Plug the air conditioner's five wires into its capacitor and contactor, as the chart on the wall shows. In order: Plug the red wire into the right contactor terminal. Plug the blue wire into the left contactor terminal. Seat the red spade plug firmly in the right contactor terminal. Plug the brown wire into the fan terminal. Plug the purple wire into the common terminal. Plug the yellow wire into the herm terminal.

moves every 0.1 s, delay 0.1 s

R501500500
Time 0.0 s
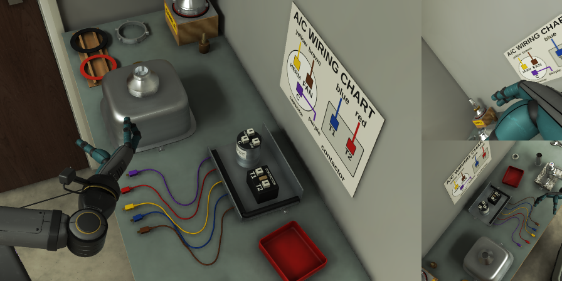C551 R447684407453511587588496548081t513490603i518589604m503590605e370671350

R501498500
R501492500e500492500
R501484500e500484500
R500475500e500476500
R500467500e499472500
R500465500e499470500
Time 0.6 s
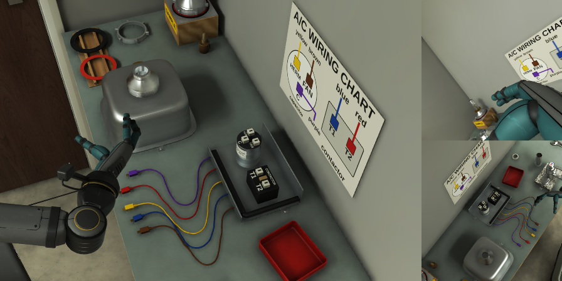C551 R447680407453511587588496548081t513490603i518589604m503590605e370668350

R501466500e500469500
R501467500e500469500
R501469500e500469500
R501469500e500469500
R501469500e500469500
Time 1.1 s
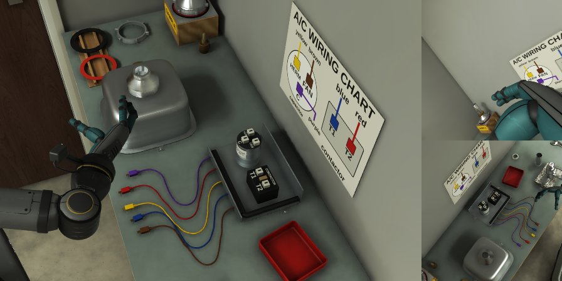C551 R447666407452511587588496548081t513490603i518589604m503590605e369654350

R501470500e500469500
R501471500e501469500
R501476500e501469500
R501483500e501477500
hold
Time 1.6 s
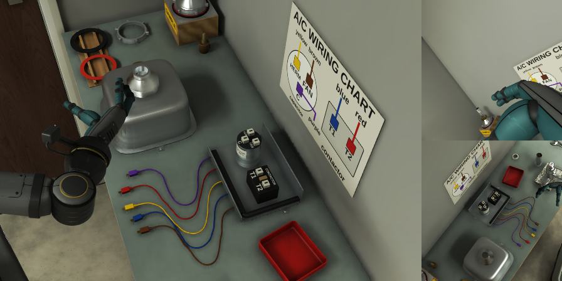C551 R447656407453511587588496548081t513490603i518589604m503590605e370643350

hold
hold
hold
B501501499
B505505496
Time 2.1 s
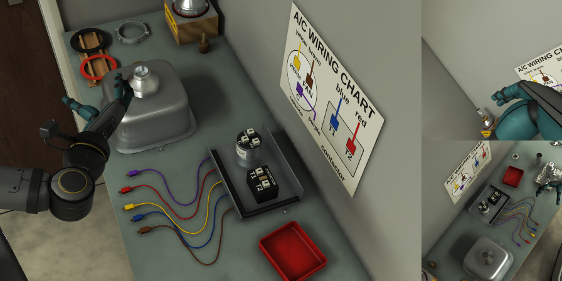C551 R447654407453511587588496548081t513490603i518589604m503590605e370641350

B513513491
B522523485
B531531478
B538538473
B543543469
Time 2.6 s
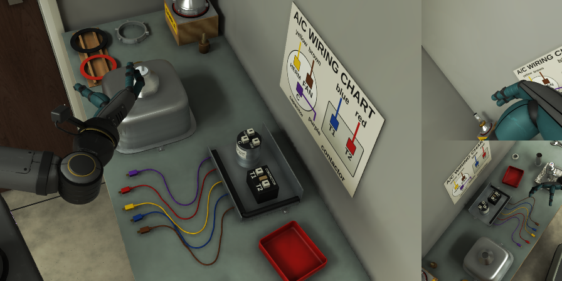C551 R453654416457511590590496544081t513490603i518589604m503590605e372641361

B547547466
B549549464
B550549465
B547547466
B544543469
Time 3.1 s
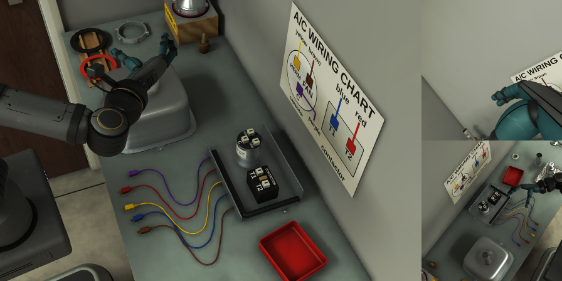C551 R469654440469511594595496532081t513490603i518589604m503590605e382641398

B538537472
B531531478
B522523484
B513514490
hold
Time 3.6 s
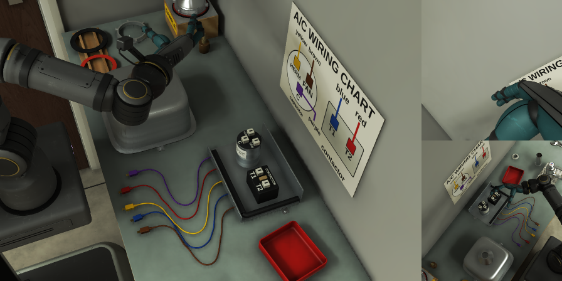C551 R479654452475511596597496525081t513490603i518589604m503590605e389641414

hold
hold
hold
hold
hold
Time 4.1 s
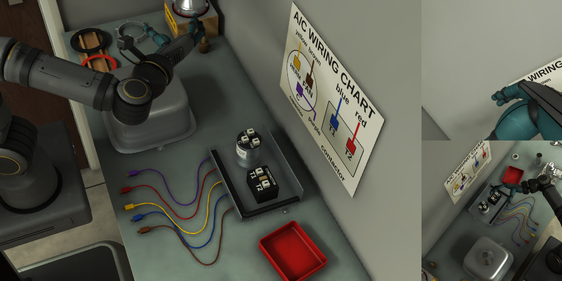C551 R479654451476511596597496525081t513490603i518589604m503590605e390641416

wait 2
Ri499500500m500489500
Ri497500500m500467492
Ri496500500m501453473
Ri496500500m502461461
Rm502481467
hold
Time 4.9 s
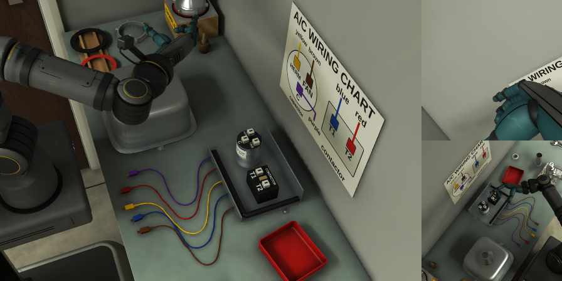C551 R479654451476511596597496525062t513490603i513589604m505539574e390641416

Rm500499494
hold
R502508501497499501500t500504501i500492500
R504529505491497503500t500508500i500486493
R506550508485494505500t500511496i500485489
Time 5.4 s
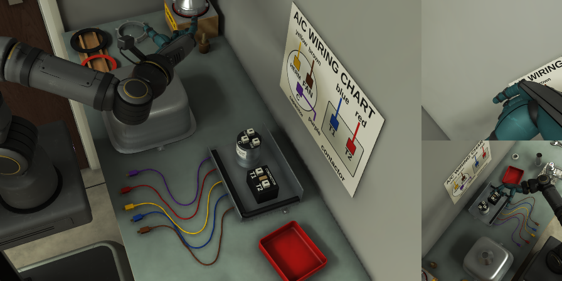C551 R479656452475513596597497525052t513493604i513579603m505537563e391641416

R506567509480492507500t500513490i500489488
R504574507478490508500t500512487i501490493
R500577504478488508500t500511490i501490497
R496578502478486507500t500511495i501490500
R491578499479484507500t501510498i501489500
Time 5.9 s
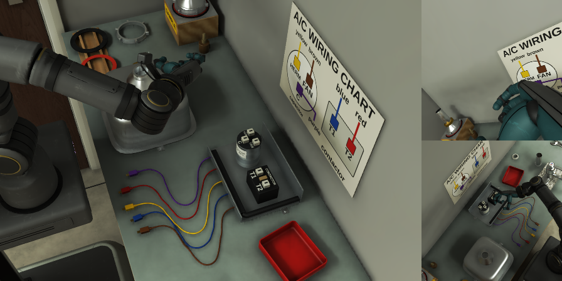C551 R480683454461534586592514536024t513513591i514561592m505537563e401642416

R487577497480483507500t501512500i500495500
R482575494481481507500i500496500
R478573492483479507500t501506500i500498500
R474570490484477506500t500497499i501496499m500500499
R471566488487475505500t500495499i500499499
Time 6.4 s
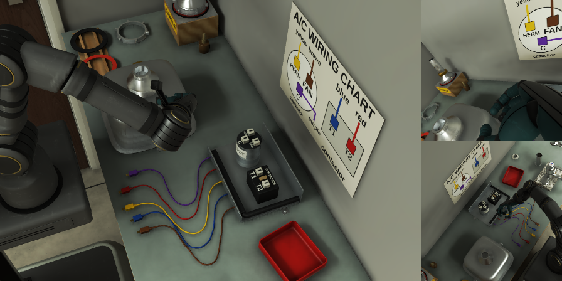C551 R472712451439547564579532552009t514524591i515554592m505537563e414645417

R469562486489474504500t500501500
R468557485491473503500t500504499i500496499
R467552485494472503500t500499500i500500501
R467547485496471502500t500501500i500499500
R468543485499471500500i500502500m500500501
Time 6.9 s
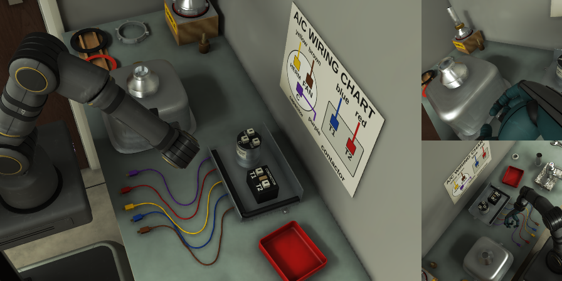C551 R460734445420550534556542571009t514523590i515553592m505536562e425650418

R470539485501471499500t501502500i500501500
R472536486503472497500
R474533487504472496500t500501500
R477530488506473495500
R480527489508473494500
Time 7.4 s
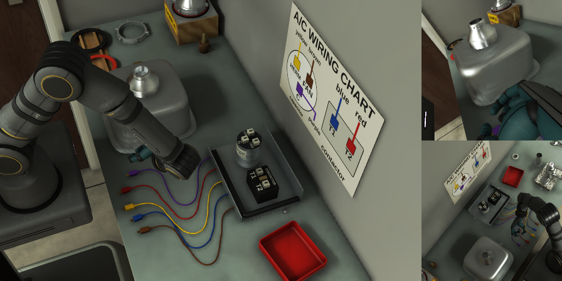C551 R449748439415552504528538588008t515525590i515554591m505536563e433656419

R483525490509474493500
R487523491510475491500
R490521493511476490500
R493518494513477488500
R496515496513478487500
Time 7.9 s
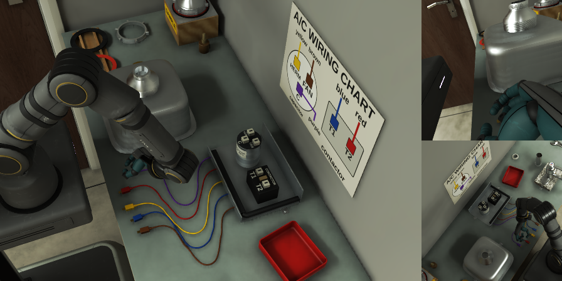C551 R444757435423562485501524597007t514525591i515554591m505536563e437659419

R499511497514479486500
R503508499514480485500
R506507500514481484500
R510508501514482483500
R512510501514483482500
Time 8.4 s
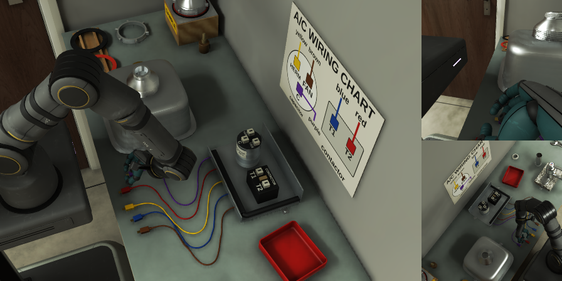C551 R445761435439577480481510598007t514525591i515554591m505536563e437659418

R514511502513485482500
R515512502512487483500
R515511502510489485500
R513510502508492487500
R510508501505495491500
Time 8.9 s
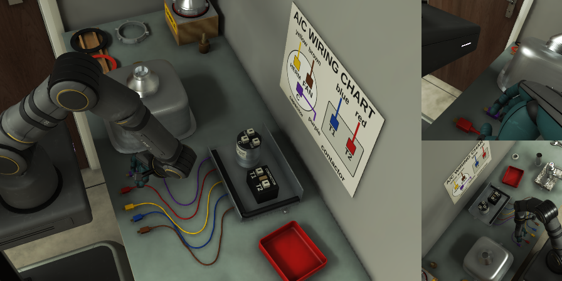C551 R451765435461591484464501593007t514525591i515554591m505536563e437659417

R507505501503497493500
R504503501502498496500
hold
hold
hold
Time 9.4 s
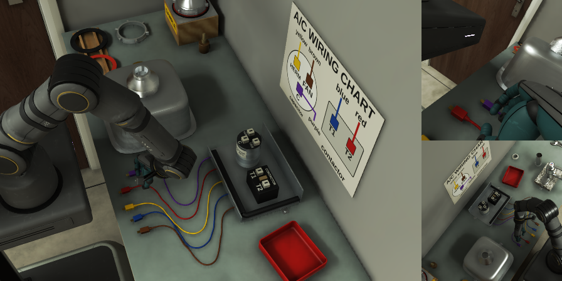C551 R453767436469594486460500592007t514525591i515554591m505536563e437659416

hold
R492508497
R484517495500501500500
R481522494500502501500
R483522495
R489519497
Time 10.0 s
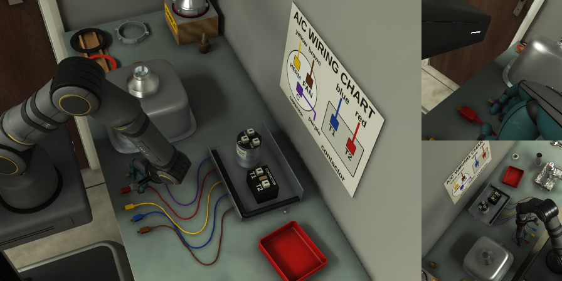C551 R449773435468594487462500592007t514525591i515554591m505536563e439661415

R495515499
R498510499
R500506500
hold
hold
hold
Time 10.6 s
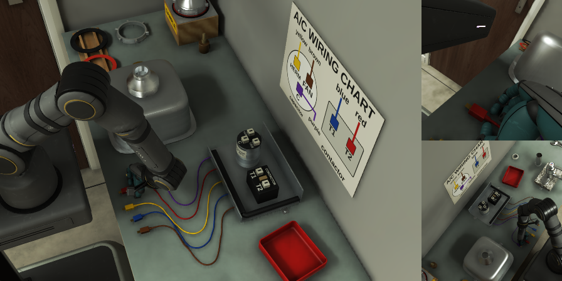C551 R447775434468594487462500592007t515525589i515553591m505536563e441663414

R500504499t500504501i500496501
R500503499
hold
Ri500496501
Rt499502501i500496501
Rt499500501i500496501
Rt499497501i500496501
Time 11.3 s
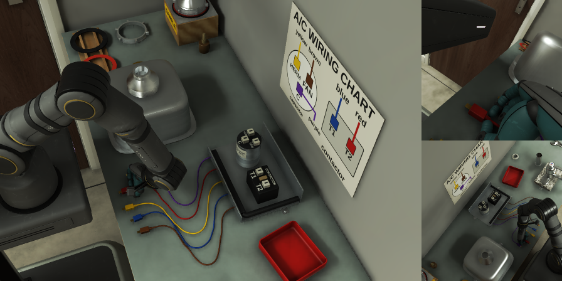C551 R447775434468594487462500592001t515528590i515548591m505536563e440663414

Ri500496501
Ri500496500
R501503498t499503500i500498499m500500499
R501500498t500509497i501494496m500500498
R501495498t501514494i502489493m500500497
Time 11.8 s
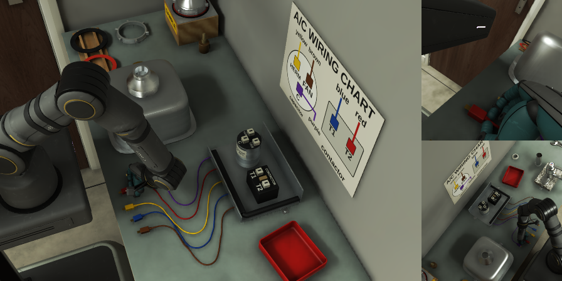C551 R447775434468594487462500592000t515528589i516544591m505536562e440663414

R500488500t501514493i502488492m500500497
R500481500t501512494i502489493m500500497
R500475500t500508497i501493496m500500497
R500472500t500506498i500494498
R500478500m500500497
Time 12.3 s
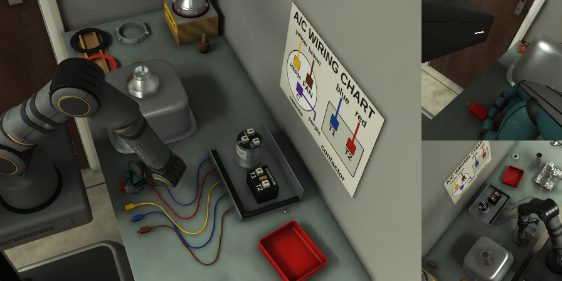C551 R447770434468594487462500592000t515531590i517543591m505536557e436658414

R500486500t500507497i501493497
Ri502493496m500500498
hold
Rt501508496m500501498
hold
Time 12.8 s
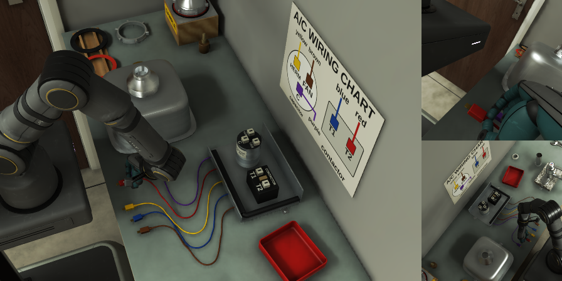C551 R447766434468594487462500592000t515530590i516543592m505537554e434656415

R501500499500501499500t501510496i502492495
R501498500499503498500t502514493i503488492
R500495500497506495500t502514492i503487491
R501490500495510491500
R502484500493514488500
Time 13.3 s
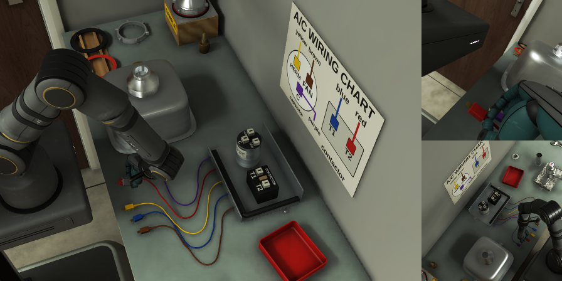C551 R447765434471595486466503594000t515531591i516543592m505537553e431654415

R505478499492517485500
R509473498491519484500
R516469498491520483500
R523466497491520483500t501515491i503486490
R531464496491520482500t501514492i503487491
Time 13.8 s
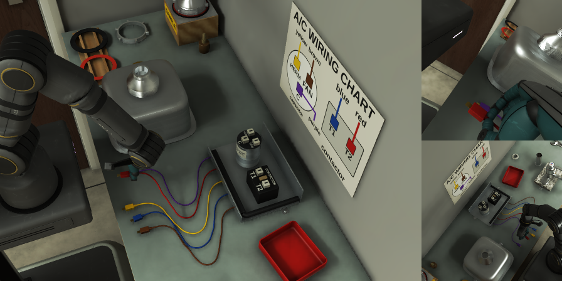C551 R451756434485597481488517598000t515531591i516543592m505537553e417646416

R538464495491520482500
R544466494491520482500
R548468494491520482500
R551471494491520483500
R553473494490520482500
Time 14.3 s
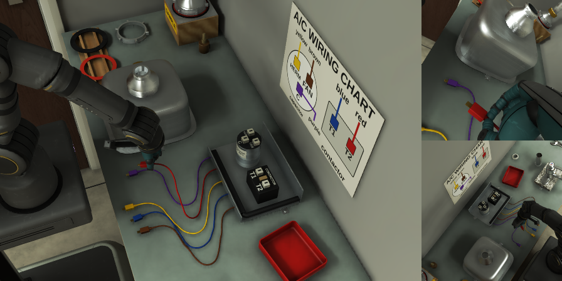C551 R468743431502595470522529593000t515531591i516543592m505537553e402642418

R554477494490520482500t502515491i503486490
R555479494490520482500
R555481495491520482500t502518488i504484487
R556483495491520482500t503520486i505482484
R557485495491520482500t503523484i505480482
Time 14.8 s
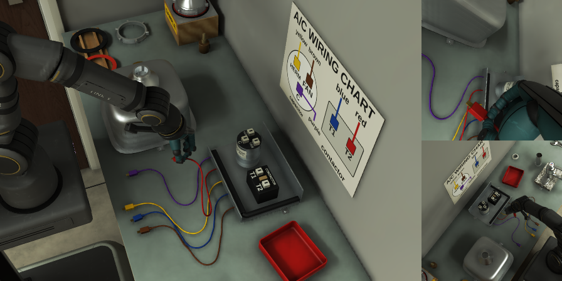C551 R486735428512589457549532581000t515532590i516543592m505537553e404642419

R558487495491520482500t504524481i506478479
R559490496491520482500t504526479i506477477
R559492496491520481500
R560495497490520481500
R560498497490520481500
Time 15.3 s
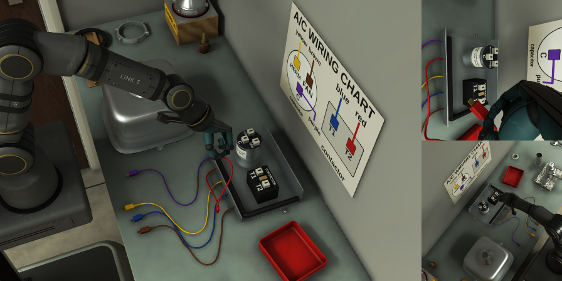C551 R510731426518579442576526559000t515533590i516543592m505537553e416646424

R558502497489520481500
R556505497489520481500
R550510499489520481500e533541554
R543515500490520482500
R533519501490519483500
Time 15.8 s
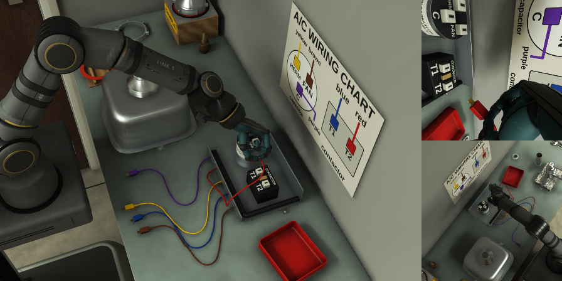C551 R530733424517567427593513534000t515533590i516543592m505537553e430658441

R524522501491516484500
R516522501493512488500
R509520501495508492500t504525480i506477478
R505515501t504523483i506478481m500501499
R502511499499502498500t503519486i505481484m500501498
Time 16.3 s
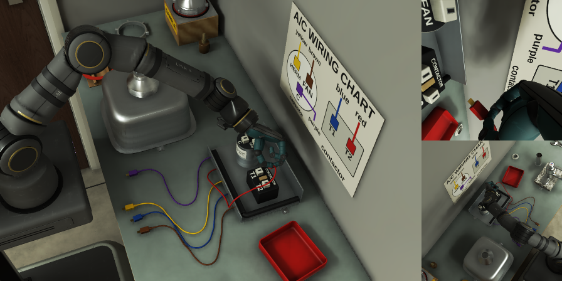C551 R536740425514558420598501518000t515533591i516543592m505538553e436672452

Rt502516490i504484488
R500503499500500499500t501514491i503486490
Rt502514491m500500501
hold
hold
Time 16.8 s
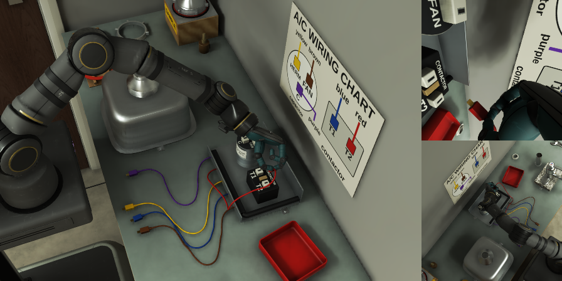C551 R536742425514557419598500517000t515532591i516543592m505538552e436673453

hold
hold
hold
hold
R500499499
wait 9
R499504496498501500500
R497509493496502500500
R496514492494503499500
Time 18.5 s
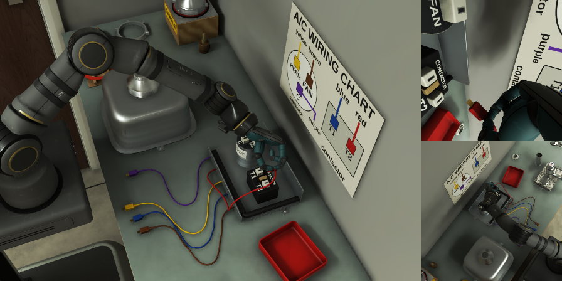C551 R536742424514557419598500517000t515532591i516543592m505538552e436673453

R496516493493504499500
R498516495493504499500
R499514497493504499500
R500512498
R500508499
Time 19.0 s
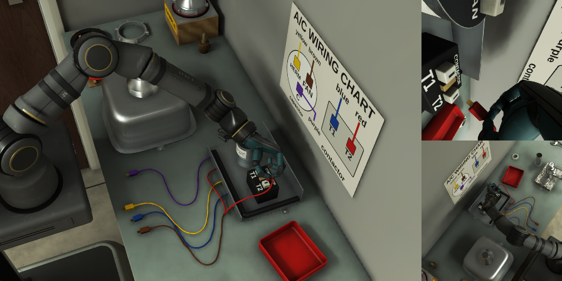C551 R535747422511550414599500513000t515532591i516543592m505538552e438679456

hold
R500502499499500500500
hold
hold
hold
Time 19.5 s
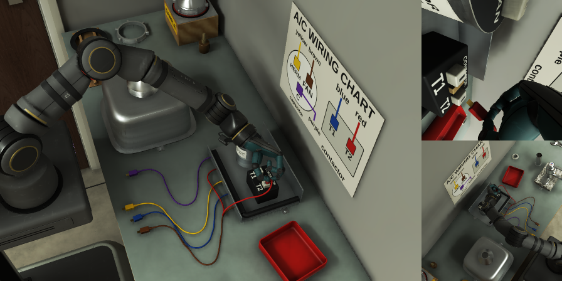C551 R535749422510547413599500512000t515532591i516543592m505538552e438682457

hold
hold
hold
hold
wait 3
R500501500
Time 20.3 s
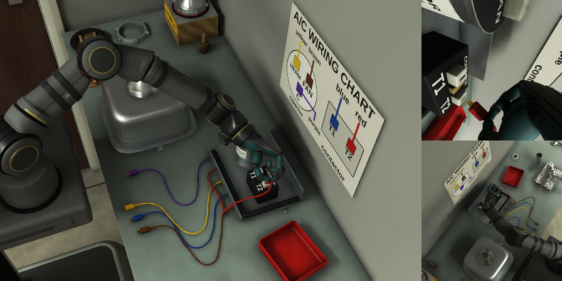C551 R535749422510547413599500512000t515532591i516543592m505538552e438682457

R500503500
R500504500
R500505500
R500504499
R500504499
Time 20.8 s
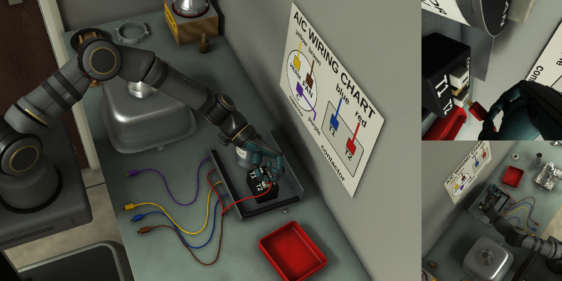C551 R535750422510547413599500512000t515532591i516543592m505538552e438683458

R500504500
hold
R499502503502500500500
R498500505504500501500t503517489i504483487
R498499507505500501500t503520486i504481484
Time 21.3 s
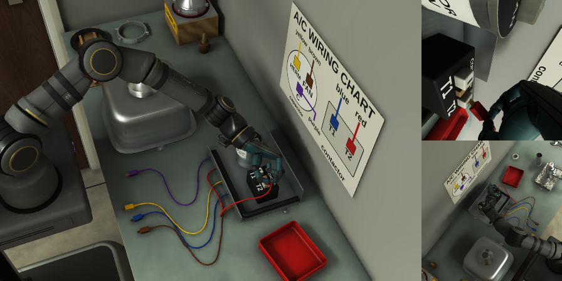C551 R535751422510548413599500511000t515532591i516543592m505538552e439683458

R498499508505500501500t504522484i505479482
R498500508506500501500t504524482i506478479
R497500509506500501500t505526479i506476476
R497500509506499501500t505527477i507476474
R497501509506499501500
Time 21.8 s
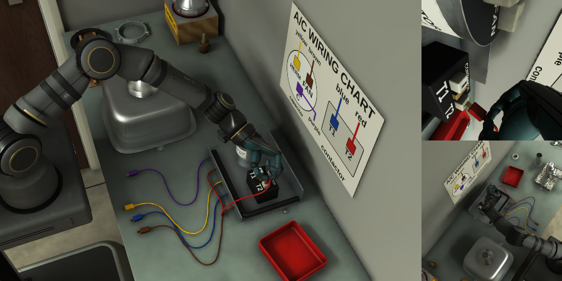C551 R534750424509554416599500511000t514532591i516543593m505538552e438680457

hold
R499502506
hold
hold
hold
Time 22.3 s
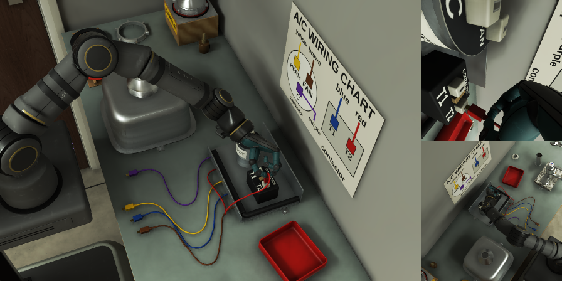C551 R533750426510557418599500512000t514533591i516544593m505538552e437678456

R501503502
hold
R502503503
R502504503
R502506503
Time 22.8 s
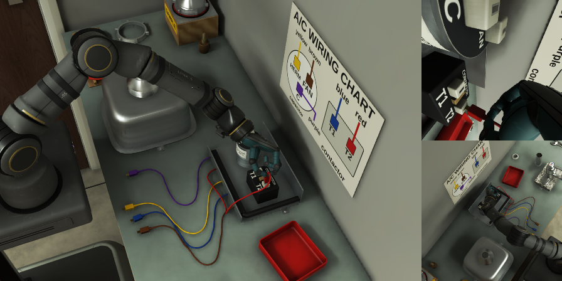C551 R533750426510557419599500512000t514535590i516542591m505538552e437678456

R501509502t506525479i506477476
R500512502
R500515502
R500517501
R500517500
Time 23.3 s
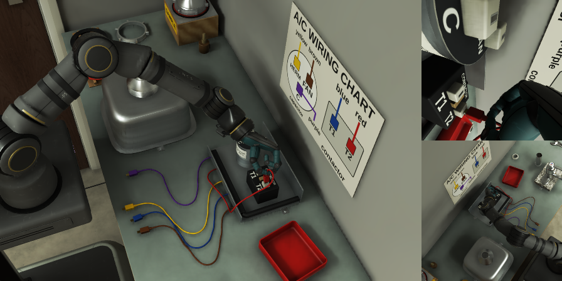C551 R534751427510557419599499512000t512536588i516542591m505538552e438680457

R499516499t508523481
R499515499
R499511498
R499505498
R499501499
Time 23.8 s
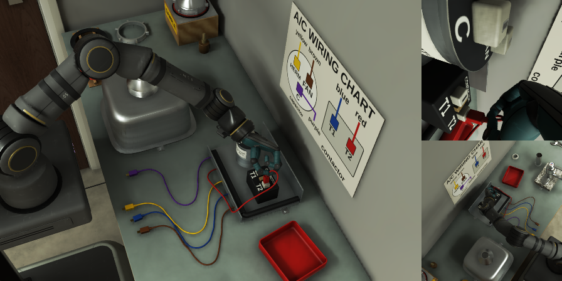C551 R534752427510557419599499512000t512537589i516542591m505538552e438680457

R498498500
hold
R498498500
hold
hold
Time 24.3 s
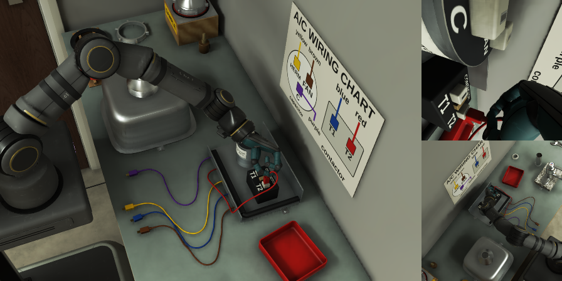C551 R534751427510557419599500512000t512537589i516542591m505538552e438679456

hold
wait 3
R499500501t507520483i506478479m500499501
R499501501t505509493i503489490m500498503
Rt503494501i500505499m500499505
Rt502488503i498512500m500499506
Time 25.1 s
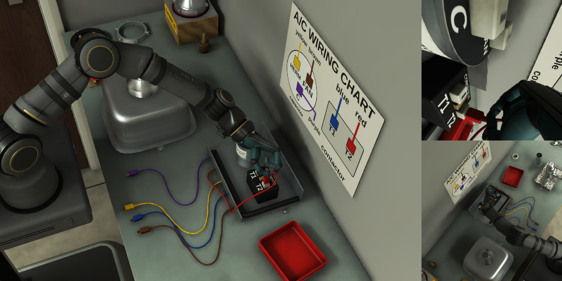C551 R534751427510557419599500512000t511535589i516543591m505537555e438679457

Rt504487503i499513500
Rt503491500i499509500m500500502
R500498501t501497499i500502500m500500504
R500496502t500501499
R500495503
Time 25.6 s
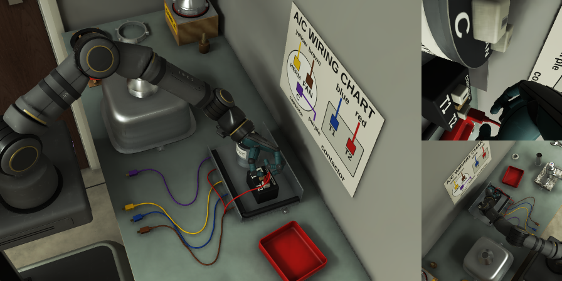C551 R534751427510557419599500512009t515524590i515555591m505536562e437679457

R500495503
R499494504501499501500
R499492505502496503500
R498488506504492507500
R498484506506488511500
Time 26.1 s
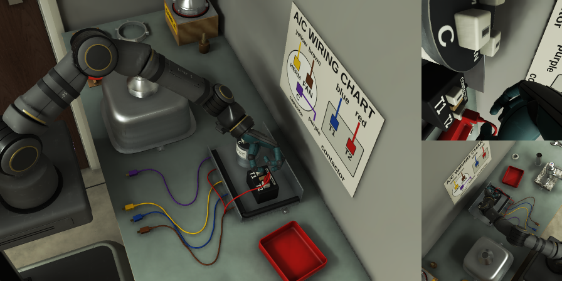C551 R533749429510558419599501514008t515525590i515554591m505536563e437678456

R497479506507484514500
R496476507508482515500
R494471508509480516500
R492467507509480516500
R489462506509480516500
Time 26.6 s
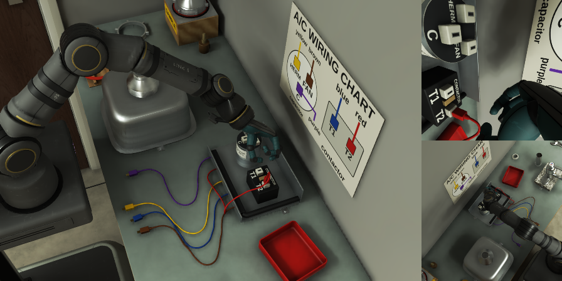C551 R532741432515569429591518537008t515525590i515554591m505536563e434663442

R485459505509480516500
R478457502509480516500
R471458499509480517500
R462460495509479517500
R455466492509479517500
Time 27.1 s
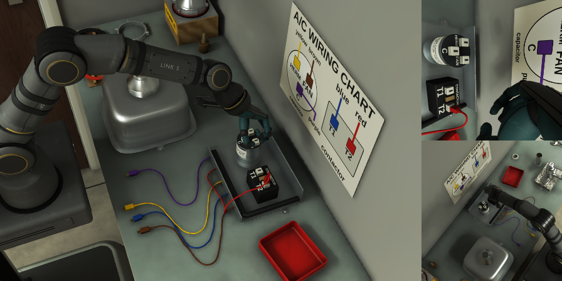C551 R523726433516580442574530561008t515525590i515554591m505536563e427652425

R447474489509479517500
R442484486510480517500
R439496483510480517500
R439507482510480517500
R441517481509480518500
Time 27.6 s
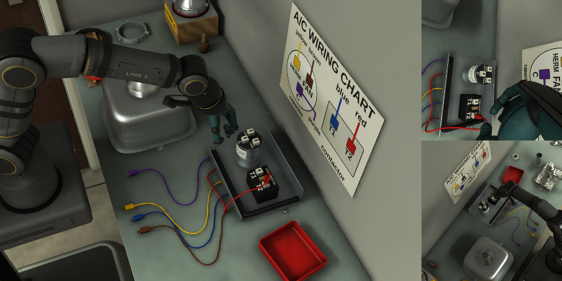C551 R505720430513588454551534579008t515525590i515554591m505536563e416646417

R443525481509480518500
R447533482509480518500
R450540482510480518500
R455545484510480518500
R459549485509480518500
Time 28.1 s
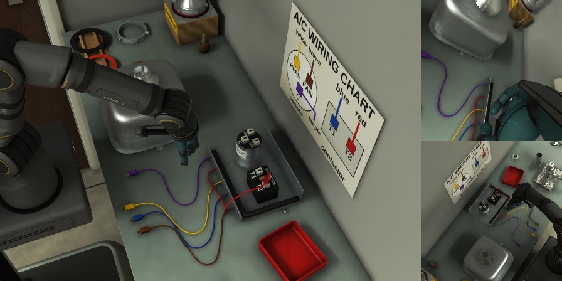C551 R482732423502595468518531593008t515525590i515554591m505536563e410644414

R464552487509480517500
R468553488509480517500
R474552489509480517500
R478550490509480517500
R482546492509480517500
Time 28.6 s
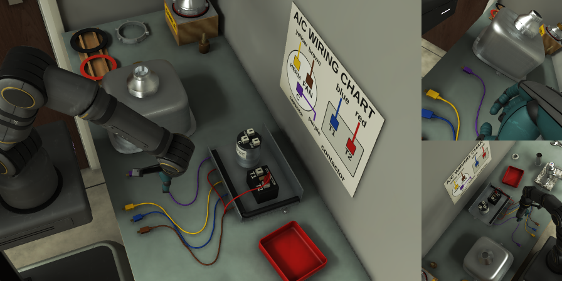C551 R470751419488597478487520597008t515525590i515554591m505536563e423650406

R484542493509480517500
R487537494508481516500
R489532495508482515500
R491526496506485512500
R492521497505489509500
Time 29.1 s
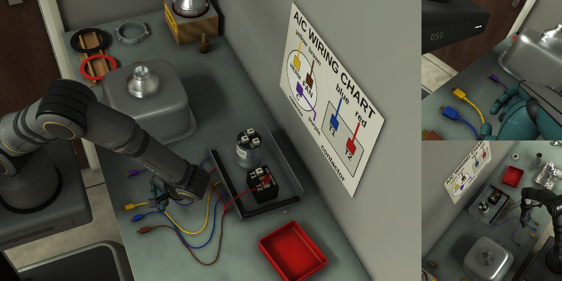C551 R464765417473595484461504592008t515525590i515554591m505536563e438663400

R494515497
R496510498
hold
hold
hold
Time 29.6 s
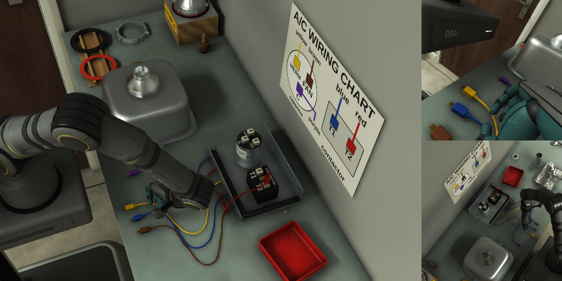C551 R463769416469594485456500590008t515525590i515554591m505536563e441667399

R500500500
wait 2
R492505497
R485510494
R482514493
R484515494500499500500
R490514496
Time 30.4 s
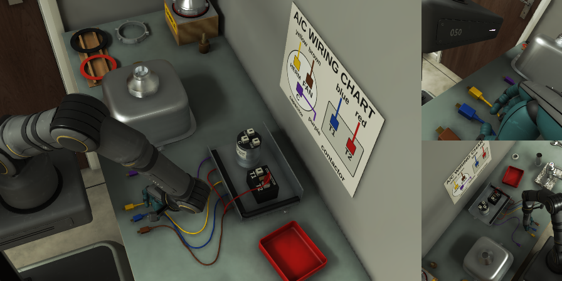C551 R459772414470594485456500590008t515525590i515554591m505536563e440667398

R495513498
R498509499
hold
hold
Rt499503499i500496499m500500499
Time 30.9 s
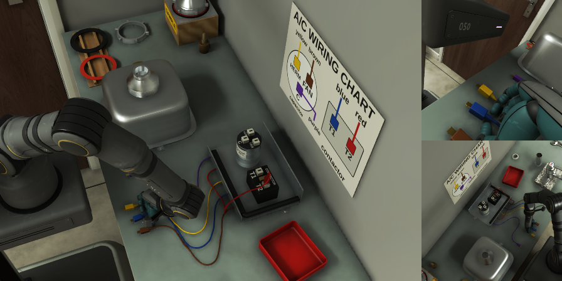C551 R457775414470594485455500589008t515525590i515554591m505536563e441668398

Rt500507498i501493498m500500497
Rt500509497i501491497
Ri501494498m500500497
Rt500505499m500500497
Rt501509497i502493497
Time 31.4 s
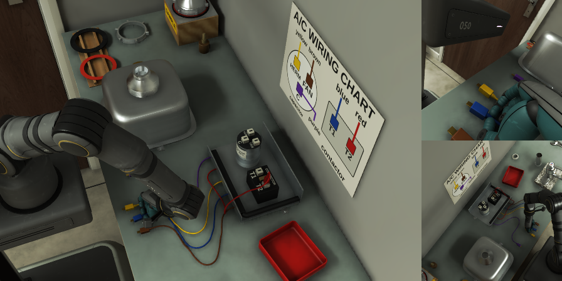C551 R457776414470594485455500589000t516532587i516547588m505536559e441668397

R500501501t501510496i502491496m500500497
Rt501510496i501490496
Rt501511495i501490495m500500497
Ri502490495
Ri502490495m500501498
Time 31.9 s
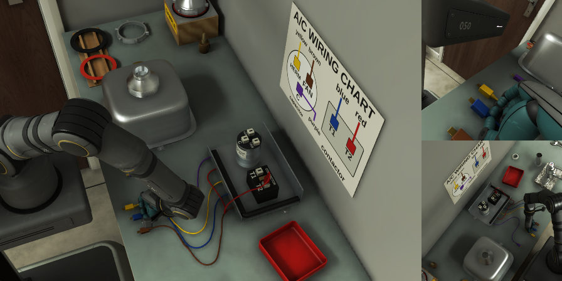C551 R457776414470594485455500589000t515533588i516546589m505536555e441668397

Rt501512495
hold
hold
Ri502489494m500501499
R500499501
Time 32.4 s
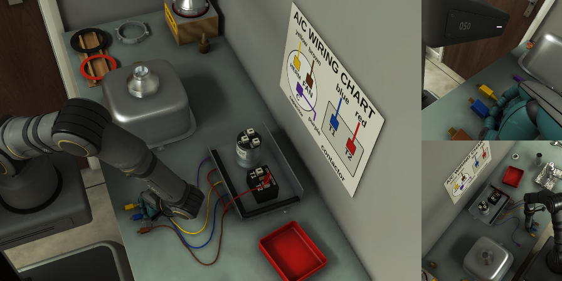C551 R457776414470594485455500589000t515533588i516546590m505538553e441668397

R500495501
R500489501t502513493i502488493
R500481500t502511494i502489494
R500475500t501507497i501493497
R501472500t501505498i501495498
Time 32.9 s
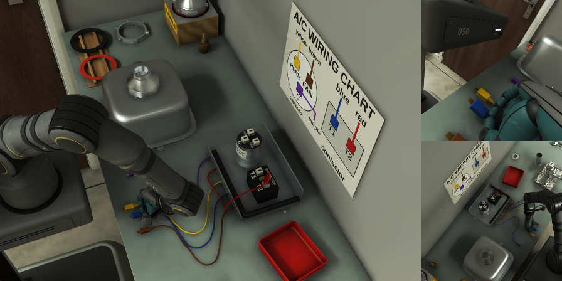C551 R457772414470594485455500589000t515533589i516546591m505538552e440667398

R501478500t501506497i501494497
hold
R500494500
hold
hold
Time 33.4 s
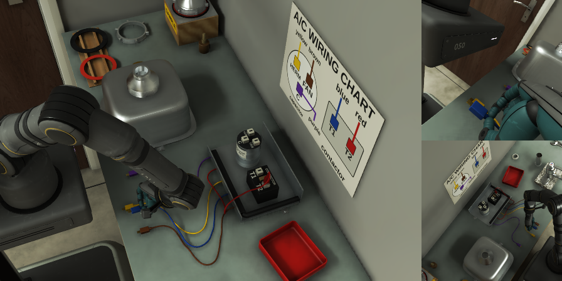C551 R457766414470594485455500589000t515533590i516546591m505538552e436662399

hold
R500498500499503498500t501508496i502492496
R500496500498505496500t502512493i503489493m500500501
R500493500496510491500t502513492i502488492
R500489500495513487500
R501485501494516484500
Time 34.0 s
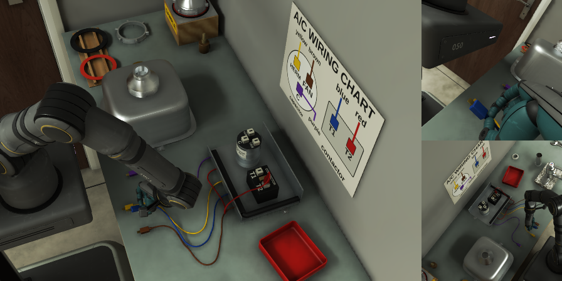C551 R457765414472595485459503591000t514533590i516545591m505538553e434660399

R502481501494518483500m500500499
R506478502494519482500
R509475503493519482500
R514472505493519482500
R519470506493519482500
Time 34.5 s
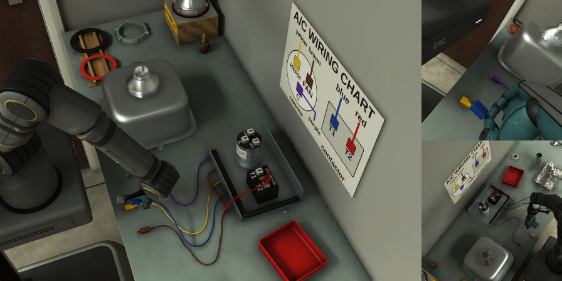C551 R459758414490598481482517597000t514533590i516545591m505538552e421650404

R526469508493519482500
R532469509493519482500
R537470511493519482500
R542472512494519481500
R545474513494518481500
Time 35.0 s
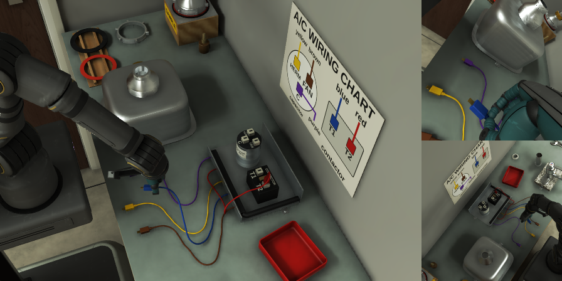C551 R470746417508595471515528595000t514533590i516545591m506538552e406643414

R548477513493518481500t503514491i503487491
R549479514493518482500t503517489i503485489
R551482514493519482500t504519487i504483487
R552484515493519481500t505521484i505481484
R553487515493519481500t505523482i505479482
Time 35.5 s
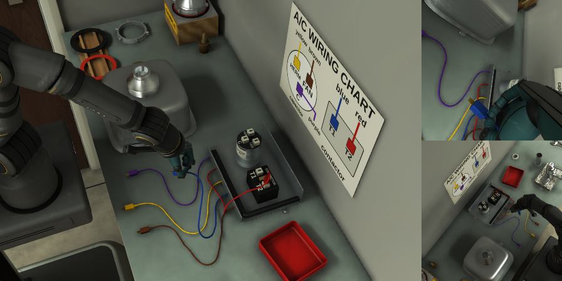C551 R488738421521589458543530585000t514534590i516545591m505538552e406643416

R553489517494519480500t506525479i506477479
R554492518494518480500
R554496518494518480500
R555499518493518481500t505523482i505479482
R555502517493518481500t505521484i505480484m500500501
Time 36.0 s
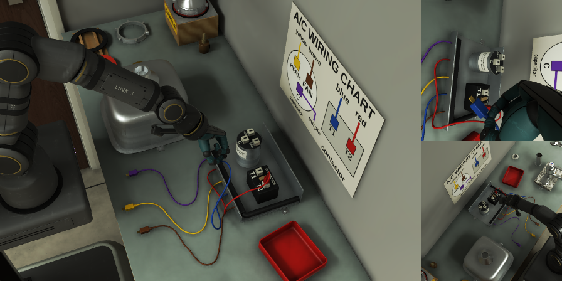C551 R508735427528579445569523569000t514534590i516545591m506538552e416646425

R554505516492519480500t504519487i504482487e527534572
R551509515491519480500t504517489i504484489m500499502e524543576
R545513514491518480500t503514491i503486491m500499502e521551574
R537518512492517481500e517554566
R527522509493515482500e513553555
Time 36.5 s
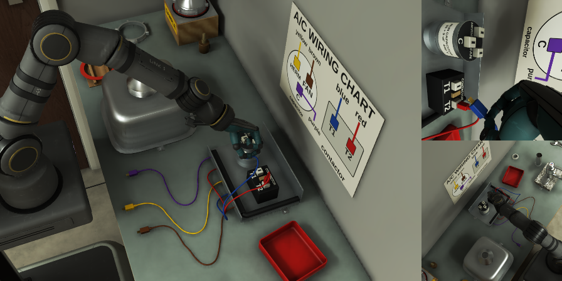C551 R526739432530566431587511548000t514534591i516545592m506537554e426661450

R518523505495511486500t503516490i503485490m500500501e509546541
R511521503496507491500
R506516501t504517488i504484488
R503512500t503517489i503484489
Rt503514491i503487491m500501498
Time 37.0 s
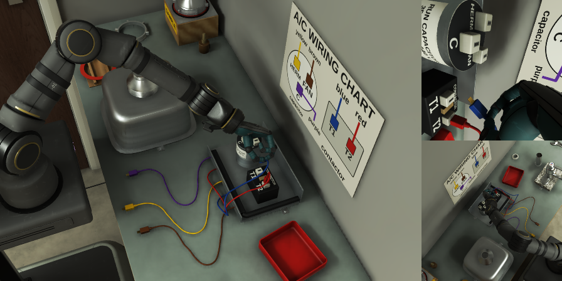C551 R532746434530558424593501537000t514534591i516545592m506537555e429673460

hold
hold
Rm500500499
hold
hold
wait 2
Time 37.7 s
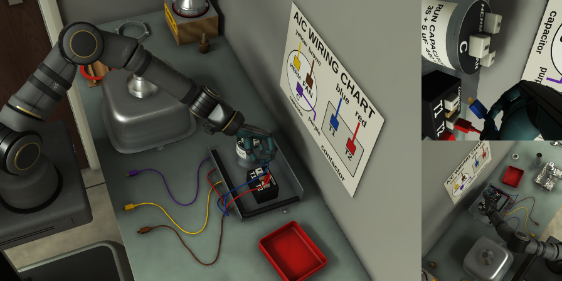C551 R532747434530558424593500536000t514534591i516545592m506538553e430675461

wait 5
R498500496498504499500
R497501493496507498500
R496503492494510497500
R497504493494511497500
R498505495495508498500
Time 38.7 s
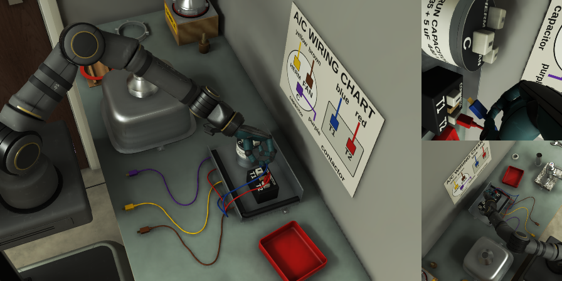C551 R532748432526554420595500530000t514534591i516545592m506538553e430676462

R499504497
hold
hold
R500500499500501500500
hold
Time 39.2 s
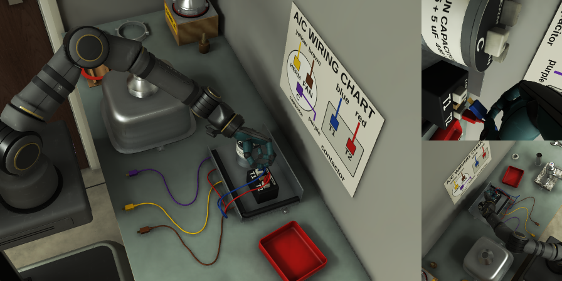C551 R531749431522551417597500525000t514534591i516545592m506538553e431678462

hold
hold
hold
hold
hold
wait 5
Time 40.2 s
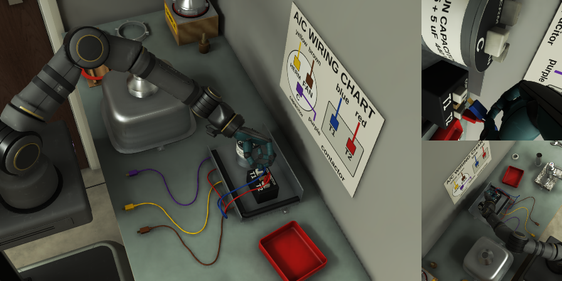C551 R531749431521551416597500524000t514534591i516545592m506538553e432678462

R500502500
R501503500
R501505500
R501505500
R500505500
R500504500
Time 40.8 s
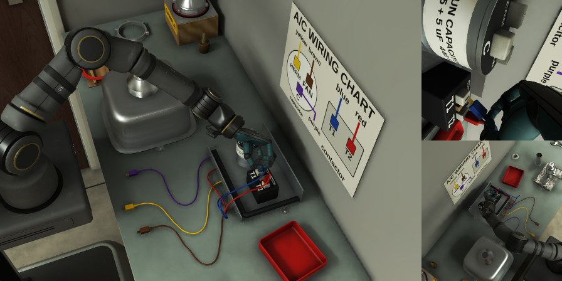C551 R531750431521551416597500524000t514534591i516545592m506538553e432679462

R500503500
R500503501
R499502503501500501500t504517489i504484489
R499501505502499501500t504519486i504482486
R498500507503499501500t505522483i505480483
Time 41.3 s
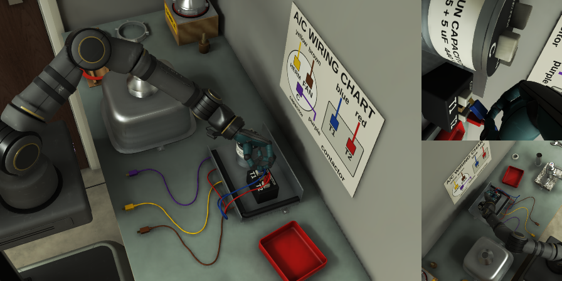C551 R531751431521551417597500524000t513534591i516545592m506538553e432679462

R498499508504499501500t506524481i506478481
R498500509504500501500t506526478i506477478
R498500509504500502500t507526477i507476477
R498501510504500502500t507526476
R498501510504499502500i507475476
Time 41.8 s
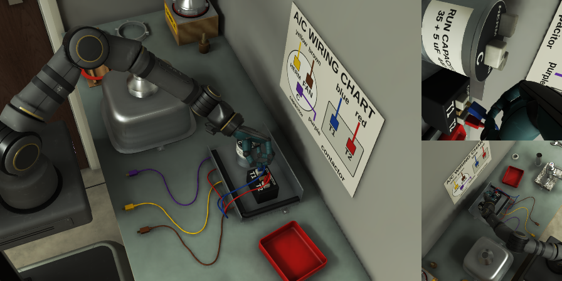C551 R530750433520555419597500524000t513535591i516545592m506538553e432678461

hold
hold
Rt506523481i506477480
Rt505521483i505479482
Rt505519486i505481485m500500501
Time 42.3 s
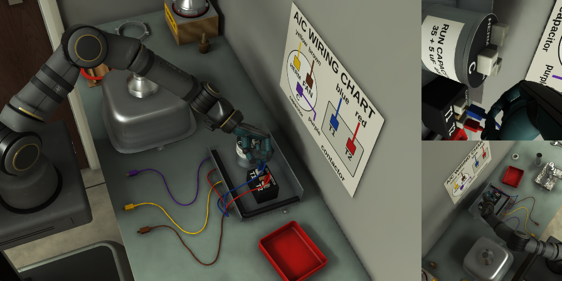C551 R530750435520557420597500525000t513536591i516545592m506538553e431676461

Rt504516488i504483487
Rt504514491i504485490m500499502
Rt503511493i503488492m500499502
Rt503508495i502490494m500499503
hold
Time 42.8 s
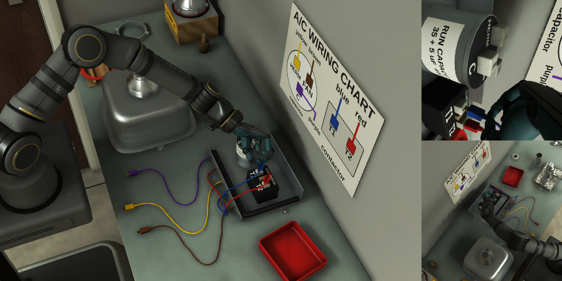C551 R530750436521557420597500525000t513535591i516545592m506537555e431676461

Rt503510494i502489493m500500502
hold
Rt503512493i502488492
hold
R499506502
R499509502t504513492i503487491
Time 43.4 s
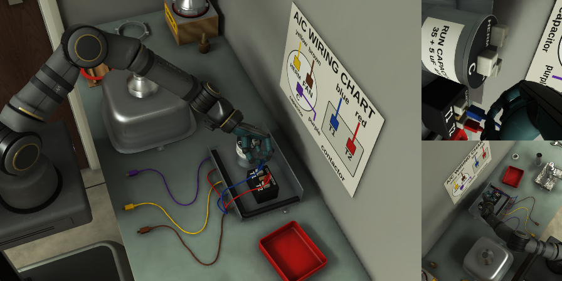C551 R530750436521557421597500525000t513534591i516545592m506537557e431676461

R499512502
R500514503t504514491i503486490
R500516503
R500518502t505515490i504485489m500500499
R500516501
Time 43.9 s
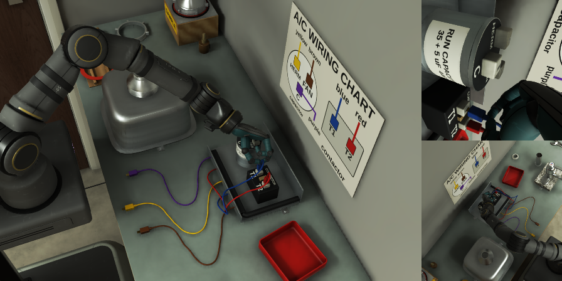C551 R530751436521557421597499525000t511535590i515546592m506537557e432678461

Rt506516490i504483488
R500508502
R500503501t507517489i504482487
R500499501
R500496501500500501500
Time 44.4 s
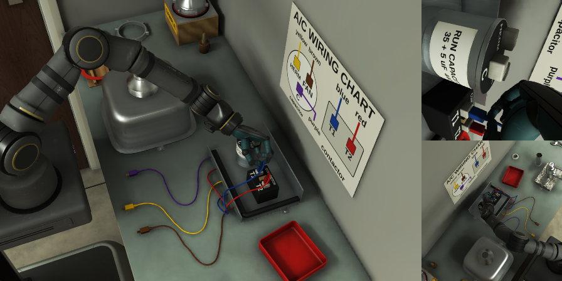C551 R530752436521557421597499525000t510535590i515546593m506537556e432678461

R500495501t507518487i504481485m500500499
hold
Rt507519486i505481484
hold
Rt507520485i505480483m500501499
Rt507521485
Rt507521484i505480482
R499498501t506517488i504483486m500500501
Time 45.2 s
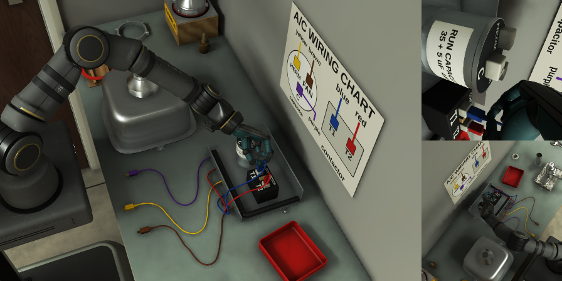C551 R530752436520557420597500525000t511536590i516545593m506538555e431677461

R499499501t505505495i502494494m500498503
Rt503493499i499506498m500500505
Rt503489500i498509499m500500505
Rt502489500i497509499m500500505
Rt501494501i499505501
R501500497501500500500t500498500i500501500
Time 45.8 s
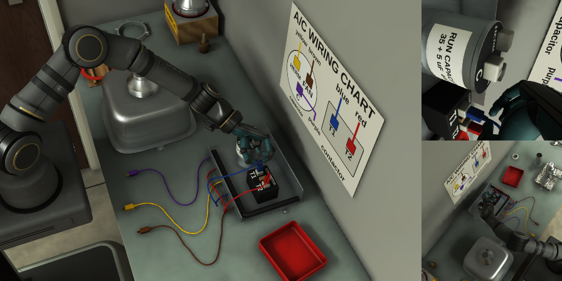C551 R530751436520557420597500525008t515525590i515554591m506536562e431677461

R502499495502500500500t500501500
R504498490503500501500
R505497486503500501500
R506498483503500501500
R507498481503500501500
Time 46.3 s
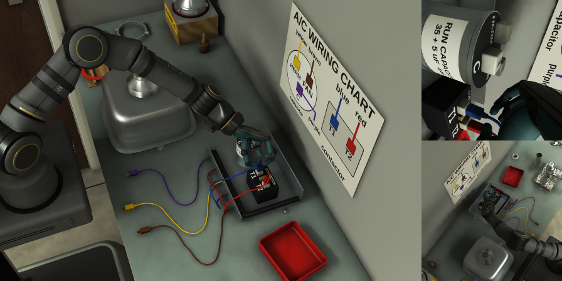C551 R531751434520559422597500525007t515525590i515554591m506536562e432676459

R507499481504500501500
R507500482504500501500
R506501484
R504501488503500501500
hold
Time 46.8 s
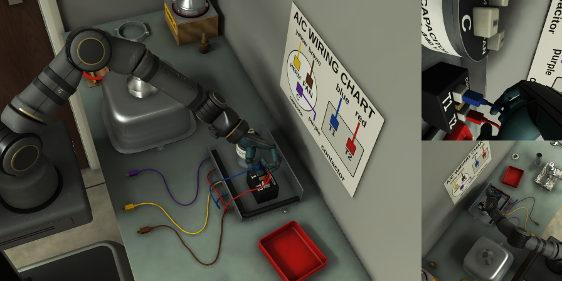C551 R533751428519563424597500525007t515525590i515554591m506536563e434675457

hold
R501500498
hold
hold
hold
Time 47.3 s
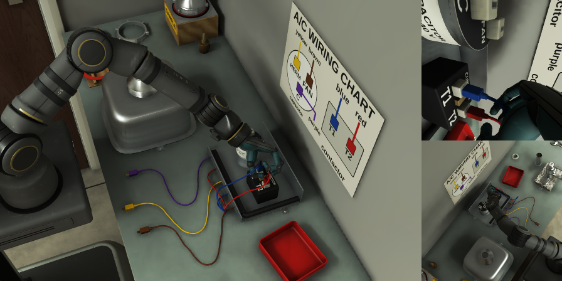C551 R534751426519564426597500525007t515525590i515554591m506536563e435675456

hold
Rt500503500i500496500
Rt500504500i500495500
Ri501495500
Ri501495500
Ri501495500
Rt500502500i500495500
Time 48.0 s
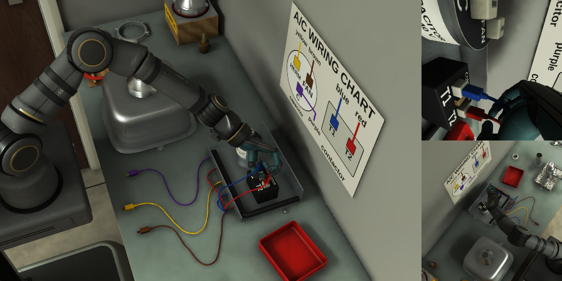C551 R534751426519564426597500525000t515529590i516548592m506536563e435675456

Rt500503500i500495499
Rt500504500i501495499
Rt500504500i500501500
Rt500501499i500498499
Rt501504498i501495497m500500499
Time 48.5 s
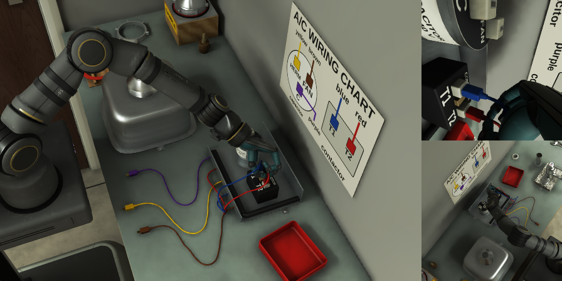C551 R534751426519564426597500525000t515532591i516545592m506536563e435675456

Rm500500498
Rt500504498
hold
Rt500505498i500494497m500500499
Rt500506497m500500498
R500501500i501493496
R500503500t501507496
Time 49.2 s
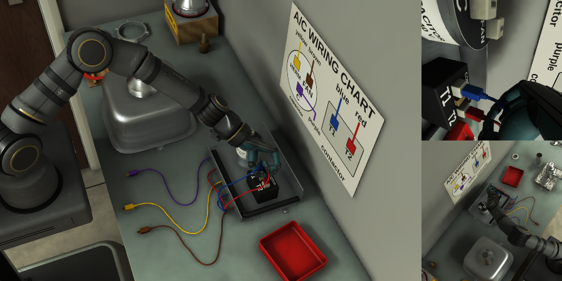C551 R534751426519564426597500525000t515532590i516544592m506536559e435675456

R500506500t501508496i502492495
R500508500
R500510500t501509495i502491494
R500512500i502490494m500500499
R500512500t502510495
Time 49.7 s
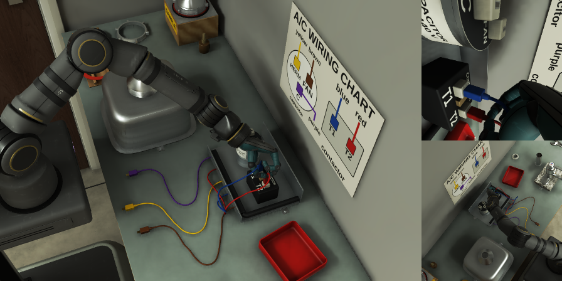C551 R533752426519564426597500525000t513532589i516544592m506536559e435676456

R500511500i502489493
R500509500
R500505500t504511495i503487492
R500501500
R500498500
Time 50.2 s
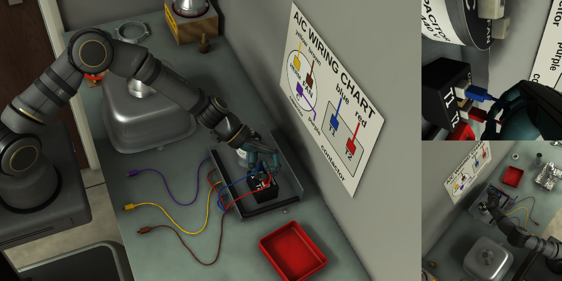C551 R534752426519564426597500525000t512533589i516545592m506536558e435676456

R500496500t504512494i503486491m500501499
hold
Rt504513493i503485490
Rt504514492i504485489
Rt504514491m500500499
Rt504515491i504484488
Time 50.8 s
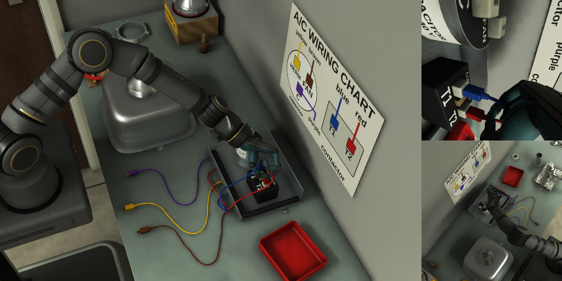C551 R534752426519564426597500525000t513534590i516543592m506537556e435675456

Rt504515490
hold
Rt503508495i502492493m499500501
R499500501t502498499i500504498m499499503
Rt502492501i499510500m500500503
Rt502491501i499511500m500500502
Rt501492501i499508501m500500502
R500500500t500497500i500503500m500500503
R499499503m500500503
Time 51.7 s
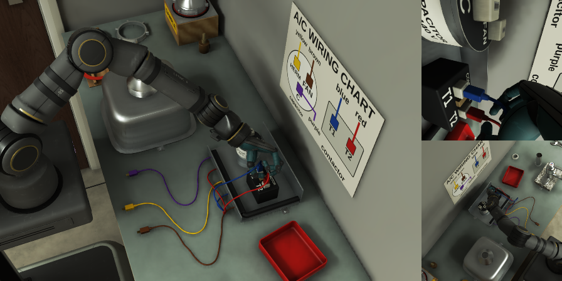C551 R533752426519564426597500525007t515525590i515554591m505537559e435675456

R497499506i500499500
R497499507
R497499507
R497499508
R496499511
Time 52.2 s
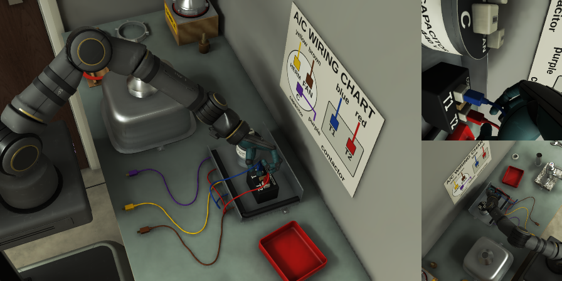C551 R533751428519564426597500525008t515525590i515554591m505537562e434675457

R494498515501498502500
R493496519503495504500
R491492523505491508500
R489487524507486512500
R488480526508483515500
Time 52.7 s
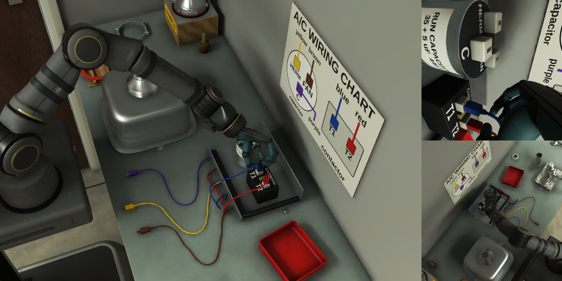C551 R530750435520567428595504530008t515525590i515554591m505537562e432670454

R487472523509481516500
R486462519509480517500
R483454512509480517500
R479447503509480517500
R474444494509479517500
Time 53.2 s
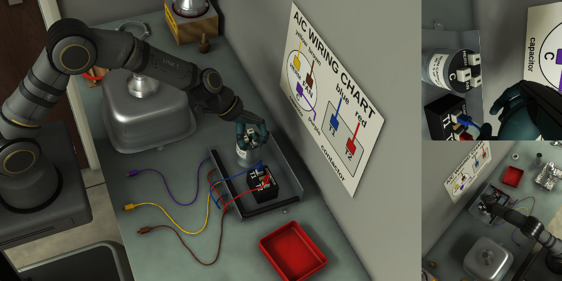C551 R525739443520578441583518552008t515524590i515554591m505537562e429655434

R466444483510479517500
R459450474510479517500
R452461465510479517500
R447475460510479517500
R445491457510479517500
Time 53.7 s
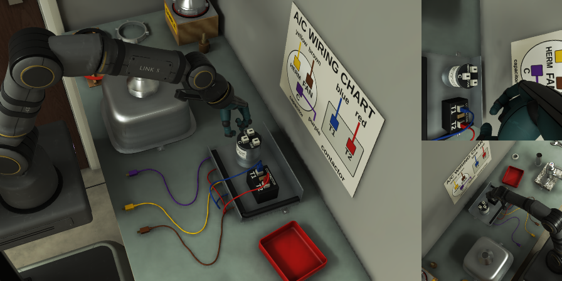C551 R511721436516588456562526574008t515524590i515554591m505537562e416646417

R445506456510479518500
R447520457510480518500
R450532459510480518500
R454542462510480518500
R459550466510480518500
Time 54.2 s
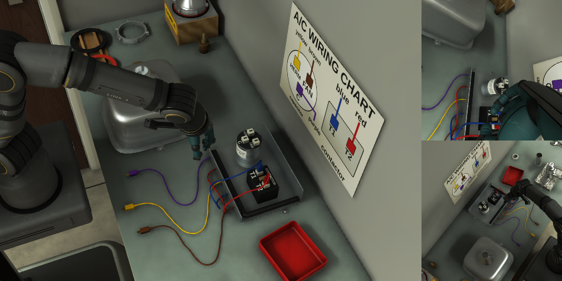C551 R491726420506595469534527590008t515524590i515554591m505537562e410644412

R463556470510480518500
R468559475510480518500
R472560479509480518500
R476558483509480517500
R480554486509480517500
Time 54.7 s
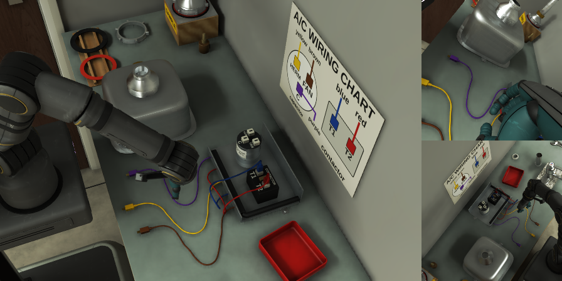C551 R478744411492598481506520598008t515524590i515554591m505537562e420649404

R483549490509480517500
R486543492509480517500
R488537493508482516500
R490530495506485513500
R491523496505488509500
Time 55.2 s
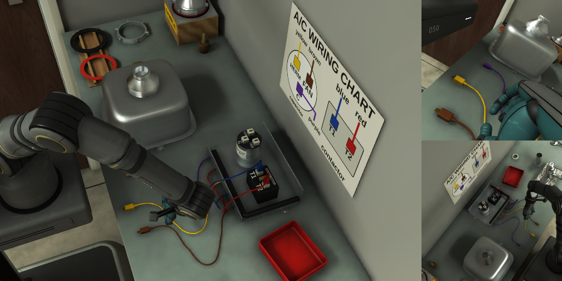C551 R471764407473596488476505597008t515524590i515554591m505537562e437666393

R493516498
R495511498501496503500
hold
hold
R500501500500500500500
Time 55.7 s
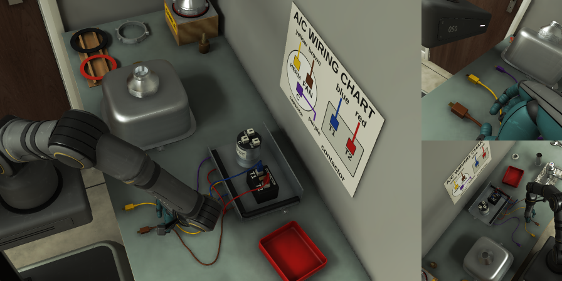C551 R468769406468594489467500595008t515524590i515554591m505537562e440671392

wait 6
R500499501
hold
hold
hold
R493505498
R485511496
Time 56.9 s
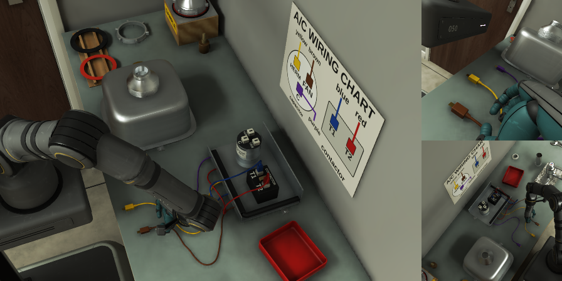C551 R468769406468594489467500595008t515524590i515554591m505537562e440670392

R482515494500501500500
R484515495
R490514497
R494513499
hold
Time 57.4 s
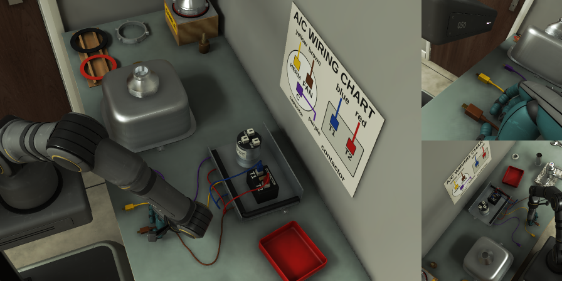C551 R463775405468594489468500595008t515524590i515554591m505537562e440671390

R499505500
Rt499501501
Rt500502500i500499500
Rt500505499i500496499m500500498
Rt500507498i501493498m500500497
Rt500508497i501492497
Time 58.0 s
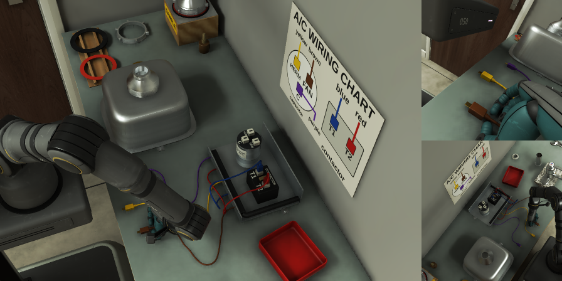C551 R462776405468594489468500595003t515528588i515550589m505537561e440672390

Rt501511496i502490496m500500497
Rt501510496i502491496
R500501500t501510497m500500497
Ri500491496
Rt501510496m500500497
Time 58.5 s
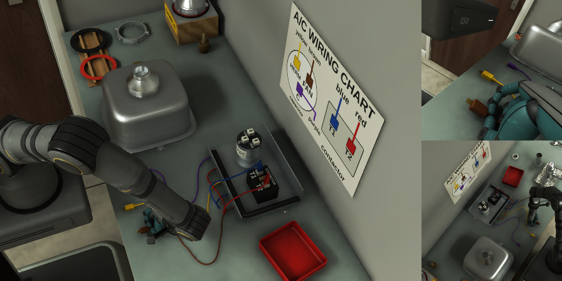C551 R462776405468594489468500595000t516533587i520546589m505537557e440672390

Rt501511495i498490495
Rm500500498
R500502501i501489494m500501498
Rt502512495
hold
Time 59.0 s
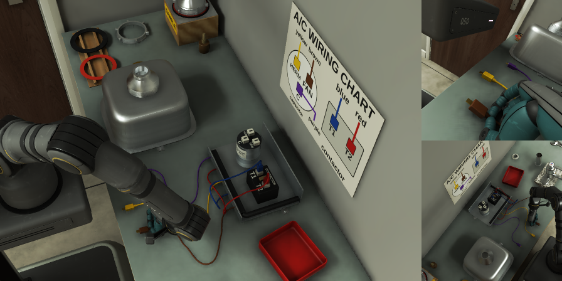C551 R462776405468594489468500595000t514533588i516545590m505538553e440672390

R501499501
R501495501
R501488501t503512494i503488493
R500481501t502511495i502489494
R500475500t502507497i501493496m500500499
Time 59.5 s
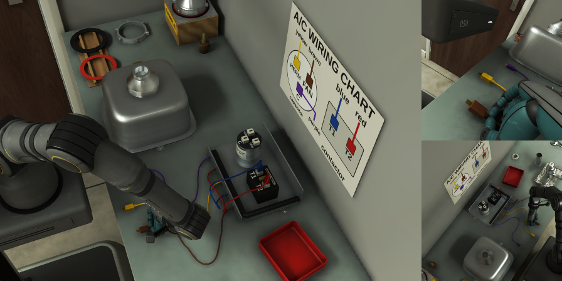C551 R462773405468594489468500595000t514534589i516545591m505538553e439670391

R500472500t502505498i501494497
R501478500
R500486500t502506497
hold
hold
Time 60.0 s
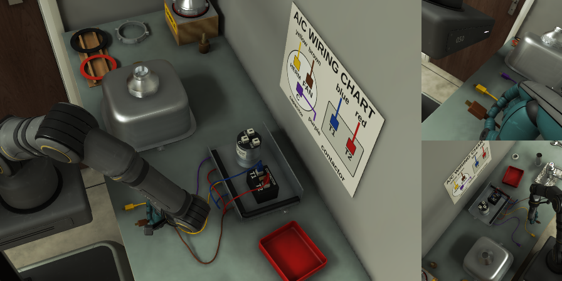C551 R462766405468594489468500595000t514533590i516546591m505538552e436665392

hold
hold
R501496501499502498500t502509495i502491495m500500501
R503491502498505496500t503512493i503488493
R507482504495509492500
R511473507493513488500i503488492
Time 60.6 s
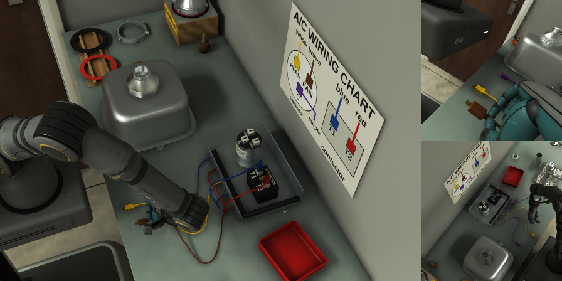C551 R462765405469594489470501595000t514533590i516545591m505538553e435664392

R517465512492516485500t503513493
R523461516492518483500
R528460520491519483500
R531461523491519483500
R534463526491519483500
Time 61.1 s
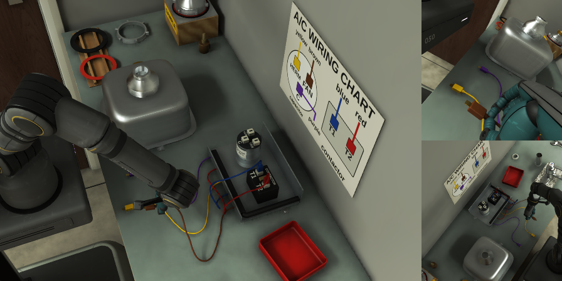C551 R470752410485597483493516598000t514534590i516545591m505538553e422651401

R536466527491518483500
R537469528491518483500
R538471529491518482500
R540473530491519482500
R540475531491519482500
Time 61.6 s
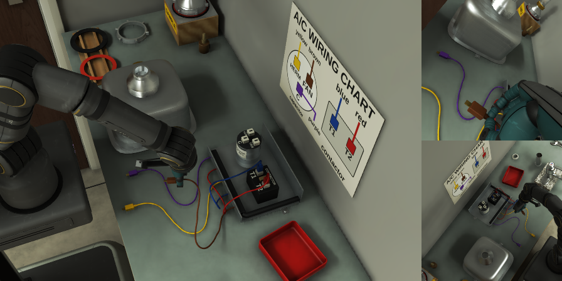C551 R484740419501596472521527594000t514534590i516545591m505538553e415646410

R541477532491519482500
R542479532491518482500t503514492i503487491
R543481533492518482500t504516489i504484488
R544483533492518482500t504519487i504482486
R544486534492518482500t505521485i505480484
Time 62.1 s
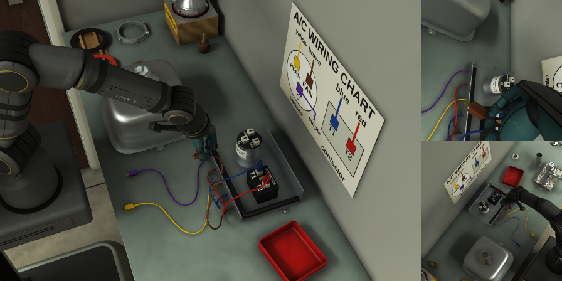C551 R500732430514590459549530582000t514534590i516545591m505538553e415646416

R544489534491519482500t505523482i505479481
R543492533491519482500t506525479i506477478
R542496531491519482500
R539500529491518482500t506524480i506477479
R537503526491518481500
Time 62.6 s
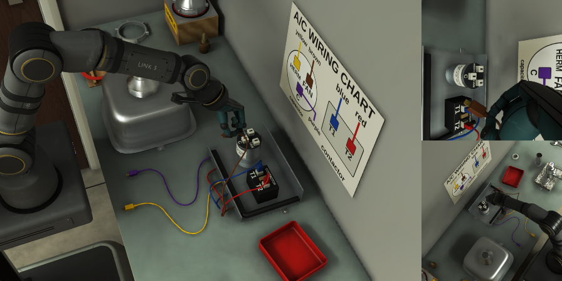C551 R516728442521581445573525564000t514536589i516544591m505538553e423650428

R533508523490518481500
R529512519490519481500i506477479
R524516515490519481500
R519518512490519482500
R514519508491517483500t506524479i506477478
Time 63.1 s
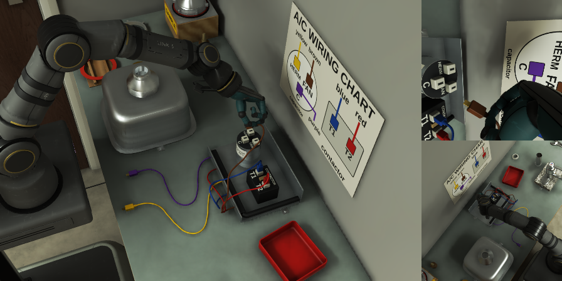C551 R527731449523570432588515545000t514536590i516544591m505538553e429658442

R509518506492515485500
R505516503494511488500
R503514502496507492500t505522483i505479482m500500499
R501510500t504518487i504482486m500501498
R501507499t503515490i503485489
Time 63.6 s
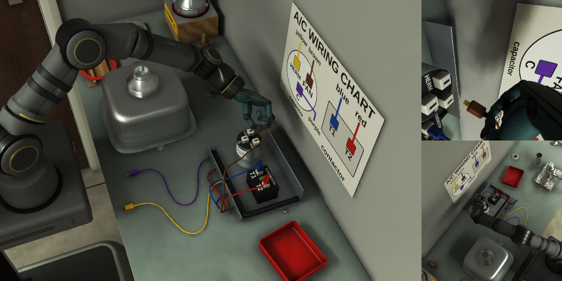C551 R531737451521558421597501526000t514536590i516544592m505538552e432670455

Rt503512492i503487491
hold
Rm500499501
hold
hold
hold
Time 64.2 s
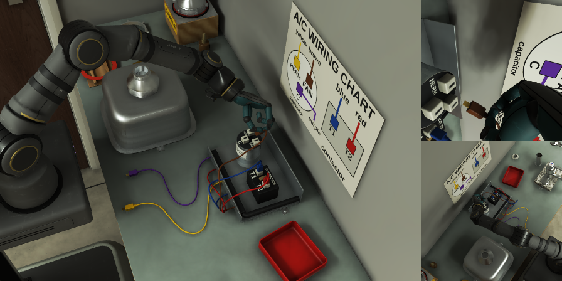C551 R531739451521557421597500525000t514536590i516544592m505538552e432671455

hold
R500500499
hold
hold
R501501495498504500500
R501503491496507499500
R501504491496507499500
R501504494
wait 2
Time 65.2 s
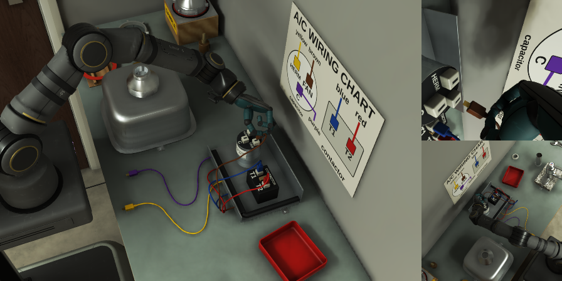C551 R531740449516554418598500519000t514536590i516544592m505538552e434674456

hold
hold
R501502500
R501503500
R501505500
R500505499
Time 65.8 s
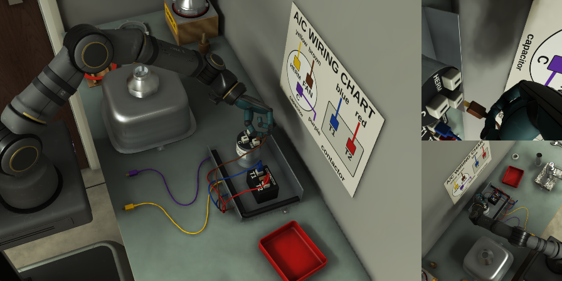C551 R531741449516554418598500519000t514536590i516544592m505538552e434674456

R500505499
R500504499
R499504500
R499503501t503512493i503488492
R497502503t502509495i502490494m500500501
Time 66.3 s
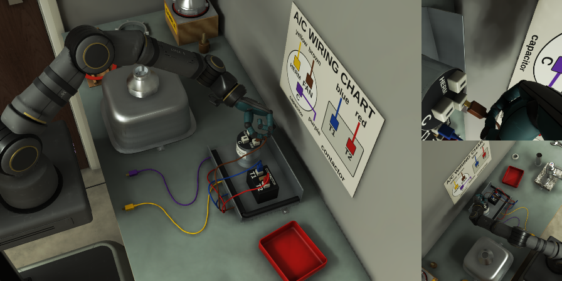C551 R531742449516554418598500519000t514536590i516544592m505538552e435675457

R496500504t502506497i502493496m500500503
R495499506t501504498i501495497m500499504
R493499507m500499504
R492501509t500505497i498495497m500499503
R493500508t502506497i500494496m500500502
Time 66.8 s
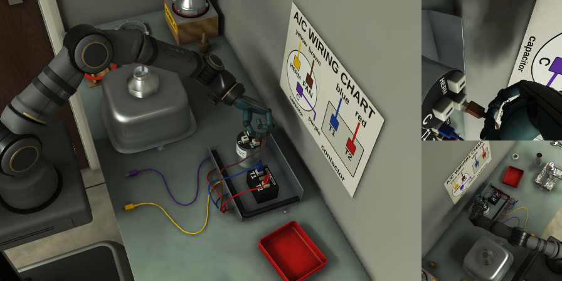C551 R530742450516554418598500519000t514535590i517544592m505537556e434675457

R493501508i501493496
R494501508t503507496i502492495m500500501
R495502506t503508496
Rt503508495i502491494
Rt503509495
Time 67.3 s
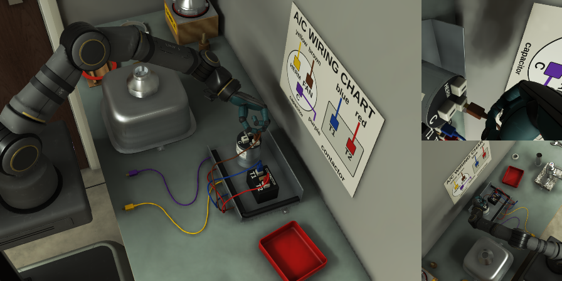C551 R528741453516554417598500519000t513536590i516544592m505536558e432674458

R499503501i502490494
Rt503510494i502490493
Ri502489493
Rt503511493i502488492m500500499
hold
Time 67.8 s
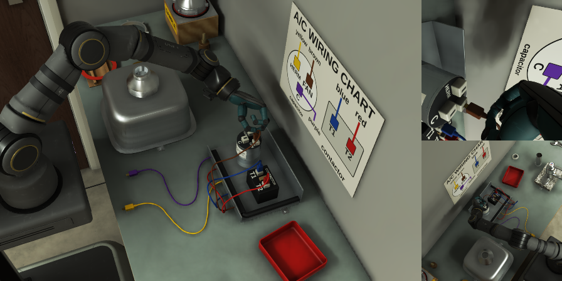C551 R527741453516554417598499519000t513536590i516544592m505536558e432674458

Rt503512492
Rt504513492i503487491
hold
Rt504514491i503486490
hold
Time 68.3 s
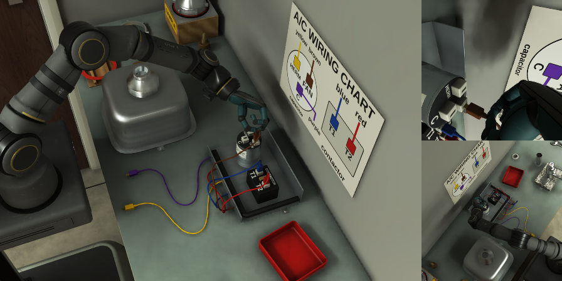C551 R527741453516554417598499519000t513536590i516544592m506536557e432674458

Rt504515490i503485489m500501499
hold
Rt505516489i504484488
hold
Rt505517488i504483487
Rm500500499
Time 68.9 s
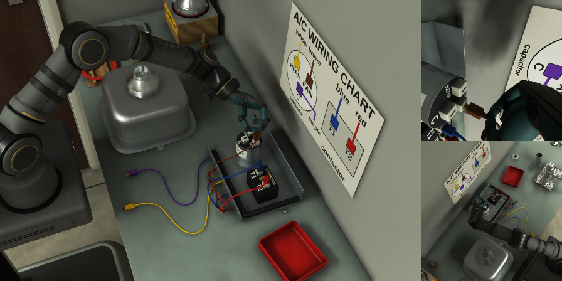C551 R527741453516554417598499519000t513536590i516544592m506537556e432674458

Rt505517487i504482486
Rt505518487
Rt505518486i504481485
R500506501t505519486
R500510502i505480484
R500513502t506520485i505480483m500500499
R500515502t506520484
R500517501t506521484i505479482
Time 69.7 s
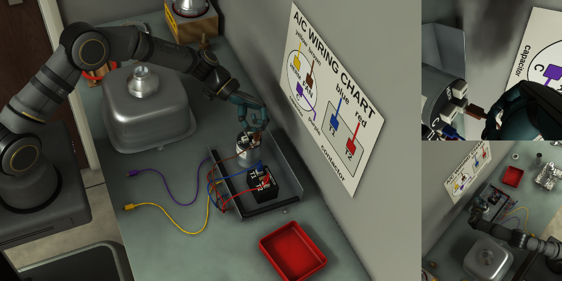C551 R527741453516554417598499519000t513536590i516544592m506537555e432675458

R500519500
R500518500t506520484i505480483
Ri505479482
R499511501t506521483
R499505500i506478481
R499501500500500502500t507522482
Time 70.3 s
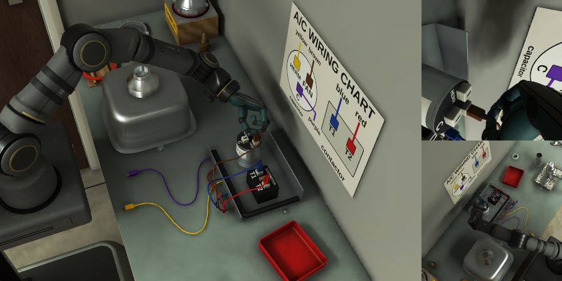C551 R528743453516554418598499519000t512536590i516545592m506537554e433676459

R499498500
R499497500t507523481i506477480m500500499
Rt507523480i506477479
Rt507524479i506476477
Rt507524478
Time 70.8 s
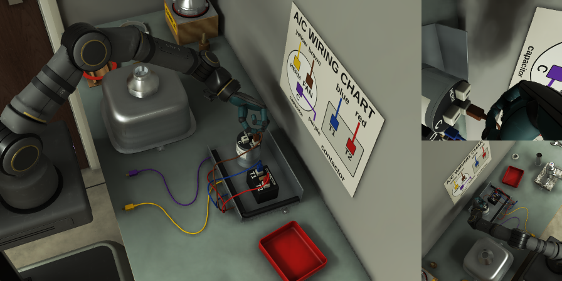C551 R528742453516554418598500519000t513536591i516544593m506537554e433675458

Rt508525478i507476476
Rt508525477i507475475
Rm500501499
R500501501
R500504501
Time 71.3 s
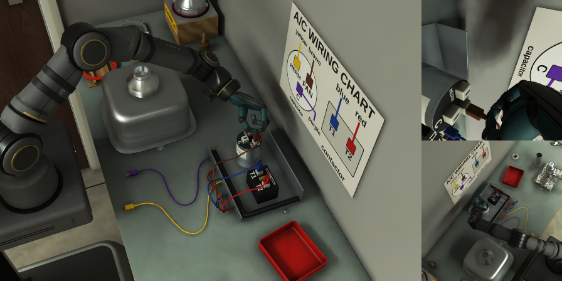C551 R527742453516554417598500519000t513537591i516545593m506538553e433675458

R500507501
R500510501
R499514502
R499518501
R498520502
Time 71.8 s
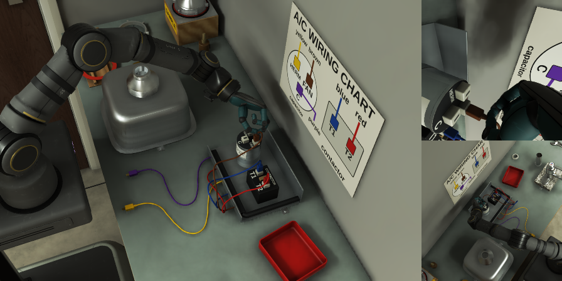C551 R528742453516554417598499518000t513537591i516545593m506538553e433676459

R498519502t508525477
R498514502
R499506501
R499501501
R499498501
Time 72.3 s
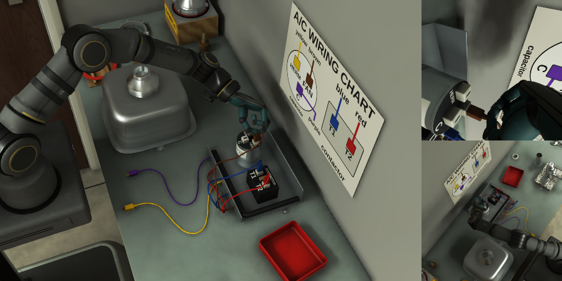C551 R528743453516554418598498518000t512537590i515546593m506538553e433676459

R499497501
Ri507474474
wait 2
R499499500t508523478i507474475
R499500500t505515487i504482485m500499503
Rt503498497i501498495m500500505
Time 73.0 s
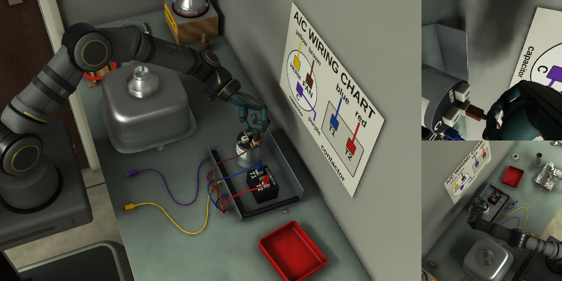C551 R528742453516554417598500519000t512537591i516546593m506538553e433675458

Rt502488500i499508498m500499508
Rt503487500i499509499m500499507
R499499500t502489501i498508501m500498504
R500498501t501496501i500503501m500500502
R500496502
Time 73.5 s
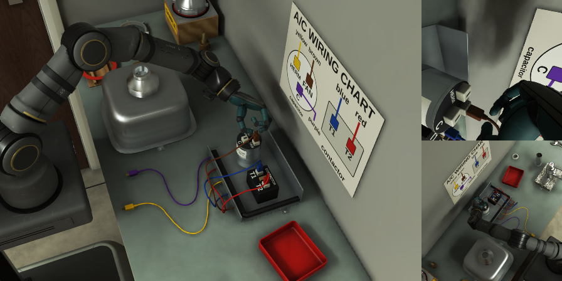C551 R527742454516554418598500519008t515524590i515554591m506536562e433675458

R500495503t500501500
R499495503
R499493504501498502500
R498491505502496504500
R498487506505492508500
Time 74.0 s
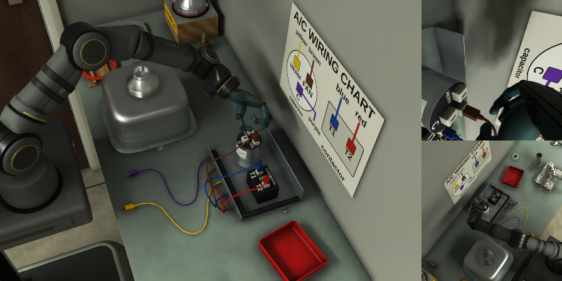C551 R527741455516555418598501520008t515525590i515554592m506537562e432673458

R497483507507488511500
R496479508509484514500
R494475509509482516500
R491470509510482517500
R488466509510481517500
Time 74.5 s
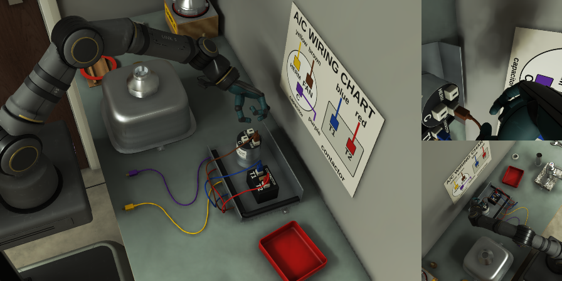C551 R526735458519563425593512534008t515525590i515554592m506537562e430665451

R482463507510481517500
R476462505510481517500
R466464502510481517500
R458469499510481517500
R449477495510481517500
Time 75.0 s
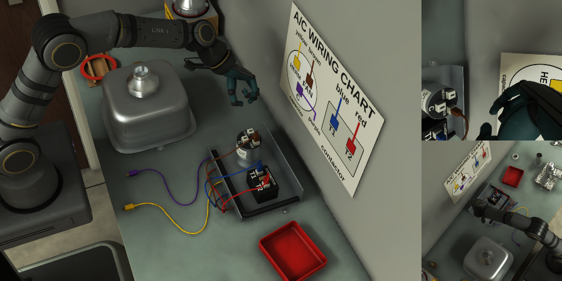C551 R518722461520578440576526559008t515525590i515554592m506537562e423652435

R443486491510481518500
R439497489510481518500
R438507487510481518500
R439518486510482518500
R442526486510482518500
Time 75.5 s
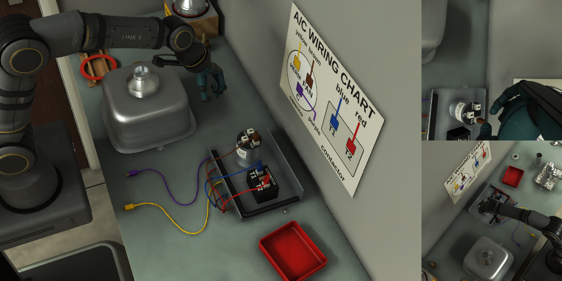C551 R496718459515588456553531579008t515525590i515554592m506537562e410644424

R445534486510482518500
R449540486510481518500
R454546487510481518500
R459550487510481518500
R463553488510481518500
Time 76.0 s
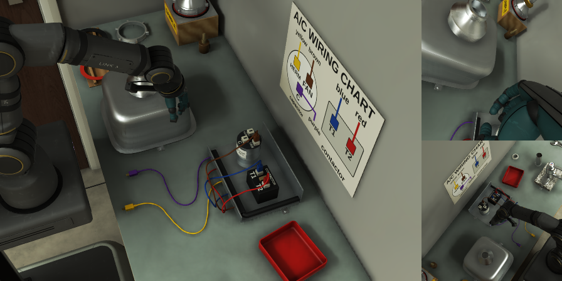C551 R476732454504595469525529592008t515525590i515554592m506537562e406643421

R467555489510481518500
R472554490510481518500
R476553491510481518500
R480549492510482518500
R484545493510482517500
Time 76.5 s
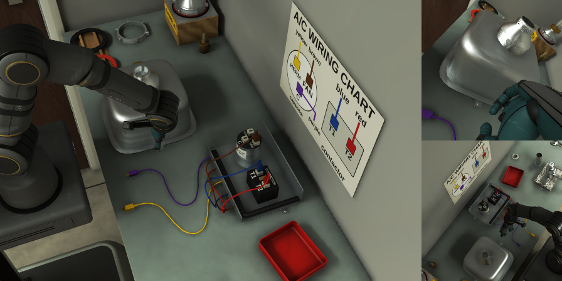C551 R465750451489597480499520598008t515525590i515554592m506537562e418647420

R486539494510482517500
R489534494510483516500
R490527495508485513500
R492522495506489510500
R494516497
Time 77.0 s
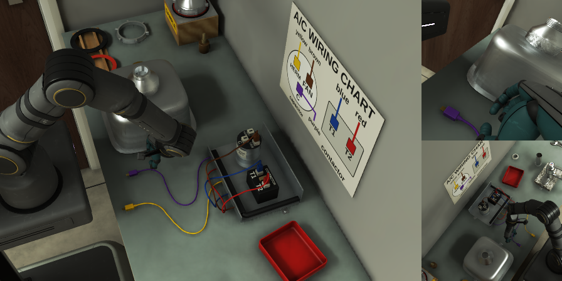C551 R459765449472595488474505596008t515525590i515554592m506537562e436658416

R496511498502496503500
hold
hold
R500500500500500500500
R500500500
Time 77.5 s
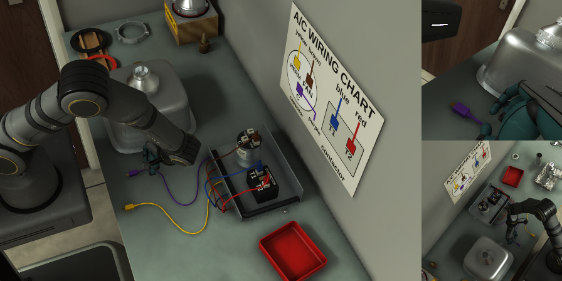C551 R457770448468594489468500595008t515525590i515554592m506537562e441663416

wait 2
R492505498
R485510497
R482514496
R484515496
R489514497
R494512498
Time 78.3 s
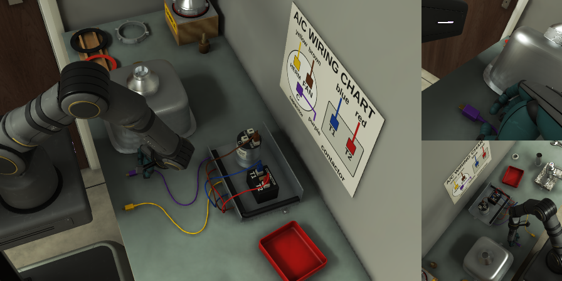C551 R452774448468594489468500595008t515525590i515554592m506537562e441664415

R498509499
R500505500500499500500
Ri499500500
hold
Rt499503499i500497499m500500499
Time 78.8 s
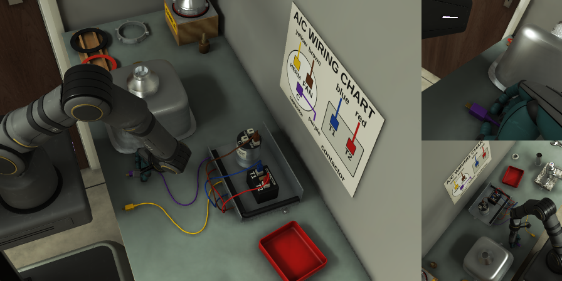C551 R451775447468594489467500594008t515525590i515554591m506537562e442664415

Rt500506498i501494498m500500497
Rt500510497i501491497
Rt501513495i502489495m500500497
Rt501511496i502491496m500500497
Ri501492497
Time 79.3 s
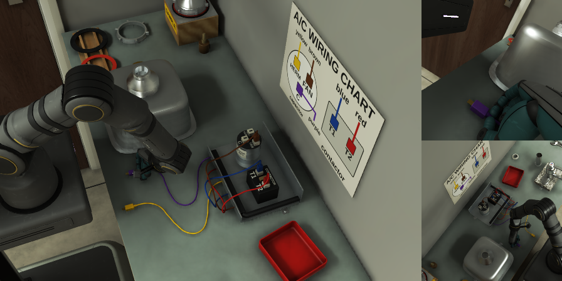C551 R451776447468594489467500594000t516533587i516546588m506537558e442665415

Rt500509497i501491497m500500497
Rt500510496i501490496
Ri502490495m500500497
Rt501511494i501489494
hold
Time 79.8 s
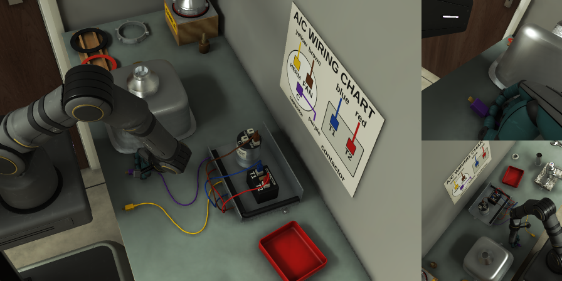C551 R451776447468594489467500594000t516534588i516546589m506537554e442665415

Rm500501499
R501501499
R501498499
R501494500
R501488500
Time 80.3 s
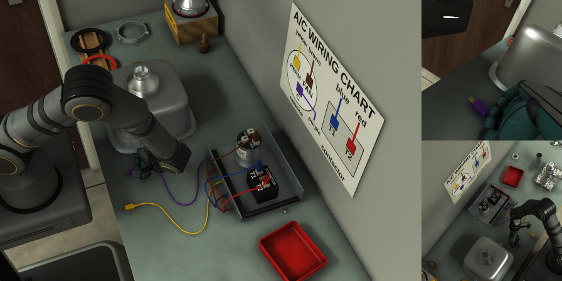C551 R451776447468594489467500594000t515533588i516546590m506538553e442665415

R500481500t501508496i502492496m500500499
R500475500t500504499i501495499
R500472500i500495498
R500478500t500505498
R500486500t501506497i500495497
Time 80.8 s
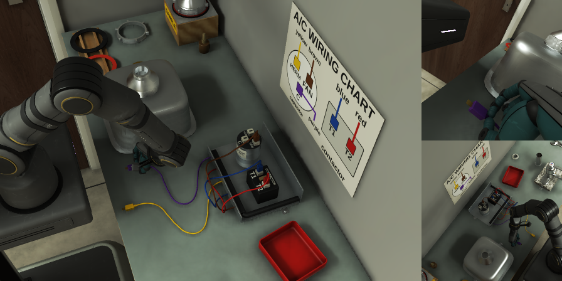C551 R451768447468594489467500594000t515533590i517545591m506538552e438660415

hold
hold
hold
hold
hold
R501496500499503498500t501508496i500493496m500500501
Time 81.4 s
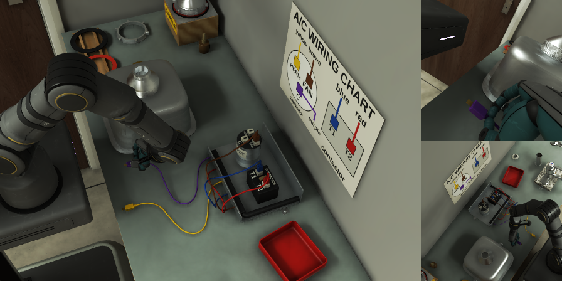C551 R451766447468594489467500594000t515533590i517545591m506538552e436658415

R503491500497505495500t502512494i502490494
R507481502495510490500t502512493i502489493
R512472503493513486500t502512493
R519464504492516483500t502512493
R525459504491518482500
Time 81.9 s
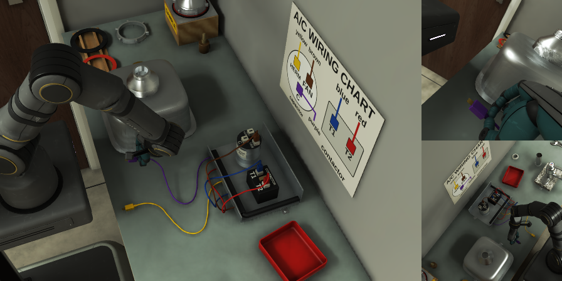C551 R454759448478597486479509597000t515533590i517545591m506538553e426651416

R531459504491519481500m500500499
R535460504491519481500
R539462504491519480500
R541464504491518480500
R543467504492518480500
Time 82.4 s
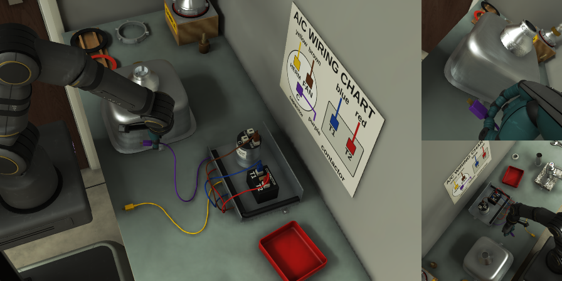C551 R468744449498597477507523597000t515533590i517545591m506538552e411644419

R545470503491518481500
R547472503491519481500
R548474503491519481500t502514492i502487492
R549476504491519480500
R550479505491519480500t503516489i503485489
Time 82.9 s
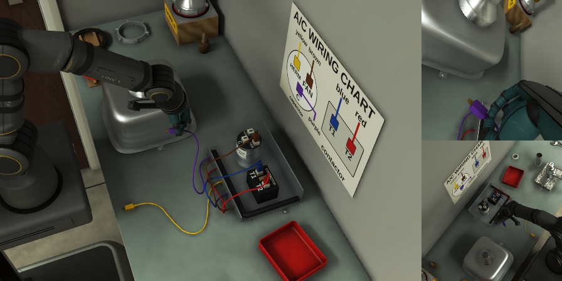C551 R485734450514592464536530589000t514533590i516545591m506538552e408643421

R551482505491518480500t504519487i504483487
R552484505491518480500t505521484i505481484
R552488505491518480500t505523482i505479482
R551492505491519479500t505525479i506477479
R548497506491519479500
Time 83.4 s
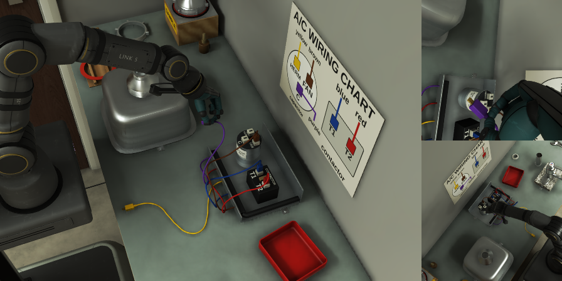C551 R502728451524583450560528575000t514534590i516545591m506538552e413645425

R545501506491519479500t505524480i505478481
R541506506491518479500i506478480
R536511505490518480500
R529516504490518480500t506525479i506477479
R523519504490519480500
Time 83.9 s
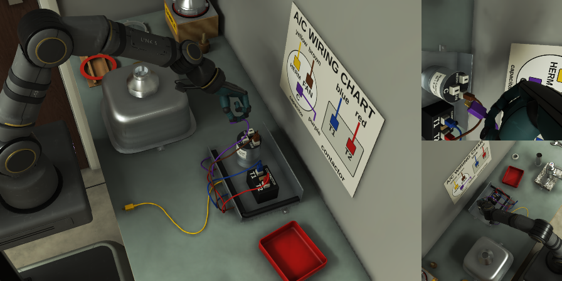C551 R519730452529568433583516553000t514535590i516544591m506538552e423654441

R516520503491518480500
R511520503492516481500t505523481i505478481
R506517502494512485500t505521484i505480484m500500501
R503515501496508490500t504519486i504482486
R502511500t503515490i503485490
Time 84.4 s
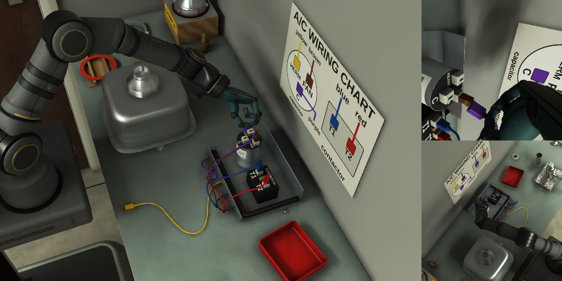C551 R524736453528555422593502535000t514535590i516544591m506538553e426663453

R501507499t503513492i503487492
R501504499499501499500m500500499
R500502499t503514491i503487491
hold
hold
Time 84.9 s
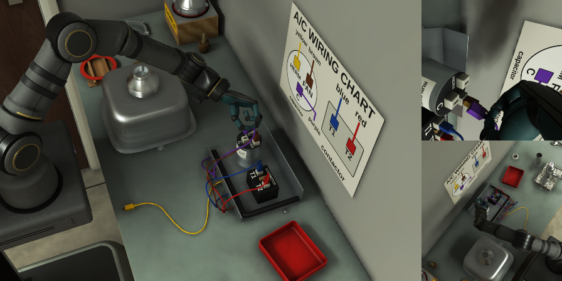C551 R524739453528553420594500533000t514534591i516544592m506538552e427667456

hold
R502501498496496499500
R503502497492493497500
R503503497492493497500
R502503498494495498500
hold
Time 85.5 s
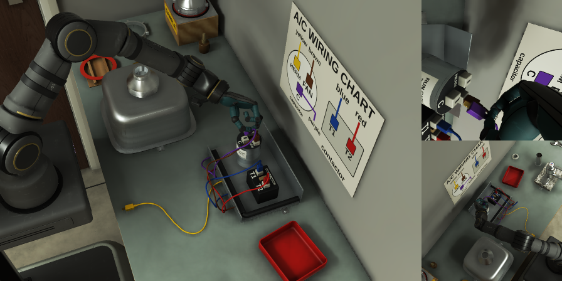C551 R525739453533547418593500538000t514534591i516544592m506538552e426668458

hold
hold
hold
R501502499
R501503499
R501505499
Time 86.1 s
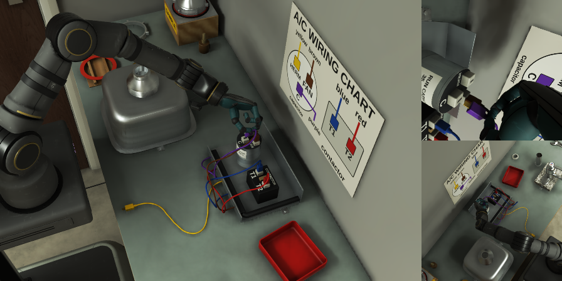C551 R525740452535545418592500539000t514534591i516544592m506538552e426668458

R501505499
R500504499
R500504499
R500504500
R499504500
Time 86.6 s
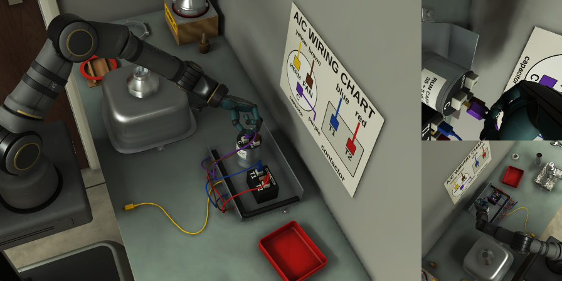C551 R525741452535545418592500539000t514534591i516544592m506538552e427669459

R497502502503500501500t503515490i503486490
R495500504505500502500t504518487i504484487
R493499505507500503500t504520485i504482485
R492499506508500504500t505522482i505480482
R492500507508499504500t506524480i506478480
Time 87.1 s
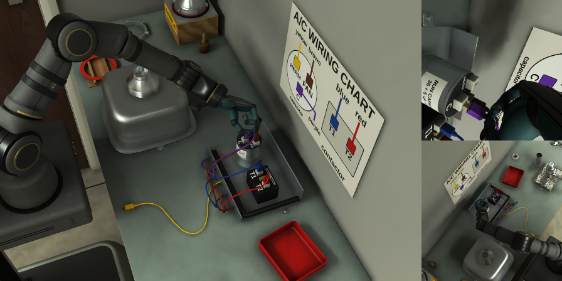C551 R524741453534549419592500539000t514535591i516544592m506538552e426668458

R492501507508499504500t505522482i505480482m500500501
R493501506t504520485i504481485
R495502504504500502500t505521484i505481484m500500502
Ri505480483
Rt505522483
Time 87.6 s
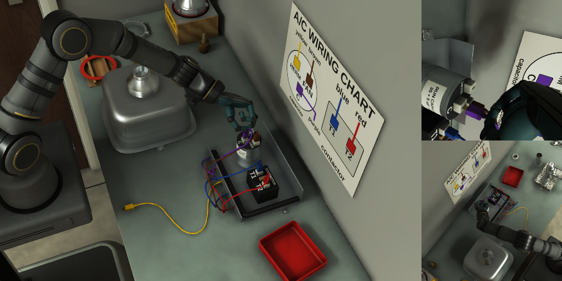C551 R522741455532557424592500539000t514535591i516544592m506538554e425665456

Rt505522482i505479482
hold
Rt505523481i505478481
R499507502i506478480
R499510502t506524480
R499513502t506524479i506477479m500500499
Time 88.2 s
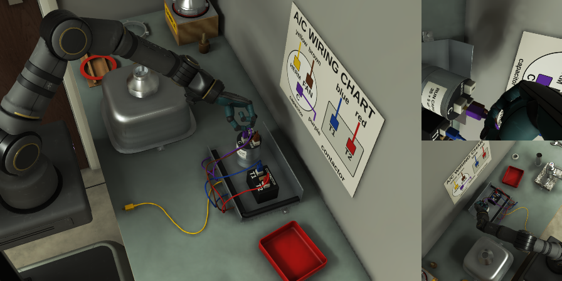C551 R521741455532557424592499539000t514535591i516544592m506538554e425665456

R499516502i506477478
R499519501t506525478
R499522501
R500518500t506525477i506476477
R499516502
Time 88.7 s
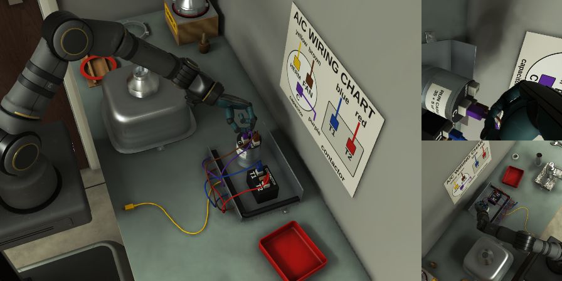C551 R521743455533557424592498538000t514536591i516544592m506538553e426666457

R499510502
R499504502t506524479i506477479
R499500502t505522482i505479482
R499497502t505520484i505480484
Rm500500501
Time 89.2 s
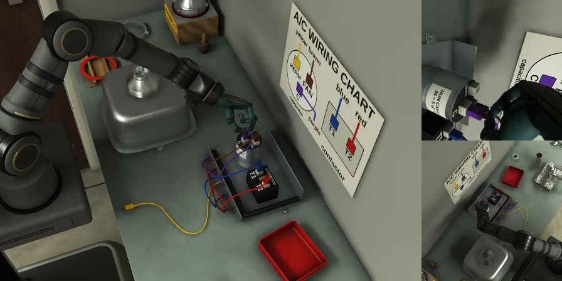C551 R521743455532557425592500539000t514535591i516544592m506538553e425665456

Rt505521483i505479482
Rt505522482
Ri505479481
Rt505523481i506478480
hold
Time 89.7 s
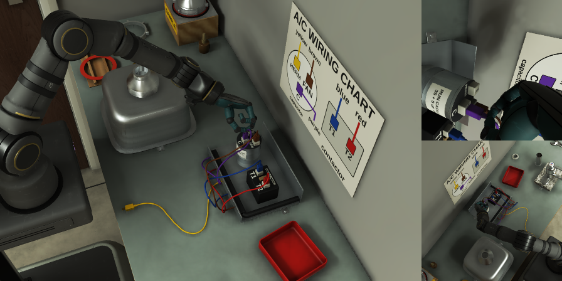C551 R521742455532557424592500539000t514536591i516544593m506538554e425665456

hold
R499499501t504516487i504484486m500500502
R499500501t502502496i501498495m499501503
Rt501490501i499508499m499499504
Rt501489501i499510499m500499506
Rt500488501i499509500m500498504
Rt500495499i500504500m500499503
R500498501t500499499m500500502
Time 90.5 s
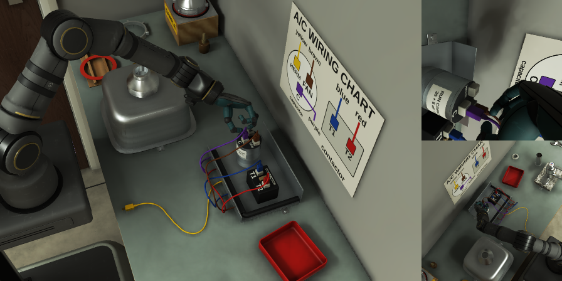C551 R521742455532557425592500539007t515526591i515554591m505536560e425665456

R499496502i500499500
R499495503
R499495503
R499494503501498502500
R498491504502495505500
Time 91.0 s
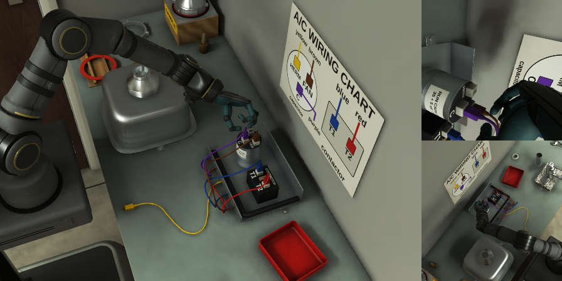C551 R521741456532557425592500539008t515525590i515554592m505536562e424664456

R497487505504491510500
R496482506506487514500
R494478507508484517500
R493473506509482518500
R490468505509481519500
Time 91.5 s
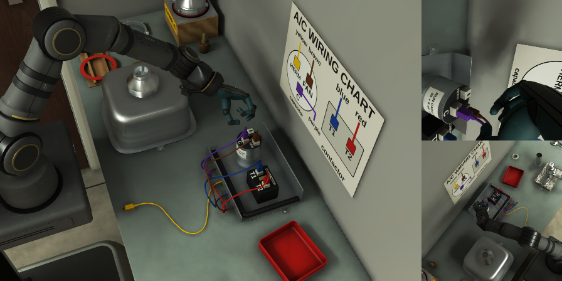C551 R519737459532565431587509549008t515525590i515554592m505536562e423658449

R487464502509481519500
R482461498509481519500
R476461492509481519500
R469464485509481519500
R462469478509480519500
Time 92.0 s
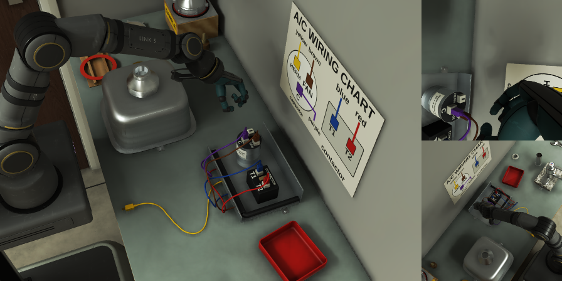C551 R513724459528581449567522571008t515525590i515554592m505536562e419648429

R455479471509480520500
R451488465509480520500
R449499462509480520500
R449508461509481520500
R450517461509481520500
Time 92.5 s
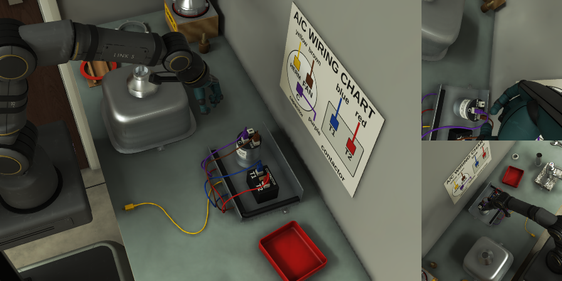C551 R496718448518591464541526587008t515525590i515554592m505536562e407643420

R452525461509481521500
R455533463509481521500
R458539464509481521500
R461545467509481521500
R463550470509481520500
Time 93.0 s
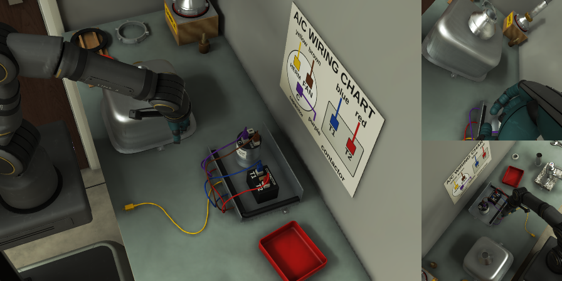C551 R478728435502597477512523597008t515525590i515554592m505536562e408643416

R467553474509481520500
R470556477509481520500
R475555481508481520500
R478554485508482519500
R481550488507484517500
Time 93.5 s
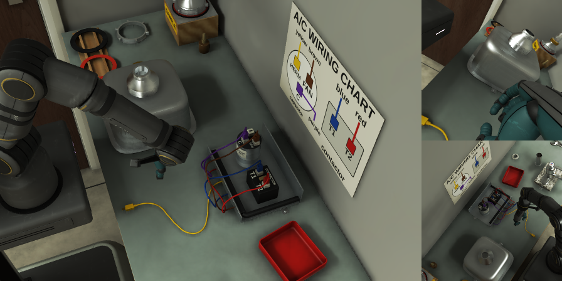C551 R465748426481597486483510598008t515525590i515554592m505536562e425651410

R483546490506487514500
R485539492504491510500
R487534494
R489527496
R491522497
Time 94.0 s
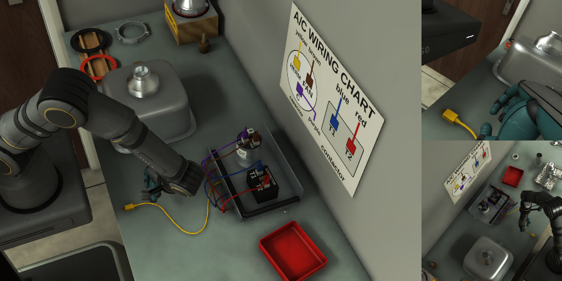C551 R459764423468594489469500595008t515525590i515554592m505536562e437661405

R493516497500499500500
R495511498
hold
hold
hold
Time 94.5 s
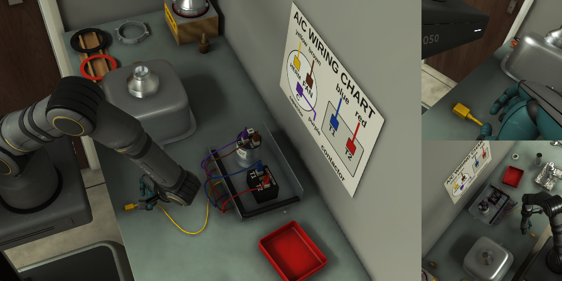C551 R457769422468594489468500595008t515525590i515554592m505536562e439662405

hold
hold
hold
R501500500
R501500501
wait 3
R492505499
R485510498
R482514497500501500500
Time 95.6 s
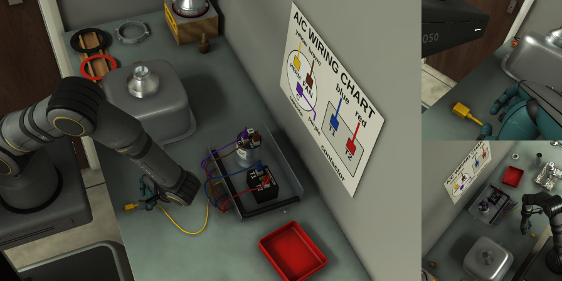C551 R456770422468594489468500595008t515525590i515554592m505536562e439663404

R484514497
R490514498
R494512499
R498509500
hold
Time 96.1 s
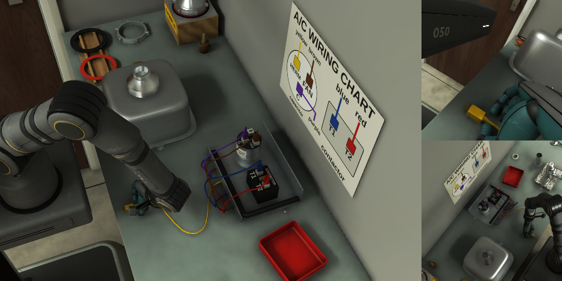C551 R451775421468594489468500595008t515525590i515554591m505536562e440664403

hold
Rt500503499i501497499m500500499
Rt500507498i501493498m500500497
Rt500509497i501491497
Rt500509497i501492497m500500497
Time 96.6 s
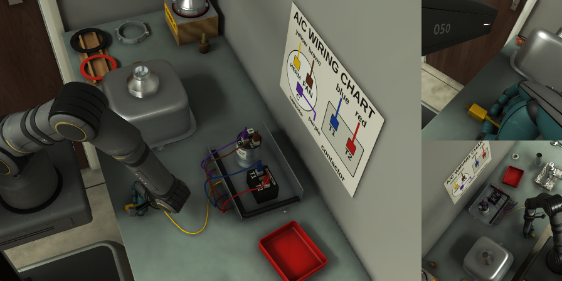C551 R451776422468594489468500595000t516530587i516548589m505536560e440664403

R500501499t501510496i502492496m500500497
R501501498t501510497i502492497
Ri501491496m500500497
Rt501510496i499490496
Rt501510495m500500497
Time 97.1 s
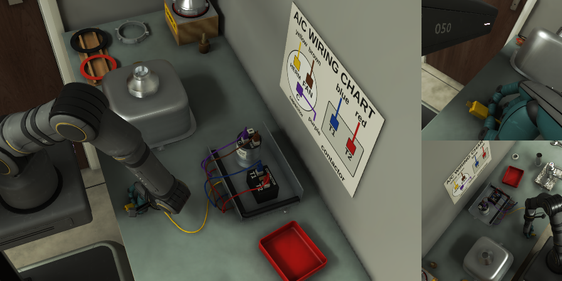C551 R451776421468594489468500595000t515534588i518546589m505536556e440664403

Rt501511495i500489494
R501502500t502511495m500501498
hold
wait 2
R501499500
R501495500
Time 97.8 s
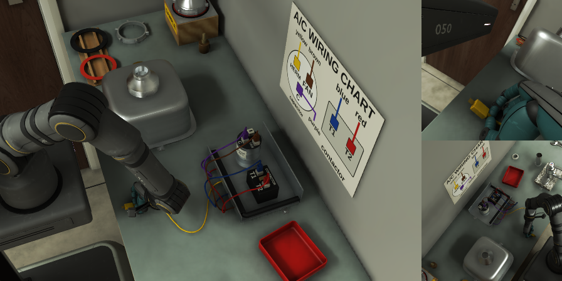C551 R451776421468594489468500595000t514534588i517546590m505537553e440664403

R501488500
R501481500t502510495i501489494m500501499
R500474500t502506498i501493497
R500472500t501504498i500495498
R500478500t501505498i499494498
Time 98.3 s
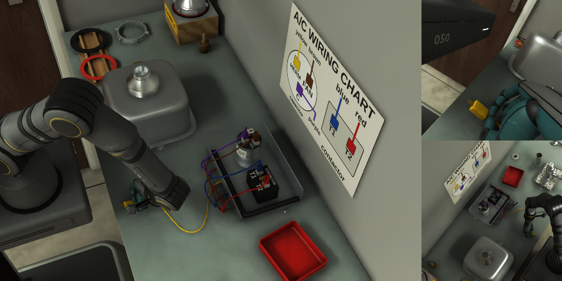C551 R451770421468594489468500595000t514533590i517545591m505538552e436660404

Rt501506497
R500494500i501494497
hold
hold
hold
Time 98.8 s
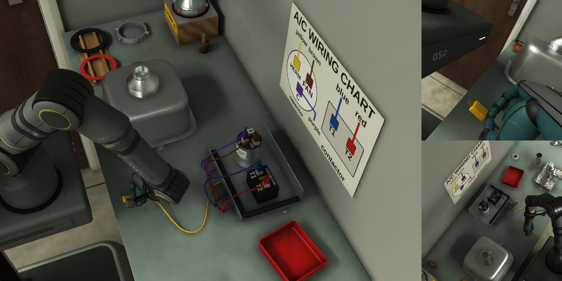C551 R451766421468594489468500595000t514533590i516545591m505538552e434658405

R502495501499502498500t502508496i502493496m500500501
R504490502497505496500t502512493i502489493
R509479504495509491500t502513493
R514470507493513488500i500489493
R522462512492516484500
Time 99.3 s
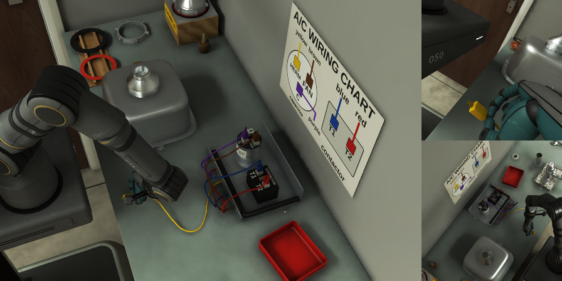C551 R453763422472595488473504596000t514533590i517545591m505538553e428653407

R530457516491518483500
R536456520491518482500t503510495i502491495
R541458522491519482500t502507497i501494497m500499501
R544461524491519482500t502504498i501496498m500499502
R547464525491519482500
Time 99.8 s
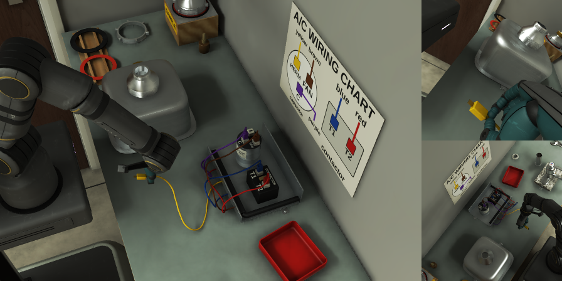C551 R465747428490598481498519598000t513533590i516545592m505538554e413645414

R548467527491518482500t502506497i501495497m500499503
R550469528491518482500i501494497
R551472528490518482500t502507496
R552475529490519482500t502508496i501493496
R552478528490519482500
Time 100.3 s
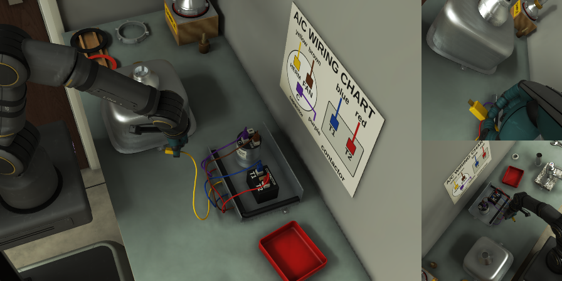C551 R483735437505595468527529592000t514533591i516545592m505536557e410644418

R552481529491519482500t502509495i502492495
R551484528491518481500m500500501
R549487528491518481500t502510494i502491494
R546490526491518481500
R544493525491519481500t502511494i502490494
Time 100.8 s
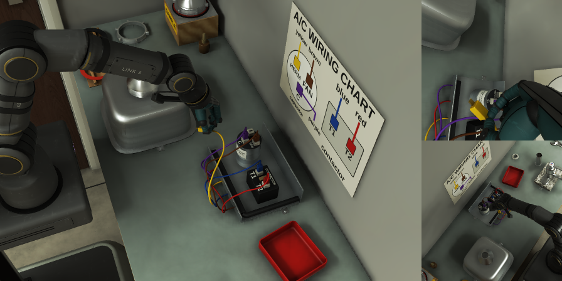C551 R503729447517587454554531578000t514533590i516545592m505536558e417647424

R542497523490519481500
R540500521490519481500t503512493i503489493
R537504519490518481500
R534507517490518481500t503513492i503488492m500501499
R529511515489518481500
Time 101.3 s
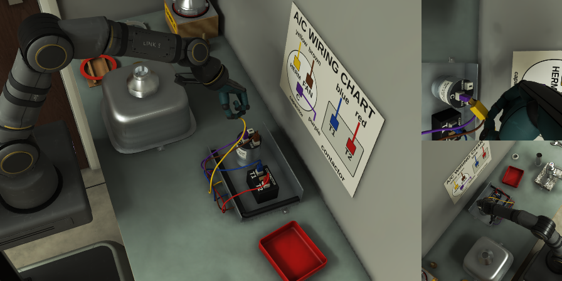C551 R518728455522576439577524559000t514533590i516545592m506536558e424653438

R525514513489519481500t503514491i503487491
R520517510489519481500
R516518508490518481500t503516490i503486490
R511518506490516482500
R507517504492514484500t503516489i503485489m500500499
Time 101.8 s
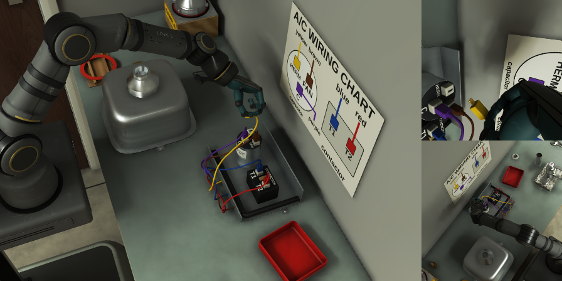C551 R526733458522563426592512538000t514534590i516545592m506537557e428664452

R504514502494511488500m500500498
R502512501496507492500t503513492i503487492m500500498
R501509500m500500498
Rm500500498
R501503499
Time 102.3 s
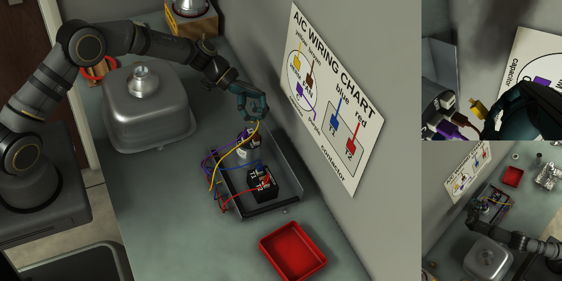C551 R528738459520553418597500524000t514533591i516545592m506537554e430674460

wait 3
R500500499
hold
R500500498
hold
R500500498
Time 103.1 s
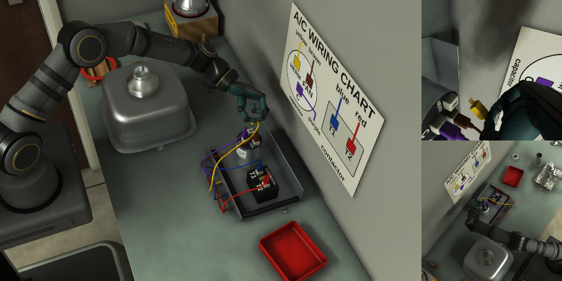C551 R528739459520553418597500524000t514533591i516545592m506537553e430675461

hold
hold
R499500497494500498500
R499500495489499497500
R498502495484498496500
R498504496483498495500
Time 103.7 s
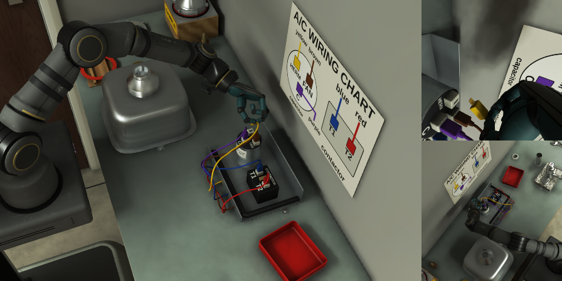C551 R528739458521550416597500524000t514533591i516545592m506537553e430676461

R499506497486498496500
hold
R500503499
R500502499
hold
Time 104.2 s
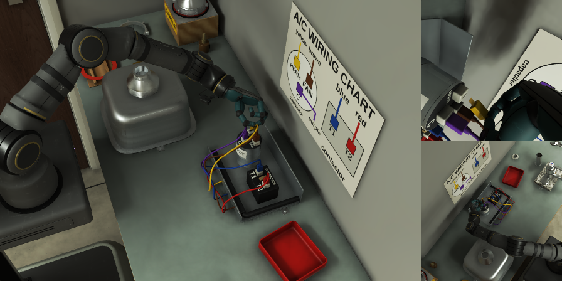C551 R527740457524534409597500526000t514533591i516545592m506537553e429680465

hold
hold
R500501500
R500503500
R500504500
R500505499
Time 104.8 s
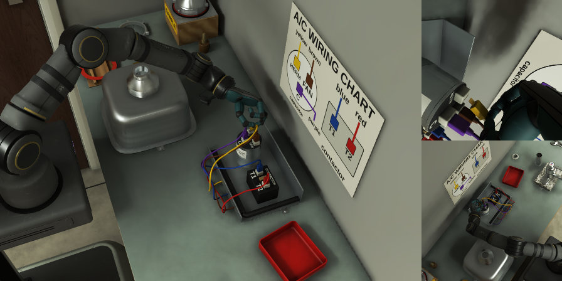C551 R527741457525534409597500526000t514533591i516545592m506537553e429681465

R500505499
R500504499
R500504500
R500504501501500501500
R499502503505500502500t504517489i504485489
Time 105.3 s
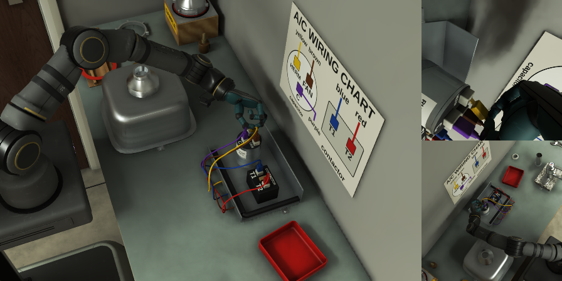C551 R527742457524534409597500526000t514533591i516545592m506537553e429682466

R498501505510500503500t504519486i504483486
R496499507514500504500t505521484i505480484
R496499508516500505500t506523481i506479481
R495500509516499505500t506525478i506477478
R496500510516499505500t507526477i507476477
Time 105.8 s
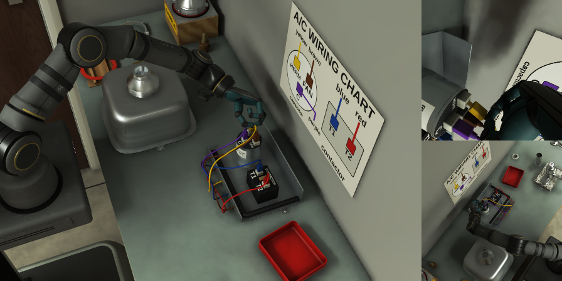C551 R526742459522548415597500526000t513534591i516545592m506537553e429677463

R496501509512499504500
Rt507526477
hold
hold
hold
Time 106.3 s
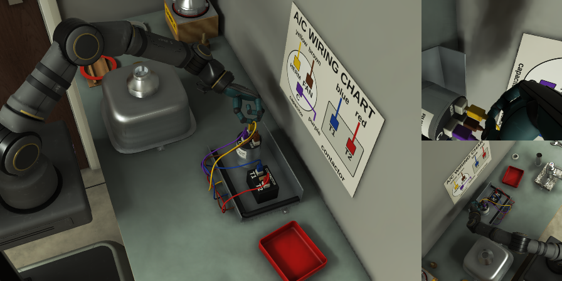C551 R525741461522557421596500526000t513535591i516545592m506537553e429673461

hold
R500507502
R499509502
R499512502
R499515502
R499518502
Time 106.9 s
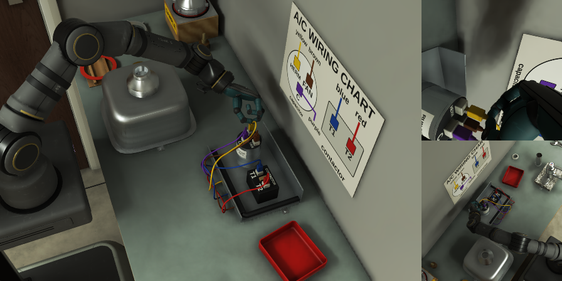C551 R525742461522557421596500526000t513536590i516545592m506537553e429674461

R500520502
R500518501
R500515502
R500509502
R500504502
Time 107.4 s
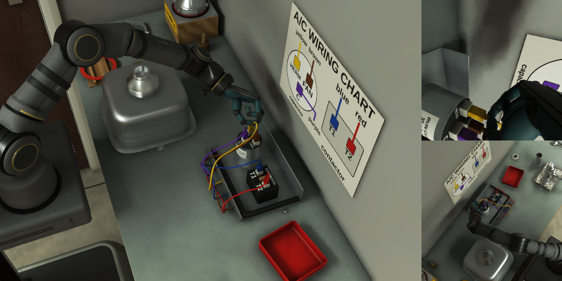C551 R525743461522557421597499526000t512536590i516545592m506537553e429675461

R500500502
R500497502
hold
Ri507475476
R499498501t508525478
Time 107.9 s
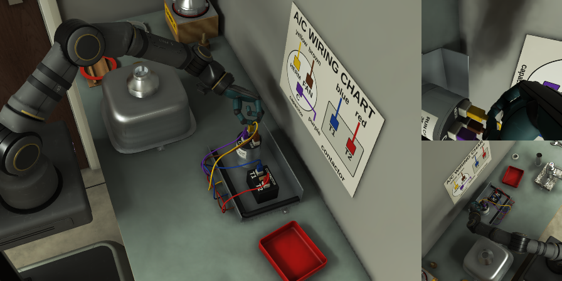C551 R525743461521558421596500526000t512536590i516545592m506537553e429674461

hold
Ri507475475
hold
hold
hold
R499498501
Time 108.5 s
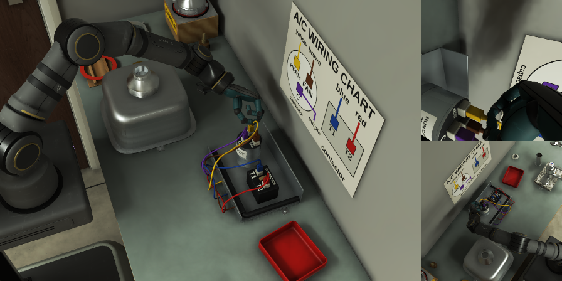C551 R525743461522557421596500526000t512537590i516545593m506537553e429674461

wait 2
R499499500m500501500
Rt506516488i504483485m500500502
Rt503496498i500503496m500499505
Rt501478501i498519499m500499508
Rt501476500i497521499
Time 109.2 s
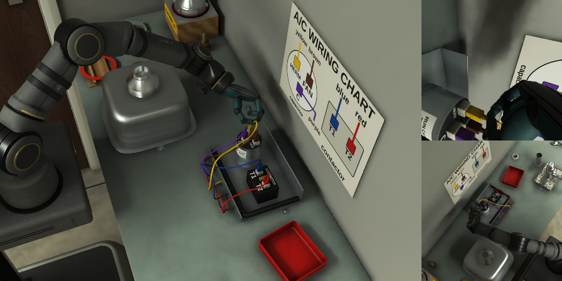C551 R525743461522557421596500526000t512536590i516546592m506537555e429674461

Rt501480501i498518500
R500498501t500492500i499507500m500500502
R500496503t500498500i500501500
R499493505
R498489507
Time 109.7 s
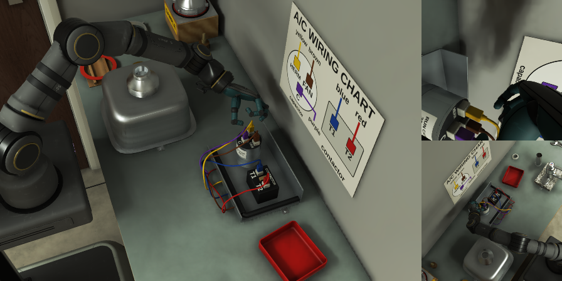C551 R525742462521558421596500527026t513513591i513566591m506536562e429673461

R495479512
R491470517
R486460520
R481453520
R477449517
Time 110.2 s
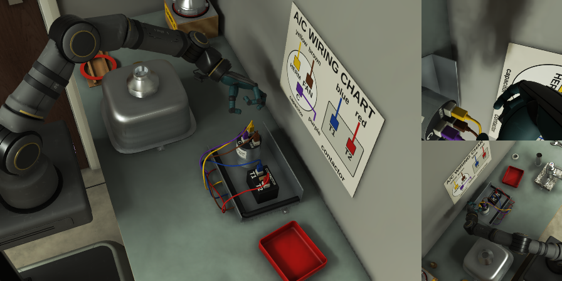C551 R522733468522558421596500527026t513513591i513566591m506536562e425669460

R474447512
R473450508
R474454504
R478464501
R484474499
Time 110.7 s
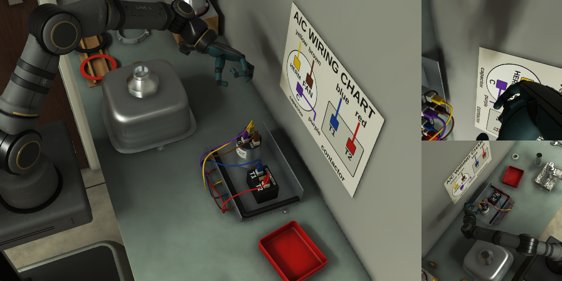C551 R513714472522558421596500527026t513513591i513566591m506536562e417659455

R491484499
R496492499
hold
hold
R500500499
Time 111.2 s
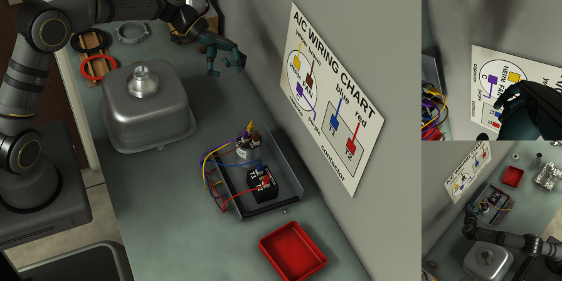C551 R509709472522558421596500527026t513513591i513566591m506536562e415657454

hold
hold
hold
hold
hold
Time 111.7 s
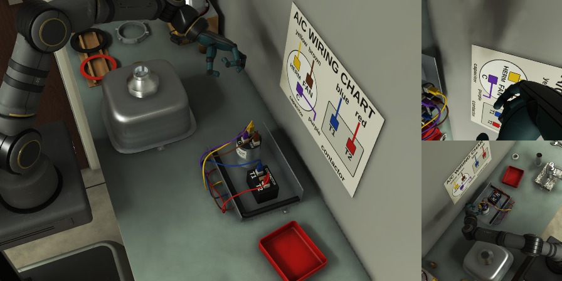C551 R509709472521557421596500527026t513513591i513566591m506536562e415657454

hold
hold
hold
hold
hold
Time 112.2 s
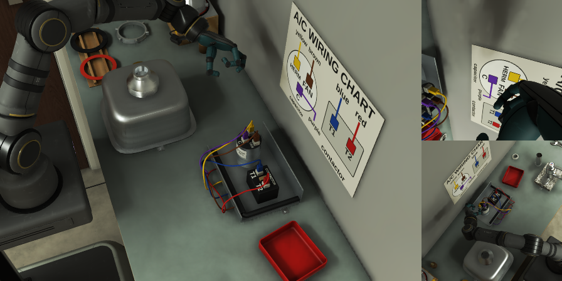C551 R509709472521557421596500527026t513513591i513566591m506536562e415657454

done
